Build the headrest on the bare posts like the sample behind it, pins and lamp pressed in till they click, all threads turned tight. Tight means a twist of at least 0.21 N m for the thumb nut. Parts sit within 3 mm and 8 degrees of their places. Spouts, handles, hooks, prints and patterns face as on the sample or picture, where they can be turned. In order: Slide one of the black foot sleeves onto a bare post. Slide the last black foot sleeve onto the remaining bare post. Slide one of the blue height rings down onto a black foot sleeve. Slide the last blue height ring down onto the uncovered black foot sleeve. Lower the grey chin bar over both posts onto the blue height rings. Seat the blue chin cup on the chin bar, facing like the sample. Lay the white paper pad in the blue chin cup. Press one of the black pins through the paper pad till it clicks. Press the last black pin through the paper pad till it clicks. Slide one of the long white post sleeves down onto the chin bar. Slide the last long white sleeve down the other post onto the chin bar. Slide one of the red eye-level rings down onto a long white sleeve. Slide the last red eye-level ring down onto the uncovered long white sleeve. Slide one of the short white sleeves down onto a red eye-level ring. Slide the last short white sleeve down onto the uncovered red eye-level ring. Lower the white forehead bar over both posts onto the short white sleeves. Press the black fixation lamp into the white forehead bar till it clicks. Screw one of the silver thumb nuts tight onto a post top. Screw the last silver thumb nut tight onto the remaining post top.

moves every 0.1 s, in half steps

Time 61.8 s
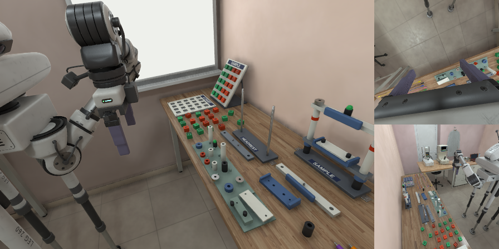C531 R456567343500600499487501599110e436545423

hold
R500496500
R500488500e500488500
R500476500e500474500
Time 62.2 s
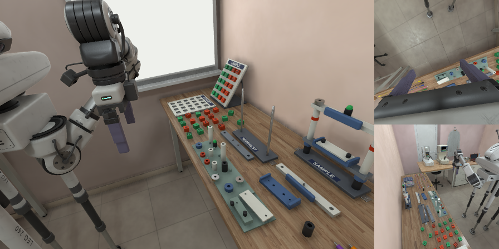C531 R456565343500600499487501599110e436544423

R500464500e500464500
R500456500e501458498
R500446500e500452496
R500450500e499454497
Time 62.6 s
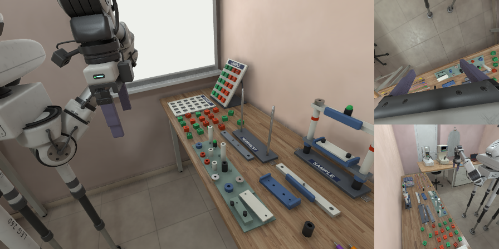C531 R456554343500600499487501599110e436535422

R500458500e500458500
R500462500e500460500
R500460500e500460500
R500462500e500460500
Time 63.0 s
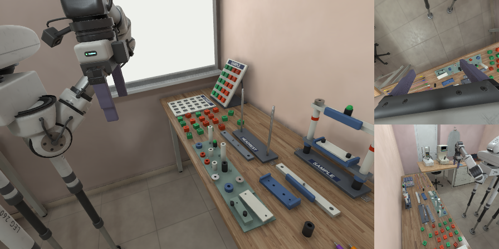C531 R456545343500600499487501599110e436526422

R500460500e500460500
R500462500e500462500
R500460500e500462500
R500460500e500460500
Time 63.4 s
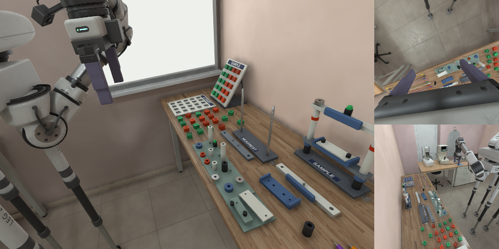C531 R456537343500600499487501599110e436517422

R500462500e500460500
R500462500e500460500
R500462500e500462500
R500462500e500462500
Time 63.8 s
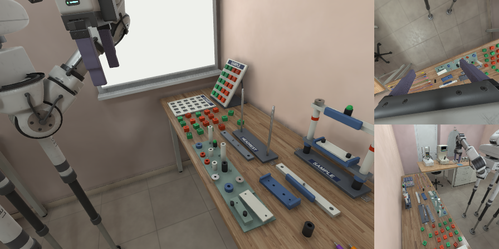C531 R456528343500600499487501599110e436509422

R500464500e502462501
R500468500e501462503
R500480500e500472504
R500492500
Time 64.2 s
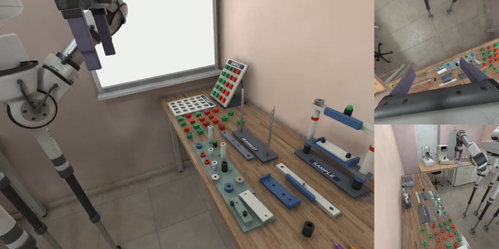C531 R456523343500600499487501599110e436501423

hold
hold
hold
hold
hold
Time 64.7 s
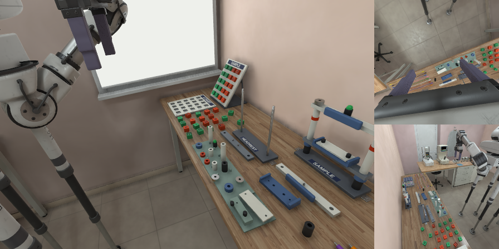C531 R456523343500600499487501599110e436501423

B504496503
B510489507
B518481512
B525474516
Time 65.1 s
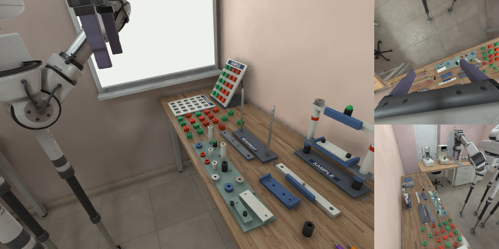C531 R462523341500600499484501599110e439501421

B531469520
B534465523
B536463524
B537462524
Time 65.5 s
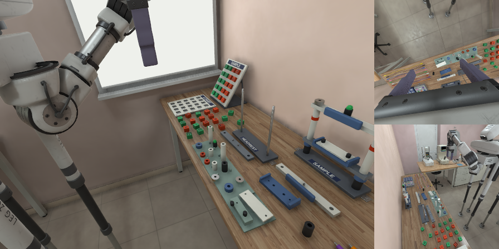C531 R480523338500600499477501597110e451501416

B536463524
B534466523
B529471520
B524476516
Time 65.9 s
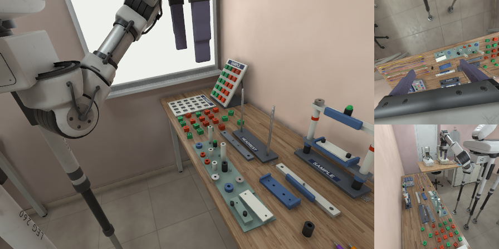C531 R498523336500600499471501596110e464501412

B517482511
B510490507
hold
hold
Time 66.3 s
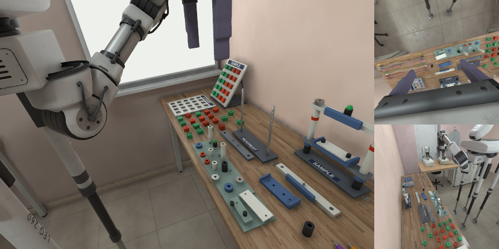C531 R502523336500600499469501595110e469501411

hold
hold
hold
hold
hold
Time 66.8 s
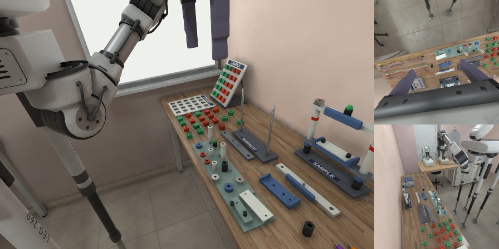C531 R502523336500600499469501595110e468501411

R517522498502498496500
R537546495501494494500
R549568492503490490500
R556584493505488487460
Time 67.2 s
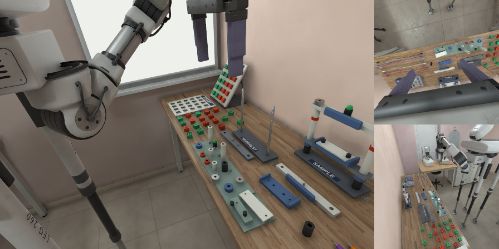C531 R508532335504600501466501594110e471503412

R557592494506488485460e529532502
R558594492507488483460e541544499
R558594492507486483500e537538495
R557594491507486483460
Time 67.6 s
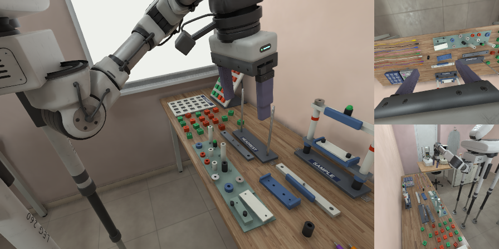C531 R521552333515599507457500590083e478511411

R555592495507486483460
R555592495508486484469e545550488
R556594493508486484500e551558484
R557596494508486484500e543542478
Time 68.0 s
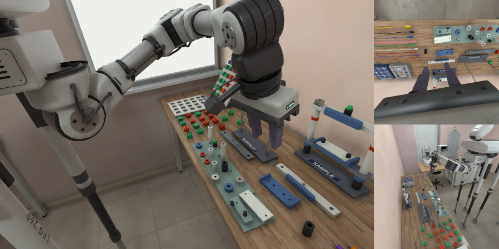C531 R533573332525596515448500585038e487520408

R555594495508486484500
R555592495508486484500
R555592495509486487500
R555594495509486487500
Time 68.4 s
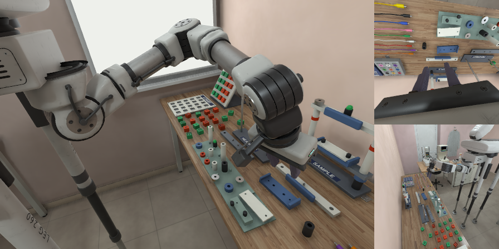C531 R544593331532592524439500579038e495526401

R555594495510486485500
R555592495512486486500
R555592495512486486500e541556449
R553594494509486487500
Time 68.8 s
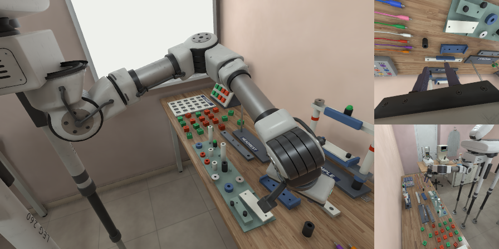C531 R556614329538586535431500573038e505536390

R550594495511488488500
R548588496511488488500
R533574497506492492500
R521554500503496495500
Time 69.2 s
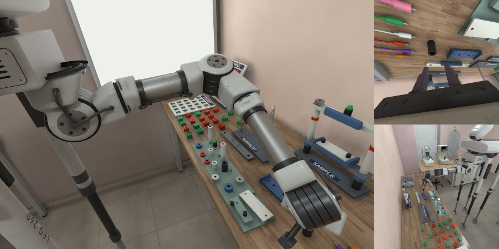C531 R565633328540580544426500567038e510548379

R511528501502498496500
hold
hold
R500500500
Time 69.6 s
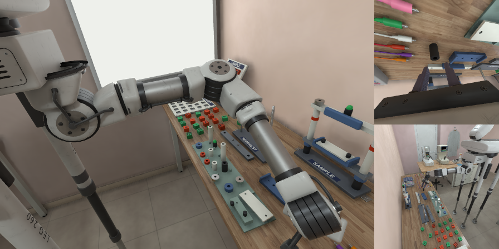C531 R566636328541579546425501567038e511550378

R500504500
R496522498
R495540497
R497546496
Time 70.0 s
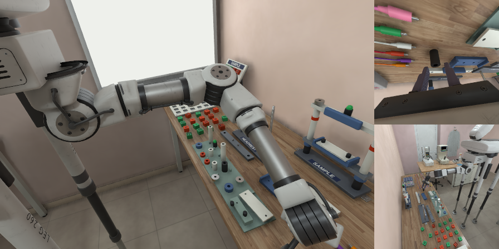C531 R565642328541579546425501567038e511553377

R499540497
R500522500
R500508500
R500500500
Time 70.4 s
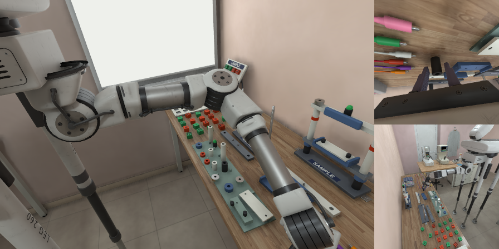C531 R565646328541579546425501567038e512556375

R500500500499500502479
hold
hold
hold
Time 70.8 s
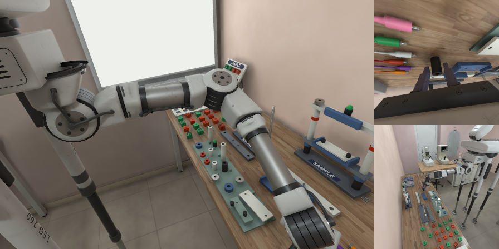C531 R565646328541579545425500567026e512556376

hold
hold
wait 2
R500474500
R499446502
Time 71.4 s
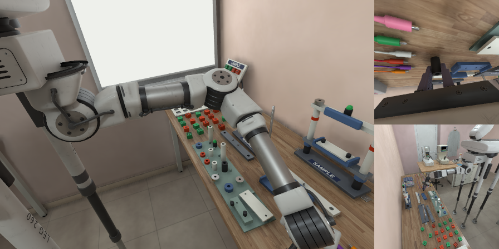C531 R565644328541579545425500567022e512555376

R498424512500496500500
R500412525500492500500e489452528
R500412543502490501500e484454539
R499416558502486501500
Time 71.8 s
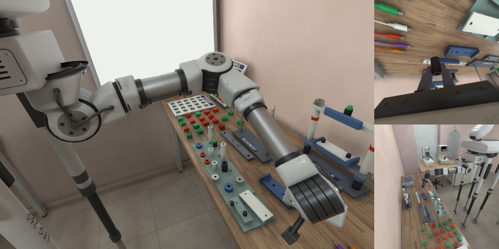C531 R565627333539579547422500563022e509545382

R501424571500482500500
R501430575500480500500
R500436581500480500500
R500440586500478500500
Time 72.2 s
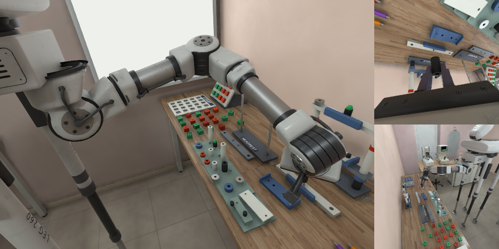C531 R565611349532579552414500552022e503535393

R501442589500478500500
R501446589502478501500
R500448590502478501500
R500450590500476500500e464478538
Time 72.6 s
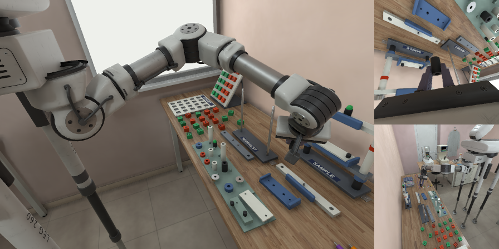C531 R565599369522579557407500537022e495527402

R499450592500476500500e465484536
R499452592500478500500
R500452590500478500500
R501454591501476498500
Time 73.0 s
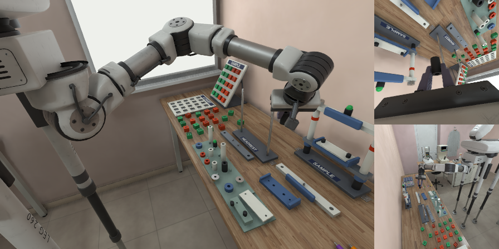C531 R565588389512580559402500520022e488524409

R499456592503476499500
R499464588502478501500
R499486565500484500500
R500506538500490500500
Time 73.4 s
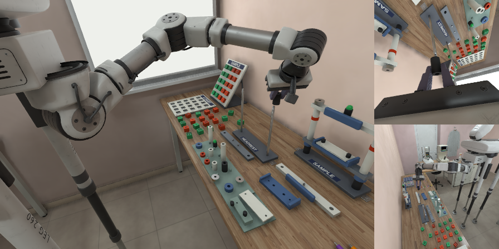C531 R565581406503580561400500504022e483521412

R501510516
hold
hold
hold
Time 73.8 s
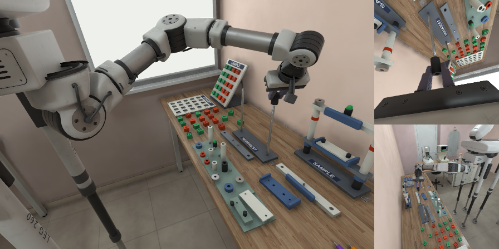C531 R565583409502579561400500503022e483522412

R498508499
R497516501
R497526501
R500534500
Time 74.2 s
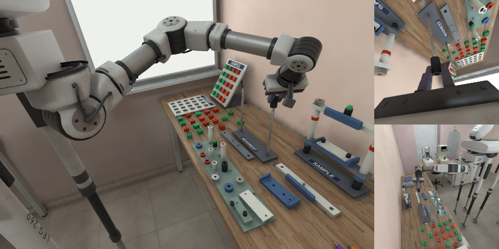C531 R564587409502579561400500503022e483523413

R501548498
R500560500
R500580500
R500596500
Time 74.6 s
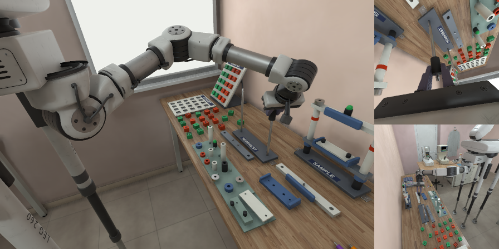C531 R564602408502579561400500503022e485530414

R500604500
R500606500e515566501
R500606500
R500604500
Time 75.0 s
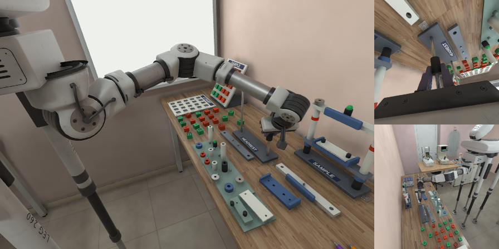C531 R564625408501579561400500503022e489543413

R500596500
R500586500
R500564500
R500540500500500500512
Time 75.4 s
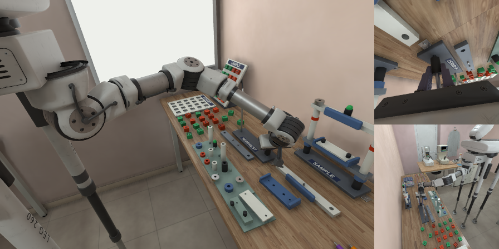C531 R564641408502579561400500503022e491553411

R500520500
hold
R500500500
hold
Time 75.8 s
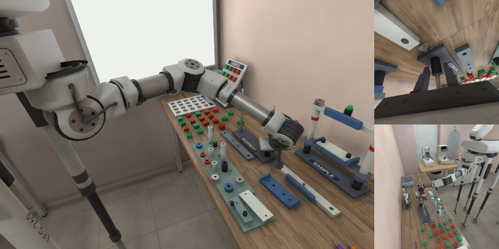C531 R564643408502579561400500503034e492555411

hold
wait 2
R499470477
R495442454500498500500
R477430445500492500500
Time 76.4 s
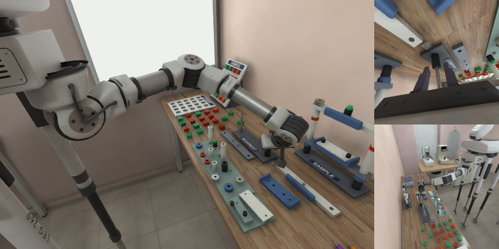C531 R563635402501579561400500502034e492551410

R455438449500482500504
R435460465500472500500
R419482482500464500500
R412498492500462500500e481488519
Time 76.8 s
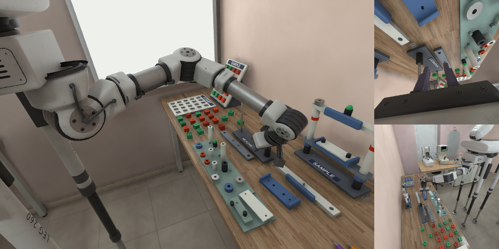C531 R549627395489579560402501480038e490546412

R410504495501460503500e483482516
R410508495501460503500e485474512
R410512495500460500500e480480517
R410516495500460500500
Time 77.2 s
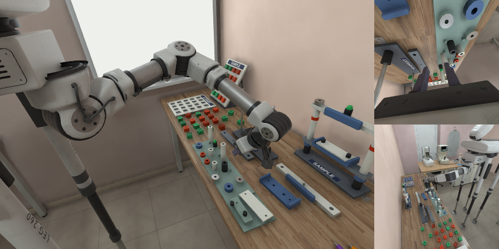C531 R529629394472579554412501453038e486541416

R415522494499462502500
R435530495499472502500
R461534497499482502500
R480522499
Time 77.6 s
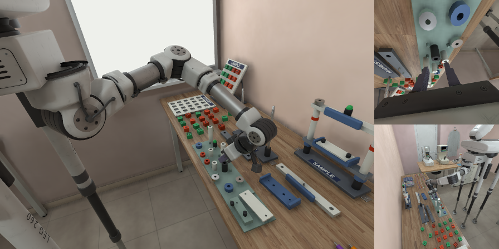C531 R518634393462579548421500439038e482545420

R494508499500498500500
hold
hold
R502522501
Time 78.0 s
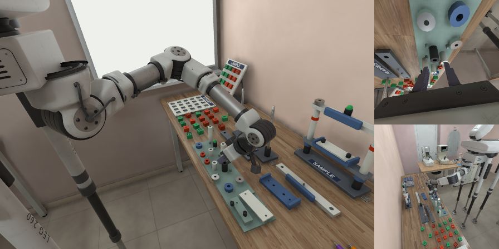C531 R517636393462579548422500438038e482545420

R501540503
R499544502
R500536500
R500522500
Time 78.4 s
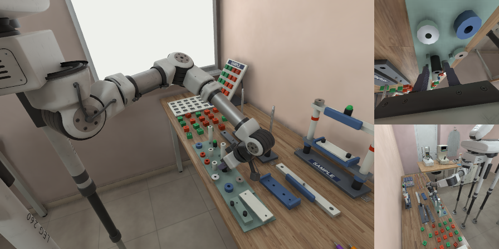C531 R517644393462579548422500438038e483550419

hold
hold
R500500500500500500479
hold
hold
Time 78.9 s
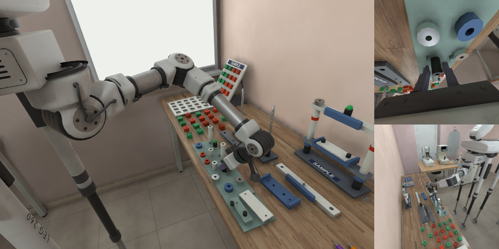C531 R517645393462579548422500438027e483551419

hold
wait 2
R500498500500500500493
R500498500500500500504
R500500500
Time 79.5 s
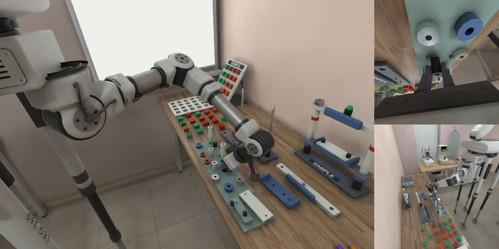C531 R517645393462579548422500438023e483551419

hold
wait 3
R500474500
R500446500
R502420505
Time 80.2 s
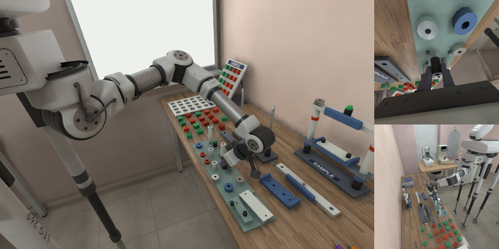C531 R517639393462579548421500438023e482547420

R505406512502502501500e487414500
R511398522502506501500e484406496
R517400532500512500500
R523406546500516500500
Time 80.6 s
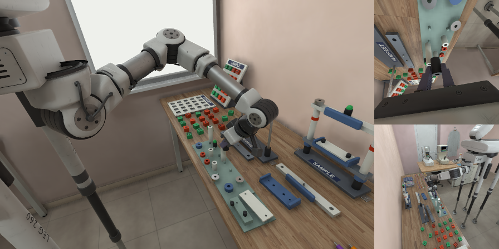C531 R519618398465579550418500442023e478530420

R528414558499518502500
R534422568499520502500e463462510
R538430577502524501500e461472513
R542438583503526499500
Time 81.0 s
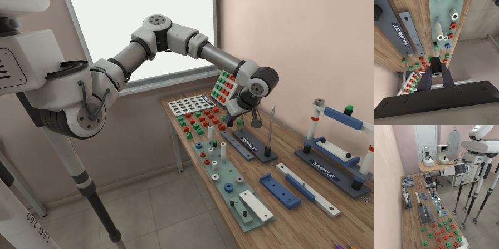C531 R527601412472579555411500455023e470520422

R544444584501528498500
R545450587500528500500
R547454591500530500500e474494511
R549456591500530500500e474506515
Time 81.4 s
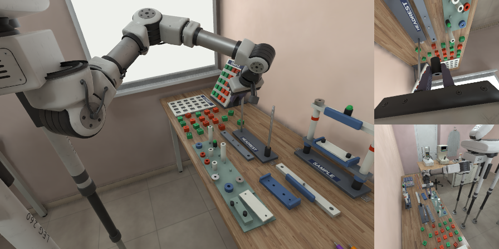C531 R536589431484579559403500475023e463516424

R547458591501530498500e474524523
R547462591501530498500e481522519
R545470587500528500500e487512511
R534490563503522499500
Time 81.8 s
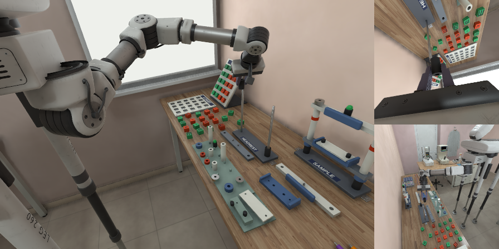C531 R546581451497579561400500496023e459520428

R522510536503514499500
R509514516
R503506504500502500500
hold
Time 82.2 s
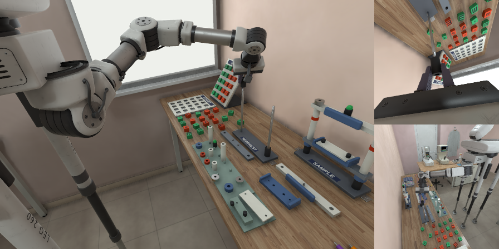C531 R549583456501579562400500502023e459521428

hold
R500508500
R500516500
R500526500
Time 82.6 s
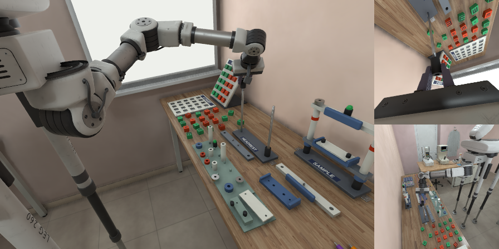C531 R549584456502579562400500502023e459522429

R501534498
R501548498
R500562500
R500582500
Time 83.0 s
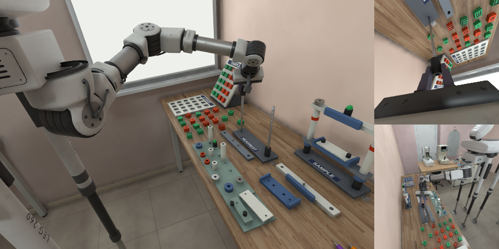C531 R549594456501579562400500502023e460527430

R498596499
R498604499
R500604500
R502604501e512566504
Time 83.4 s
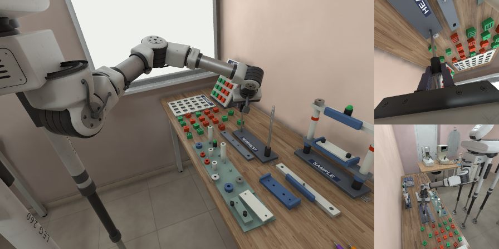C531 R549616455501579562400500503023e464538431

R500602500e513562500
R500598500e513560498
R500586500e514550496
R500566500
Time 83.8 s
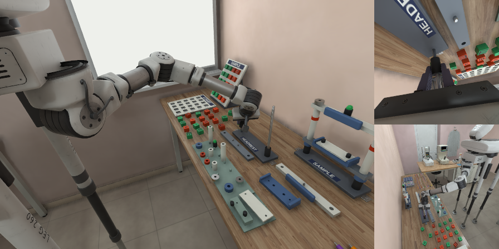C531 R549637455501579562400500503023e467551430

R500540500498500499511
R500518500
hold
hold
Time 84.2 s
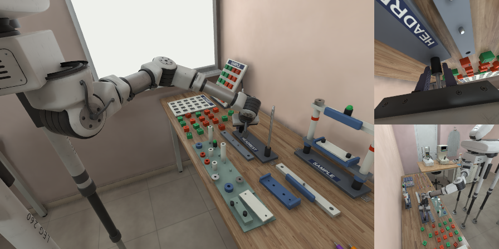C531 R549643455502579561400500503034e468554430

hold
hold
R499472477
R496442452
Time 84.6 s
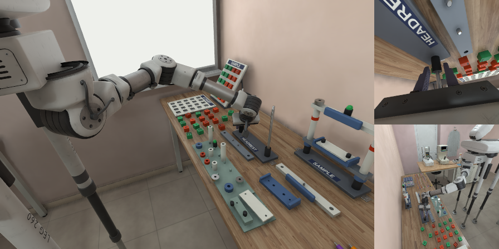C531 R549639452502579561400500503034e467553430

R487426439
R474428439500500500512
R449440443
R423458448e449462519
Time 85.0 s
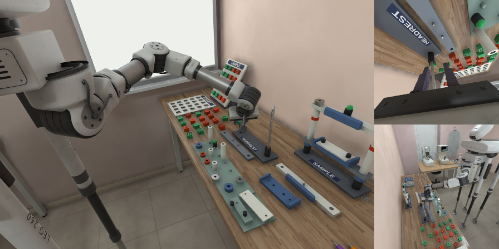C531 R541625439503579561400501503041e463541432

R405478461e436474523
R395496472e432478521
R391508479e425484522
R390514485
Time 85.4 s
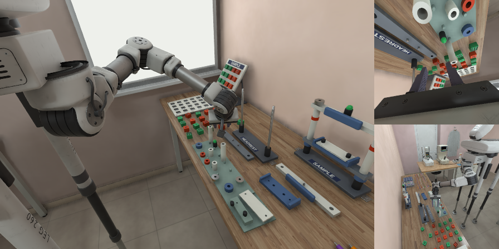C531 R519624433503579561400501503046e448536436

R391520492
R394528498
R412546508
R433564516
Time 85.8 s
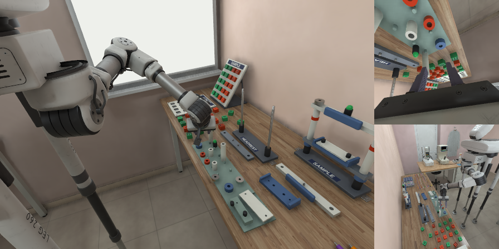C531 R498631433503579561400501503046e433535439

R461568513e481544506
R484556505
R496532500
R500510500
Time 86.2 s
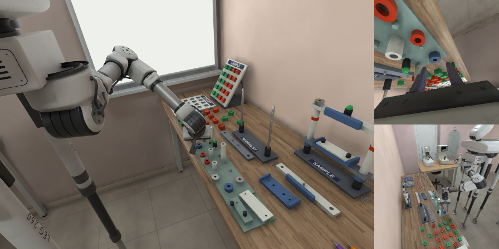C531 R494641434503579561400501503046e430543440

hold
hold
R500514500
R500530500
R503532499
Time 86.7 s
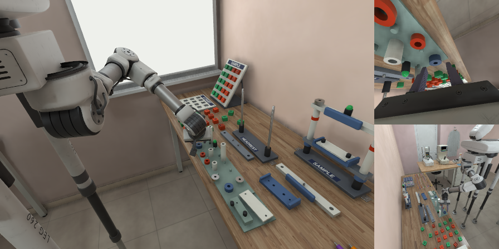C531 R495644434502579561400501503046e431545440

R502526501502500501500
R500516500
hold
hold
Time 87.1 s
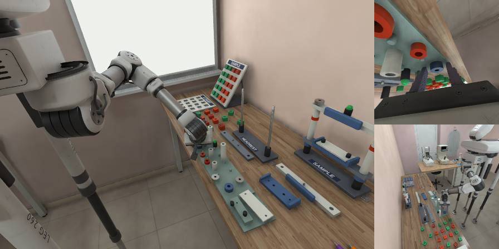C531 R495648434502579561400501503046e433548440

R500498500500500500480
hold
R500500500
hold
hold
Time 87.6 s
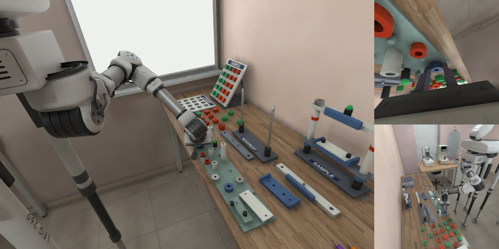C531 R495648434502579561400501503031e433548440

hold
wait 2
R500474500
R500446500
R504420502e480446496
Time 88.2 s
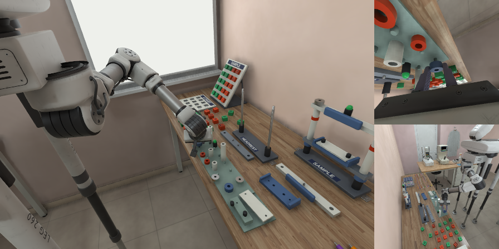C531 R495642434502579561400501503030e432543440

R510402503e476434494
R520394509499502502500
R534396513
R547402518500504500500e499444484
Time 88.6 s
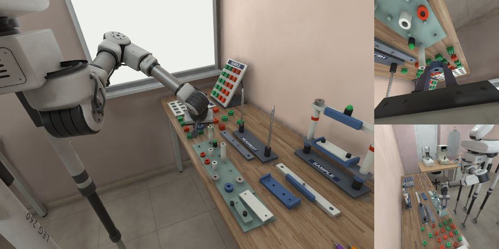C531 R499620436502579561400500504030e428528437

R559408522500506500500e497482494
R567416527500506500500e508496498
R576426531503508499500e528488494
R587434532503508499500
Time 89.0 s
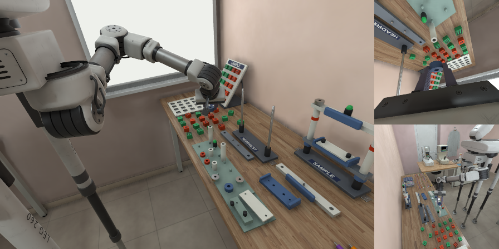C531 R513602442505579561400500508030e430524436

R593440533500508500500
R594444536500510500500
R594448536501510498500
R597452535501510498500
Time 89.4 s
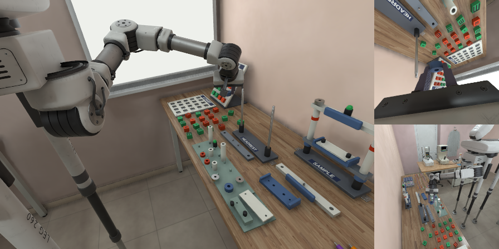C531 R533590450509579560401500515030e442521434

R593458533501508498500
R570482526501506498500
R542506515501504498500
R518512509
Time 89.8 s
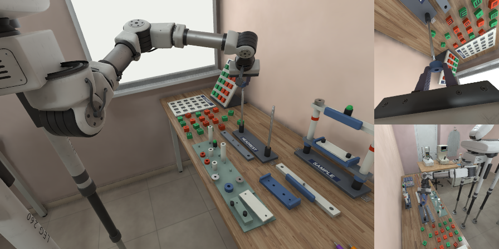C531 R549585455512579560402500519030e453523431

R505506503500502500500
hold
hold
R497508501
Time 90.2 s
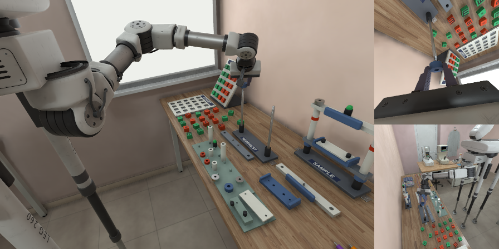C531 R549586456512579560402500520030e453524431

R497516501
R499526502
R500534500
R501550498
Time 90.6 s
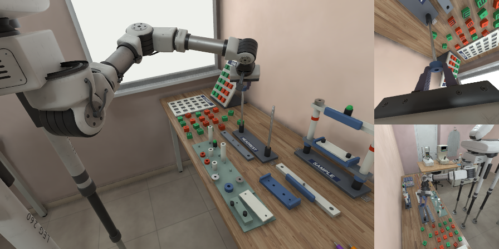C531 R549591456512579560402500520030e454526432

R501564498e507538508
R500584500
R500600500
R500606500
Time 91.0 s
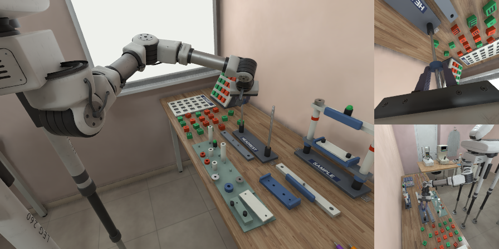C531 R549609456512579560402500520030e456535433

R500604500
R500600500
R500590500
R500568500
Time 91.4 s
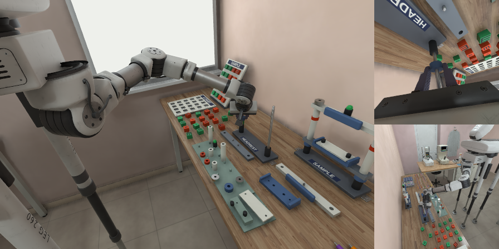C531 R549631456512579560402500520030e460547433

R498542499500500500512
R500518500
R500506500
hold
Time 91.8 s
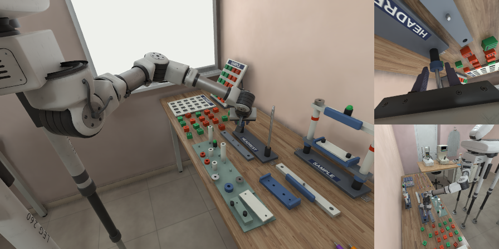C531 R549636455512579560402500520042e461550433

hold
hold
R494470477e492486502
R489442453e486466504
R485428438e487454502
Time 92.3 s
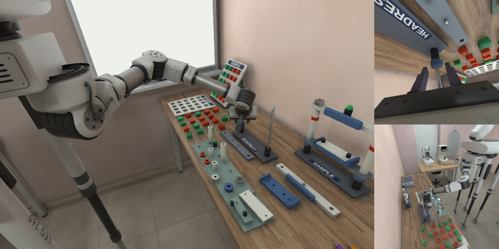C531 R548631451512579560402500520042e459547434

R482428432e491452500
R475440419e497460496
R470450412500500500504e497466496
R466466405e506476494
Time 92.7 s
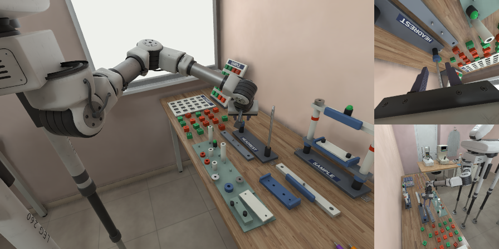C531 R543617434513579560402500521042e458538433

R464480402e514486491
R461496398e524498488
R460508400e529508488
R459520402e538516484
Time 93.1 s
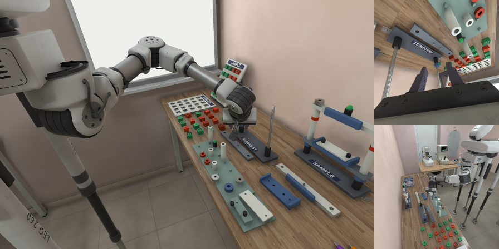C531 R535615412513579560402501521046e461537431

R461528402e543524482
R464538406e551530477
R465544409e562512465
R464552411e567516459
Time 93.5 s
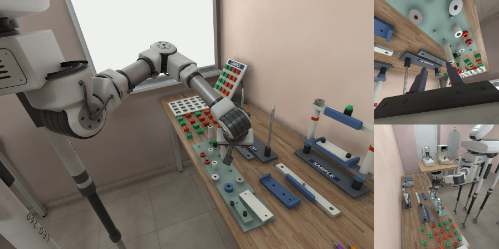C531 R527622392513579560402501520046e472541426

R466554414e572516450
R469560418499498502500e571522447
R471562426e562540447
R479556446
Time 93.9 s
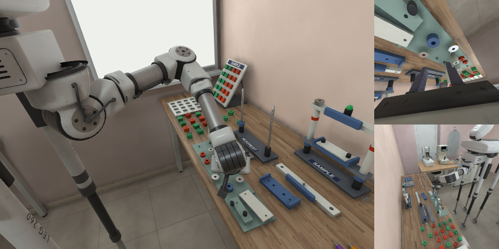C531 R520635374512579560402500520046e487547415

R487544468
R494524486
hold
hold
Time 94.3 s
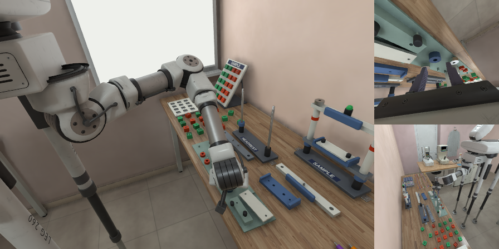C531 R518641369512579560402500520046e491552412

hold
R502516501
R502532501
R500534500
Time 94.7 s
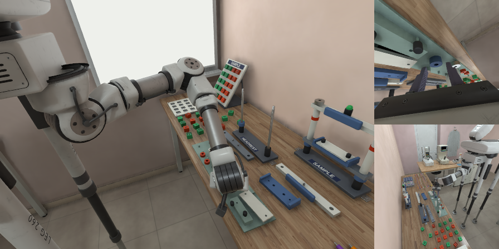C531 R518645370512579560402500520046e491554412

R499526502
R499516502
hold
hold
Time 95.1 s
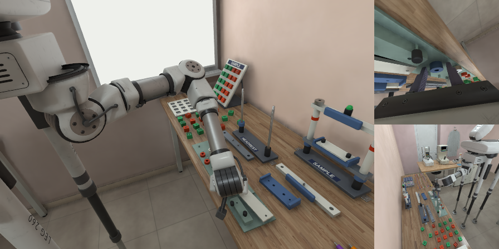C531 R518648370512579560402500520046e492556411

R501498498501502498480
hold
R500500500500500500500
hold
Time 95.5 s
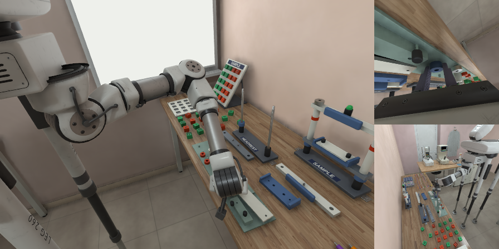C531 R518648370513579560402500520030e492556411

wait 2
R498500499500500500497
R498500499500500500497
R500500500500500500497
R500500500500500500497
hold
R500500500500500500497
R500500500500500500497
R500500500500500500497
R500500500500500500497
R500500500500500500497
R500496500500500500497
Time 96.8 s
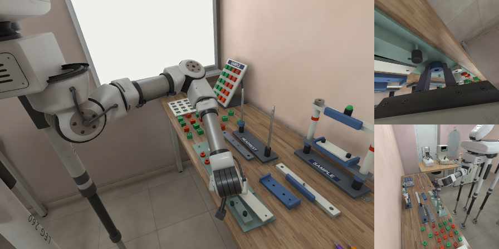C531 R518648370513579560402500520029e492556411

R500476500500500500497
R504450502500500500497
R520428517500498500497
R537416533500496500497
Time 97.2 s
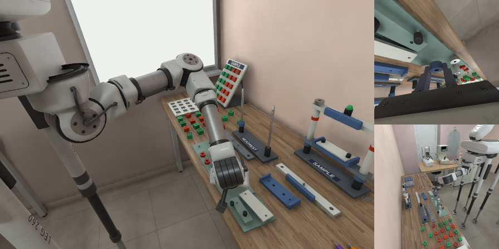C531 R520638371513579560402500520029e490549413

R550414542500494500497
R555416545500494500497
R557418546500494500497
R559420547500494500497
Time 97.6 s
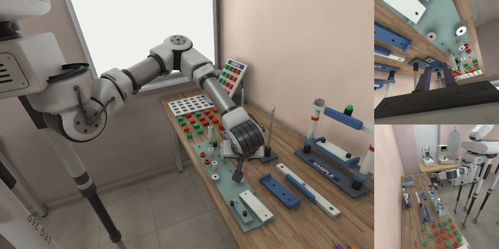C531 R531620381510579560401500516029e484535416

R558420549502494501497
R558420549502494501497e486462504
R560420550500492500497
R560422550501492498497
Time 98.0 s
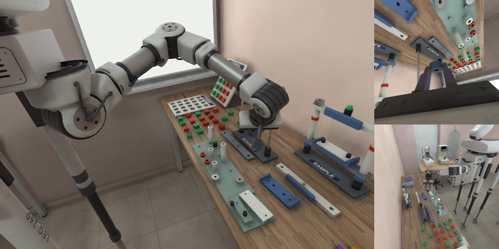C531 R544603391506579561401500510029e480526417

R562424549501494498497
R564424550500494500497
R567430553500494500497
R565442553501494498497
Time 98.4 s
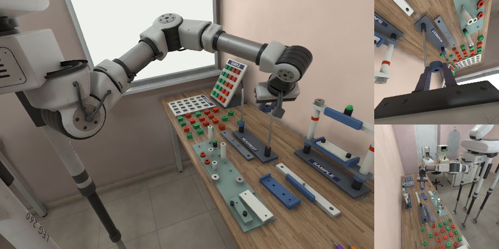C531 R558587403503579561400500505029e481521414

R547480539503496499497
R527518521503498499497
R511524510501500498497
R503510504500500500497
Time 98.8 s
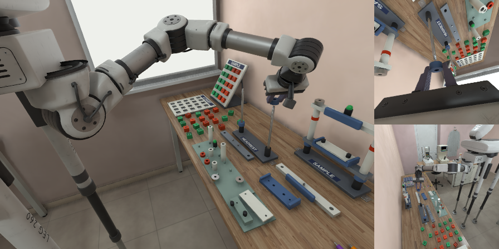C531 R565586409502579562400500503029e484522412

R498502499500500500497
R499500497500500500497
R501500498500500500497
R500500500500500500497
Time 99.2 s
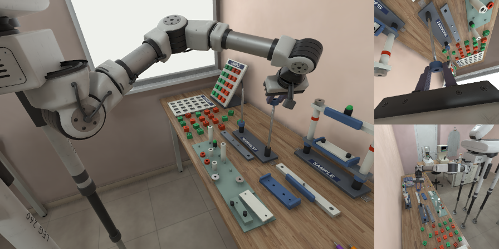C531 R565586409501579562400500503029e484522412

R500504500500500500497
R500510500501500498497
R501520498501502498497
R500530500500502500497
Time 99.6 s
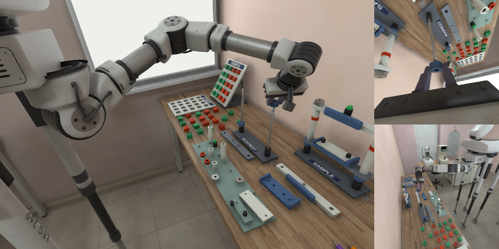C531 R565589408502578562400500503029e484523413

R499542502500500500497
R500556500500500500497
R501574498500500500497
R500592500500500500497
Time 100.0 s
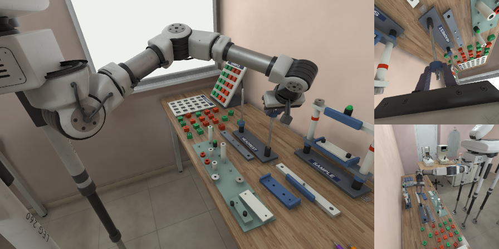C531 R565601408502578562400500503029e486529413

R500604500498500499497e514560503
R500606500500500500497e512566502
R500602500500500500497
R500596500500500500497
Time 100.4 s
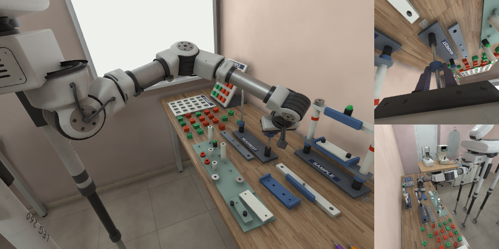C531 R564623408502579562400500503029e490543413

R500580500500500500497
R500556500
R500530500498500499513
hold
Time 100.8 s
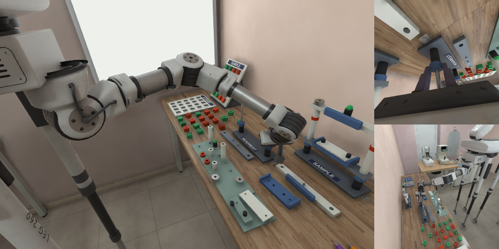C531 R564636408502579562400500503029e491550411

hold
R500500500
hold
hold
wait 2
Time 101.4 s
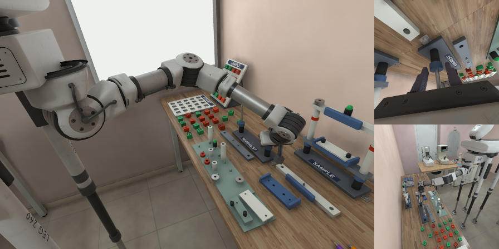C531 R564636408502579561400500503042e491550412

R499470477
R495440454
R485424442497498501500
R469426447493494501497
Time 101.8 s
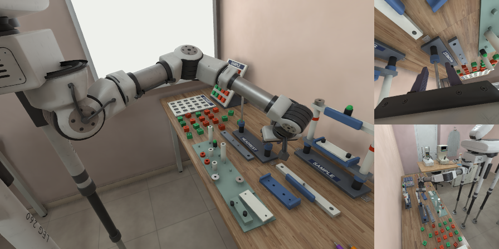C531 R562624399502580560400501502042e492544411

R439454479482490500500
R411488514473484499500e420494573
R403516542469482499500e402508582
R411534557469482499500e394518577
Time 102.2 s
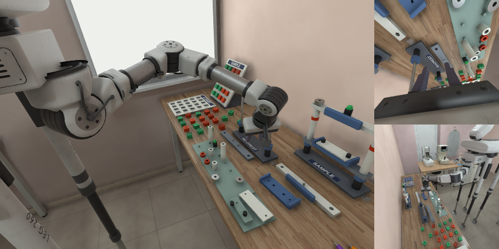C531 R545622402497590544400501491039e477541423

R427542570467480498500e395528566
R442542580467480498500e399536555
R465542588466480496500
R485542592468480492500
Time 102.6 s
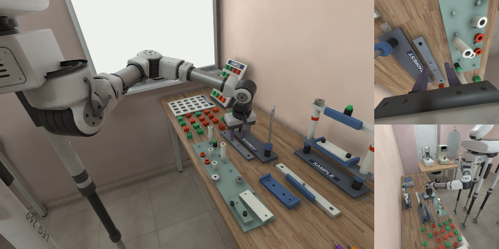C531 R534631420495598520403500476039e456548435

R500544595469480490500
R505544589471482491500
R506544566479488493500
R504540539489492494500
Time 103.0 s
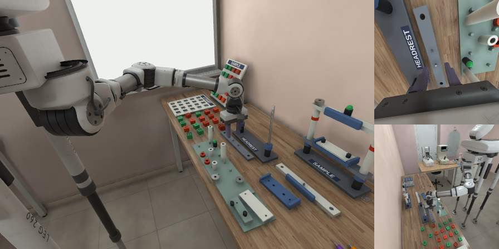C531 R535641436500600500406500465039e447558437

R502526517
hold
R500500500500500500500
hold
R500502500
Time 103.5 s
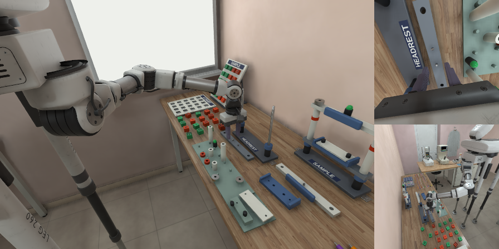C531 R535643437500600500407500464039e447560437

R500518500
R500536500
R501540498
R501534498
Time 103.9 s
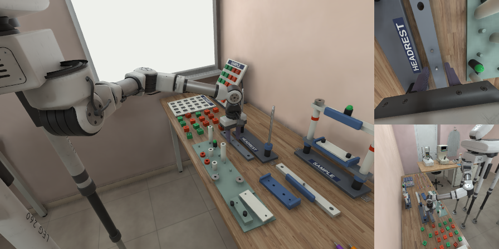C531 R535649437500600500407500464039e448563437

R500520500
hold
hold
R500500500500502500485
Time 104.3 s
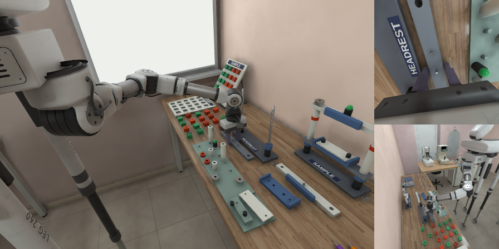C531 R535651437500600500407500464039e448565436

hold
R500500500500500500500
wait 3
R500500500500500500492
hold
hold
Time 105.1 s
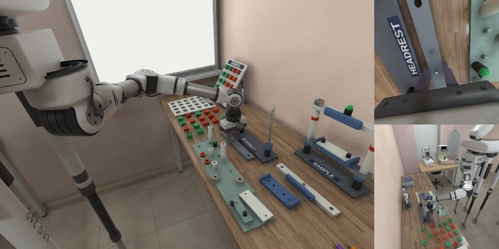C531 R535651437500600500406500465031e448565436

R500474500
R500446500
R500418500
R500402500
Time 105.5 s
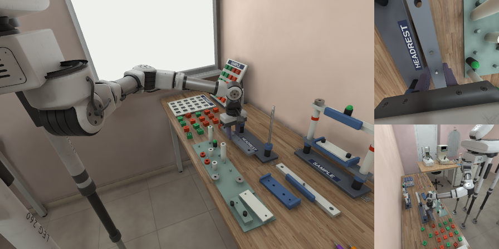C531 R535641437500600500406500465031e447559437

R502392501e493450505
R503390499
R505390498
R507390499
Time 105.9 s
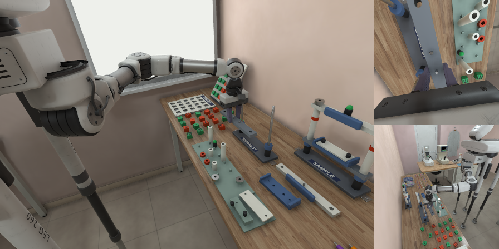C531 R536618437501600500406500465031e445547438

R512392499
R514394499
R523396499499502502500
R536400496500504500500
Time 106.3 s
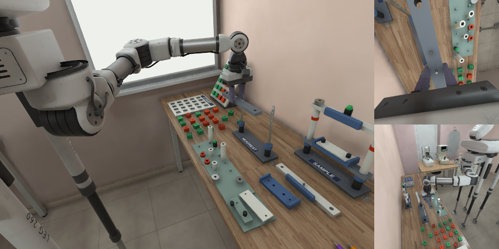C531 R539594437500600500406500465031e448536436

R562426494500504500500
R581460493500504500500
R566500494500504500500
R538526497
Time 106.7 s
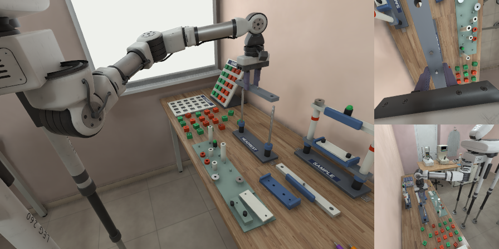C531 R553585436499600499405499468031e463533430

R515524501
hold
hold
hold
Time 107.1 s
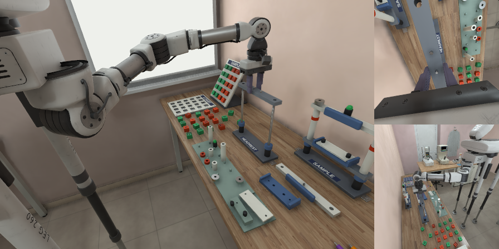C531 R555588436500600500405500468031e465534429

R498508499
R498516499
R498524499
R500532500
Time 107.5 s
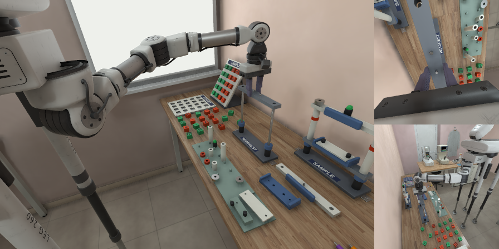C531 R555592436500600500405500468031e464536430

R500542500
R500554500
R500576500
R500592500
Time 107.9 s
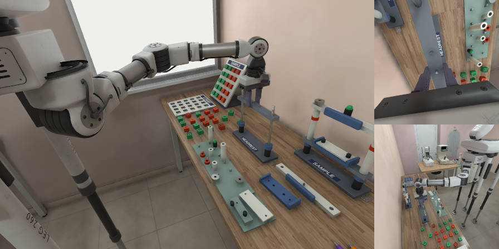C531 R555604436500600500405500468031e464542431

R500600500
R500598500
R500590500
R500580500
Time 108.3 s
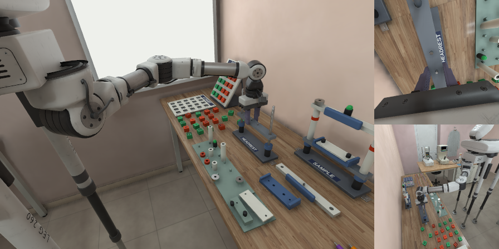C531 R555627436500600500405499468031e465552431

R500560500
R500538500500500500511
R501518498
hold
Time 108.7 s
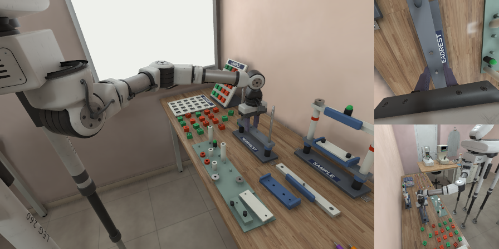C531 R555634436500600500405500468031e466557430

hold
hold
hold
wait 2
R500470500
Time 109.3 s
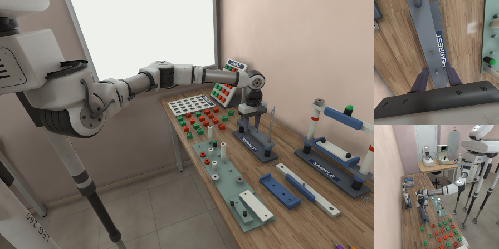C531 R555634436500600499405500468042e466557430

R496438500
R479422493
R457428484499500502520
R432452475
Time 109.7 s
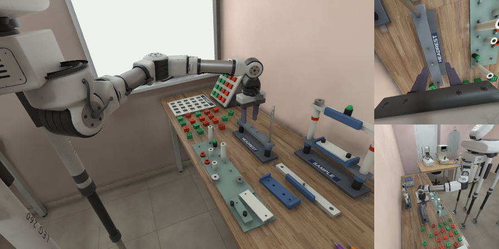C531 R550620434500600499405500468042e460549433

R415480464
R429504442e440498520
R457520418500498500500e470508509
R489532406500496500500e508512498
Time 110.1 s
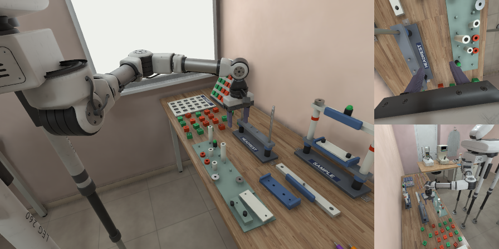C531 R536619422500600500405500468062e448547437

R511534402499494502500e537516490
R526532403499494502500e557520483
R536532406500496500500
R540536408500496500500
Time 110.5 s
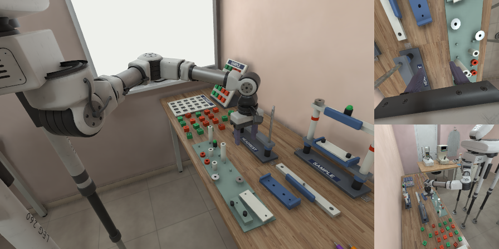C531 R541626401500600500407499464062e458551434

R543532410500496500500
R543534410498494499500
R542534412499494497500
R541538413501496498500
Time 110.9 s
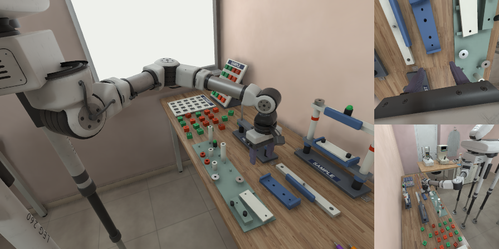C531 R550633381500600500408500461062e473555426

R539540421500496500500
R529538441
R516534465
R506520485
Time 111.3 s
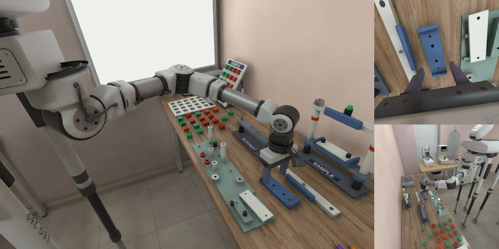C531 R556641368499600500409499459062e484560418

R502506496
hold
hold
R500520500
R502540501501500498500
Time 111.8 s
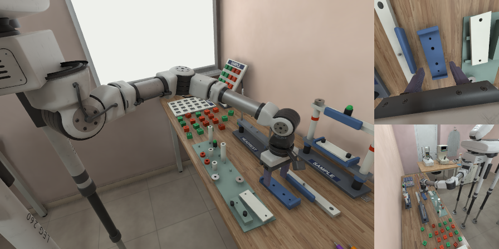C531 R557644368500600500409500459062e484562418

R500544500
R500534500
R500518500
R500506500
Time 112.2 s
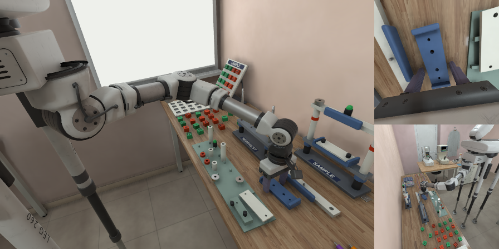C531 R557651368500600500409500459062e485565417

hold
R500500500500498500478
hold
hold
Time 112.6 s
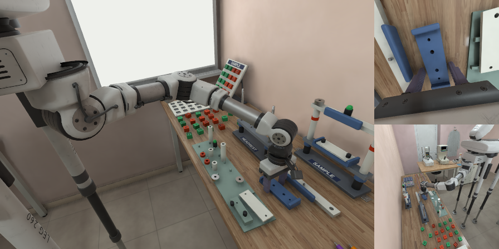C531 R557651368500600500409500458051e485565417

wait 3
R499500502500500500491
hold
R500500500
hold
hold
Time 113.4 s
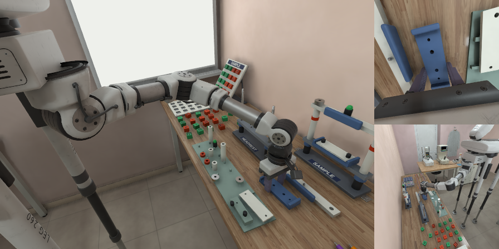C531 R557651368500600500409500458048e485565417

R500476500e495494504
R500446500
R500418500
R499400502500498500500
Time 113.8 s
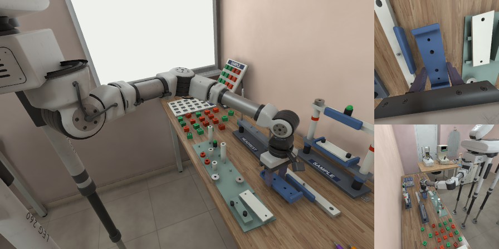C531 R557644368500600500409500458048e484561418

R500388504499492502500
R499386506499488502500
R499388511500482500500
R501392516500474500500
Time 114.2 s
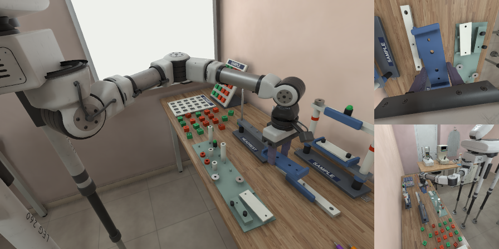C531 R557617370501600500413500450048e482548420

R500400521500468500500
R501412523500464500500
R500428525500462500500
R500442525500462500500e489476503
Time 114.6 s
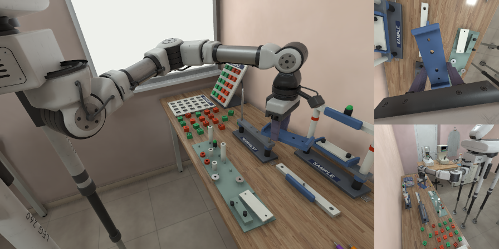C531 R557597375501600500429500429048e479537421

R500454525500462500500
R500462525500460500500
R500468525500460500500
R500474525500462500500
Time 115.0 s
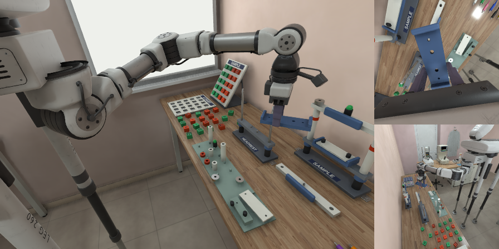C531 R557589380500600500453500412048e476533422

R502480526500462500500
R502484526500462500500
R500486525500462500500
R500488525500462500500
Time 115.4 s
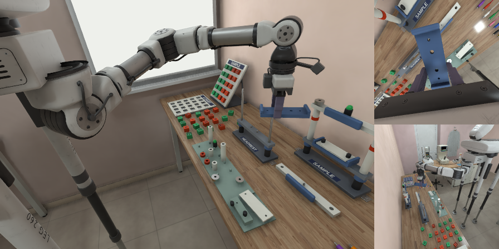C531 R557585386500600500480500402048e474531423

R500492525500462500500
R502496526500462500500
R502496526500462500500
R500496525501462498500
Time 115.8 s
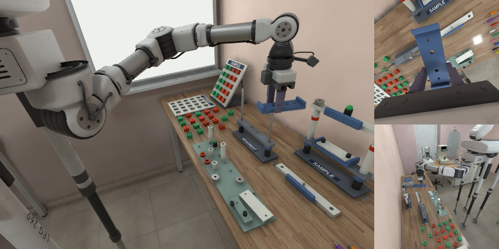C531 R557584391500600500509500400048e473529423

R499496527501460498500
R499498527500460500500
R500498525500462500500
R502496526500462500500
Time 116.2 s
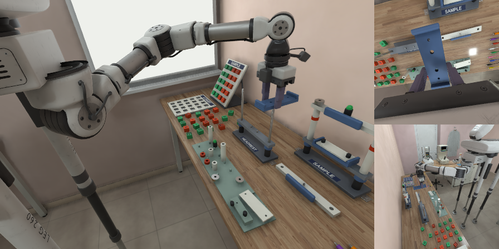C531 R557583397500600500538500408048e471528424

R500496525500462500500
R500496525500462500500
R500496525500462500500
R500498525500462500500
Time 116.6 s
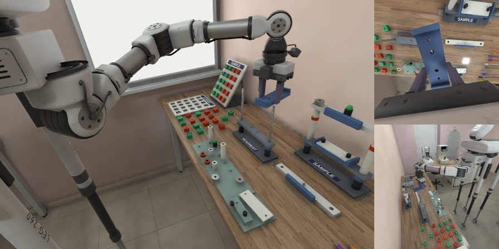C531 R558582403500600500563500422048e470526425

R500498525500462500500
R502496526500462500500
R502496526500462500500
R500496525500462500500
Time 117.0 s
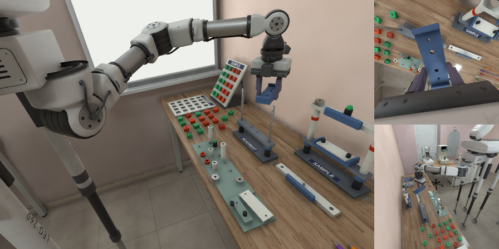C531 R558582408499600500583500444048e469525425

R500496525500460500500
R500496525502460501500
R502498526502462501500
R500498525501462498500e498502504
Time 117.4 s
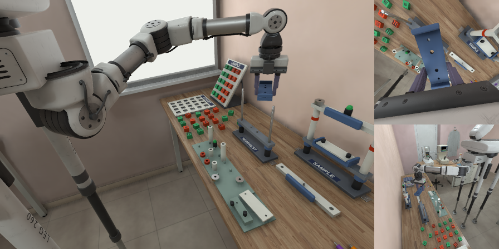C531 R558581414499600500595501470048e468524425

R500502525501462498500
R500506525500462500500
R502518526500462500500
R502532526500462500500
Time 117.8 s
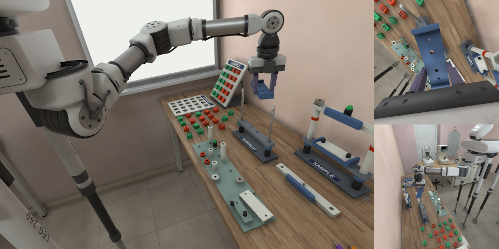C531 R558583419499600500600501499048e468525425

R500556525500462500500
R500578525500464500500
R500598521500472500500
R501608514500480500500
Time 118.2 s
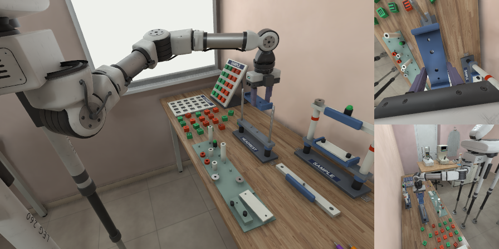C531 R558599424499600500597501525048e468532427

R501610507501486498500
R501606507501492498500
R500586504
R500564500
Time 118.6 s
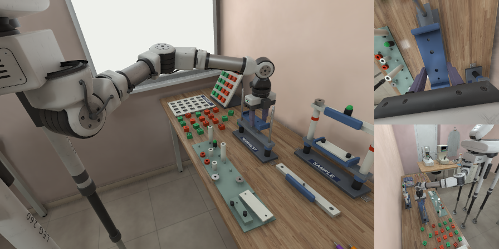C531 R558622426499600499595501531048e470543428

R500532500
R500510500
hold
hold
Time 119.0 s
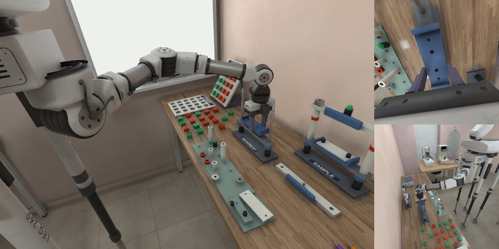C531 R558626426500600500595501531048e470546428

R500506500500498500500
R500512500
R500518500499498502500
R500520500499500502510
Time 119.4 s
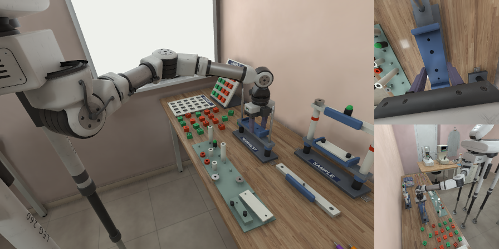C531 R558629426499600499595501532048e471547428

hold
R500504500
hold
hold
hold
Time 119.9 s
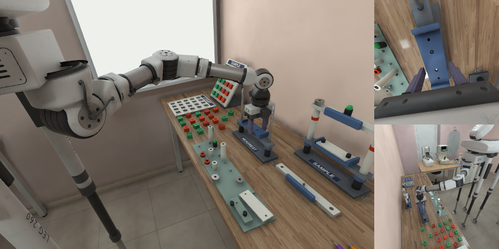C531 R558630426499600499595501532058e471548428

R500470500
R496438498
R479420493
R457424484500500500489
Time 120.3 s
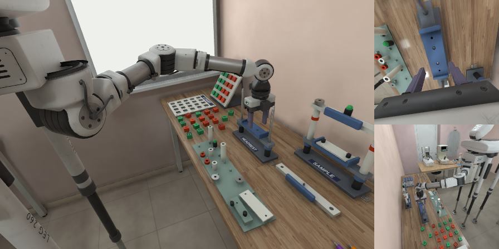C531 R556620425499600499595501532058e468542429

R429450476
R413478463e423474530
R422504443499498502500
R439520423499496502500
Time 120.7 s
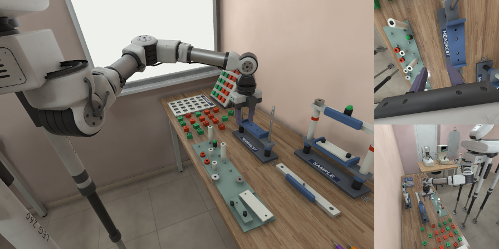C531 R541613417499600500594501533047e454535434

R459528410499496502500
R475532405499496502500
R487534400500496500500
R494534400500496500500
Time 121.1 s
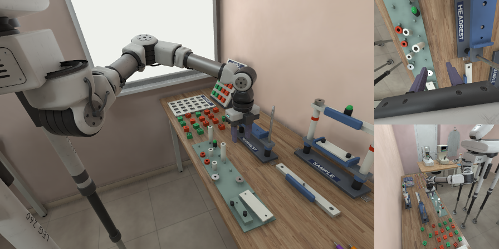C531 R534619396499600500593501536047e456535433

R501534401500496500500
R505536401500494500500
R507536402498494499500
R507536402498496499500
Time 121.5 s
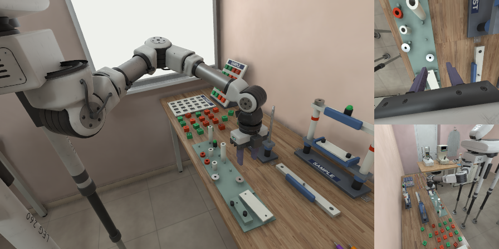C531 R535627375499600500592501539047e468538428

R509536403500496500500
R508534407500496500500
R504526437500496500500
R502514467
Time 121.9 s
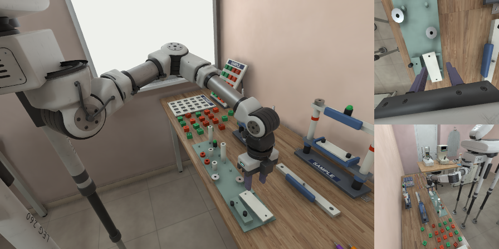C531 R536634356499600500591501542047e481542420

R500508482
R502508483
R501510480e510522494
R500512475500502500500
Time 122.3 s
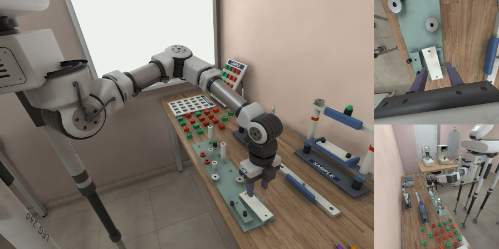C531 R537636352499600500591501542047e484545419

R501510478
R503506486498498499500
R503506490498496499500
R502508488e458712507
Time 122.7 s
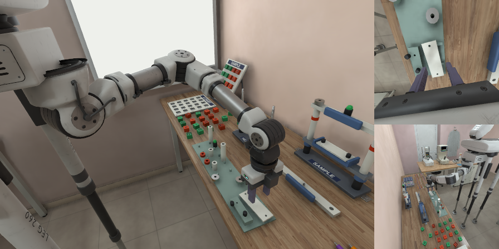C531 R537638348500600499590501543047e485550418

R501518480e464706495
R502528479e479650475
R502522483503498499500e496566478
R500510491
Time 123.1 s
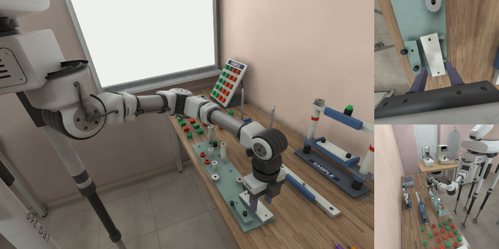C531 R537642344499600500590501544047e480581415

hold
hold
R500510500
R498522499
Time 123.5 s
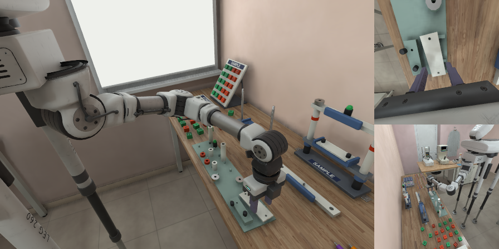C531 R537643344500600500590500544047e481581415

R500524500
R500520500
hold
hold
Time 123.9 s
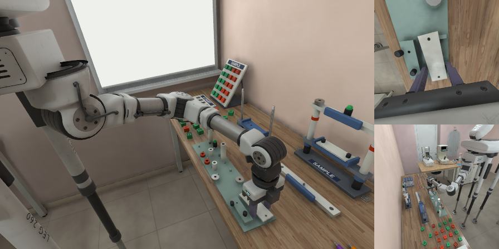C531 R537647344500600500590500544047e480583414

R500500500498500499491
hold
hold
hold
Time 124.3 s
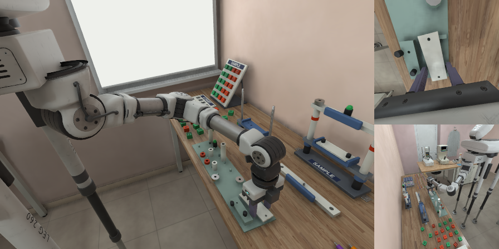C531 R537647344500600499590500544043e480583415

hold
hold
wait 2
R500474500
R500448504
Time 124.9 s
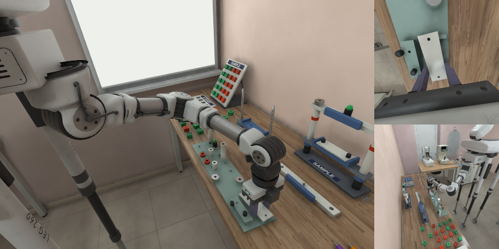C531 R537645344500600499590500544040e480582415

R498432529
R496428559502502501500
R492438584502504501500
R492454600499506502500
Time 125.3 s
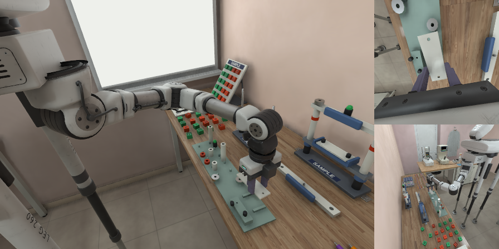C531 R536631355500600500591500542040e475574422

R493466607499506502500e434480547
R492472609500506500500e436484539
R494474610500506500500
R494478610500506500500
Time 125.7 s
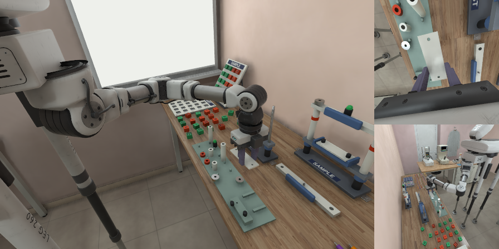C531 R535624379500600499592501538040e461570431

R497480612500506500500
R502480612500506500500
R510480609
R520480608502504501500
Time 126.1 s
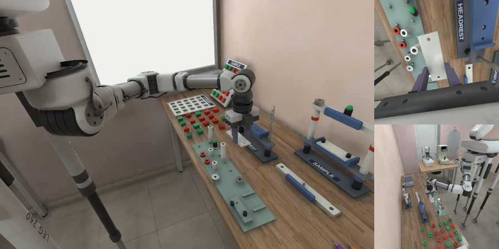C531 R535620403500600499594501534040e451566436

R540482600502504501500
R562488587500504500500
R585496566
R595508543
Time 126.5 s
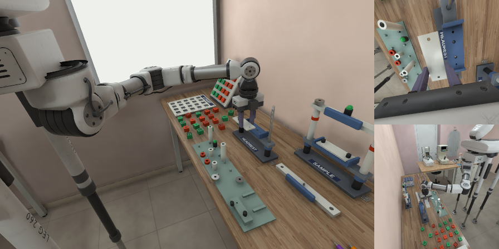C531 R547618422499600498595502532040e458561434

R574524523
R543534509
R519524503
hold
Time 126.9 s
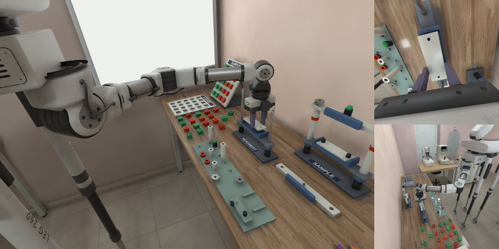C531 R558623426499600499595502532040e468562429

R501502498501500498500
hold
hold
R501508498501500498500
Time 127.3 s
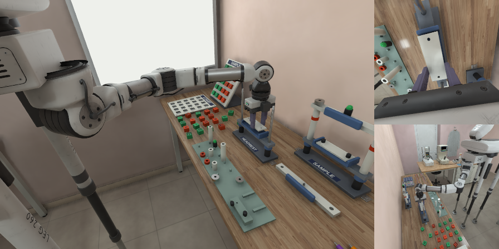C531 R558623426499600499595501532040e468563429

R501516498
R501520498
R500520500500500500511
R500514500
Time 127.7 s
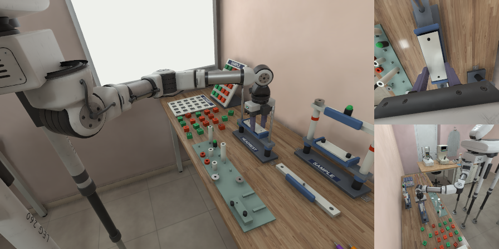C531 R558627425500600499595500532040e468564429

hold
hold
hold
hold
R500476500
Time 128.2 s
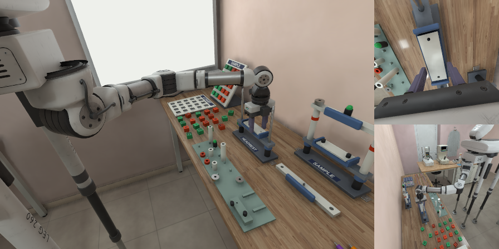C531 R558628425500600499595500532051e468565429

R496448498
R477428492e481474515
R454426485500500500477
R427450475
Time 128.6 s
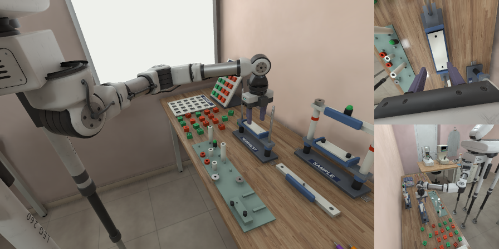C531 R554614424501600499595500532051e463560432

R411480462500502500500
R415504442499508502500
R430518422499514502500
R448526409499520502500
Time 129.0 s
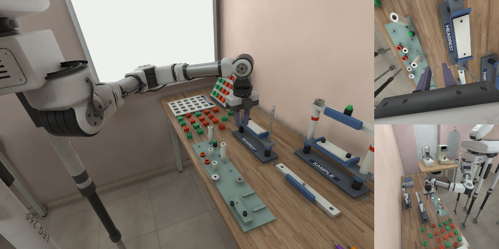C531 R537613412501600500596499527028e449561437

R461530402499524502500e500528496
R472532399499526502500
R477532397499526502500
R483532396499526502500
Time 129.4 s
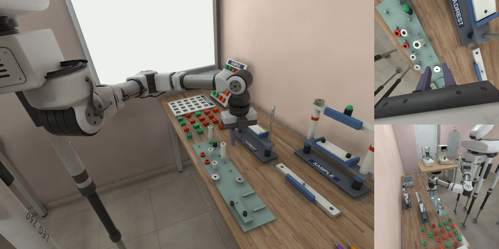C531 R530619390501600500600499508028e451566435

R487532396499528502500
R491532398500528500500
R491532398500526500500
R491534398500526500500
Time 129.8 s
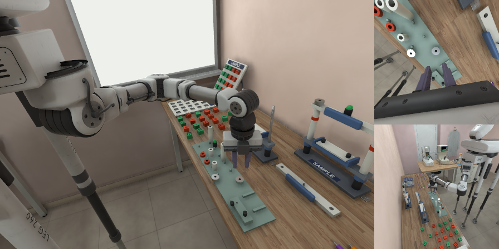C531 R528626368500600500599500488028e462569431

R490536400498526499500
R491538402498526499500
R491538407500526500500e557526456
R494538431500518500500e543526462
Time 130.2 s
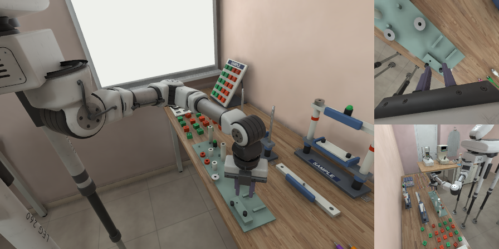C531 R525634346500600500595500468028e475574422

R496536460500510500500e522524475
R499522481e508514489
R500506496498502499500
R500500500
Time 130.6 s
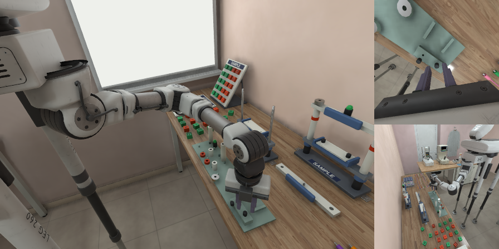C531 R525639341500600500593500464028e478577419

hold
R500502500
R500512500
R499524502
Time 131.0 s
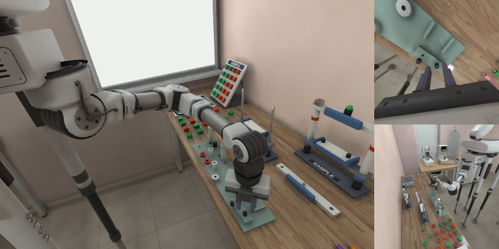C531 R525640341501600499593499464028e477578419

R499528502
R502524501
R500514500
R500504500
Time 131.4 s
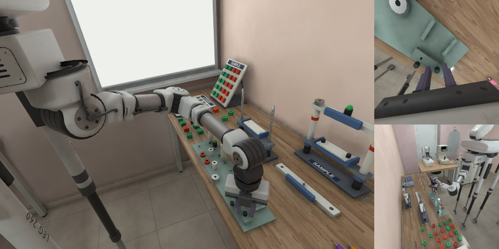C531 R525645341500600499593499464028e477580418

hold
R502500501502500501473
hold
hold
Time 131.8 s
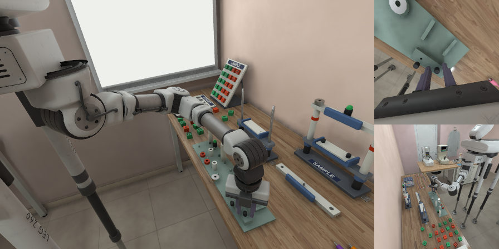C531 R525645341500600500593500464028e477579418

hold
hold
hold
hold
hold
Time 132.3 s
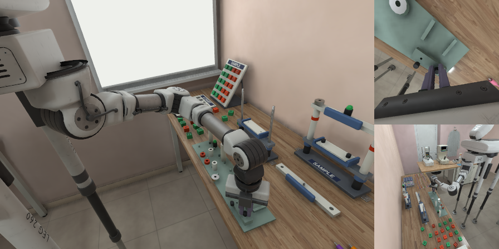C531 R525645341500600500593500464011e477579418

R498474499
R500448504
R501436532500490500500
R501434562499480502500
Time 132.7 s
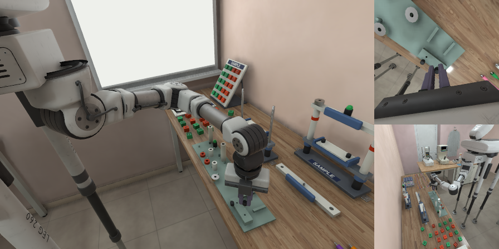C531 R525634346500600500595500468011e476575420

R501438584499476502500
R502444594500474500500
R508450597500472500500
R515454596502472501500
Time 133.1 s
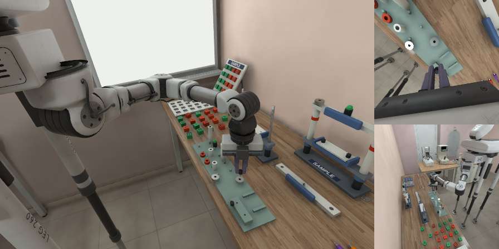C531 R526622366500600499599500488011e464568430

R526456595502474501500
R535458593500476500500e471480516
R544460591500478500500e486482509
R552462591502478501500
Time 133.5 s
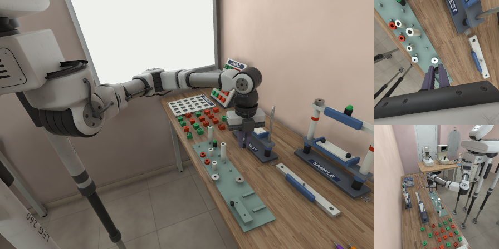C531 R535613386499600499600501506011e458564433

R558464587503480499500
R562466585501482498500
R562468583501482498500
R565470582501482498500
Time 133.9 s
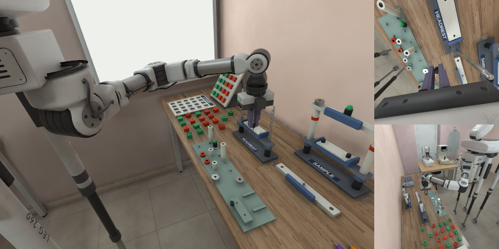C531 R548606405499600500598501520011e461558433

R565478582501482498500
R562494580501482498500
R545538560503486499500
R528578537503492499500
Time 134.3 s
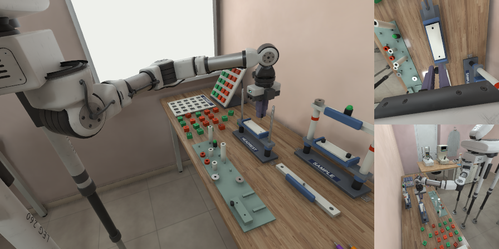C531 R559610420499600500595501531011e469556429

R514584516
R506562506500498500500
R500534500
hold
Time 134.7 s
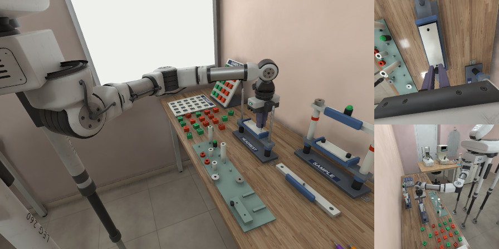C531 R560621421499600500595501532011e470562428

hold
hold
R500504500
R500510500
R501518498
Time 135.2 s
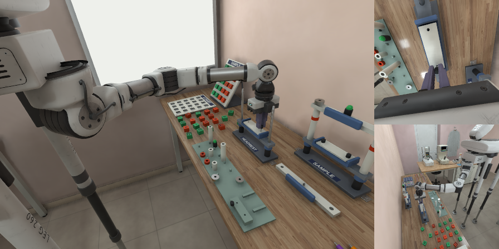C531 R560622421499600500595501532011e470562428

R501522498
R500514500
hold
hold
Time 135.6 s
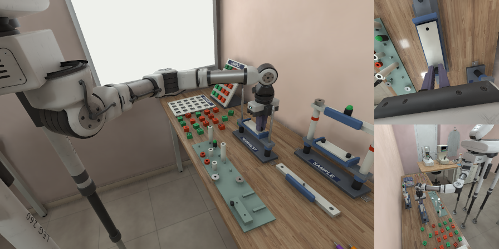C531 R560625421499600500595501532011e470564428

R500508500
R502516501
R502520501
R500522500
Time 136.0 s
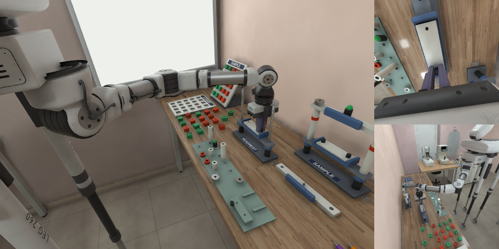C531 R560626421499600500595501532011e470564427

R500522500
R500528500
R502530501
hold
hold
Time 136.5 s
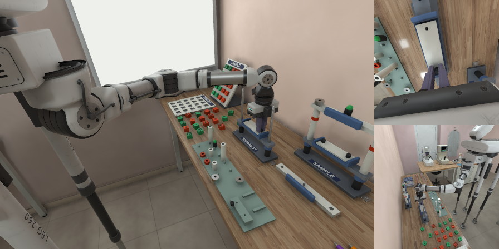C531 R560626421500600500595500532011e470564427

R500520500
R500510500
R500502500
R500494500
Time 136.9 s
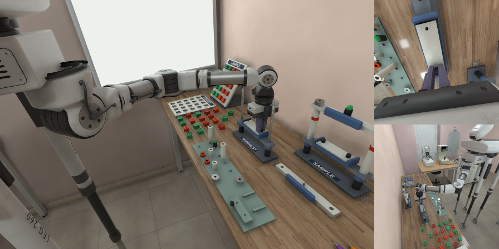C531 R560626421499600500595501532011e470564428

R500492500
hold
hold
hold
R500502500
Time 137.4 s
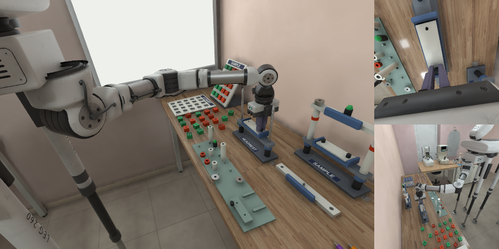C531 R560625421499600500595501532011e470564428

R500506500500500500512
R500506500
hold
hold
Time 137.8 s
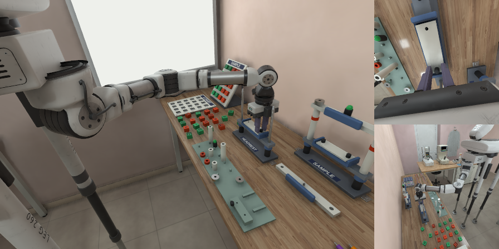C531 R560626421499600500595501532023e470564427

hold
hold
R500476500e497496501
R498448499
R492420498
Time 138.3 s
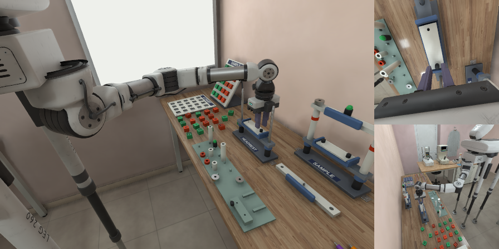C531 R559619421499600500595501532023e470562428

R481406492500500500504
R457412484
R432432475
R415468464500504500500
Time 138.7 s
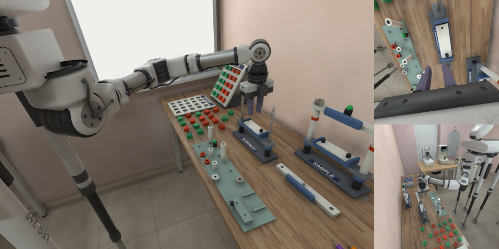C531 R549602417500600500595500532027e462554432

R412500449500508500500
R421524431499514502500
R435538418499520502500e466534509
R447546411499526502500
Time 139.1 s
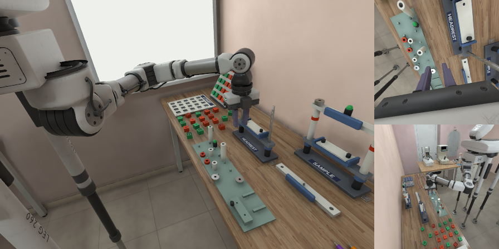C531 R533606401501600501598499521027e451558436

R456548409499528502500
R462550405497528501500
R467550404497530501500
R471550405499530502500
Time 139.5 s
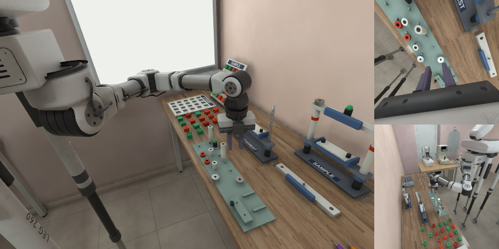C531 R525617381500600500600500499027e452565435

R475552405500530500500
R475552405500530500500
R474552407500530500500
R473556409497530501500e543538471
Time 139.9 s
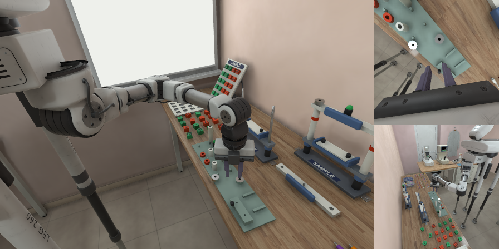C531 R520628360500600500597500476027e461570431

R477558415497526501500e541538470
R484552437500520500500e532532474
R490542463500512500500
R495524484
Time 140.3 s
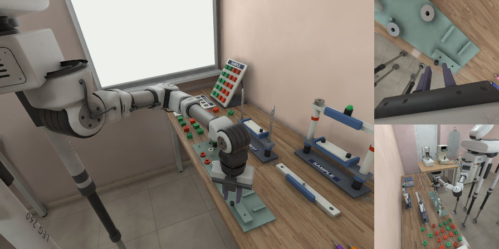C531 R516639348500600500593500464027e468577425

hold
R500500500
hold
R500502500
R502514501
R502526501501502498500
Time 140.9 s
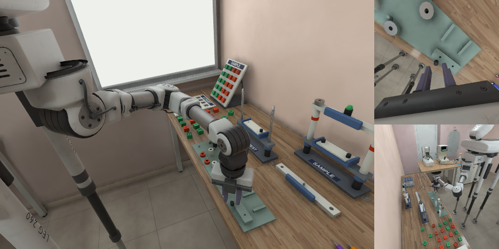C531 R516640348500600499593500464027e468578425

R500528500
R497524501500500500500
R499514502
hold
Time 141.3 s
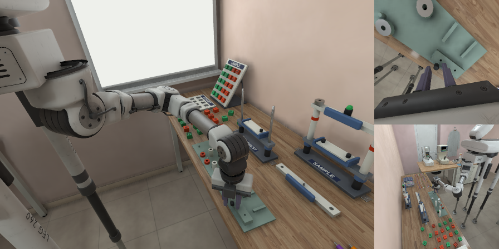C531 R516645348500600500593500464027e467580425

hold
R500500500500500500473
hold
hold
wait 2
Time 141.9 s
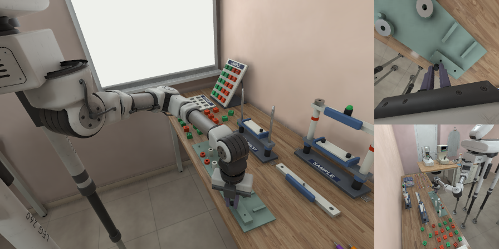C531 R516645348500600500593500464012e467580425

hold
hold
hold
R500474500
R503450504
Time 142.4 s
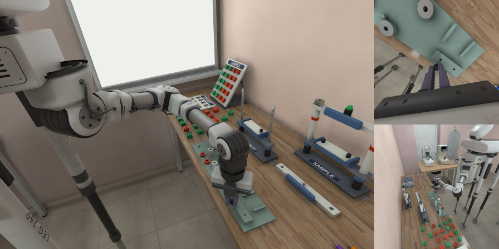C531 R516641348500600500593499464011e467579425

R513442532500494500500
R524448565499488502500
R534456586497486501500
R538464595497484501500
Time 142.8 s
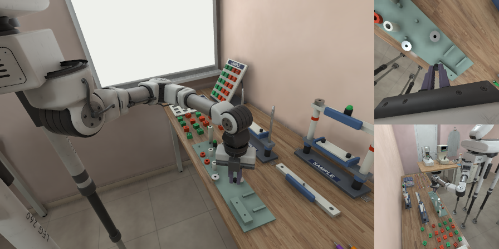C531 R522631363500600498596499472011e462572430

R539470598499482502500
R540472596500482500500
R540472596500484500500
R539472598498484499500
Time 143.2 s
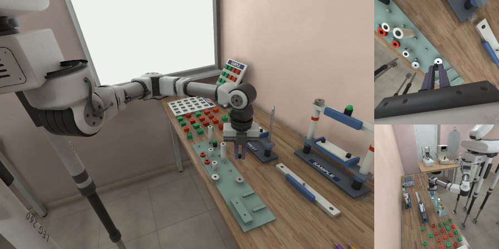C531 R531625384499600497599500484011e455567434

R539472598498482499500e485488508
R539474598500482500500e493486505
R540474596500484500500e501484503
R540472596498484499500
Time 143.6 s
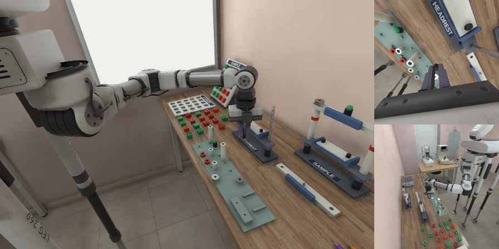C531 R539619405500600496600500497011e453564435

R540472596498482499500
R540470596500482500500
R540472596500484500500
R540476596500484500500
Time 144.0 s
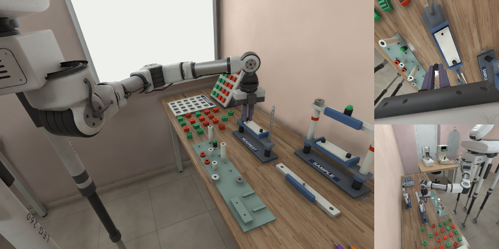C531 R548613426500600495600501510011e456560434

R538496590498484499500
R533522579499486497500
R521542550501492498500
R509548518
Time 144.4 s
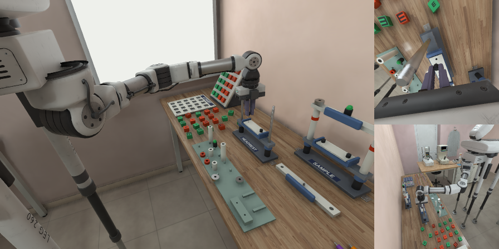C531 R553618440501600494598501518011e463559432

R501532503
R500512500
hold
hold
R501506498
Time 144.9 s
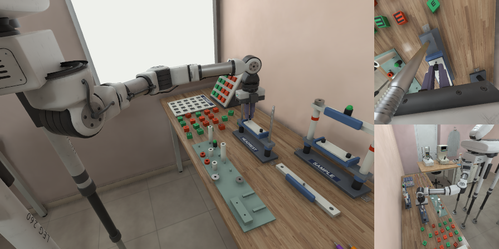C531 R553621440501600494598500518011e463561431

R501512498497500501500
R501518498
R500520500
R500514500
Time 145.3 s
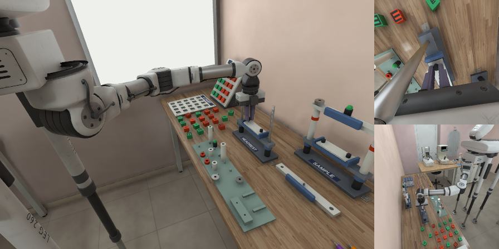C531 R553624440500600493598501518011e463563431

hold
hold
R500510500
R500516500
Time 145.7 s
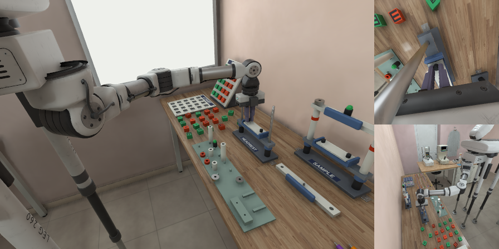C531 R553625440500600493598501518011e464563431

R500520500
R501522498
R500524500
R500530500
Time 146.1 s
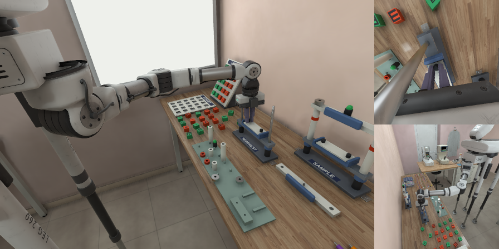C531 R553626440501600494598500518011e464564431

hold
hold
R498520499
R498512499
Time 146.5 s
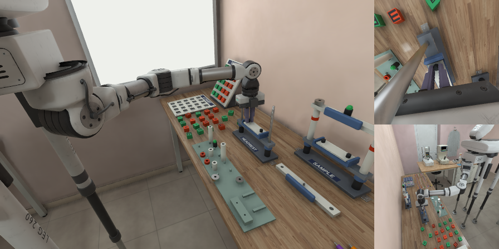C531 R553626440501600494598500518011e464564431

R498502499
R498494499
R500492500
hold
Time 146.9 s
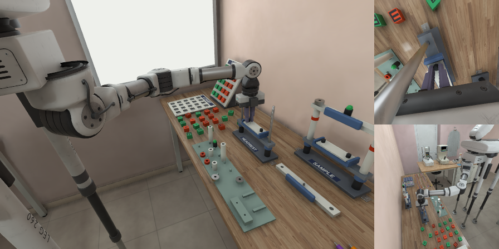C531 R553625440500600493598501518011e463563431

hold
hold
R500504500
R500506500500500500512
R500506500
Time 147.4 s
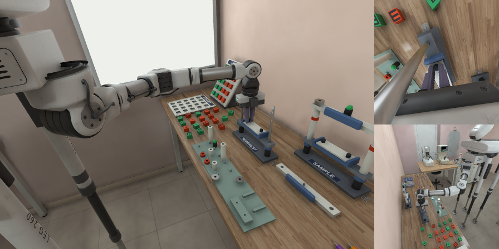C531 R553626440500600493598501518011e464564431

hold
hold
hold
hold
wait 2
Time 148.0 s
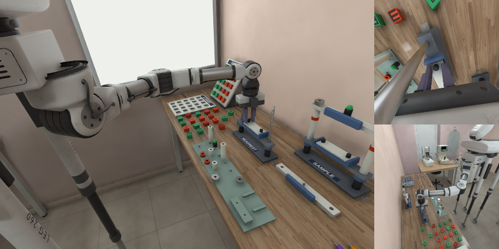C531 R553626440500600493598501518023e464564431

R500474500
R496448498
R477436497
R454440494500500500512
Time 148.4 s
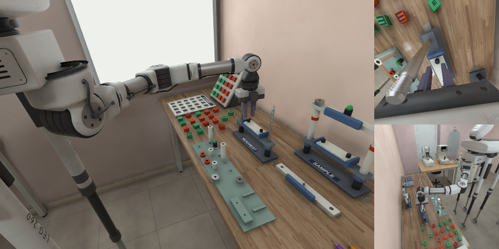C531 R551617440500600493598501518023e461560432

R430460492502500501500e429492528
R413484488502502501500e415506528
R406502489502502501500e408512524
R405512491
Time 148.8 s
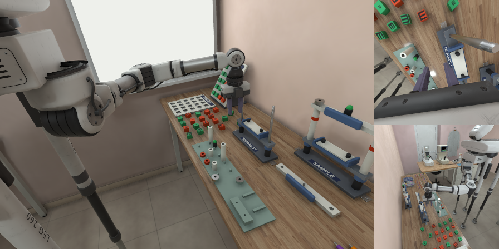C531 R534612438501600495599500517035e443559438

R406518493502500501500
R408522499504502502500
R418532513504502502500
R434542526504502502500
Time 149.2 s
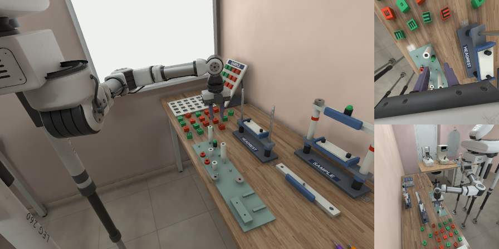C531 R515616438501600498599500516035e424562440

R458546523504502502500
R482540513
R494524506
hold
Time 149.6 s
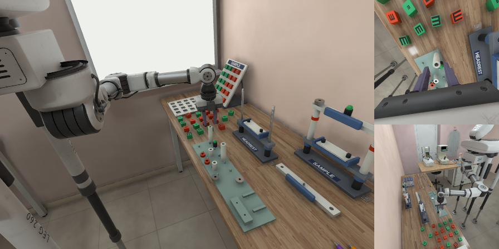C531 R510624441500600499599500515035e419565439

R500502500
hold
R500502500
R500512500
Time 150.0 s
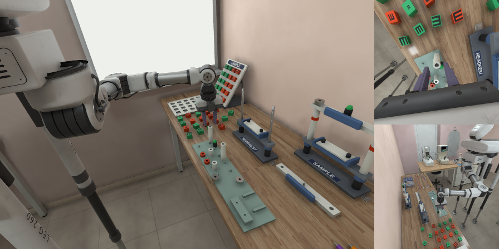C531 R509625441500600499599500515035e419566439

R502524501
R502528501
R501524498
R500514500
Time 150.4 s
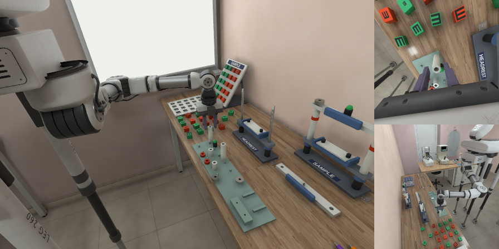C531 R510630441500600499599500515035e419568439

R500504500
hold
R500500500501500498479
hold
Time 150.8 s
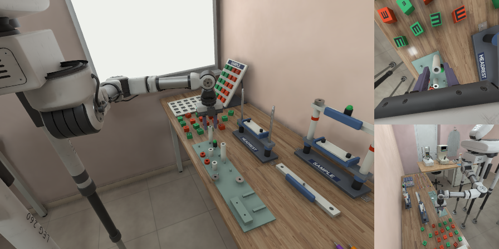C531 R510631441501600500599499515035e419568439

hold
hold
hold
hold
hold
R500500500500500500493
R500500500500500500504
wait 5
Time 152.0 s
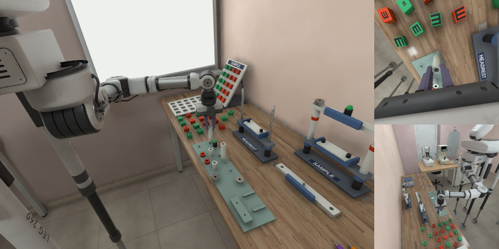C531 R510631441501600500599499515020e419568439

R500474500
R500446500
R502418501e506466506
R508402502
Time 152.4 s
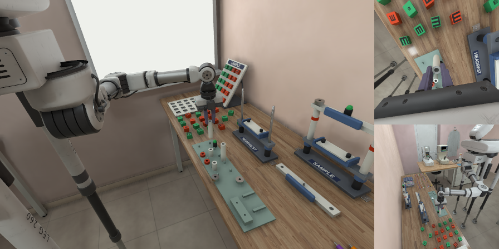C531 R510620442501600500599499515020e419564439

R516394504
R526392507
R536396512
R548402516e553422499
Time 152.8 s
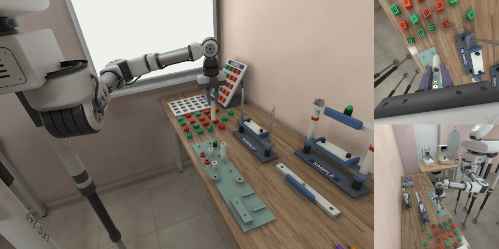C531 R515597443501600500599499515020e425552440

R559410520e567416493
R569414523502500501500e577436487
R577424525e587452481
R583432526e592442472
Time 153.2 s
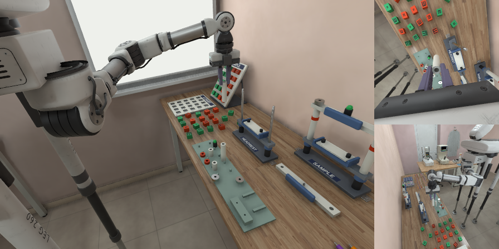C531 R529579448499600500599501515020e442537438

R587436528e599442462
R585442527
R566472521
R540502514
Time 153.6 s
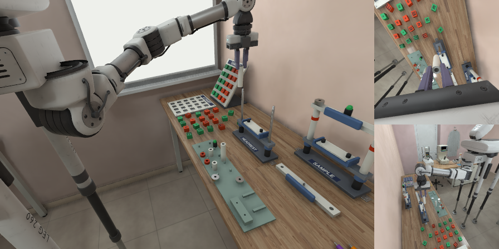C531 R546568454499600500599501515020e462528429

R518512509
R504506505
hold
hold
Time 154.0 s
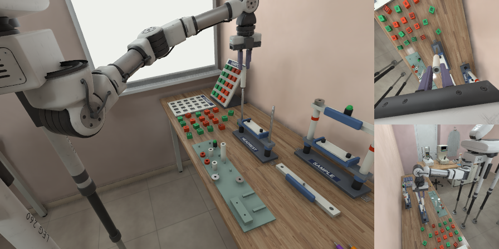C531 R549569455499600500599501516020e464529428

R500508500499500497500
R500516500
R500524500
R500530500
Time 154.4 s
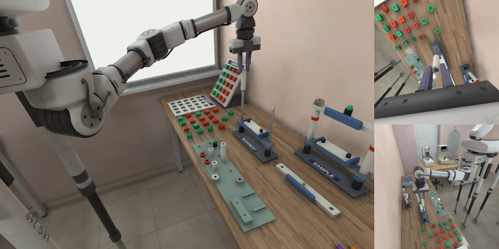C531 R549573455501600500599499516020e463531429

R500540500
R500550500
R500568500
R500586500
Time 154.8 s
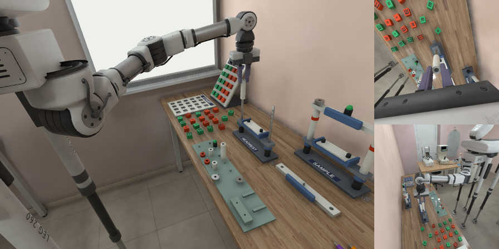C531 R549586455501600500599499515020e462536431

R499594502
R499594502
R500586500
R501574498
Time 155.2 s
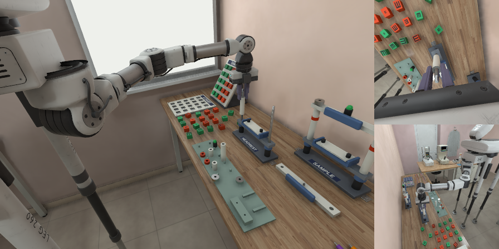C531 R549605455500600500599500515020e460546433

R500554500
R500534500500500500511
R500516500
hold
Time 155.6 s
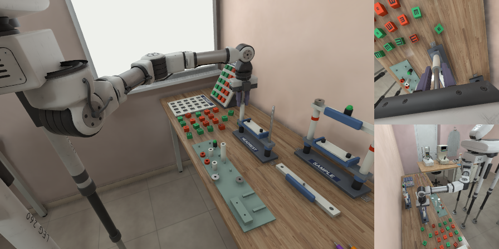C531 R549612454501600500599499515031e460550433

hold
hold
R500500500
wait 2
R500474500
R500446500
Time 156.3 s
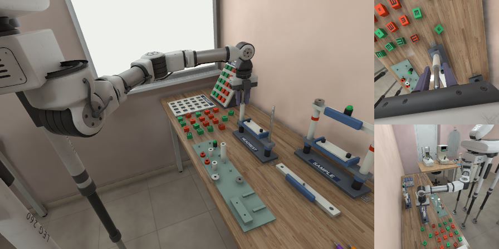C531 R549608454501600500599499515031e460549433

R501420498
R501408494
R504402484
R506412472500500500504
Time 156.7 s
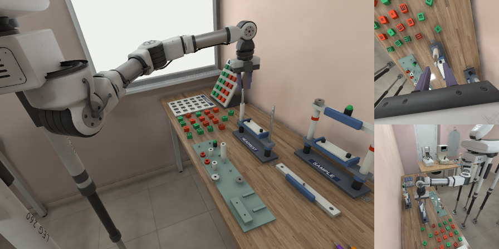C531 R549588452501600500599499515031e461539432

R509468453
R510528435
R496564430
R479570432
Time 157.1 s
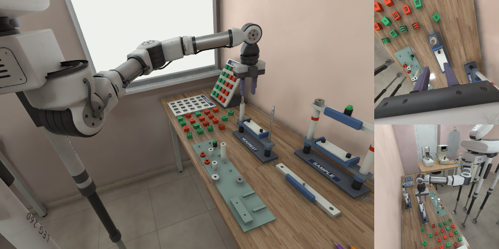C531 R550594439501600500599499515035e459539433

R461566432e460536520
R450562433e456534520
R442556435e449530519
R435550439499500502500
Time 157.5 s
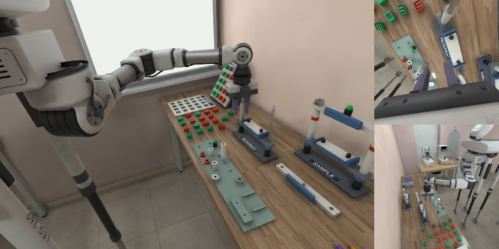C531 R538607424501600500599499515035e449546437

R433550439
R433550439
R433552442
R439552448
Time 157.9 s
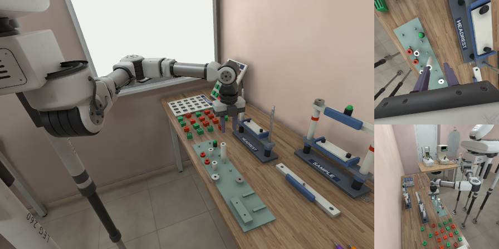C531 R524618411501600500599499515035e439551439

R456548463
R475540478
R489524490
hold
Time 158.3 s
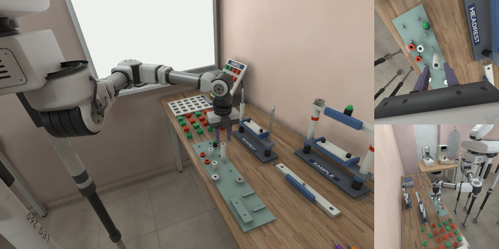C531 R519625407501600500599499515035e435554440

hold
hold
R500514500
R500526500
R500528500
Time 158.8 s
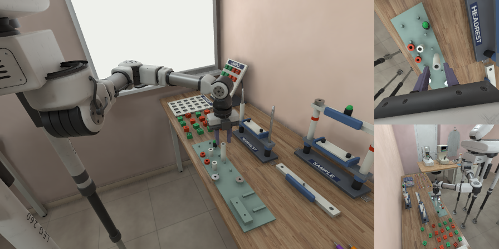C531 R519627407500600500599500515035e435556440

R500522500
R500514500
hold
hold
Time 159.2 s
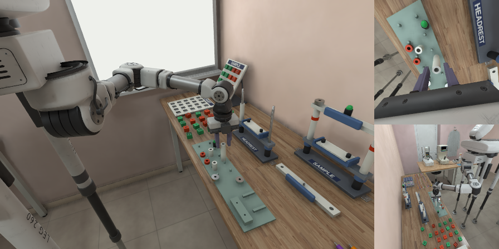C531 R519631407500600500599500515035e435557440

R499498502500502500479
hold
R500500500
hold
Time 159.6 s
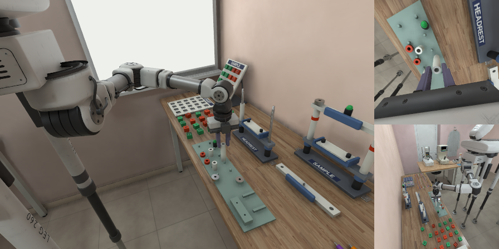C531 R519630407500600500599500514020e435557440

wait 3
R500500500500500500494
hold
hold
R500476500
R500448500
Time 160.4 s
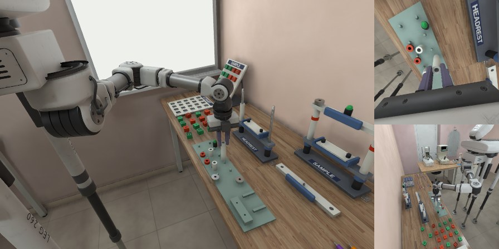C531 R519627407501600500599499514020e435556440

R503422499
R507408499
R513402500499500502500e513462498
R522404501e521460495
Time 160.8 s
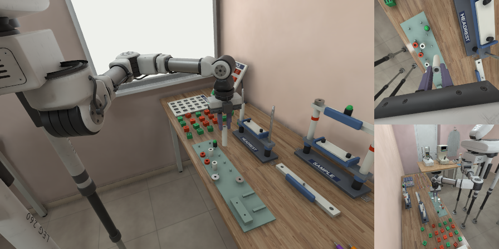C531 R521607407500600499599500515020e436547440

R534406500e532454492
R544410498e542456488
R555416499
R563422501
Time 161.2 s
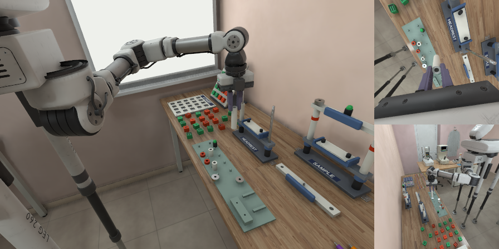C531 R532588407500600499599501515020e445538437

R571428499
R578434498
R581440500
R585444502
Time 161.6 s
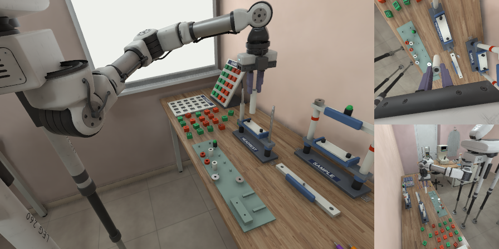C531 R548574407499600499599501515020e460530431

R586448500
R582456498
R561482501
R536508501
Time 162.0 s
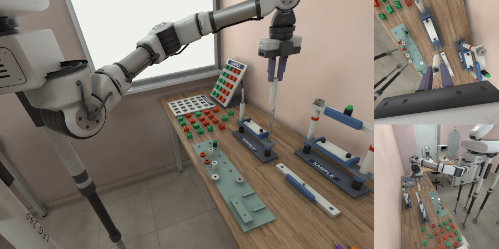C531 R563568407499600499599501515020e475526421

R515514501
hold
hold
R499500502
hold
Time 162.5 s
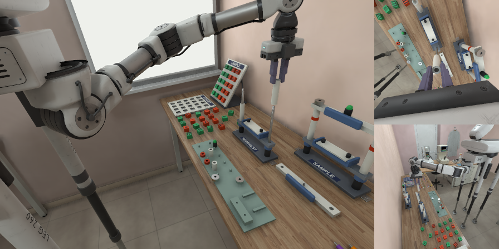C531 R565569407499600500599501515020e477527420

R500508500
R500516500501500498500
R500524500
R500530500
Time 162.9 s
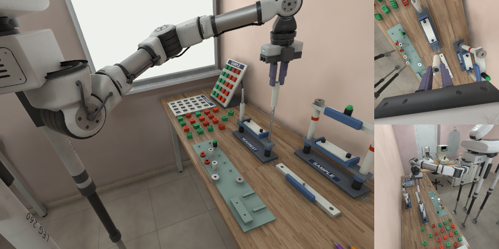C531 R564572408500600500599500515020e476529421

R500540500
R500550500
R500568500
R500584500
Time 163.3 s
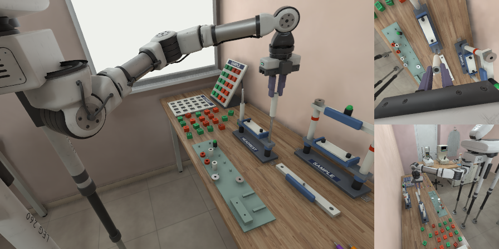C531 R564583407500600500599500515020e476534423

R500594500e499550511
R500594500e500554509
R500586500
R500574500
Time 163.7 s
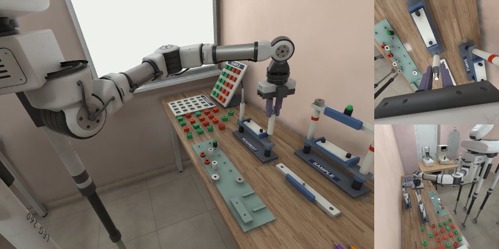C531 R564603407500600500599500515020e475544425

R500554500
R500534500500500500512
R500516500
hold
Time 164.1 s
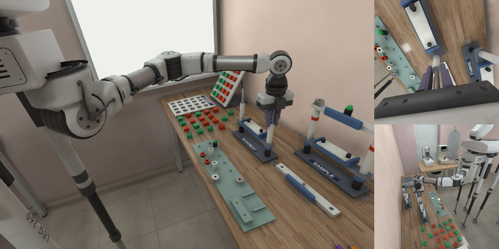C531 R564611407500600500599500515020e475549425

hold
hold
hold
hold
hold
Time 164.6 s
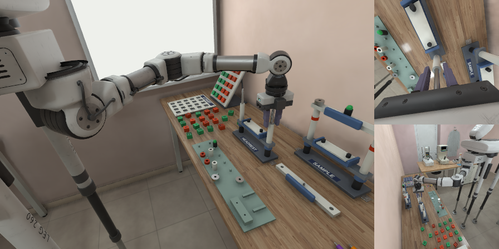C531 R564612407500600500599500515032e475549425

R500474500
R500446500
R498418499
R497402501
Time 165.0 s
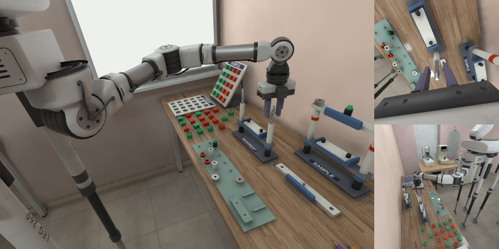C531 R564598407500600500599500515032e475543425

R491394504
R480402508500500500506
R454448514
R426500520
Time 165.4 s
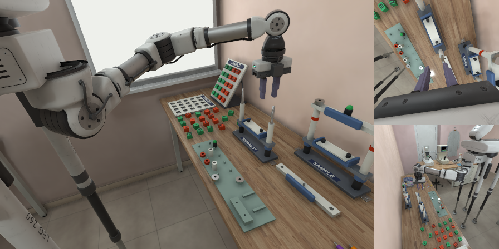C531 R557583410501600500599499515032e470534426

R408532515
R400540506e411522544
R396538495e410526538
R395534489e409520531
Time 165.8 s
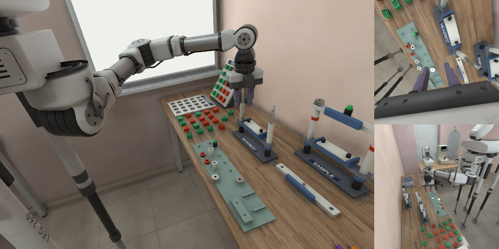C531 R536590410501600500599499515038e451538436

R396534488499500502500
R398538487
R405552486
R416568487
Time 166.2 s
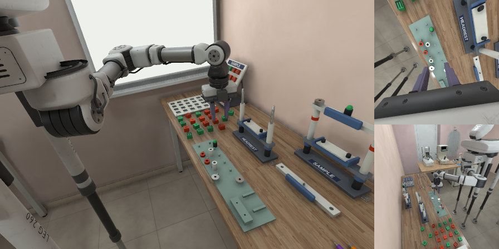C531 R514600407501600500599499515038e431541440

R433584489
R447594493
R462602496
R472604497
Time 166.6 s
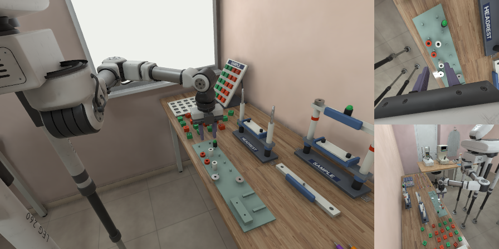C531 R504621405501600500599499515038e421551440

R482606500e488558498
R488602501e493558496
R494584499500498500500e500546496
R498562499e502532496
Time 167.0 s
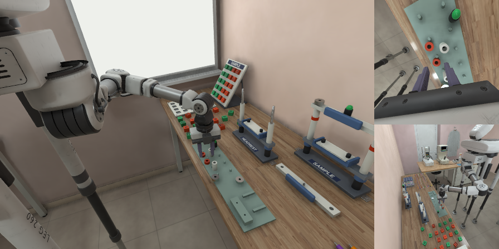C531 R502641405500600500599500515038e419562440

R500534500500500500500
hold
hold
hold
hold
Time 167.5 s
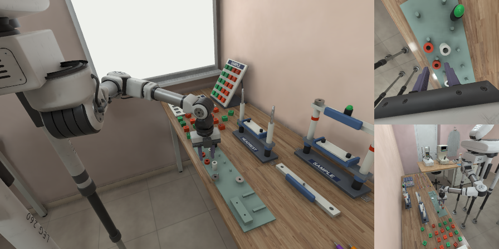C531 R502643405500600500599500515038e420564439

R500512500
R500526500
R500530500
R500524500
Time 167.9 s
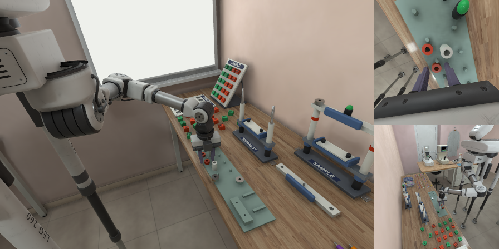C531 R502648405500600500599500515038e420566439

R500514500
hold
hold
R500498500500500500481
hold
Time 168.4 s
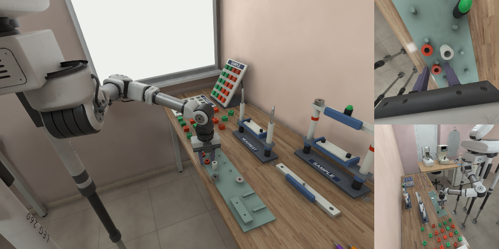C531 R502649405500600500599500515038e420567439

hold
hold
hold
hold
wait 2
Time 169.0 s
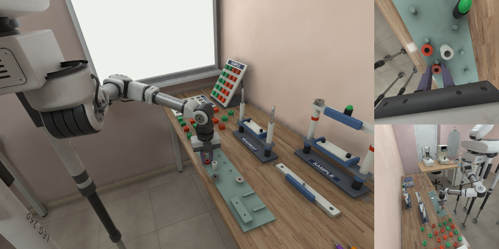C531 R502649405500600500599500515023e420567439

R500476500
R500448500
R501422498
R506406497500498500500
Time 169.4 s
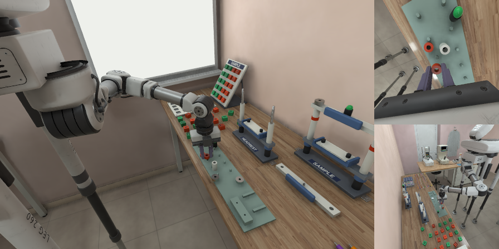C531 R502639405501600500599499515023e419562440

R516398495500494500500
R525400491499490502500
R538404488499488502500
R550410486500484500500
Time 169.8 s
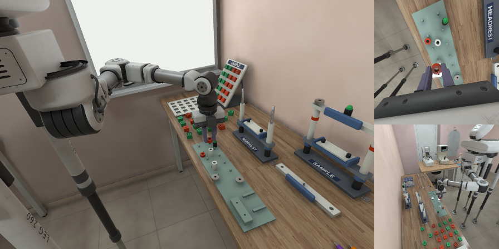C531 R507618404500600500598500521023e424551440

R565420489500484500500e565466496
R578430494500484500500e574472494
R586438500500484500500e582472487
R590444505500486500500e582472482
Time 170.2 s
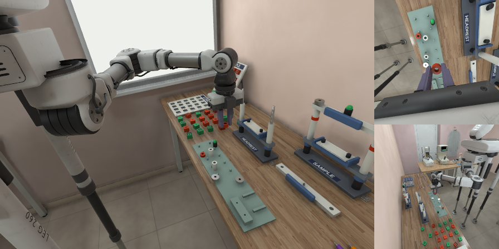C531 R523602402500600500594500533023e440544439

R594448507500488500500e582474478
R596452510501490498500e582474473
R597456513501490498500e579480470
R597460513501490498500
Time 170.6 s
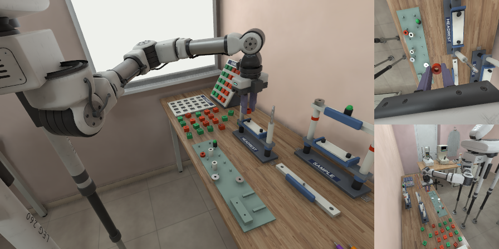C531 R544591405499600499591501541023e458539433

R597464513501490498500
R593472513501490498500
R569494511501492498500
R541514508
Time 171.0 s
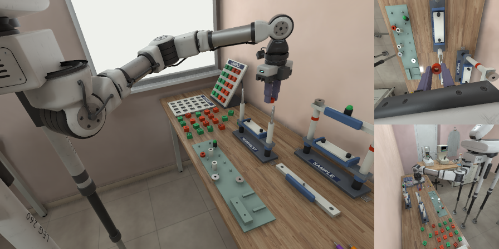C531 R562586407499600499588501548023e474536425

R518516505
hold
hold
hold
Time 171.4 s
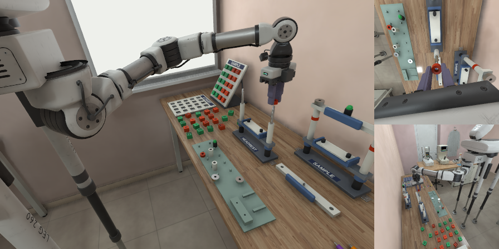C531 R564588407500600500588500548023e476537424

R500510500
R500518500
R500524500
R501530503
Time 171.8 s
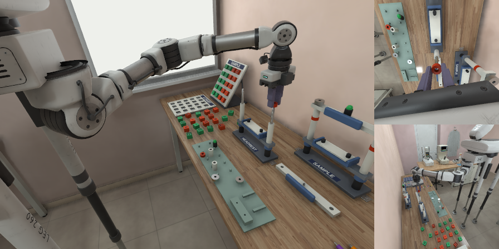C531 R564591407500600500588500548023e475539424

R500538500
R500546500
R500556500
R500560500
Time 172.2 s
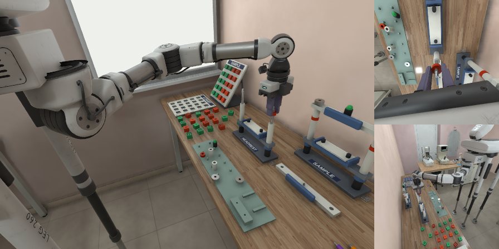C531 R564601407500600500588500548023e475543425

R500550500
R500532500500500500511
R500514500
R500504500
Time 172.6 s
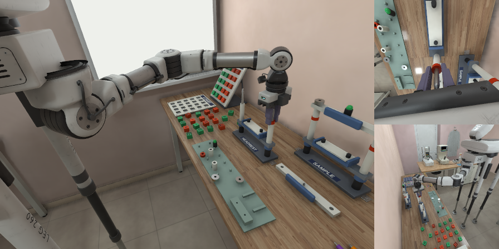C531 R564609407500600500588500548030e475547425

hold
hold
hold
R500474500
R500446500
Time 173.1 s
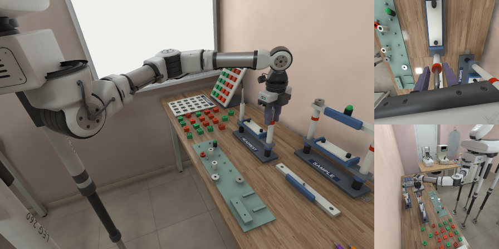C531 R564607407500600500588500548034e475546425

R499416502
R494402503
R479404514
R464428526500500500504e469472515
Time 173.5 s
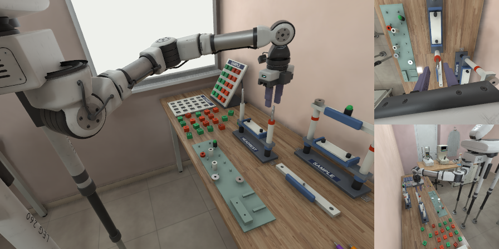C531 R563590408500600500588500548034e474536425

R449492536
R441554539
R430582533
R420578523
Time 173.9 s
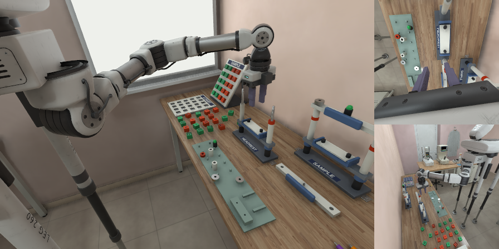C531 R550594416500600500588500548038e461540432

R410570516
R407564509
R404560506
R402556502
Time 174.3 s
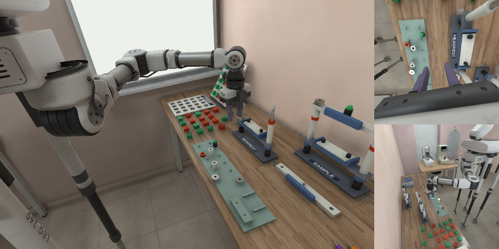C531 R530608418501600500588499548038e441547439

R401556499
R402558500
R408566499499498502500
R417576499e423542496
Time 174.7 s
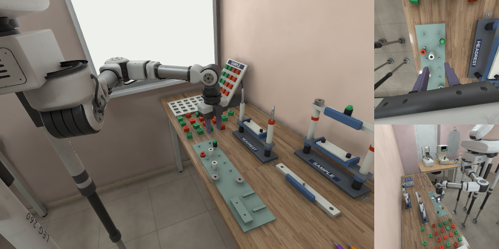C531 R509620418501600500588499548038e421552440

R433588498
R448594500
R469582499
R487562500
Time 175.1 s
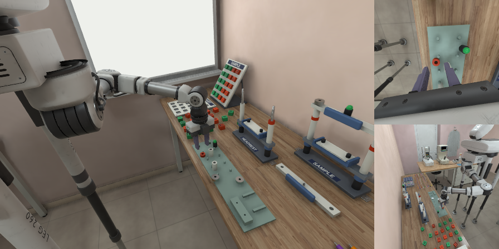C531 R498639418501600499588500548038e411562439

R497534501
hold
hold
hold
hold
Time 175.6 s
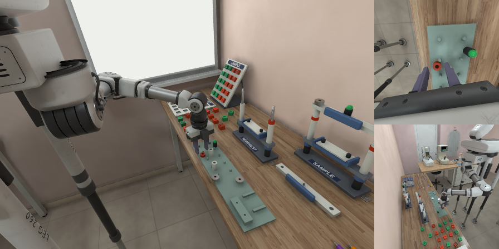C531 R497643418500600499588500548038e411564438

R500514500
R500526500
R501530498
R500524500
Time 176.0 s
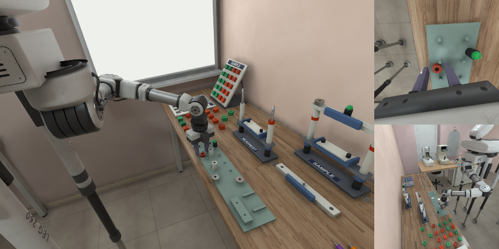C531 R498648418500600499588500548038e412566438

R500514500
R500504500
hold
R500500500500500500481
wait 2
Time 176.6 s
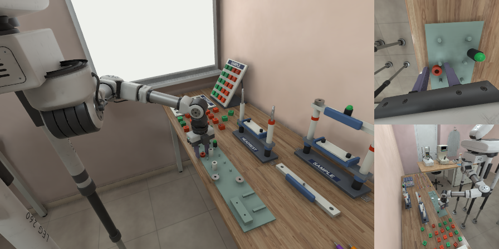C531 R498650418500600499588500548038e412567438

hold
hold
hold
hold
hold
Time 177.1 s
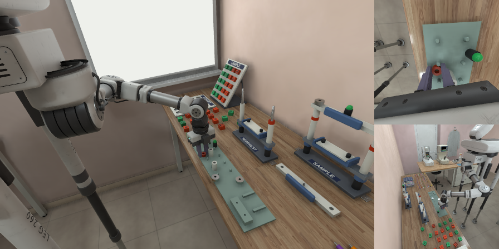C531 R498650418501600500588499548022e412567438

R493474496501500503497
R495446497501500503497
R506422510500500500497
R525416520500500500497
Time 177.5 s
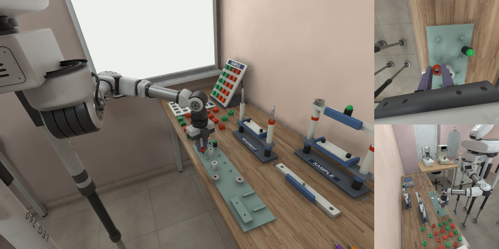C531 R498640418501600500588499548022e411562439

R541418529
R549420535
R554422540
R555424541
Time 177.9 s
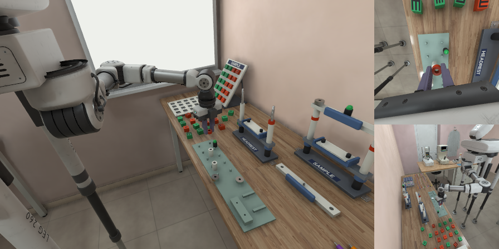C531 R508622426500600500588500548022e419553440

R559428543
R561430543e550474499
R561430543
R561432543
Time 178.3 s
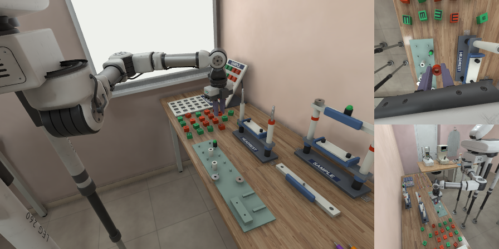C531 R521607435500600500588500548022e431546440

R562432544
R562434546
R563436547500500500500
R565440548
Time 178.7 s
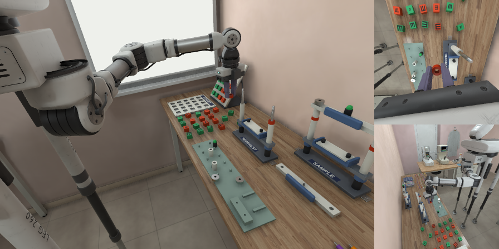C531 R535593446500600499588501548022e445539438

R569448550
R566462546
R546494533
R522524518
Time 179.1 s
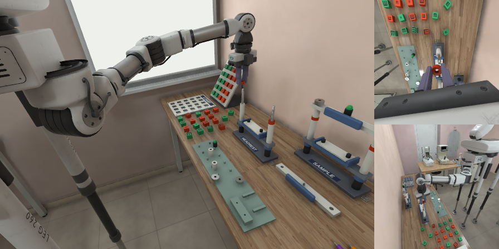C531 R547585455499600499588501548022e461536432

R507526508
hold
hold
hold
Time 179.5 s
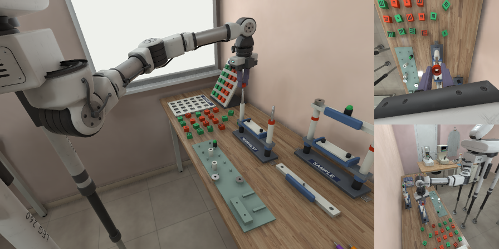C531 R548588456499600500588501548022e462538432

R500508500
R501516498501500498500
R501524498
R500530500
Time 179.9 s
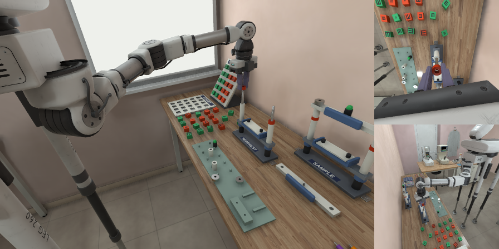C531 R548592455500600500588500548022e461539432

R500538500
R500546500
R500554500
R500560500498500499500
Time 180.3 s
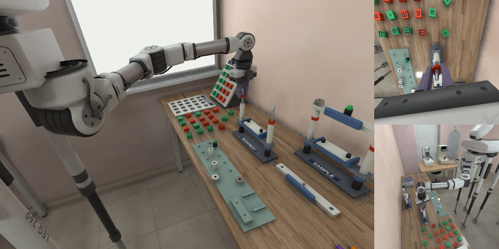C531 R548603455500600500588500548022e460544433

R500550500
R500534500500500500512
hold
R500504500
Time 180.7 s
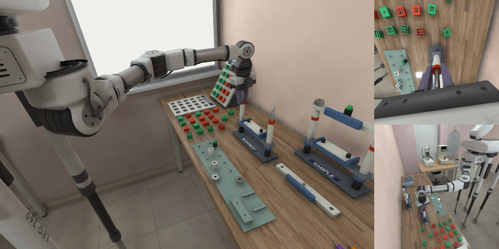C531 R548609455500600500588500548022e460548433

R500500500
hold
hold
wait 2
R500476500
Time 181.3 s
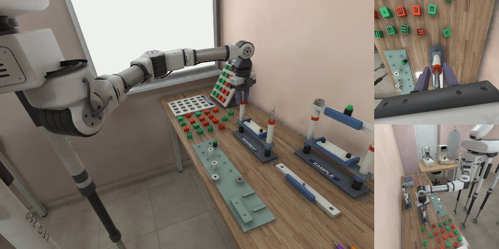C531 R548609455500600500588500548034e460548433

R500448500
R499420497
R497404494
R489398490
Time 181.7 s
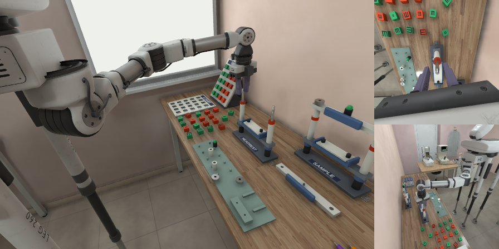C531 R548593455500600500588500548034e460540433

R480400483500502500500
R467412469500504500500e468462506
R452430454500506500500
R438468442499508502500
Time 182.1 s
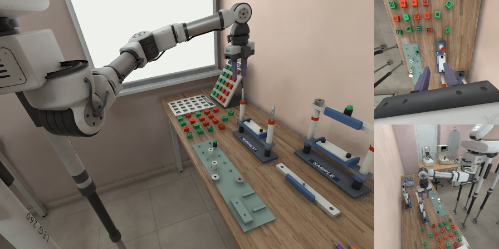C531 R541574448501600500589499546034e453531434

R430506436499508502500
R433542439499508502500
R440564446499508502500
R449580451497506501500
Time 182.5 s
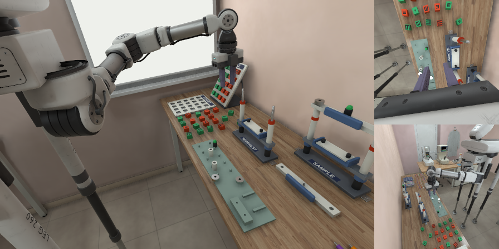C531 R527580436500600501592499540034e437533438

R455588456497506501500
R459592462
R463592467500504500500
R467594469500504500500e469552506
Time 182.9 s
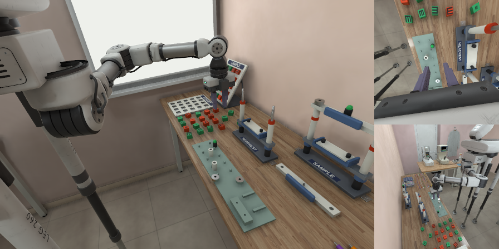C531 R518600427500600500593500537034e428542440

R468594470500504500500
R468596472500504500500
R468596472500504500500
R469594472
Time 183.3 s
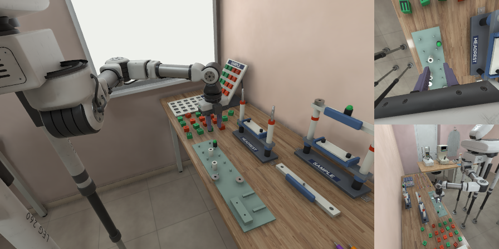C531 R512620420501600500594499534034e423552440

R474590477500502500500
R482574483500502500500
R488554489500502500500
R494528494
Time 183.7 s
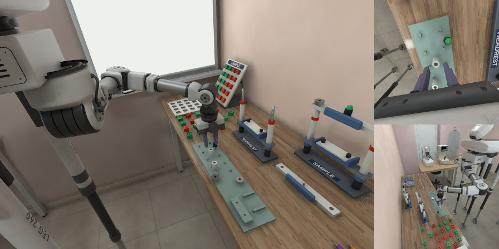C531 R507636416501600500595499532034e421560440

R498508499
hold
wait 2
R500516500
R500534500
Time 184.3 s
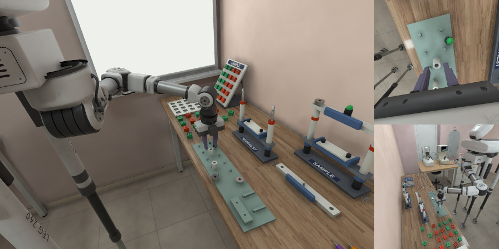C531 R507639416501600500595499532034e421561440

R500536500
R502530501
R502516501
R500506500
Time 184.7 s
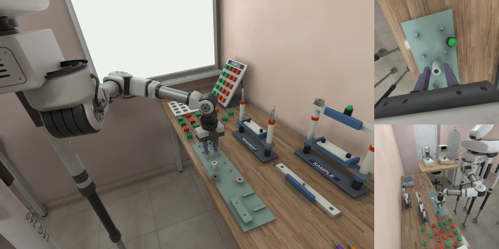C531 R507645416501600500595499532034e422564439

hold
R500500500500500500481
hold
hold
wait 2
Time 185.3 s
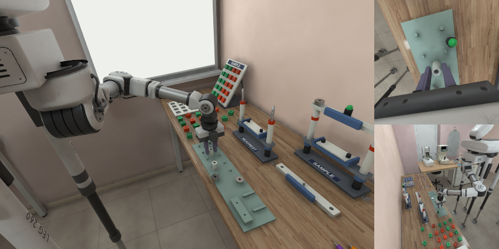C531 R507645416501600500595499532020e422564439

hold
hold
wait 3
R498474499
R500446500e492482502
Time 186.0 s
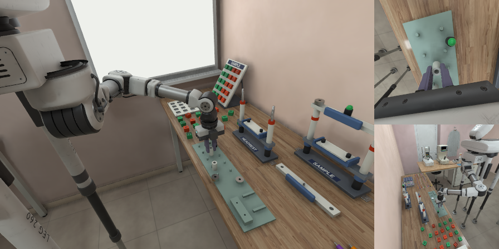C531 R507641416501600500595499532019e421563440

R504422514499504502500e495464504
R508410527499506502500e500452504
R512402538499506502500
R516402542500508500500
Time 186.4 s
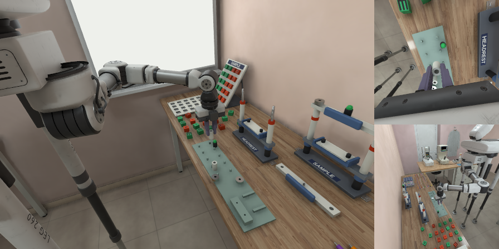C531 R509622423500600500596500528019e421554440

R527406548500508500500
R539414550500508500500
R552420552500508500500
R559426551500506500500
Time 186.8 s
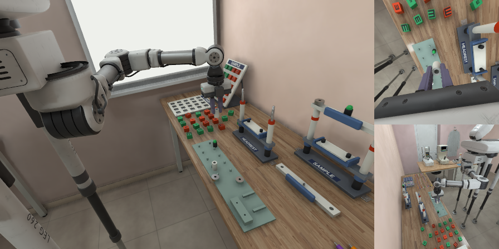C531 R517605432500600500597500523019e426545440

R566432551502506501500
R572436552502506501500
R577438552501506498500
R577442552501504498500
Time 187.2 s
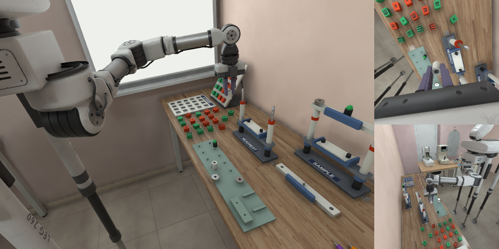C531 R534589445499600499598501518019e442538438

R578446553503504499500
R576454549503504499500
R557480537503504499500
R534506525
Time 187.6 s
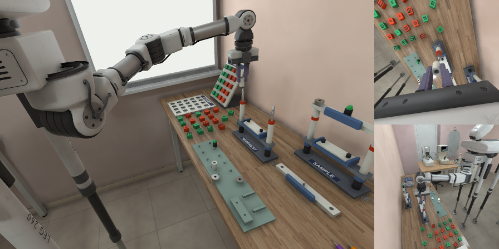C531 R547582454499600500599501515019e460534432

R516514513
hold
hold
hold
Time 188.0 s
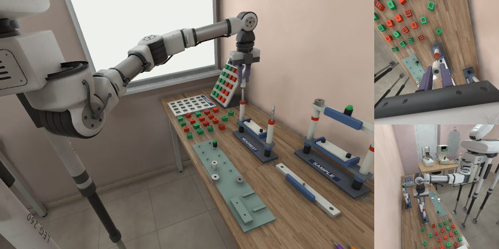C531 R549584455499600501599501516019e462535431

R499508502498500499500
R500516500
R500522500
R500526500
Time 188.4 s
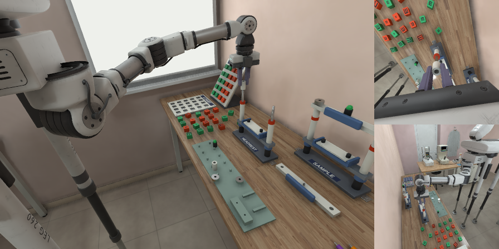C531 R549587455500600500599500515019e462537431

R500532500
R500538500
R500546500
R500548500
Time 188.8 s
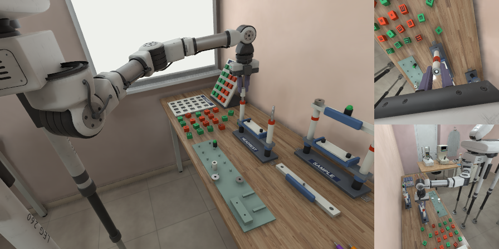C531 R549596455500600500599500515019e461541432

R500542500
R500528500500500500512
R500514500
hold
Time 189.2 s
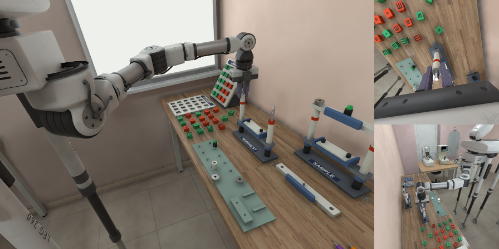C531 R549601455500600500599500516019e461544433

hold
hold
hold
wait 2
R500474500
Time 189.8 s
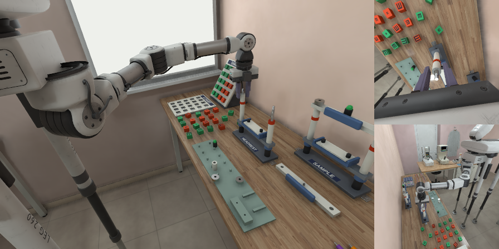C531 R549601455500600500599500515031e461544433

R499446497
R499422486
R498420470500500500504
R497472446
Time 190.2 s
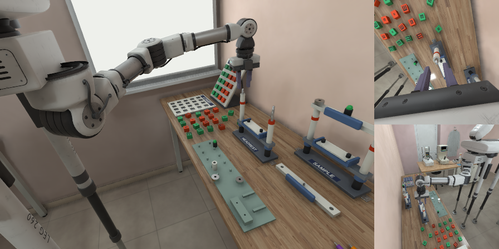C531 R548587452500600500599500515031e460536432

R494536426e477520513
R488574421
R478580425
R466578428
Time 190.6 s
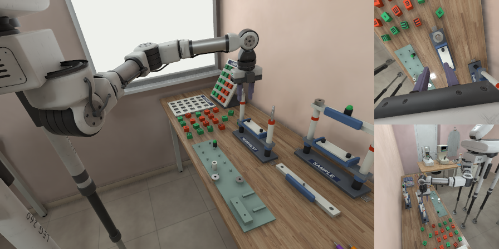C531 R546598436500600500599500515035e455542435

R456572429
R447566429
R440562430
R433558430
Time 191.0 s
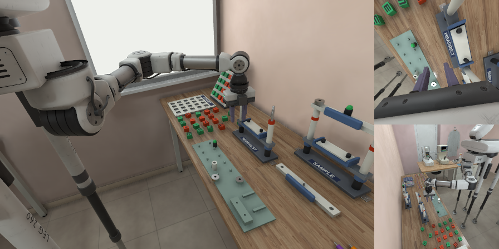C531 R535613420500600500599500515035e446548438

R429556433
R429556433e453532507
R431556434
R430558436
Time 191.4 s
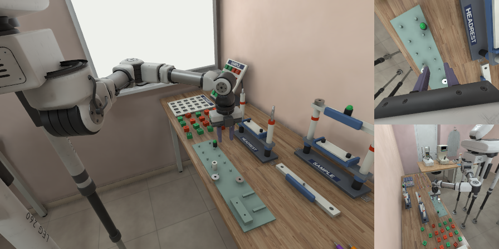C531 R520625405501600500599499515035e436554440

R433558442
R451554456
R471546473
R488526489
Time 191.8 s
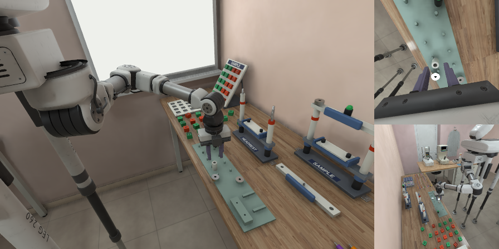C531 R509636395501600500599499515035e431560440

R496508498
R500500500
hold
R500502500
R500516500
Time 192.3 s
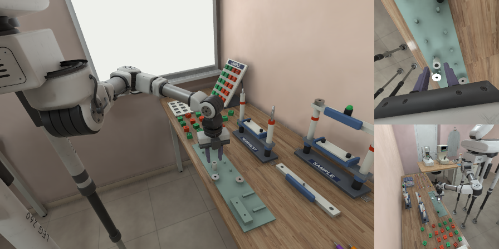C531 R509638395500600500599500515035e431560440

R500532500
R500536500
R500530500500502500500
R500516500
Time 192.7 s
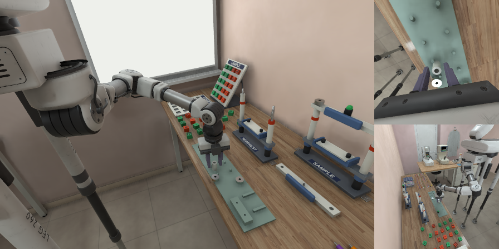C531 R508645395500600499599500515035e432564439

hold
hold
R500500500500500500479
hold
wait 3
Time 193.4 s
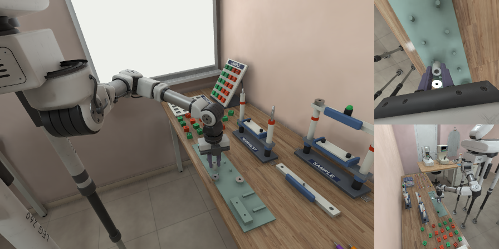C531 R508645395500600499599500514020e432564439

hold
hold
hold
R500474500
R503446499
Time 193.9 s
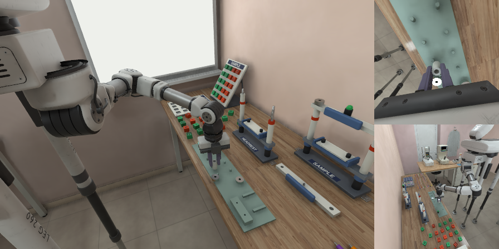C531 R509641395501600500599500514020e432563439

R514424503
R528412506
R546410511
R561416512
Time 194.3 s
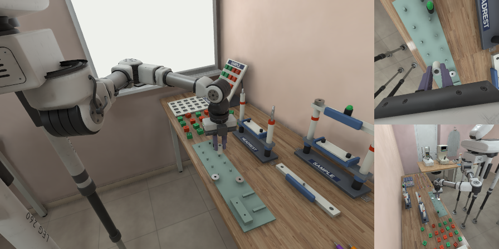C531 R516623397500600499599500515020e435554440

R571422515e554472492
R576426515
R579428517
R579430517
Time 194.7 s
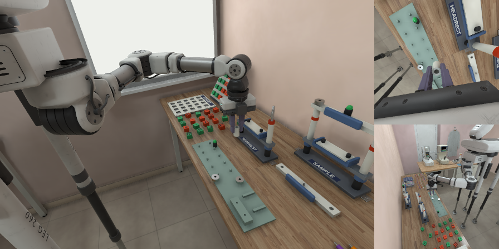C531 R530609400500600499599500515020e448547437

R579430517
R579428517
R579428517
R577430516
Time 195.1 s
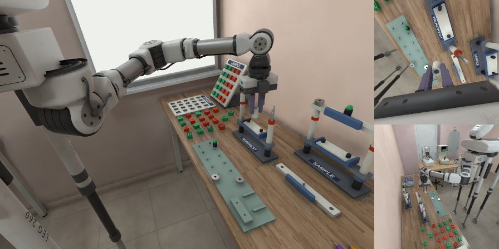C531 R550591404499600499599501515020e462539432

R579430517
R576438515
R555472511
R534506509
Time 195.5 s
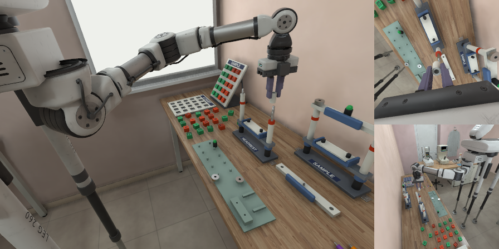C531 R563582407499600499599501515020e475534424

R515514506
R504506502
hold
hold
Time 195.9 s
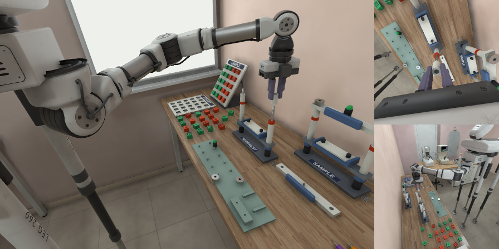C531 R564583407500600500599500515020e476535423

R500510500
R500518500
R500524500
R500526500
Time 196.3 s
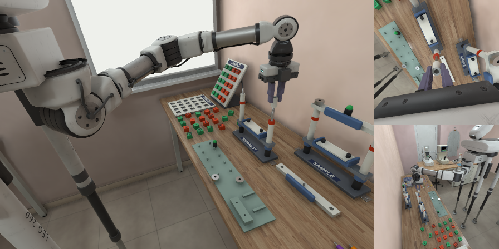C531 R565587407500600500599500515020e476536423

R500532500
R500538500
R500544500
R500548500
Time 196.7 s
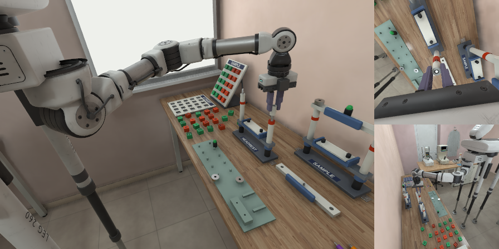C531 R564596407500600500599500515020e476540424

R500542500
R500528500500500500511
R500514500
hold
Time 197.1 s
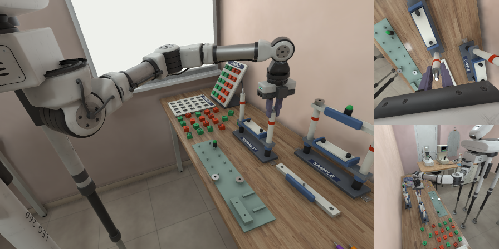C531 R564601407500600500599501515020e476543425

hold
hold
hold
R500474500e498494499
R499446497
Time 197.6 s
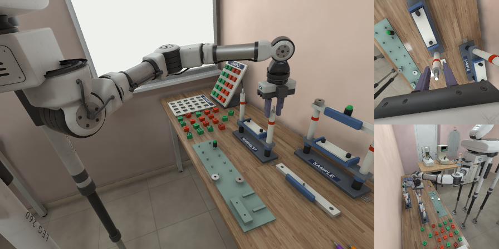C531 R565600407500600500599500515031e476543425

R503426486500498500500
R510428473500496500523
R515476454500494500500
R521534439500492500500
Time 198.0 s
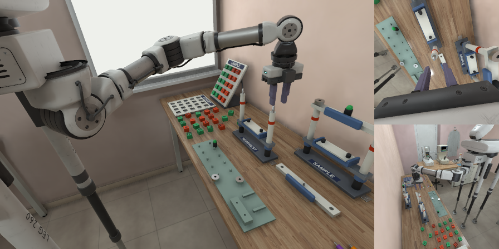C531 R566587402500600500598500517036e478537422

R524570433500490500500
R523580440500490500500
R521582443500492500500
R521582443500492500500
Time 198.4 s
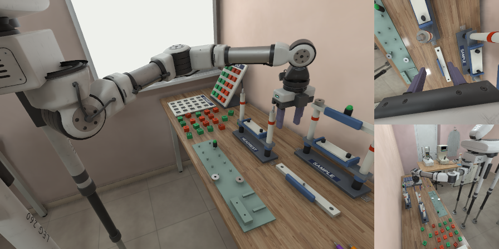C531 R571604388500600500597500524054e485544417

R521584443500492500500
R521584443500492500500
R521582443498492499500
R520580445499492497500
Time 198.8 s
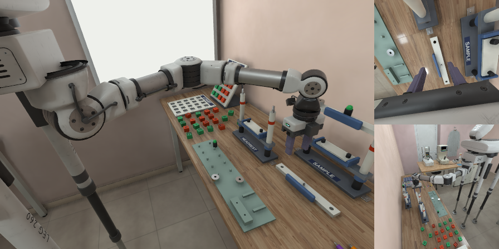C531 R576622376499600500595501530054e493553410

R521580448501492498500
R519580451500492500500
R513568466
R506550485
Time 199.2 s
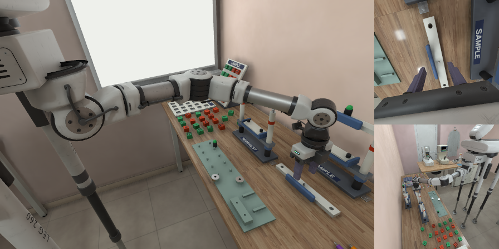C531 R579639366499600500594501535054e498562402

R502524496
R500508500
hold
R500500500
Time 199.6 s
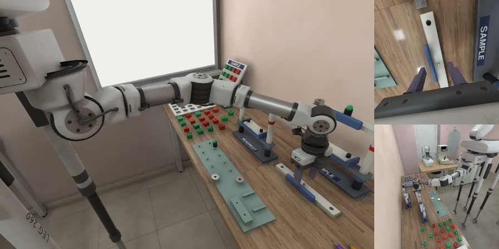C531 R579642365500600500594501535054e499564401

R500502500
R500520500
R498542499
R499548497
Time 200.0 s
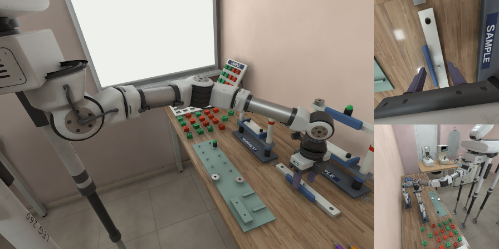C531 R579648365499600500594501535054e499566400

R501538498
R500522500
hold
hold
R500500500500498500478
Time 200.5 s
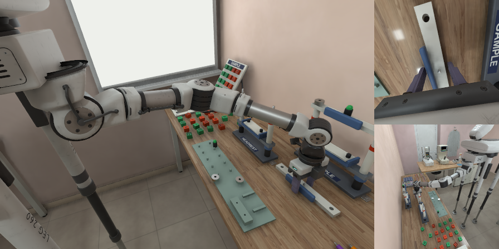C531 R579652365500600500594501534054e499569399

hold
hold
hold
hold
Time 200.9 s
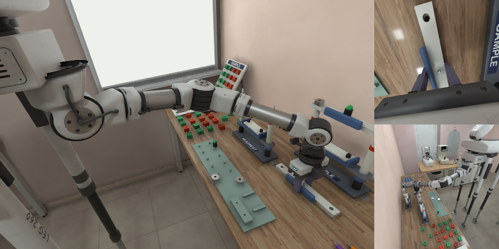C531 R579652365500600500594501535040e499569399

hold
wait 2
R500474500
R500446500e499478511
R500416500e496464516
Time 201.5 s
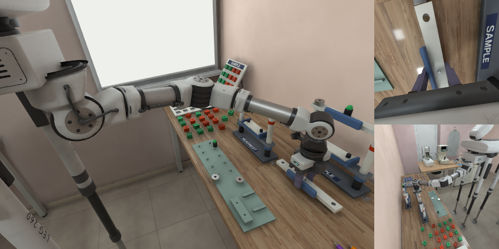C531 R579644365500600500594501535040e499566400

R498398499
R499388502
R498388504
R499388506
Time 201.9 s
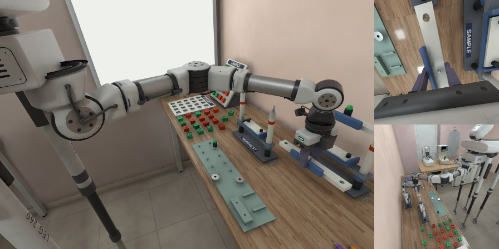C531 R579620366500600500594500535040e498555404

R497388505
R495388509
R495388513
R493390517
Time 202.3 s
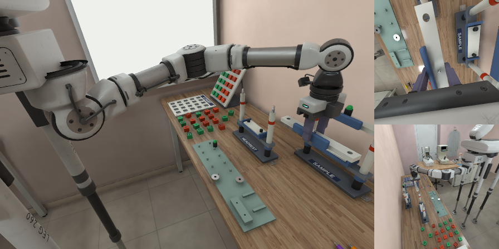C531 R578596368500600499594500535040e496542405

R491392520
R489394528
R485402542500502500500
R477426565
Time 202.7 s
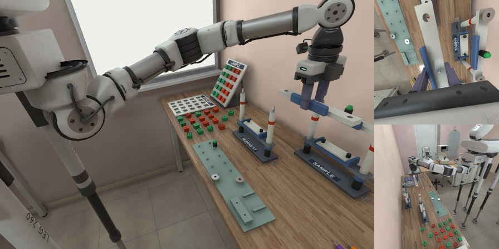C531 R576574376500600499594500535040e493531407

R469454583e459486539
R465482597500502500500
R462504602
R461516604
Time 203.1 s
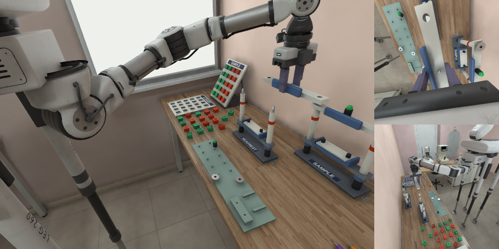C531 R568572397500600499594500534040e483530416

R463522605500502500500
R464528603
R464534598
R466540595502502501500
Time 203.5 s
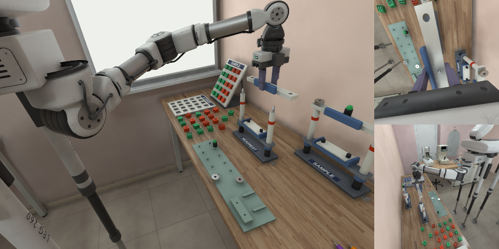C531 R560578419500600499594500533040e472533425

R467544589
R475546564
R487542534
R496528512500500500500
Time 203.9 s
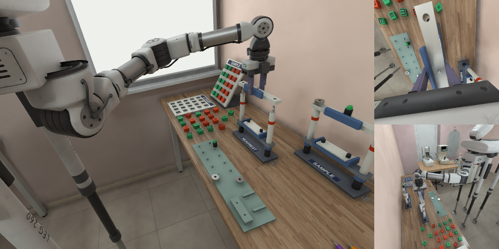C531 R555588430500600499595500532040e465538430

hold
R500498500
hold
hold
hold
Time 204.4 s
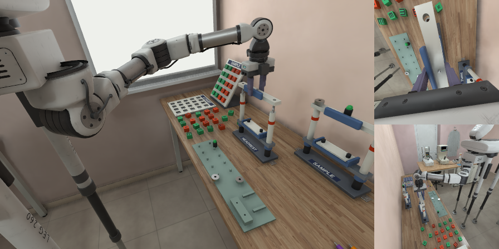C531 R555588430500600499595500532040e465538430

R500508500
R500516500
R500524500
R500528500
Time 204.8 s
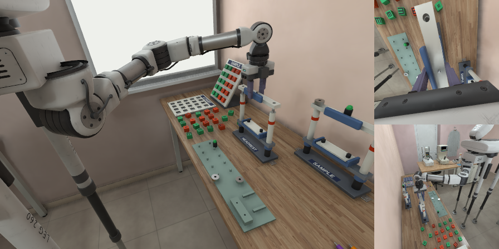C531 R555592430500600499595500532040e465540430

R500530500
R500528500500500500511
R500518500
hold
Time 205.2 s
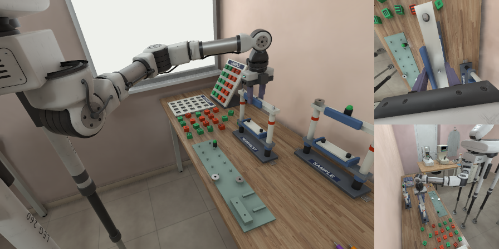C531 R555597430500600499595500532040e465543431

hold
hold
hold
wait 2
R500466500
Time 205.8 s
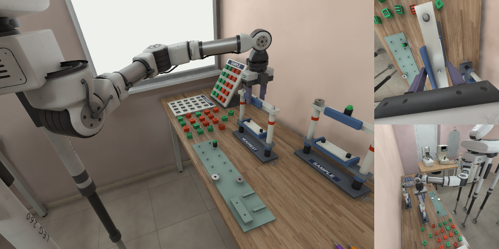C531 R555596430500600499595501532051e465543431

R495434497500500500484
R465436488e472472510
R433460478e437488525
R414484475500502500500
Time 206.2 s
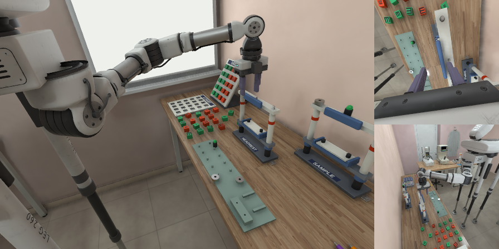C531 R546585427501600500595499532051e458538433

R408506474
R412534483499508502500
R420556494499514502500
R434574506499518502500
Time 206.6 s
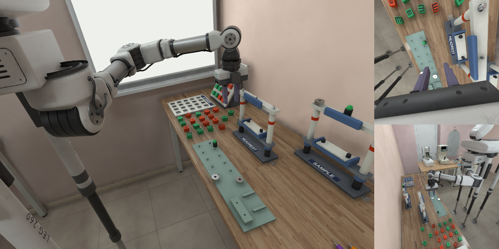C531 R528593424501600500597499525035e440541438

R446584512499520502500
R457590518500520500500
R464592522500520500500
R468592522500520500500
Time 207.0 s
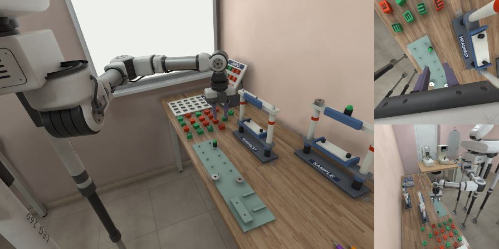C531 R519612428500600500600500510035e430550440

R471592521500518500500e466552500
R473594517500516500500
R479590514500514500500
R488574510
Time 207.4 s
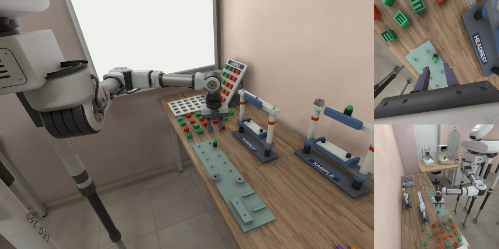C531 R514632432501600499600499498035e424561440

R495552504500502500500
R497528501
hold
hold
hold
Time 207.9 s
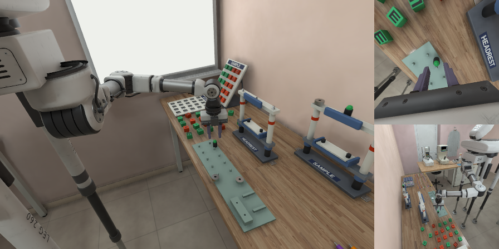C531 R513637432500600499600499498035e424564440

R500514500
R500530500
R500540500
R502542501
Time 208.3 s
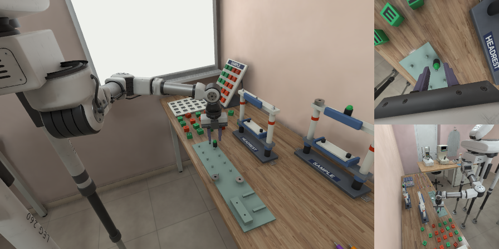C531 R513641432500600499600500498035e424567439

R500536500
R500526500
R500514500
hold
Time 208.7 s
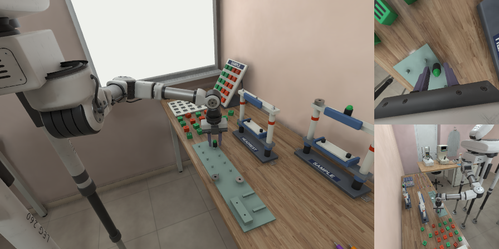C531 R513648432500600499600500498035e425569439

hold
R500500500500500500466
hold
hold
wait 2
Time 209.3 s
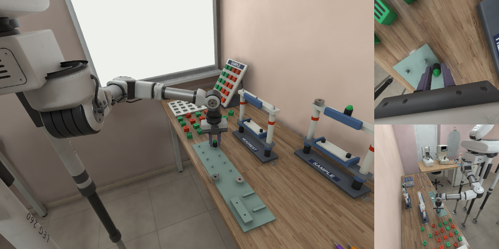C531 R513648432500600499600500498020e425569439

hold
hold
hold
R500474500
R503446499500502500500
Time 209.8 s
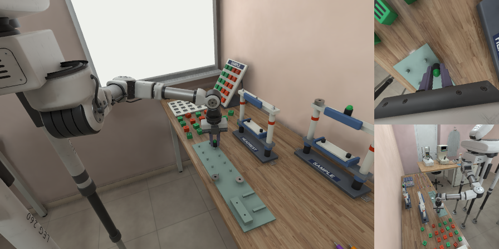C531 R513646432500600499600500498018e424568439

R512420499500510500500
R523406499500520500500
R532398499500526500500e529452504
R537398499499530502500e530454502
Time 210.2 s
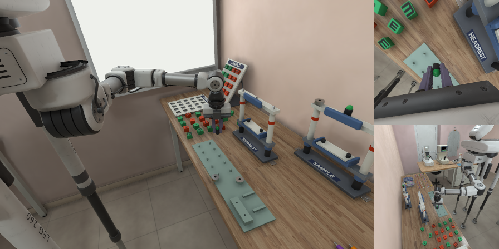C531 R518627432501600500599499485018e427559440

R539398498499532502500
R539398498500532500500
R541400499500532500500
R542404497500534500500
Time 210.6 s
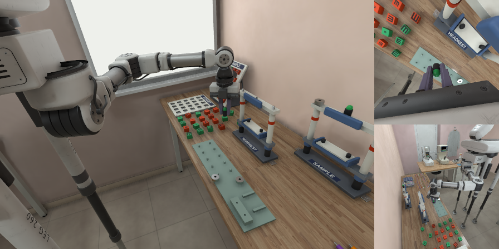C531 R526605432500600499592500462018e436547440

R547412498500536500500
R547422498500538500500
R546436499500538500500
R546450499500538500500
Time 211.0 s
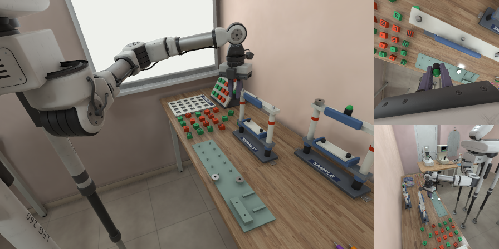C531 R536588431500600499578500438018e446539437

R547464500501536498500
R548476498501536498500
R547488500500538500500
R546498499500538500500
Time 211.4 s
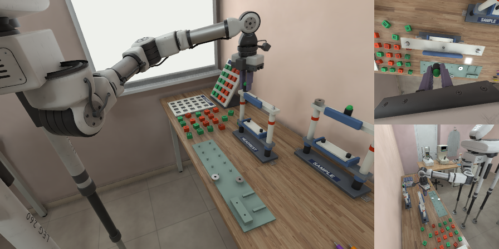C531 R546582431500600499558500418018e457536433

R546506499500538500500
R544512498501536498500
R535524498501526498500
R522532501500516500500
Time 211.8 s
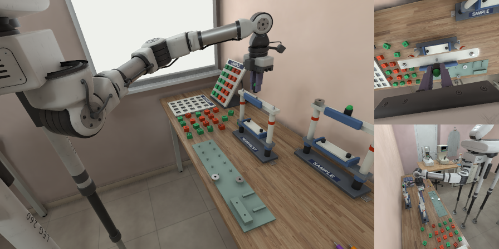C531 R555585431500600499536500407018e466538430

R511522501500508500500
hold
hold
R500500500
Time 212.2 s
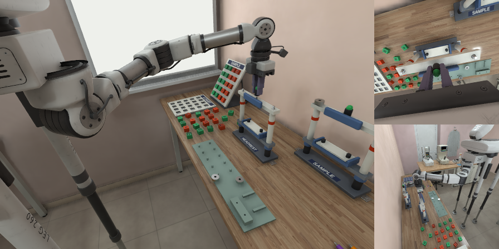C531 R557588431500600499532500405018e467539429

R500502500
R498506499
R497512501
R499518502
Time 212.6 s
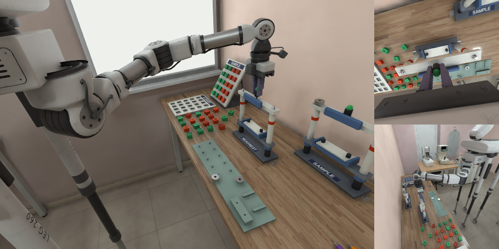C531 R557589431500600499532500405018e467540430

R500520500
R500514500
hold
hold
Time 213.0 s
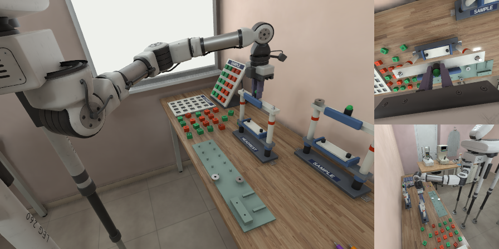C531 R556592431500600500533500405018e466541430

R500510500
R500518500
R500526500
R500532500
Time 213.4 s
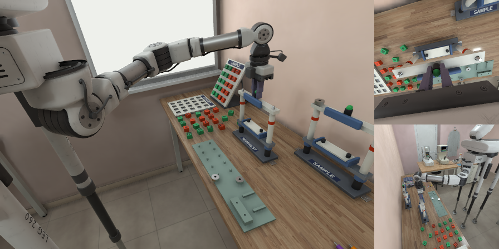C531 R556592431501600500533500405018e466542430

hold
hold
R500520500
R500512500
R500502500
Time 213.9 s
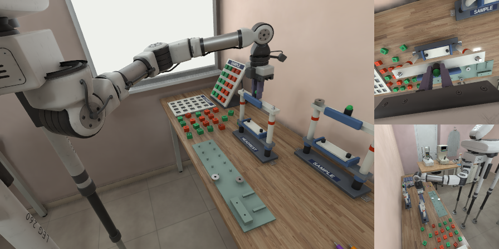C531 R556592431500600500533500405018e466542430

R500494500
R500492500
hold
hold
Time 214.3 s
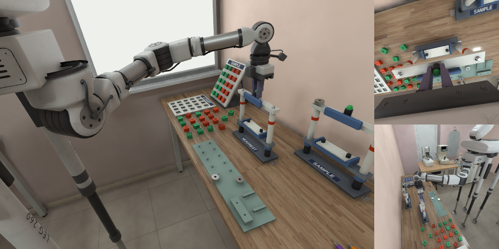C531 R556591431499600499533500405018e466541430

hold
R500502500
R500506500500500500512
R500506500
hold
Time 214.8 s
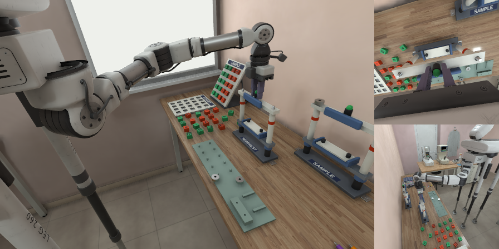C531 R556592431500600499533500405030e466541430

hold
hold
hold
R500460500
R498424495500498500500
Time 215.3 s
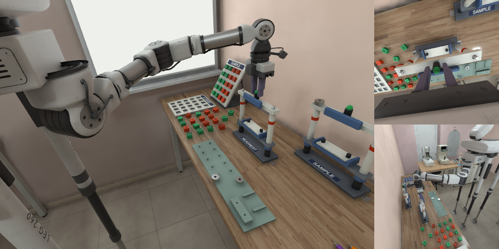C531 R557586431500600499533499405030e467540429

R487428473502486501500
R474456450500472500514
R467480438500466500500e473496513
R465494434500464500500e476500512
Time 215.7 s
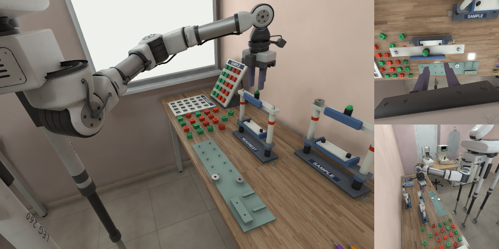C531 R551578420500600500551500414043e463534430

R466508432500462500500
R466520432499462502500
R465538434499462502500
R465558434500464500500
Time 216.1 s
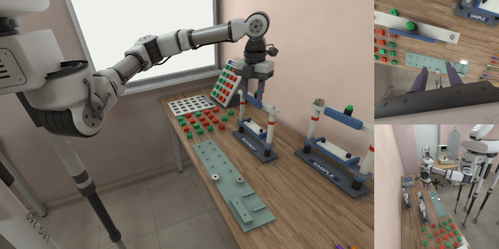C531 R544583405500600500573500432044e459535432

R468572436500464500500
R471582439498466499500
R472588447498470499500
R473592452499472502500e503546504
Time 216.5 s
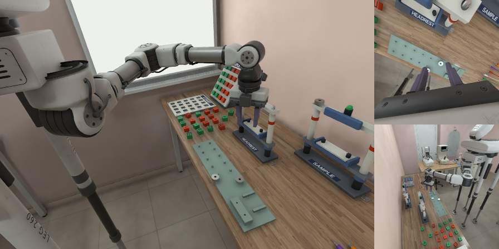C531 R537601393500600500587500451044e456542434

R477594454499474502500
R479596455500476500500
R480596457500476500500
R479596459500476500500
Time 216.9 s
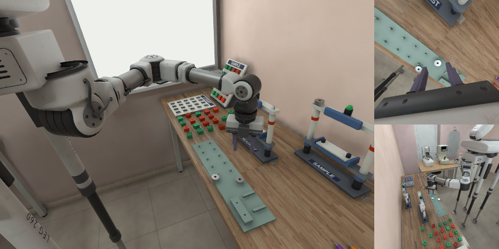C531 R533622383500600500595500468044e458552434

R480596460500478500500
R483594464500480500500e506558494
R486576475500486500500
R492556485501492498500
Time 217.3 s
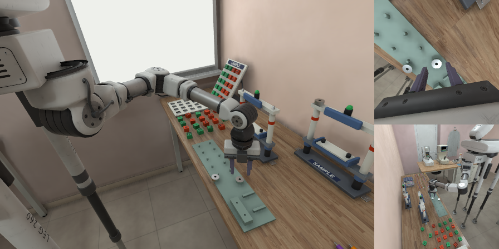C531 R529640376500600500598500480044e460563433

R497530494
hold
hold
hold
hold
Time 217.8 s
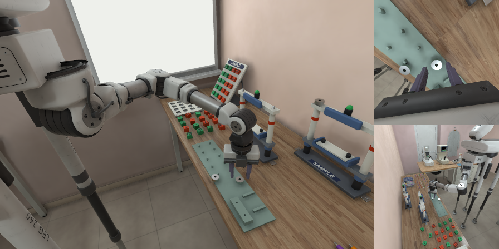C531 R529643376500600500598500481044e460565432

R499514502497500501500
R501528503
R502532501
R500526500
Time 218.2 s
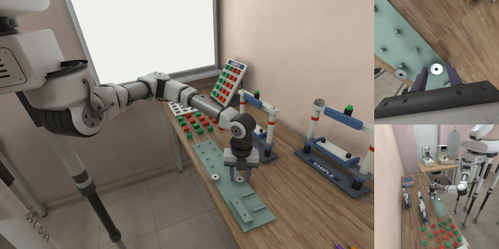C531 R529648376500600499598500481044e460567432

R498516499
hold
hold
R502500501500500500460
R502500501500500500460
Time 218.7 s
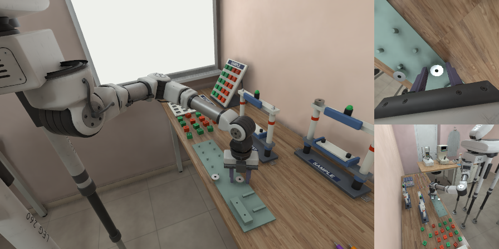C531 R529649376500600499598500481044e460568431

R500500500500500500460
hold
R500500500500500500463
hold
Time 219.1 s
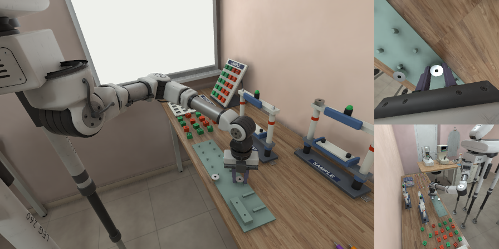C531 R529649376500600499598500481029e460568431

hold
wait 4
R500474500
R502446501500498500500
R510422507500490500500
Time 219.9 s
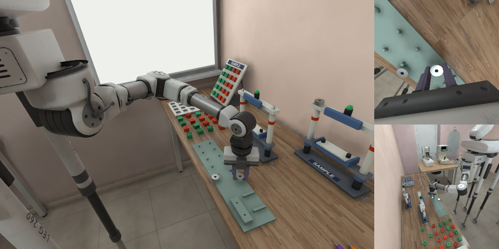C531 R529644376500600499598500482029e460566432

R517408516500482500500
R525402522500478500500
R528402524500474500500
R530402525500472500500
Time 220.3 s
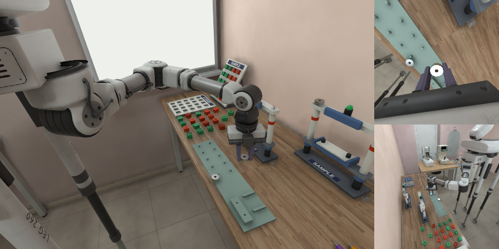C531 R534623380500600499600500498029e460555433

R532402526502472501500
R532402528502472501500
R534406529500470500500e510460494
R535410532500466500500
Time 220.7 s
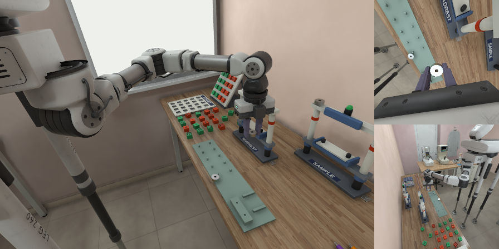C531 R541602387500600500598500519029e462545432

R539418534500464500500
R540430532500464500500
R539444534500464500500
R540458535500464500500
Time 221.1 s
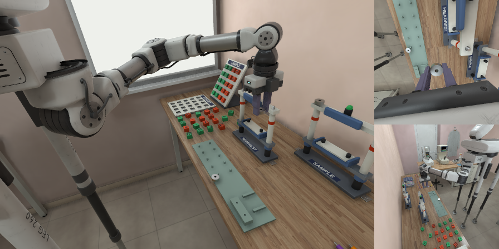C531 R549587394500600499589501545029e466537429

R540474535500464500500
R540488535501462498500
R540498535501462498500
R540504535500464500500
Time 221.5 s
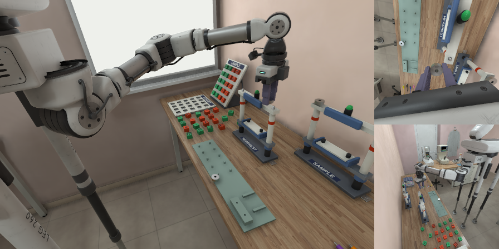C531 R558583402500600499573501568029e471535426

R537510533500466500500
R528524524501474498500
R518532517501484498500
R508522506
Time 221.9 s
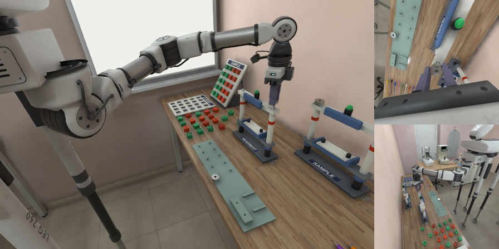C531 R564588407500600499558501581029e475537424

R502508501
hold
hold
R500504500502500501500
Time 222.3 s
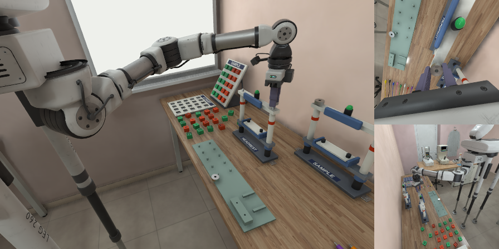C531 R564589407500600499558500582029e475537424

R500508500
R501514498
R500516500
R500510500
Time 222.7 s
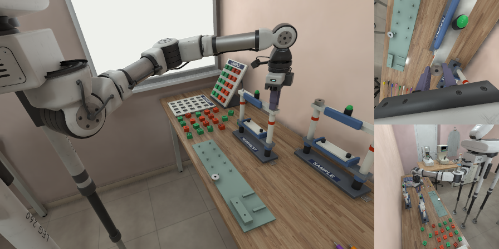C531 R565592407500600500558500582029e476538424

hold
hold
R500504500500544500500
R500504500500590500500
R500504500500608500500
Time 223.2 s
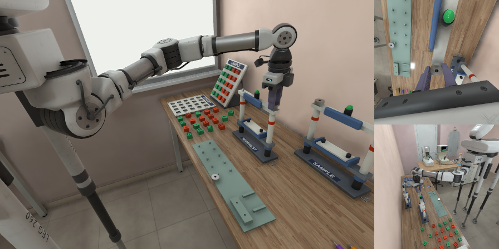C531 R565592407500600500580500559029e476539424

R500502500500608500500
R500502500500610500500e502514501
R500502500500610500500
R500502500500608500500
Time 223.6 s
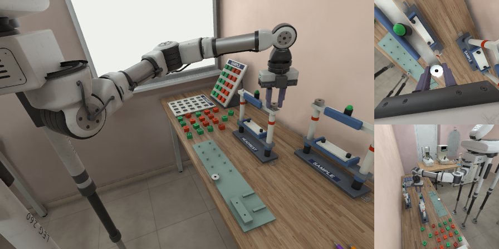C531 R564592407500600500598500483029e476541424

R500502500500608500500
R500502500500608500500
R500502500500608500500
R500502500500608500500
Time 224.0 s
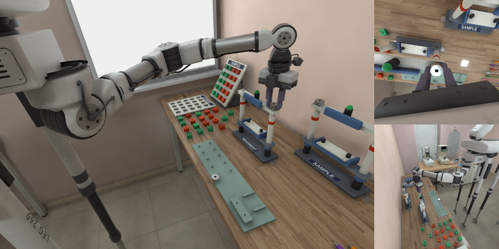C531 R564592407500600500556500417029e476541424

R500502500500608500500
R500502500502608501500
R500502500502610501500
R500502500500610500500
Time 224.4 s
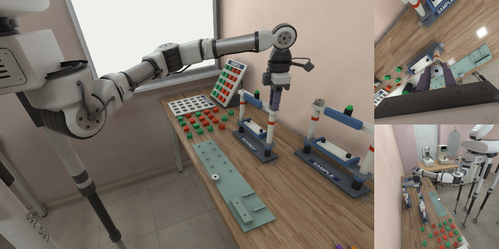C531 R564592407500600500478500402029e476542424

R500502500500608500500
R500502500500608500500
R500502500500608500500
R500502500500608500500
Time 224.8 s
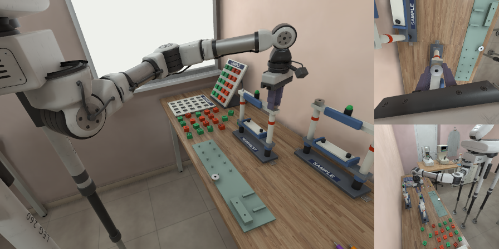C531 R564592407500600500415500448029e476542424

R500502500500608500500
R500502500500608500500
R500502500500608500500
R500502500500608500500
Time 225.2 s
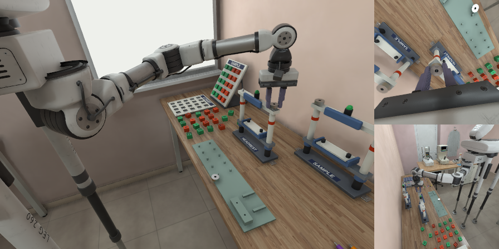C531 R564592407500600500403500526029e476543424

R500502500500608500500
R500502500500608500500
R500502500500610500500
R500502500500610500500
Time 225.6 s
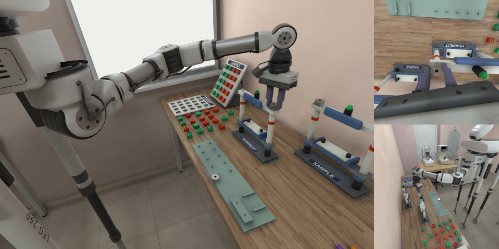C531 R565592407500600500452500588029e476543424

R500502500500600500510
R500502500500562500509
R500502500500524500500
hold
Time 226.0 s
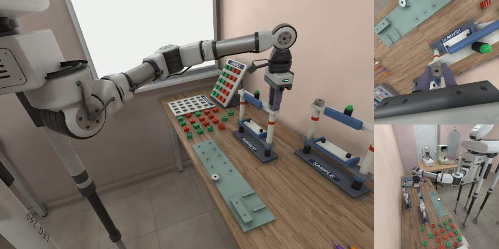C531 R565592407500600500499500600029e476543424

hold
hold
hold
hold
R500498500500452500500e500504500
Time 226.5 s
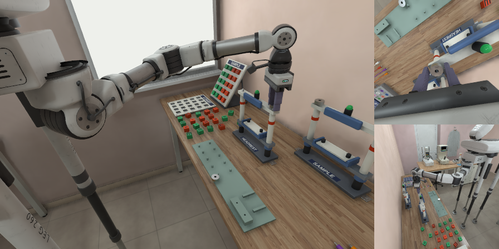C531 R564592407500600500499500600038e476544424

R500498500500406500500
R500500500500390500500
R500500500500388500500
R500500500500388500500
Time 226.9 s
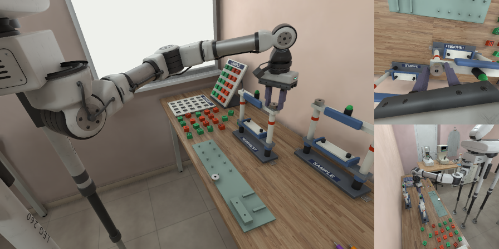C531 R564592407500600500430500572038e476543424

R500500500500388500500
R500500500500388500500e500502500
R500500500500388500500
R500500500500388500500
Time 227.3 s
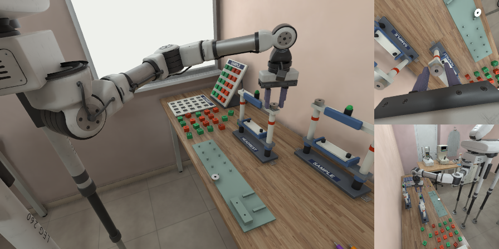C531 R564592407500600500400500497038e476543424

R500500500500388500500
R500500500500388500500
R500500500501388498500e499502502
R500500500501388498500
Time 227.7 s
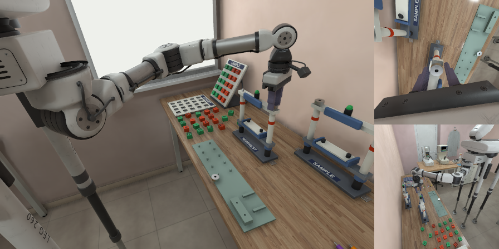C531 R565592407500600500435500424038e476542424

R500502500500388500500
R500500500500388500500
R500500500500388500500
R500500500500388500500
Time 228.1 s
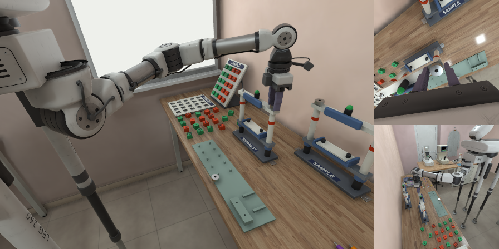C531 R564592407500600500513500401038e476542424

R500500500500388500500
R500500500500388500500
R500500500501388498500e499504502
R500500500501388498500
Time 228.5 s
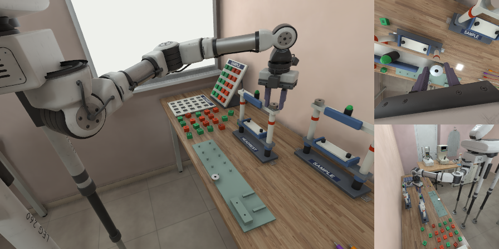C531 R565592407500600500583500444038e476541424

R500500500500388500500
R500500500500388500500
R500500500500388500500
R500500500500388500500
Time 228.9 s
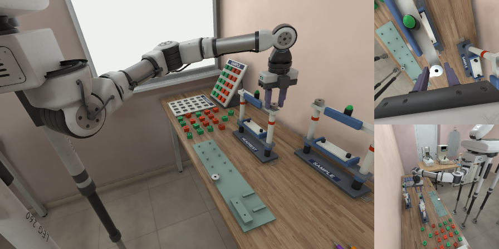C531 R564592407500600500597500524038e476540424

R500500500500396500486
R500500500500438500500
R500500500500490500500
R500500500500548500500
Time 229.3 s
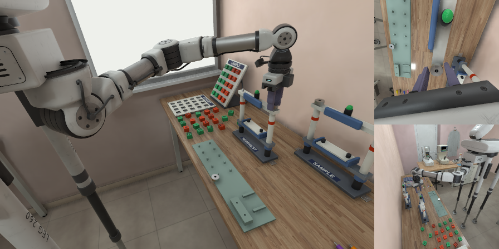C531 R564592407499600500577500564032e476539424

R500500500500590500500
R500500500500608500500
R500500500500612500500
R500500500500612500500
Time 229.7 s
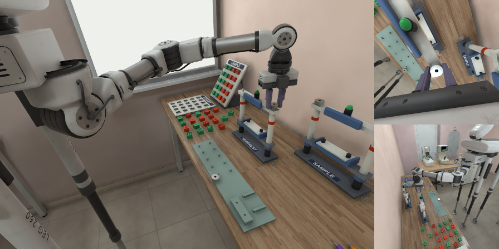C531 R564592407500600500600500496029e476540424

R500500500500612500500
R500500500500612500500
R500500500500612500500
R500500500500612500500e504514500
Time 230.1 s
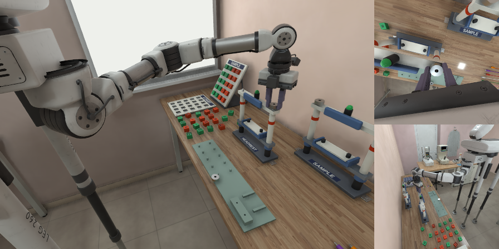C531 R565592407500600500564500423029e476541424

R500500500500610500500
R500500500500610500500
R500500500502612501500
R500500500502612501500
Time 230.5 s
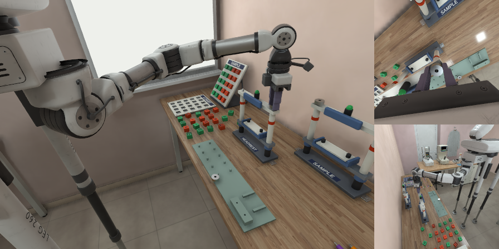C531 R565592407500600500487500401029e476543424

R500500500500612500500
R500500500500612500500
R500498500502612501500
R500498500502612501500
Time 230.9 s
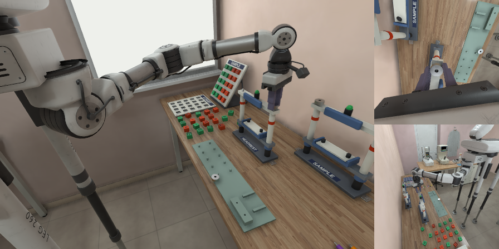C531 R564592407500600500418500443029e476543424

R500498500500610500500
R500498500500610500500
R500498500500612500500
R500498500500612500500
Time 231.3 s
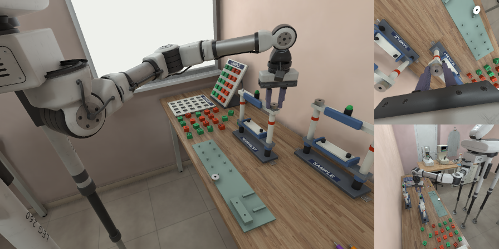C531 R564592407500600500403500522029e476543424

R500498500500612500500
R500498500500612500500
R500498500500612500500
R500498500500612500500
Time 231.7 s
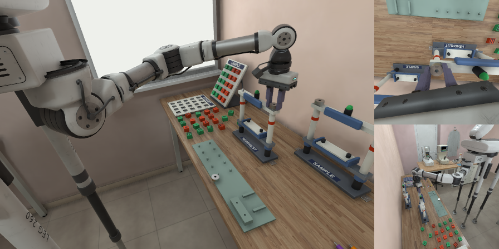C531 R564593407500600500451500587029e476543424

R500498500502604501510e501506498
R500498500502564501508
R500498500500524500500
hold
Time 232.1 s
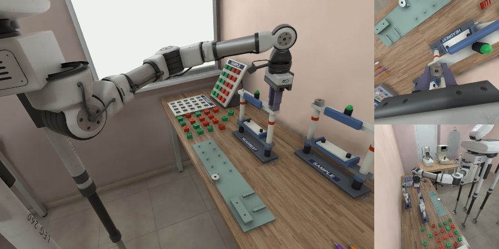C531 R565592407500600500499500600033e476544424

hold
hold
hold
hold
R500500500500452500500
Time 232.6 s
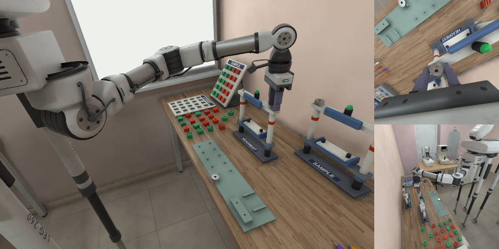C531 R564592407500600500499500600037e476544424

R500500500500406500500
R500500500500390500500
R500500500500390500500
R500500500500388500500
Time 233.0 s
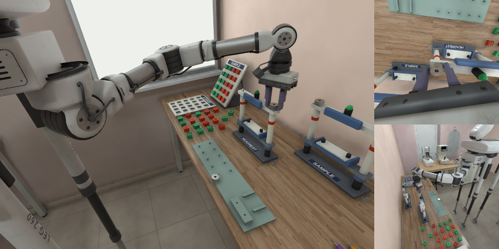C531 R564592407500600500431500572037e476543424

R500500500500388500500e500502500
R500500500500388500500
R500500500500388500500
R500500500500388500500
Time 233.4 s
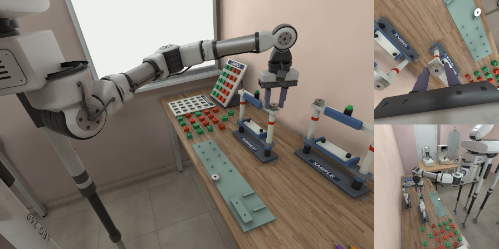C531 R564592407499600500400499497037e476543424

R500500500501388498500
R500500500501388498500e499502502
R500500500498388499500
R500500500498388499500
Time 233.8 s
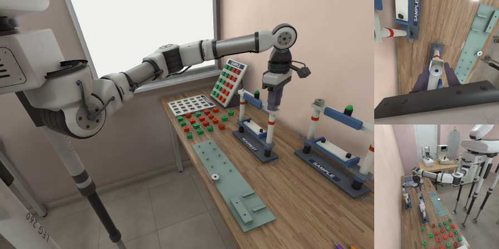C531 R565592407500600500435500424037e476543424

R499500502500388500500
R500500500500388500500
R500500500500388500500
R500500500500388500500
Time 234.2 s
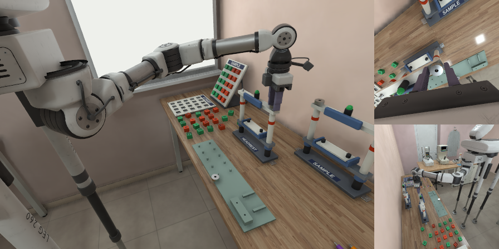C531 R564592407500600500513500401037e476542424

R500500500500388500500e500502500
R500500500500388500500
R500500500500388500500
R500500500500388500500
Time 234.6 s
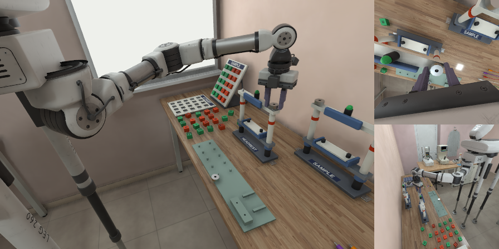C531 R564592407500600500582500443037e476541424

R500500500500388500500
R500500500500388500500
R500500500500388500500
R500500500500388500500e500500500
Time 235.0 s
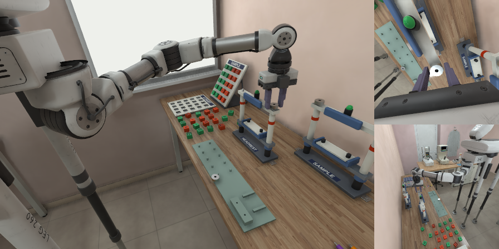C531 R564592407500600500597500523037e476540424

R500500500500396500487
R500500500500438500500
R500500500500490500500
R500500500500548500500
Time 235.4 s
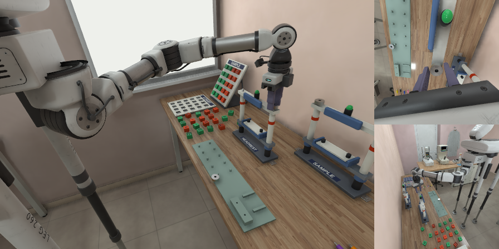C531 R564592407500600500577500564030e476540424

R500500500500590500500
R500500500500608500500
R500500500500612500494
R500500500500612500500
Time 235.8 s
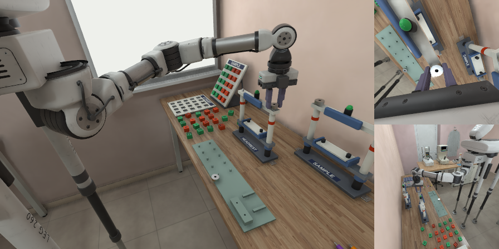C531 R564592407500600500600500495029e476541424

R500500500500612500500
R500500500500612500500
R500500500500610500500
R500500500500610500500
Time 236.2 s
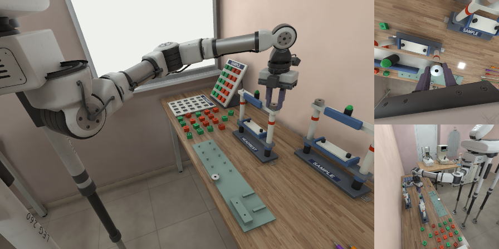C531 R565592407500600500564500423029e476541424

R500500500500612500500
R500500500500612500500
R500500500500612500500
R500500500500612500500
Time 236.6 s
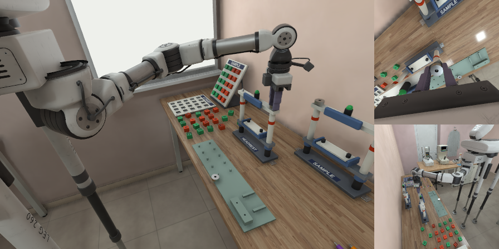C531 R565592407500600500486500401029e476542424

R500500500500612500500
R500500500500610500500
R499500502500610500500
R499500502500612500500
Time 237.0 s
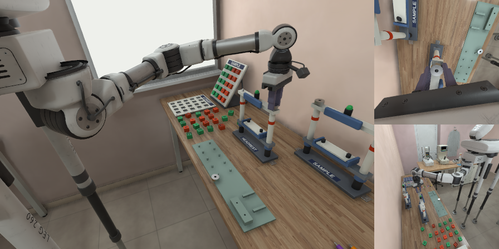C531 R565592407500600500418500443029e476542424

R499500502500612500500
R500500500500612500500
R500500500500612500500
R500498500500612500500
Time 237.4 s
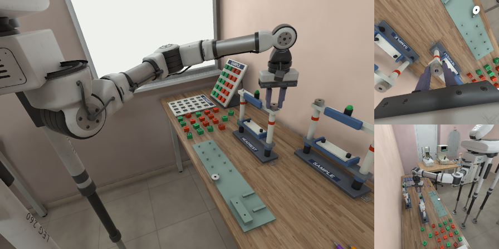C531 R564592407500600500403500523029e476543424

R499498502500610500500
R499498502500610500500
R500498500500612500500e500506500
R500498500500612500500
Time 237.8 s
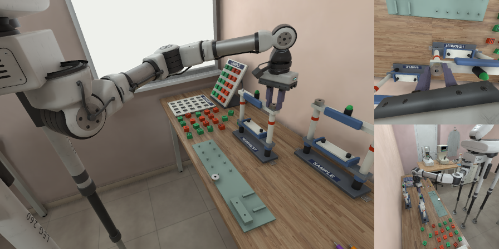C531 R564592407500600500451500587029e476544424

R500498500500604500510
R500498500500566500508
R500498500500524500500
hold
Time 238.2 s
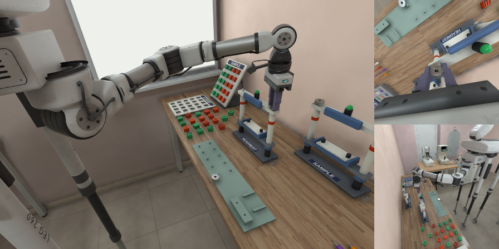C531 R564592407500600500499500600035e476544424

hold
hold
hold
hold
R500500500500454500500
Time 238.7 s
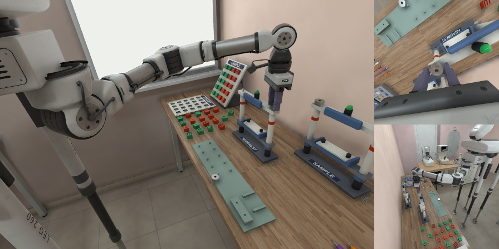C531 R564592407500600500495500600037e476544424

R500500500500408500500
R500500500500390500500
R500500500500388500500e500502500
R500500500500388500500
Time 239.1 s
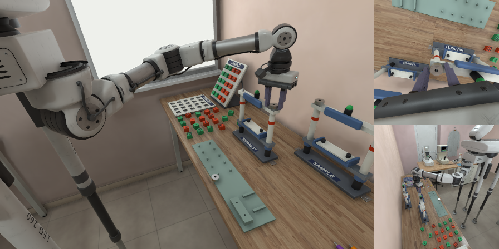C531 R564592407500600500424500565037e476543424

R500500500500388500500
R500500500500388500500
R500500500500388500500
R502500501501388498500e497502501
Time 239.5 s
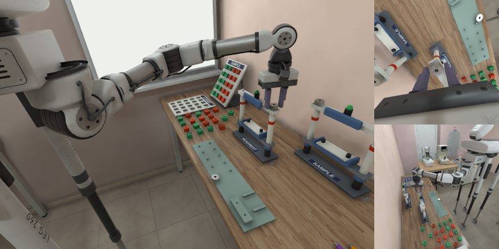C531 R564592407499600500401499487037e476543424

R502500501501388498500
R500500500500388500500
R500500500500388500500
R500500500500388500500
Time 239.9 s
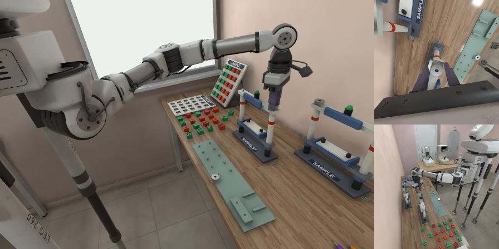C531 R565592407499600500443500418037e476542424

R500500500498388499500
R500500500500388500500e497504501
R500500500500388500500
R500500500501388498500
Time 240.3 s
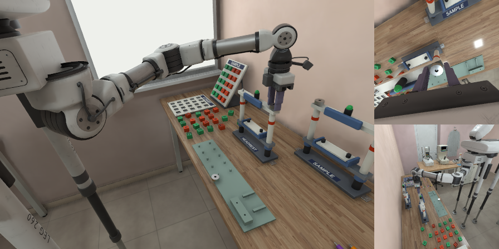C531 R565592407499600500513500401037e476542424

R500500500501388498500
R498500499500388500500
R500500500500388500500
R500500500500388500500
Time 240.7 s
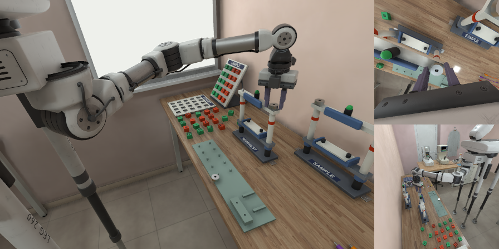C531 R565592407500600500588500452037e476541424

R500500500500388500500e500500500
R500500500500388500500
R500500500500388500500
R500500500500388500500
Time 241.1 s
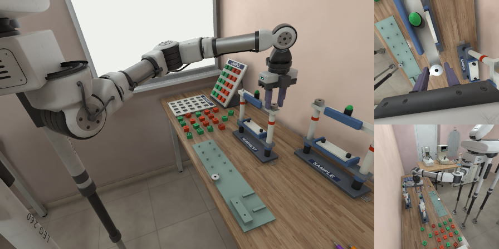C531 R564592407500600500594500533037e476540424

R500500500500396500487
R500500500500438500500
R500500500500490500500
R500500500500548500500
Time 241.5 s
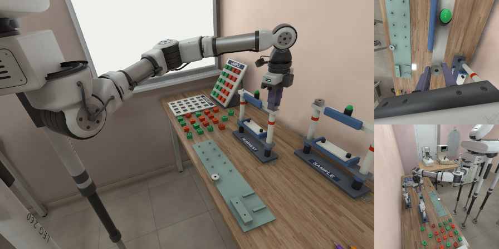C531 R564592407500600500580500560029e476539424

R500500500500590500500
R500500500500608500500
R500500500500612500495
R500500500500612500500
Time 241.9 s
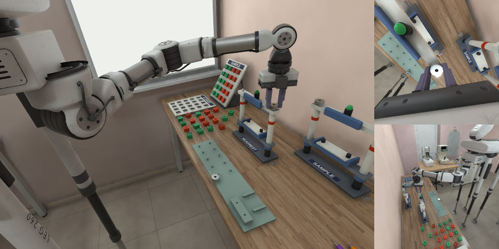C531 R564592407500600500599500485029e476540424

R500500500500612500500e502510501
R500500500500612500500
R500500500500612500500
R500500500500610500500
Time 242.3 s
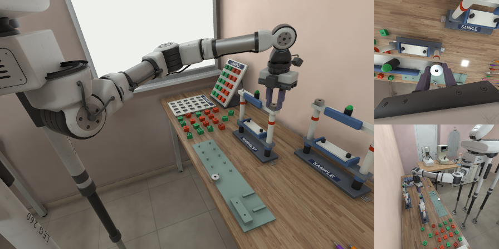C531 R565592407500600500555500417029e476542424

R500500500500610500500
R500500500500612500500
R500500500502612501500
R500500500502612501500
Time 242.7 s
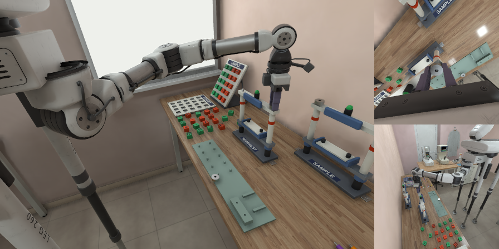C531 R565592407500600500476500403029e476542424

R500500500500612500500
R500500500500612500500
R500498500500612500500
R500498500500610500500
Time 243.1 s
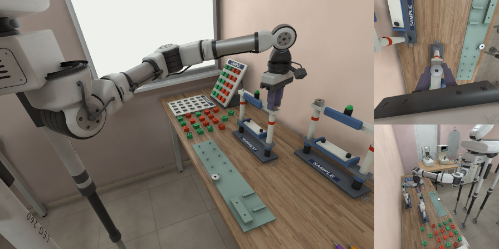C531 R565592407500600500412500453029e476543424

R500498500502610501500
R500498500502612501500
R500498500500612500500
R500498500500612500500
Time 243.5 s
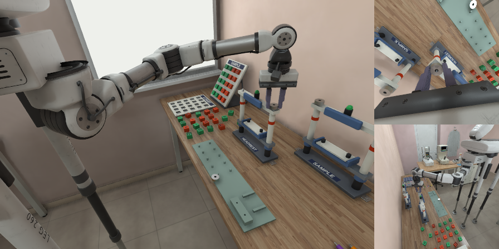C531 R564592407500600500406500533029e476543424

R500498500500612500500
R500498500500612500500
R500498500500612500500
R500498500500610500500
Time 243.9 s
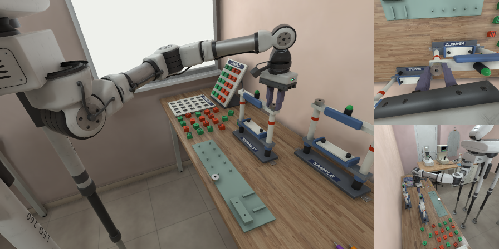C531 R564593407500600500461500592029e476543424

R500498500502604501510
R500498500502566501508
R500498500500524500500
hold
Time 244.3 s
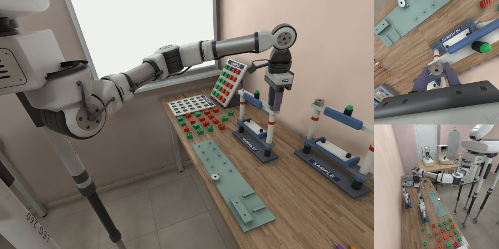C531 R565592407500600500500500600039e476543424

hold
hold
hold
hold
R500500500500454500500e503504499
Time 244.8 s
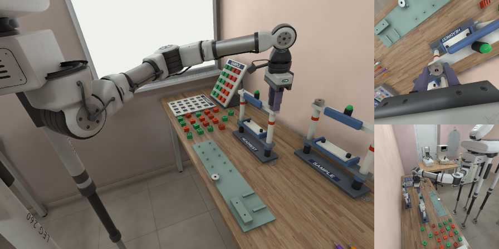C531 R564592407500600500495500600037e476543424

R500500500500408500500
R500500500500390500500
R500500500500388500500
R500500500500386500500
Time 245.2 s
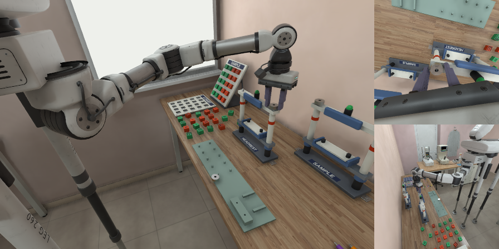C531 R564592407500600500424500565037e476543424

R500500500500388500500e500504500
R500500500500388500500
R500500500498388499500
R500500500500388500500
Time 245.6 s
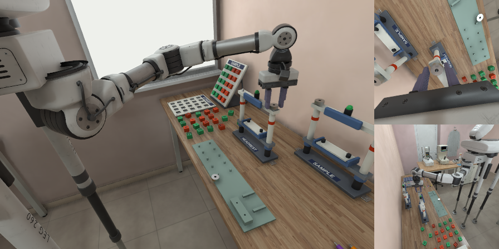C531 R564592407500600500401500487037e476543424

R500500500500388500500
R500500500500388500500
R499500502501388498500
R500500500501388498500e499504502
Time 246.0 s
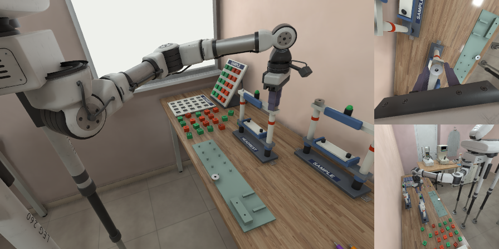C531 R564592407500600500443500418037e476542424

R500500500500388500500
R500502500500388500500
R500500500500388500500
R500498500500388500500
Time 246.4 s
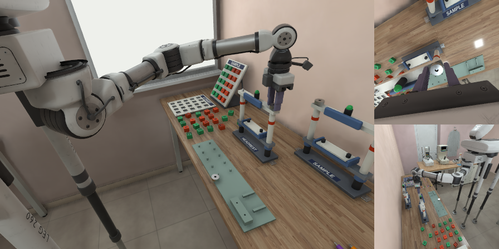C531 R564592407499600500523500403037e476542424

R500500500500388500500
R500502500501388498500
R500500500501388498500
R500498500500388500500
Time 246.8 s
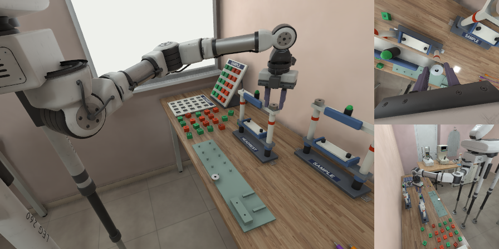C531 R564592407500600500582500443037e476541424

R500500500500388500500e503504499
R500500500500388500500
R500500500498388499500
R500500500500388500500
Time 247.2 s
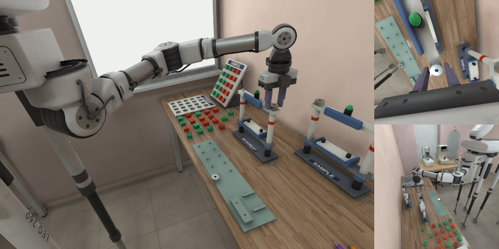C531 R564592407500600500594500533037e476541424

R500500500500396500463
R501500498500438500500
R500500500500490500500
R500500500500546500500
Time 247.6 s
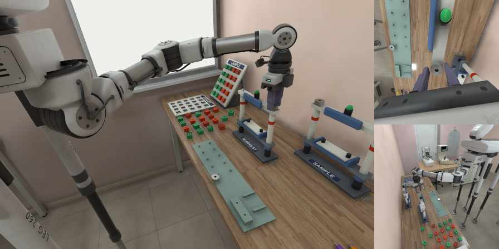C531 R564592407500600500580500560031e476540424

R500500500500586500500
R500500500500602500500
R500500500500606500500
R500500500500606500500
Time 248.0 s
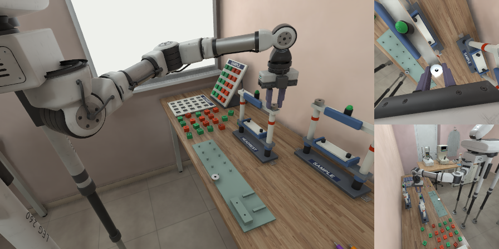C531 R564592407500600500599500489027e476541424

R500500500500606500500
R500500500500606500500
R500500500500606500500
R500500500500606500500
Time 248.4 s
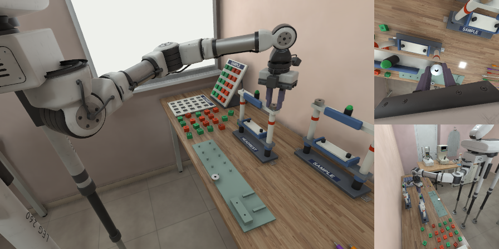C531 R564592407500600500562500421027e476541424

R500500500500606500500
R500500500500606500500
R500500500500606500500
R500500500500606500500
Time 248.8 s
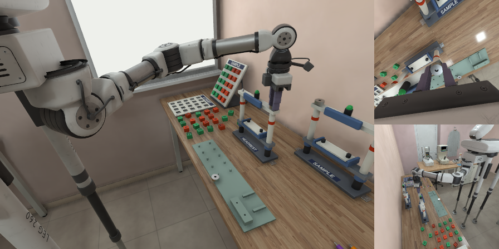C531 R564592407500600500488500401027e476542424

R500500500500606500500e503508499
R500500500500606500500
R500500500500606500500
R500500500500606500500
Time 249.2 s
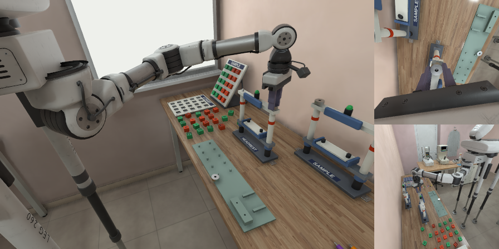C531 R564592407500600500421500439027e476543424

R500498500500606500500
R500498500500606500500
R500498500500606500500
R500498500500606500500
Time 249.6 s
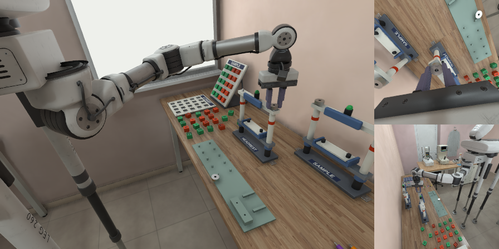C531 R564592407500600500401500513027e476543424

R500498500500606500500
R500498500500606500500
R500498500500598500500
R500498500500562500500
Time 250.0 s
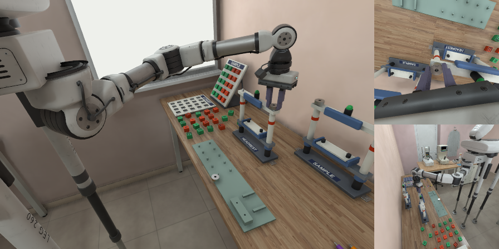C531 R564592407500600500435500576027e476544424

hold
hold
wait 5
R500498500500506500500
R500498500500538500500
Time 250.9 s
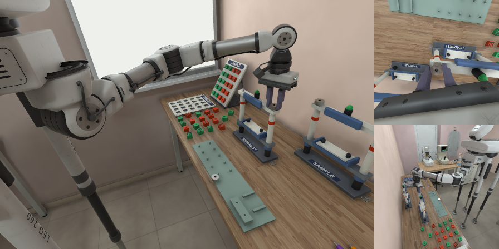C531 R564592407500600500438500578027e476544424

R500498500500568500500
R498498499500554500500
R498498499500524500500
hold
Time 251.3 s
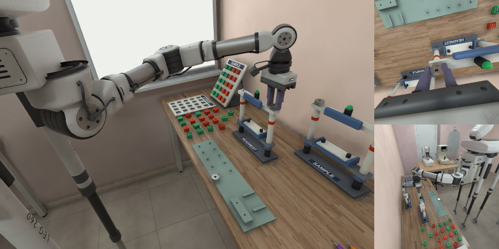C531 R565592407500600500465500594029e476544424

hold
R500498500500504500511
hold
hold
hold
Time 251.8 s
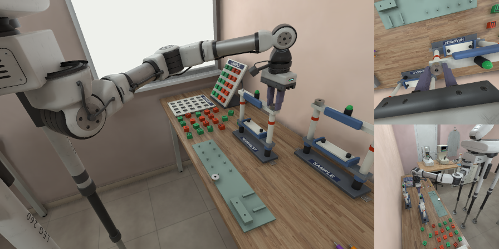C531 R565592407500600500466500594037e476544424

hold
hold
hold
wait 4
R500502500
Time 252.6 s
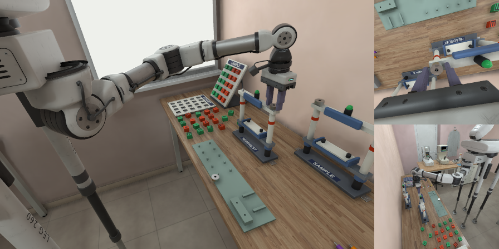C531 R564592407500600500467500594040e476544424

hold
hold
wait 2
R498474499
R498452499500498500500
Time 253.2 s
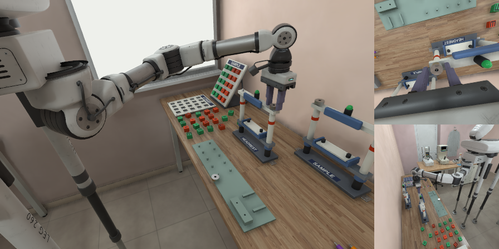C531 R564591407500600500467500594040e476543424

R493450496500486500500
R483466493500472500500
R480480491500466500500
R480494491500462500500e485504510
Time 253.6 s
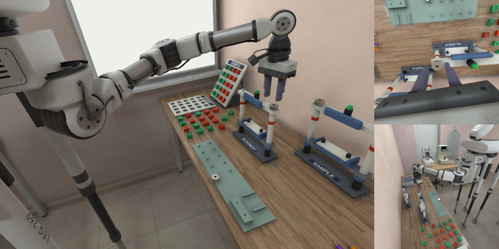C531 R562582406500600500451500587040e474538425

R481500490500462500500
R478504491500462500504
R478504491500462500500
R478506491500460500500
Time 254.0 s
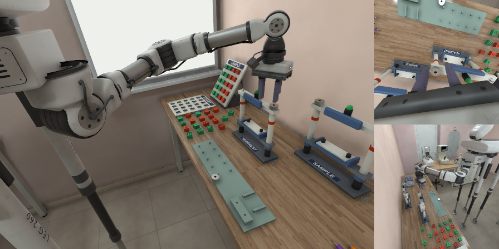C531 R557583404500600500428500570040e471539427

R481508490500460500500
R481510490499462502500
R478510491499462502500
R478510491500462500500
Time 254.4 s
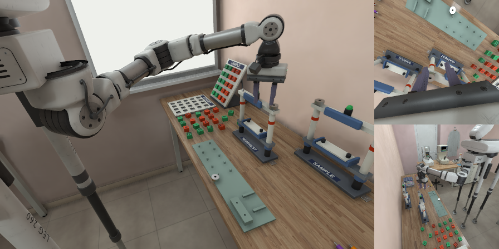C531 R552585402500600500411500546044e467540429

R478510491500462500500
R478510491500462500500
R479510489500462500500
R480512491500460500500
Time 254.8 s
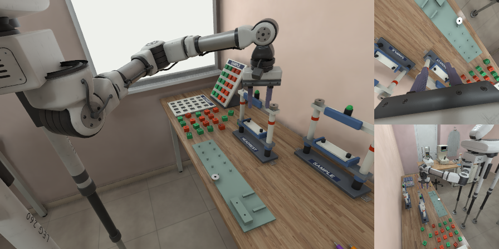C531 R548587399500600500402500518044e464540431

R480512491500460500500
R478512491500462500500
R478512491499462502500
R480512491499462502500
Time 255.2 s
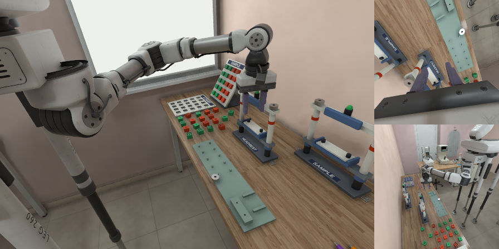C531 R543589397500600500401500489044e460540433

R481512490500462500500
R479512489500462500500e485510508
R478512491500460500500
R478514491500460500500
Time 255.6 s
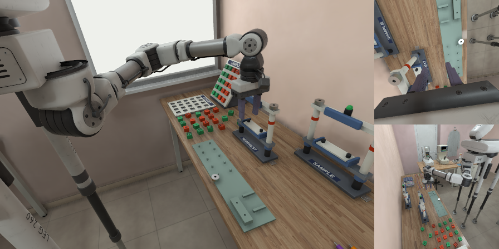C531 R539592395500600500408500461044e457542434

R478514491500462500500
R480514491500462500500
R481514490500462500500
R479514489500462500500
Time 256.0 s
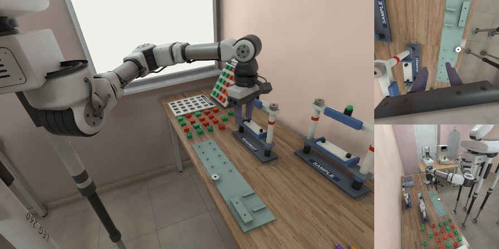C531 R534595393500600500423500436044e454542435

R478514491500462500500
R478514491500462500500
R480516491500462500500
R480518491498460499500
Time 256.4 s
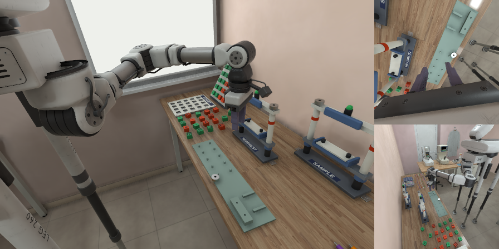C531 R529598391500600500445500417044e451542436

R478518491498460499500
R478516491500462500500
R479518489500462500500
R481520490500462500500e492512502
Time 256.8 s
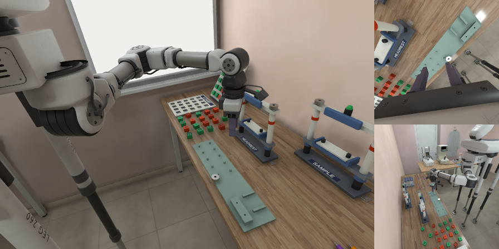C531 R525602389500600499471500404044e448543437

R480522491500462500500
R478522491500462500500
R478522491500462500500
R480524491500460500500
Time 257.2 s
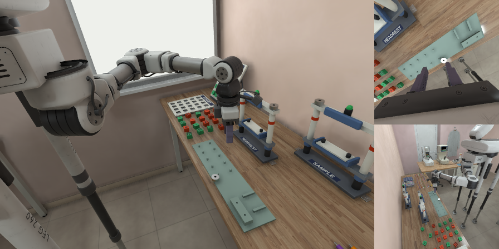C531 R520607387500600500500500400044e445545438

R480526491500460500500
R478528491500462500500
R478530491500462500500
R480532491500462500500
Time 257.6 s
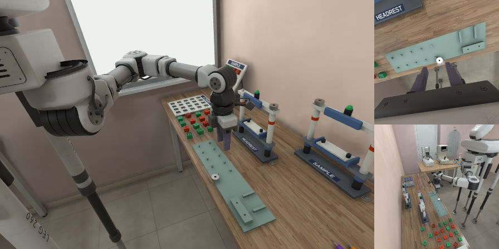C531 R516613385501600500529499404044e443548439

R480536491500462500500
R479542489500462500500
R479548489500462500500
R480556491500462500500e487540502
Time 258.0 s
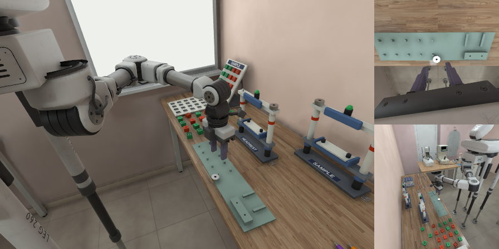C531 R511622382501600500555500417044e441552439

R480574491500462500500
R481586492500468500500
R488578496500480500500
R496560500500490500500
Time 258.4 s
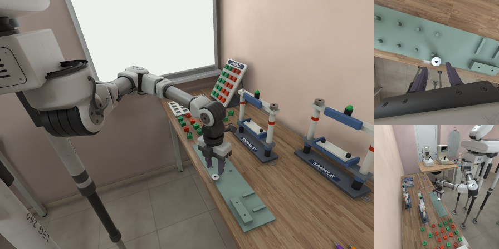C531 R507638381500600500573499431044e439562439

R498534499
hold
hold
hold
hold
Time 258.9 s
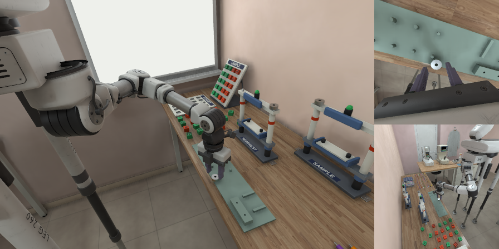C531 R507643381500600500574500432044e439565438

R502514501
R502528501
R502532501
R499526502
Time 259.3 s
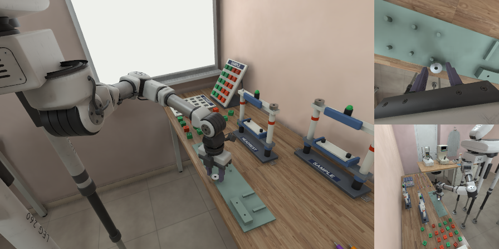C531 R507647381500600500574500432044e440567438

R499516502
hold
hold
R500498500500500500460
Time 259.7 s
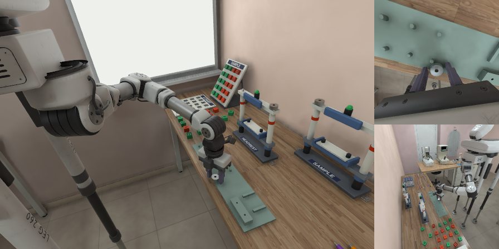C531 R507649381500600500574500432044e440568438

R500498500500500500460
R500500500500500500460
hold
R500500500500500500460
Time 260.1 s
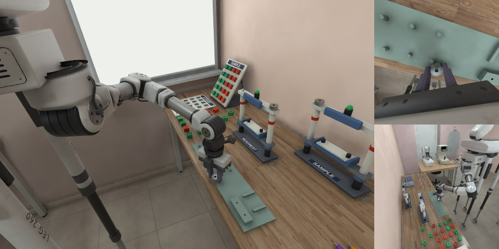C531 R507649381500600500574500432029e440568438

hold
hold
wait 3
R501476498
R502446501
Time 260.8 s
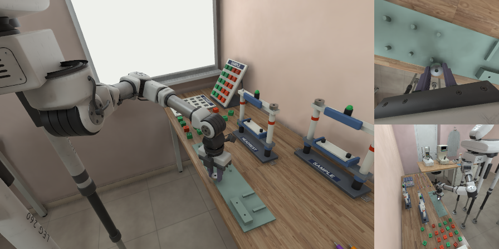C531 R508646381500600500574499432029e440567438

R505420512500492500500
R511408522500482500500
R519410533500472500500e488464505
R524420540500464500500
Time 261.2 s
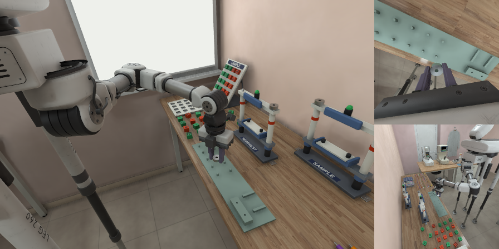C531 R511627386501600500583499445029e437558439

R526432545500462500500
R526442545500462500500
R528448546500462500500
R528452546500462500500
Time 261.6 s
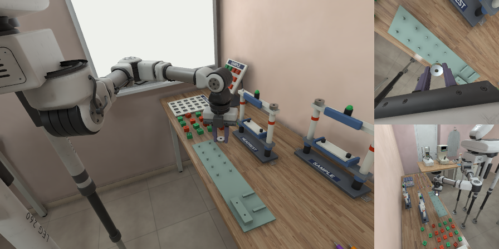C531 R516614397501600500596499471029e436552440

R526454545500462500500
R526456545502462501500
R528458546502462501500
R528460546500462500500
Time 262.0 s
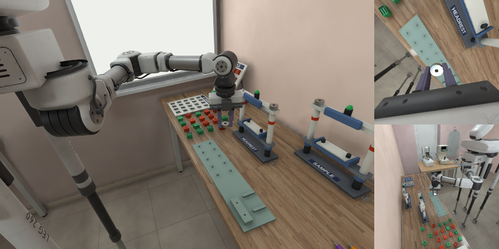C531 R522605407500600500600500499029e437547440

R525462547501462498500
R525462547501462498500
R526462545500462500500
R526464545500462500500
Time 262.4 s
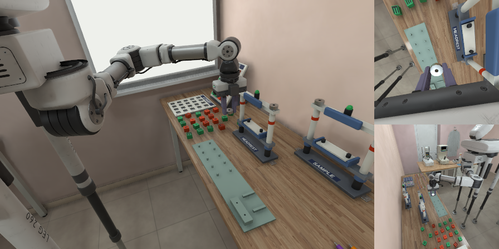C531 R527597417500600500596500528029e439542439

R528466546500462500500e514488496
R526466545500462500500e516488495
R526466545502462501500e519484494
R528466546503462499500
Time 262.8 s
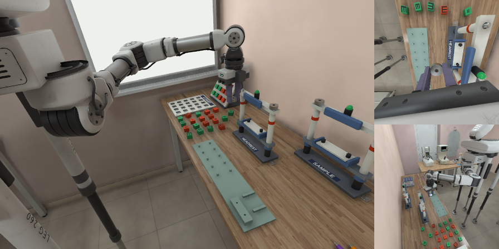C531 R533590427500600500584500554029e443539438

R526470545501462498500
R526470545500462500500
R526472545500462500500
R528474546500462500500
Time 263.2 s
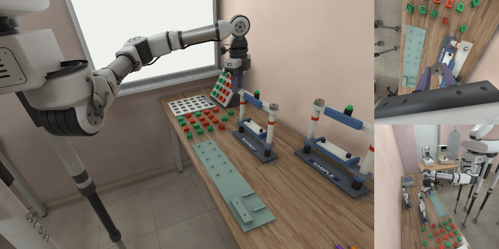C531 R539584437500600500565501576029e448535436

R528478546500462500500
R526480545501462498500
R525486547503462499500
R525492547500462500500
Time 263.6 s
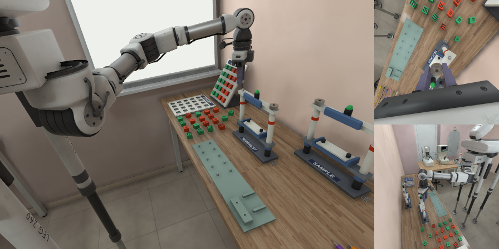C531 R544580447499600500540500591029e455533433

R526508545500462500500
R525526543501466498500
R517542527501478498500
R507548513500490500500
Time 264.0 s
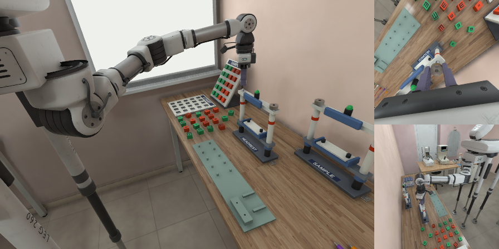C531 R548587454500600499520501598029e461536431

R503530504
R500510500
hold
hold
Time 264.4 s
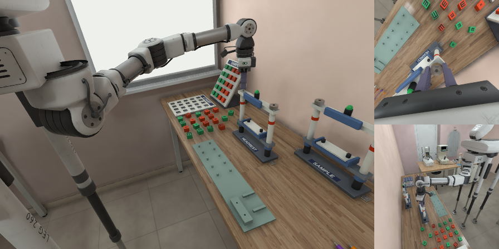C531 R549589455500600500520501598029e461538432

R500504500
R502510501
R500516500
R500516500
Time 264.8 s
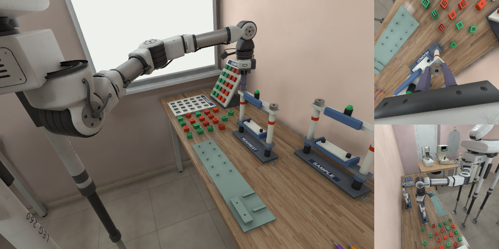C531 R549592455500600500520500598029e461539432

R500510500
hold
hold
R500504500500544500500
R500504500500588500500
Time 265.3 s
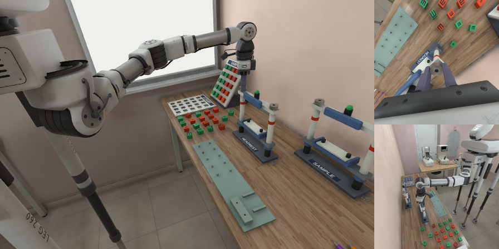C531 R549592455500600500524500597029e461539432

R500504500500606500500
R500504500500608500500
R500504500500610500500
R500502500500610500500
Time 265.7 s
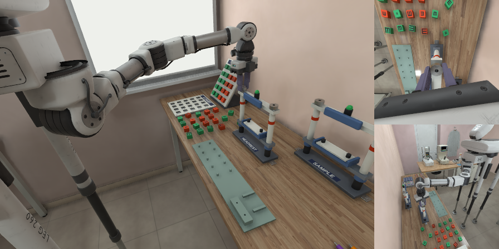C531 R549592455499600500590501544029e462540432

R500502500500608500500
R500502500500608500500
R500502500500608500500
R500502500500608500500
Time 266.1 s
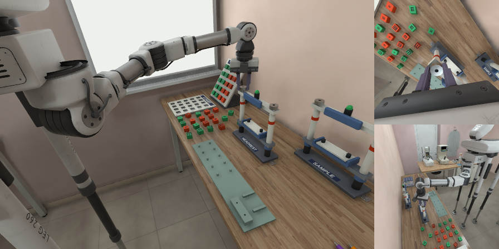C531 R549592455499600500594501465029e461540432

R500502500500608500500
R500502500500608500500
R500502500500608500500
R500502500500608500500
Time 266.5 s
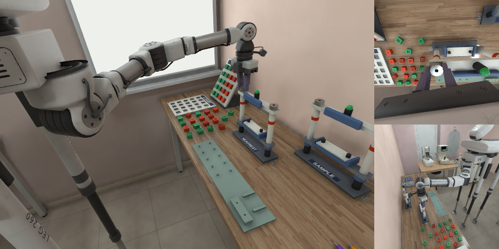C531 R549592455500600500540500408029e461541432

R500502500500608500500
R500502500500608500500
R500502500500608500500
R500502500500608500500
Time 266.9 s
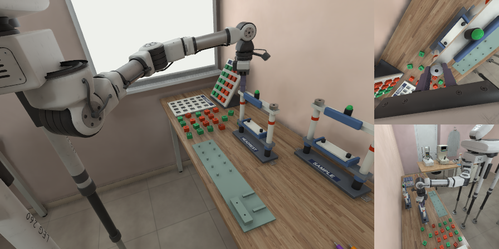C531 R549592455500600500462500408029e461541432

R500502500500608500500
R500502500500606500500
R500502500500606500500
R500502500500608500500
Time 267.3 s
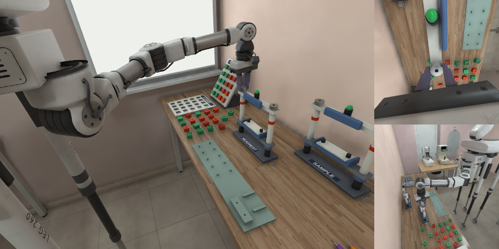C531 R549592455500600500407500463029e461541432

R500502500500608500500
R500502500500608500500
R500502500500608500500
R500502500500608500500
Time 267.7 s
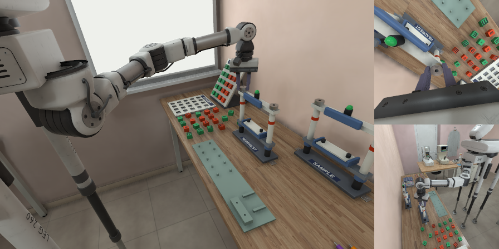C531 R549592455500600500409500541029e461542432

R500502500502608501500
R500502500502600501510
R500502500500562500509
R500502500500524500500
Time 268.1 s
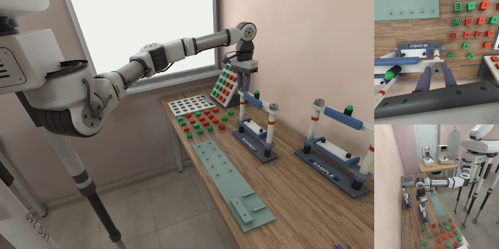C531 R549592455500600500454500589029e461542432

hold
R500500500
hold
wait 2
R500500500500452500500
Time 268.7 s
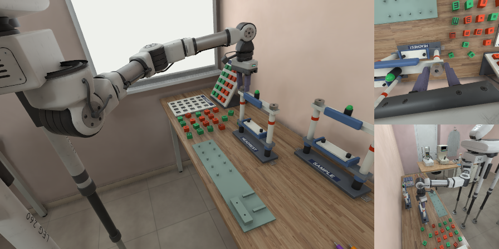C531 R549593455500600500456500590038e461542432

R500500500500406500500e500506500
R500500500500390500500
R500500500500388500500
R500500500500388500500
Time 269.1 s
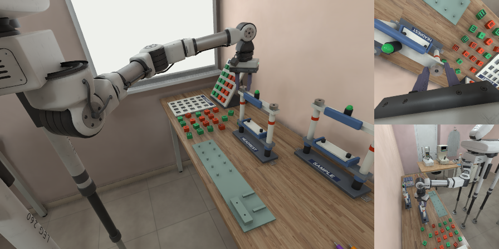C531 R549593455500600500406500535038e461542432

R500500500500388500500
R500500500500388500500
R500500500500388500500
R500500500500388500500
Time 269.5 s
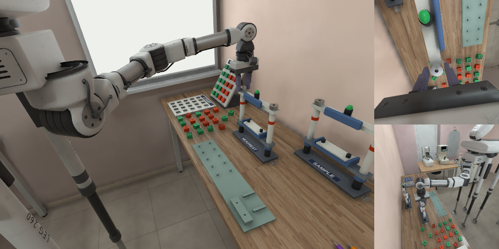C531 R549593455499600500411499454038e462542432

R500500500500388500500
R500500500500388500500
R500500500500388500500
R500500500501388498500e496504503
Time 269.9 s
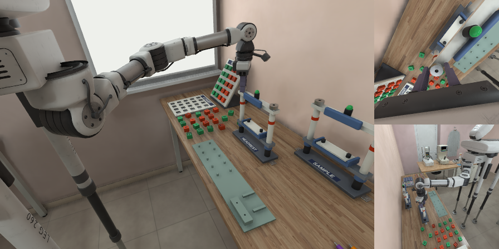C531 R549593455499600500475499403038e462541432

R500500500501388498500
R500500500500388500500
R500500500500388500500
R500500500500388500500
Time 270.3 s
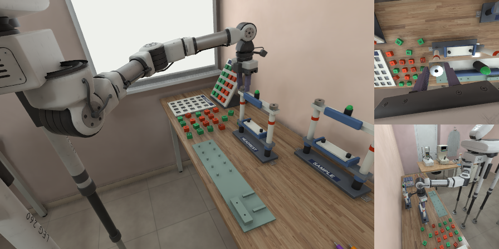C531 R549593455500600500555500416038e461541432

R500500500500388500500
R500500500500388500500
R500500500500388500500
R500500500500388500500
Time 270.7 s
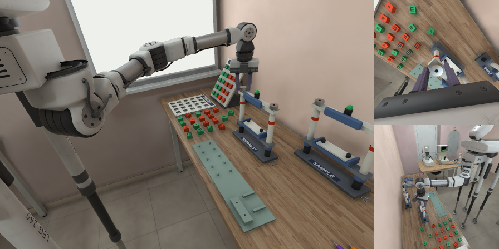C531 R549593455500600500599500485038e461540432

R500500500500388500500
R500500500500388500500e500502500
R500500500500388500500
R500500500500388500500
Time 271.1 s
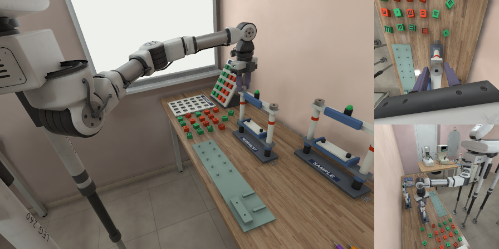C531 R549593455500600500578501563038e461540432

R500500500500396500486
R500500500500438500500
R500500500500492500500
R500500500500548500500
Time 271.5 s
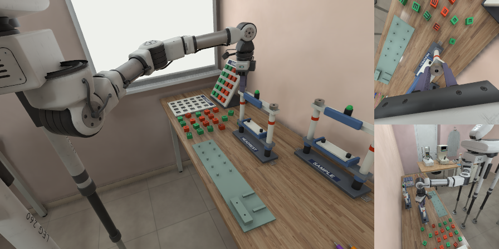C531 R549592455500600500542500591030e461539432

R500500500500590500500
R500500500500608500500
R500500500500612500500
R500500500500612500500
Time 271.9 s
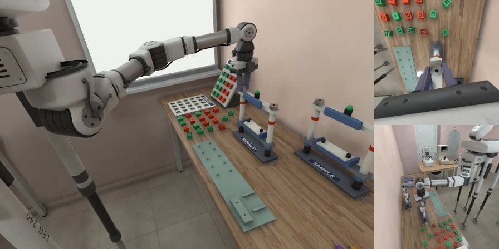C531 R549593455500600500592500539029e461540432

R500500500500610500500
R500500500500610500500
R500500500500612500500
R500500500500612500500
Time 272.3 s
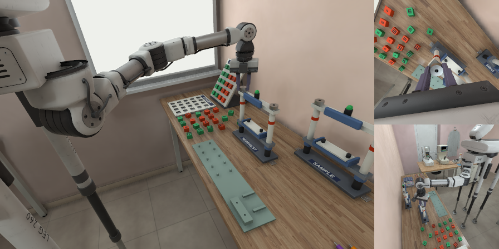C531 R549593455500600500591500458029e461541432

R500500500500612500500
R500500500500612500500
R500500500500612500500
R500500500500612500500
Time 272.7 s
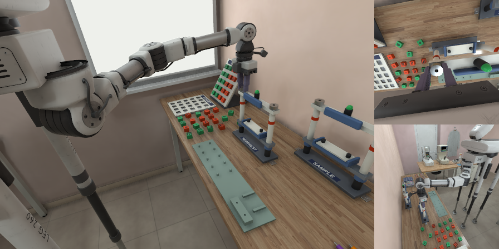C531 R549593455500600500530500405029e461541432

R500498500500612500500
R500498500500610500500
R500498500500610500500
R500498500500612500500
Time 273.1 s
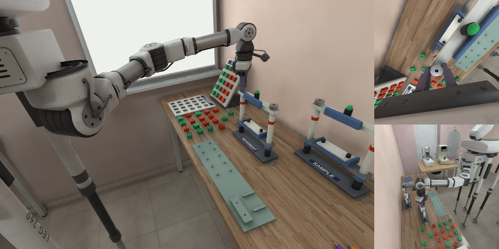C531 R549593455500600500450500413029e461541432

R500498500500612500500
R500498500500612500500
R500498500500612500500
R500498500500612500500
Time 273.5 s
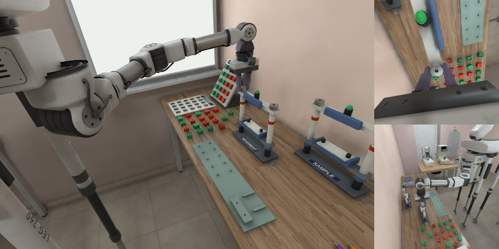C531 R549593455500600500402499479029e461542432

R500498500500612500500
R500498500500610500500
R500498500500610500500
R500498500500612500500
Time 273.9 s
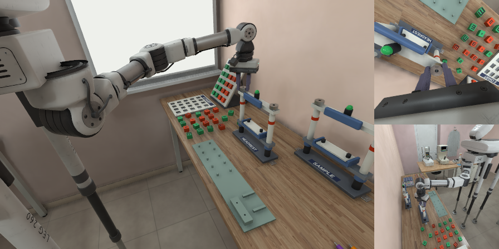C531 R549593455499600500418500557029e462542432

R500498500500604500510
R500498500500566500508
hold
R500498500500504500500
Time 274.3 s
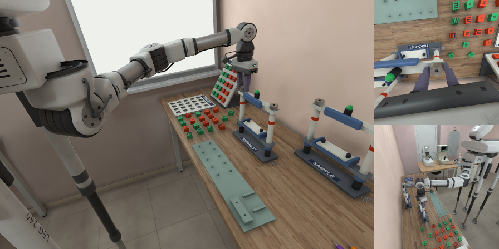C531 R549593455499600500456500590039e462542432

hold
hold
hold
hold
R500500500500454500500
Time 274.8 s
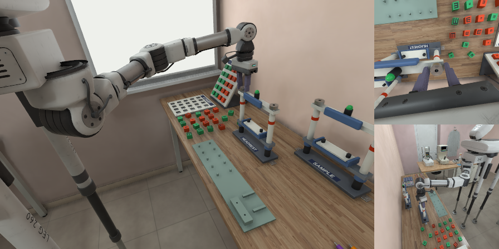C531 R549592455499600500453500588037e462542432

R500500500500406500500e500504500
R500500500500388500500
R500500500500388500500
R500500500500388500500
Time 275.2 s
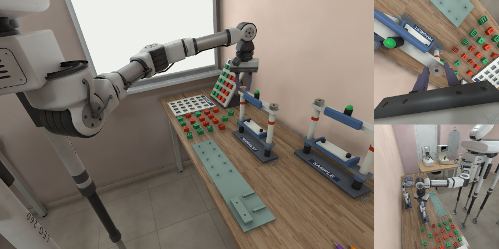C531 R549592455499600500403499525037e462542432

R500500500500388500500
R500500500500388500500
R500500500500388500500
R500500500500388500500
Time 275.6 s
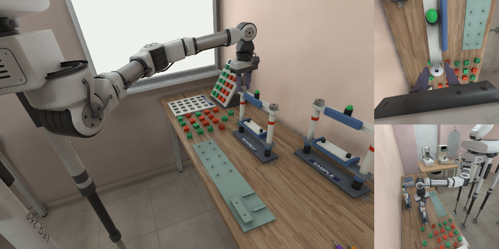C531 R549593455499600500416499445037e462542432

R500500500500388500500e502504501
R500500500500388500500
R500500500500388500500
R500500500500388500500
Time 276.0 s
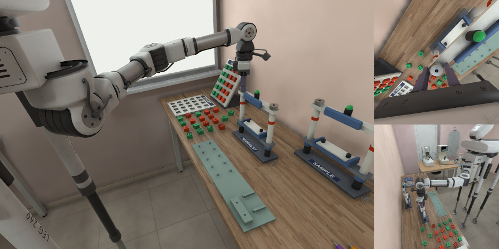C531 R549592455499600499485499401037e462542432

R500500500500388500500
R500500500500388500500
R500500500500388500500
R500500500500388500500
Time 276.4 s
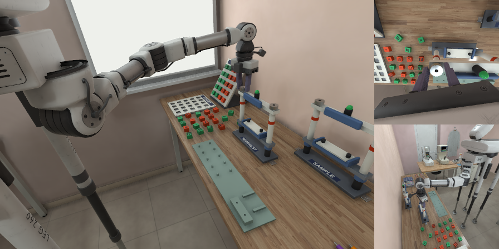C531 R549593455500600499563500422037e462541432

R498500499500388500500
R500500500500388500500
R500498500500388500500e500500500
R500500500500388500500
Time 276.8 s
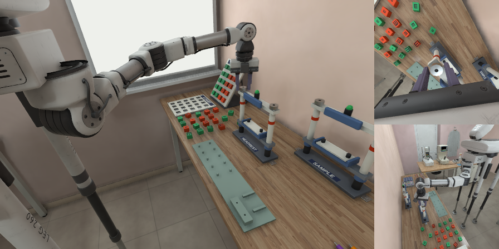C531 R549592455500600500600500495037e461540432

R500500500500388500500
R500500500500388500500
R500500500500388500500
R500500500500388500500
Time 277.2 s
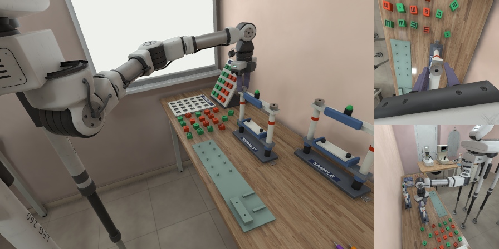C531 R549592455500600500571500571037e461540432

R500500500500396500487
R500500500499438502500
R500500500499492502500
R500500500500548500500
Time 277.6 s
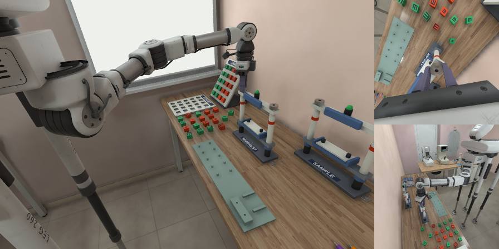C531 R549592455499600500547500588029e461539432

R500500500500590500500
R500500500500608500500
R500500500500610500494
R500500500500612500500
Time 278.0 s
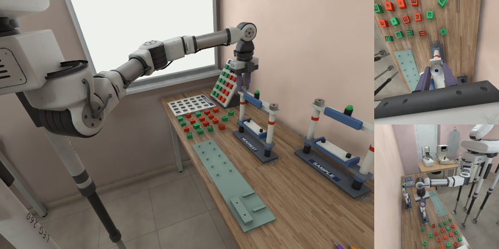C531 R549592455499600500596501529029e461540432

R500500500500612500500
R500500500500612500500
R500500500500612500500
R500500500500612500500
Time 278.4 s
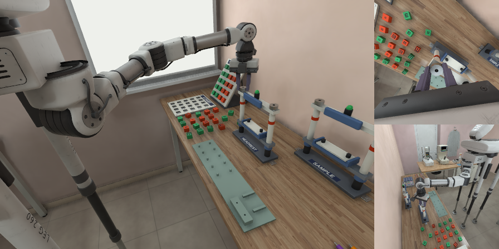C531 R549593455500600500586500449029e461540432

R500500500500610500500
R500500500500610500500
R500500500500612500500
R500500500500612500500
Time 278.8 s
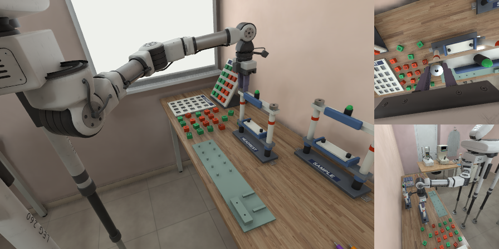C531 R549593455500600500520500402029e461541432

R500500500500612500500
R500500500500612500500
R500500500500612500500
R500498500500612500500
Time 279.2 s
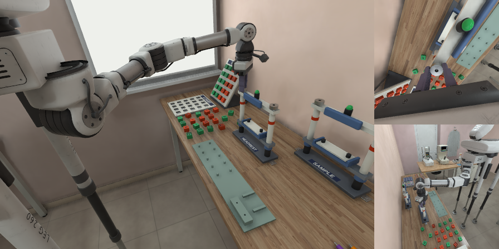C531 R549593455500600500441500419029e461541432

R500498500500612500500
R500498500500610500500
R500498500500610500500
R500498500500612500500
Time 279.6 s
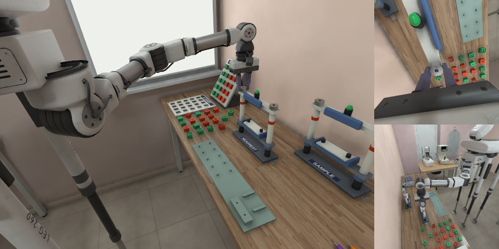C531 R549593455500600500401500489029e461542432

R500498500500612500500
R500498500500612500500
R500498500500612500500
R500498500500612500500
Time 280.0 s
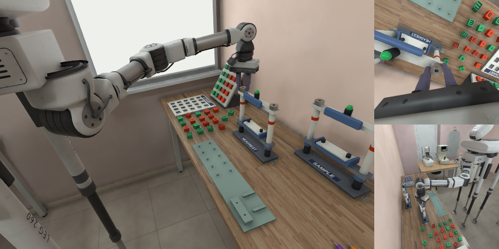C531 R549593455500600499425500566029e462542432

R500498500500604500510
R500498500500564500508
R500498500500524500500
hold
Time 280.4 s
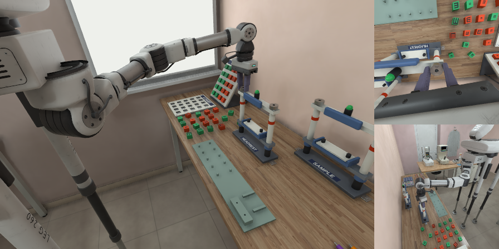C531 R549593455499600500456500590038e462542432

hold
hold
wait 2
R500500500500452500500
R500500500500406500500e502506501
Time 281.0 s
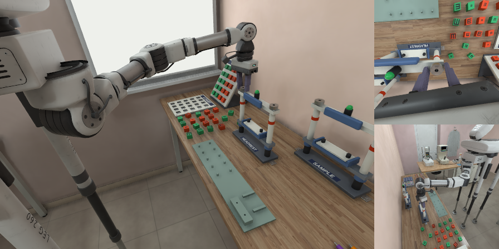C531 R549592455499600500444500583037e462542432

R500500500500390500500
R500502500500390500500
R498500499500388500500
R500500500500388500500
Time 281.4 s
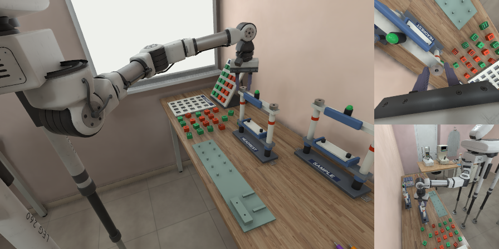C531 R549593455500600500401500516037e461542432

R500500500500388500500
R500500500500388500500
R500500500500388500500
R500500500500388500500
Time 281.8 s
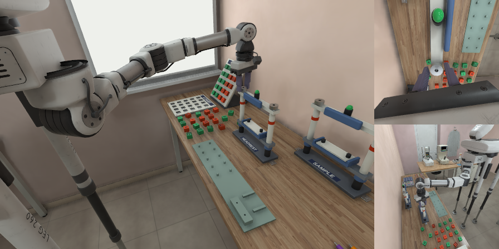C531 R549593455500600500422499437037e461542432

R500500500500388500500
R500500500500388500500
R500500500500388500500
R500500500500388500500e500502500
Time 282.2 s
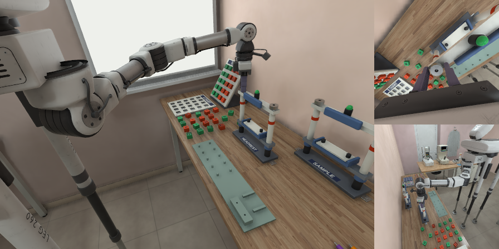C531 R549593455500600500495500400037e461541432

R500500500500388500500
R500500500500388500500
R500498500500388500500
R500498500500388500500
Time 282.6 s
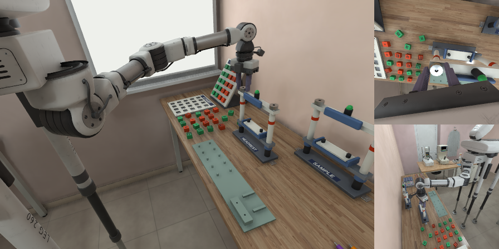C531 R549593455500600500570500429037e461541432

R500500500500388500500
R500500500500388500500e497504501
R500500500500388500500
R500500500500388500500
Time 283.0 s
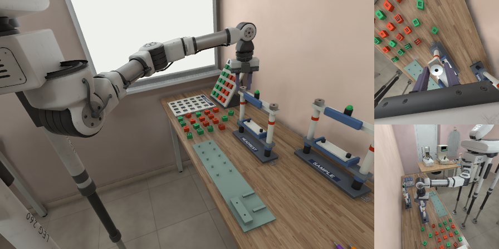C531 R549592455500600500600500505037e461541432

R500500500500388500500
R500500500500388500500
R500500500500388500500
R500500500500396500487
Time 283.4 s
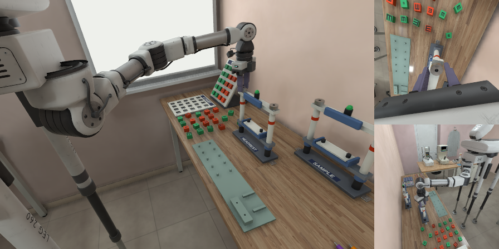C531 R549592455500600500563500577037e461540432

R500500500500438500500
R500500500500490500500
R500500500500548500500
R500500500500590500500
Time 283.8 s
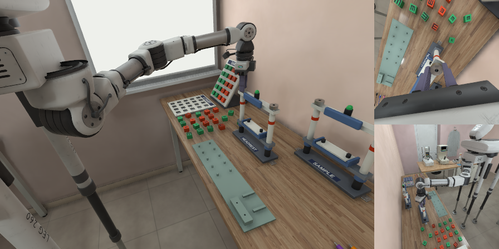C531 R549592455500600500554500584029e461540432

R500500500500608500500
R500500500500610500495
R500500500500612500500
R500500500500612500500
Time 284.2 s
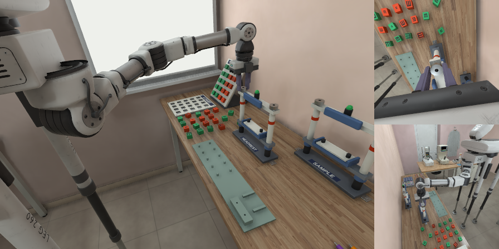C531 R549592455500600500598500519029e461540432

R500500500502612501500
R500500500502612501500
R500500500500610500500
R500500500500610500500
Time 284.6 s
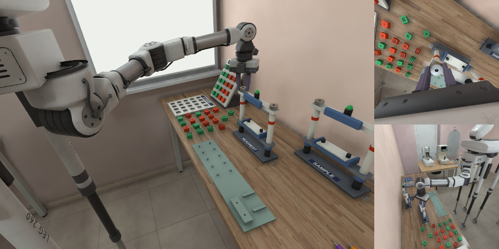C531 R549592455500600500580500440029e461541432

R500500500500612500500
R500500500500612500500
R500500500500612500500
R500500500500612500500
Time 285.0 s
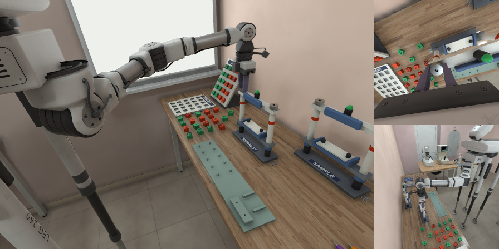C531 R549593455500600500510500401029e461541432

R500500500500612500500
R500500500500610500500
R500500500502610501500
R500500500502612501500
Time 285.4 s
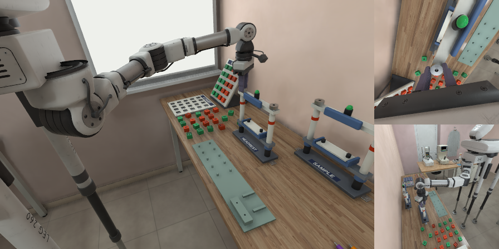C531 R549593455500600500434500425029e461541432

R500500500500612500500
R500500500500612500500
R500500500500612500500
R500500500500612500500
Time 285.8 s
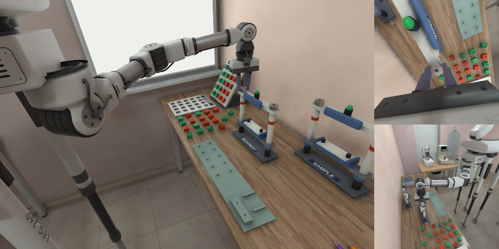C531 R549593455500600500400500499029e461542432

R500500500500610500500
R500500500500610500500
R500500500500612500500
R500498500500604500510
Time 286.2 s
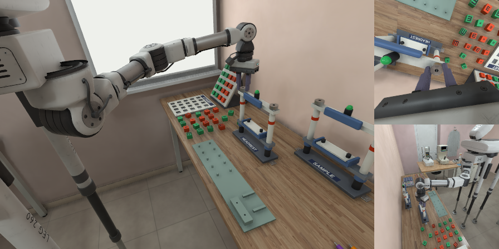C531 R549593455500600500432500573029e461542432

R500498500500566500508
hold
hold
hold
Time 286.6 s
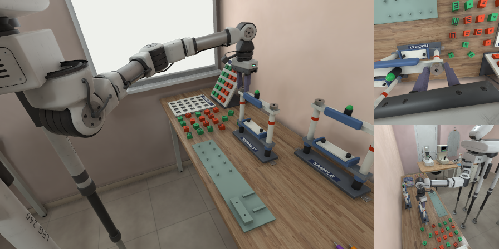C531 R549592455500600500456500590037e461542432

hold
hold
hold
R500500500500454500500
R500502500500408500500e502508501
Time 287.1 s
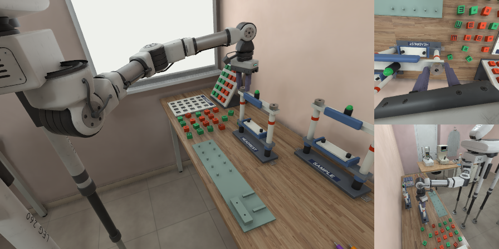C531 R549592455500600500436500577037e461542432

R500500500500390500500
R500500500500388500500
R500500500500388500500
R500500500500388500500
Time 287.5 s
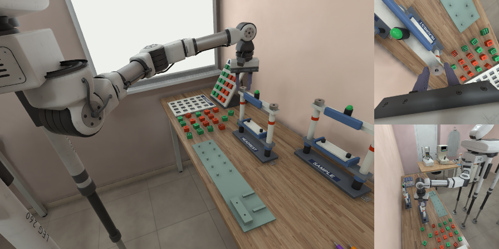C531 R549593455500600500400500505037e462543432

R500500500500388500500
R500500500500388500500
R500500500500388500500
R500500500500388500500
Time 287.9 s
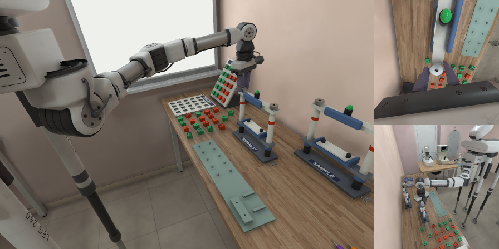C531 R549592455499600500430499429037e462542432

R500500500500388500500
R500500500500388500500
R500500500500388500500
R500500500500388500500
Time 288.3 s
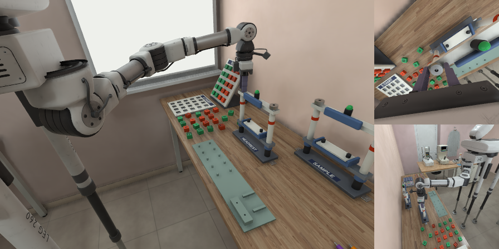C531 R549592455499600500506500400037e462541432

R500500500501388498500
R500500500501390498500e496506503
R500500500500390500500
R500500500500388500500
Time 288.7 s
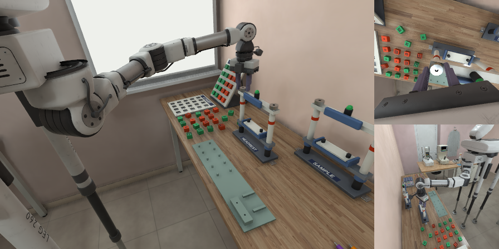C531 R549593455500600500577500437037e461542432

R500500500500388500500
R500500500500388500500
R500500500500388500500
R500500500500388500500
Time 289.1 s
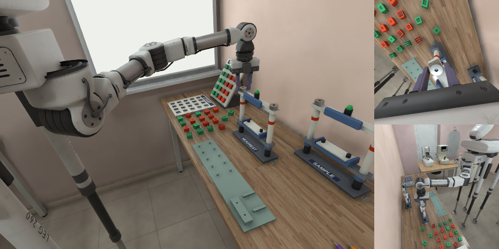C531 R549593455500600500599500515037e461541432

R500500500500388500500
R500500500500388500500
R500500500500388500500
R500500500500396500463
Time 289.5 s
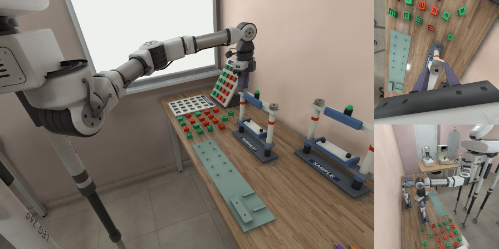C531 R549593455499600500556500583037e461540432

R500500500500438500500
R500500500500490500500
R500500500500548500500
R500500500500590500500
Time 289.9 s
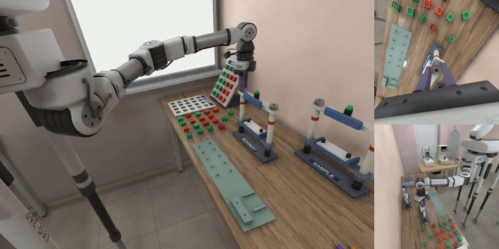C531 R549593455499600500561500579027e461539432

R500500500500608500500
R500500500500612500500
R500500500500612500500
R500500500500612500500
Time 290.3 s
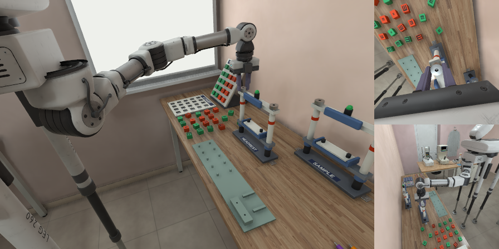C531 R549593455500600500598500518027e461540432

R500500500500612500500
R500500500500612500500
R500500500500612500500
R500500500500612500500
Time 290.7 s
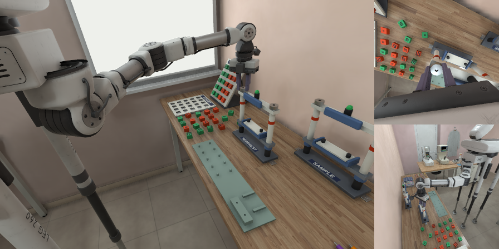C531 R549593455500600500573500432027e461541432

R500500500500612500500
R500500500500612500500
R500498500500612500500
R500498500500612500500
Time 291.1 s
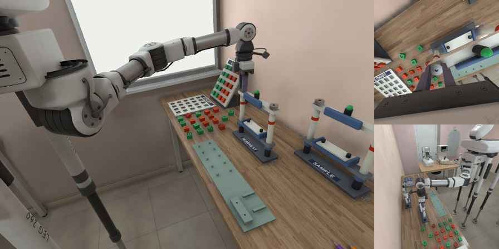C531 R549593455500600499498499400027e461541432

R500498500500612500500
R500498500502612501500
R500498500502610501500
R500498500500610500500
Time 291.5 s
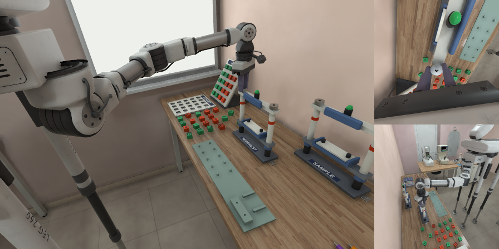C531 R549593455500600500425499433027e461541432

R500498500500612500500
R500498500500606500500
R500498500500566500500
R500498500500524500500
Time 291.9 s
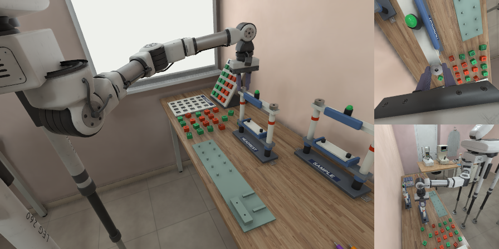C531 R549593455499600500401499485027e461542432

R501498498500510500500
hold
R501498498500506500513
hold
hold
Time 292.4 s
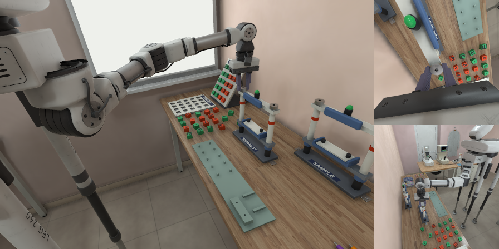C531 R549593455500600500401500486036e462542432

hold
hold
hold
hold
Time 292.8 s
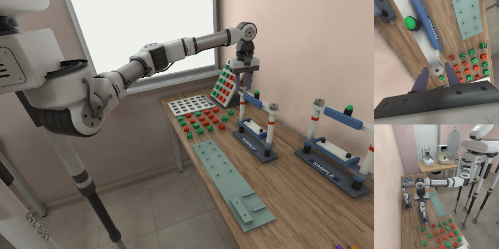C531 R549592455499600500401499488040e462542432

R497482501500500500520
R496460500
R483438493e483478502
R465432486
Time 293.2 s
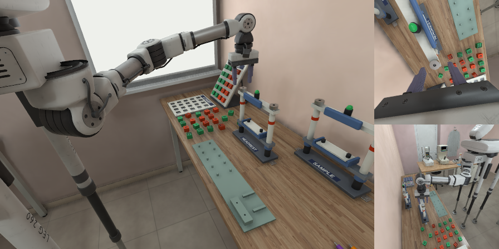C531 R546583454500600500401500488060e460538432

R442442481
R426454477
R419468473e412462517
R422476472e415462511
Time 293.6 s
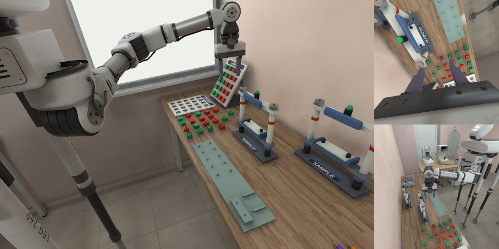C531 R531573449500600500401500488060e445532436

R435484477
R454490485499500502500
R477496492
hold
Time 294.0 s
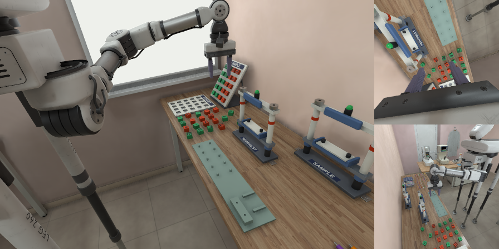C531 R523571446500600500401500488060e434529437

hold
hold
hold
hold
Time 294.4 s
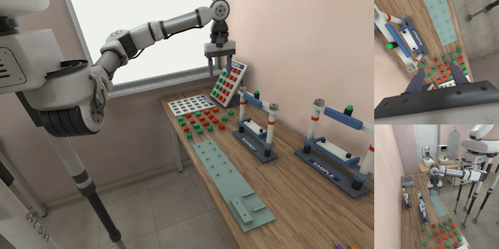C531 R523571446500600500401500488060e434529437

hold
hold
hold
hold
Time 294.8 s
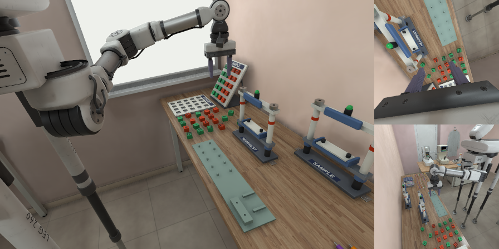C531 R523571446500600500401499488060e434529437

done
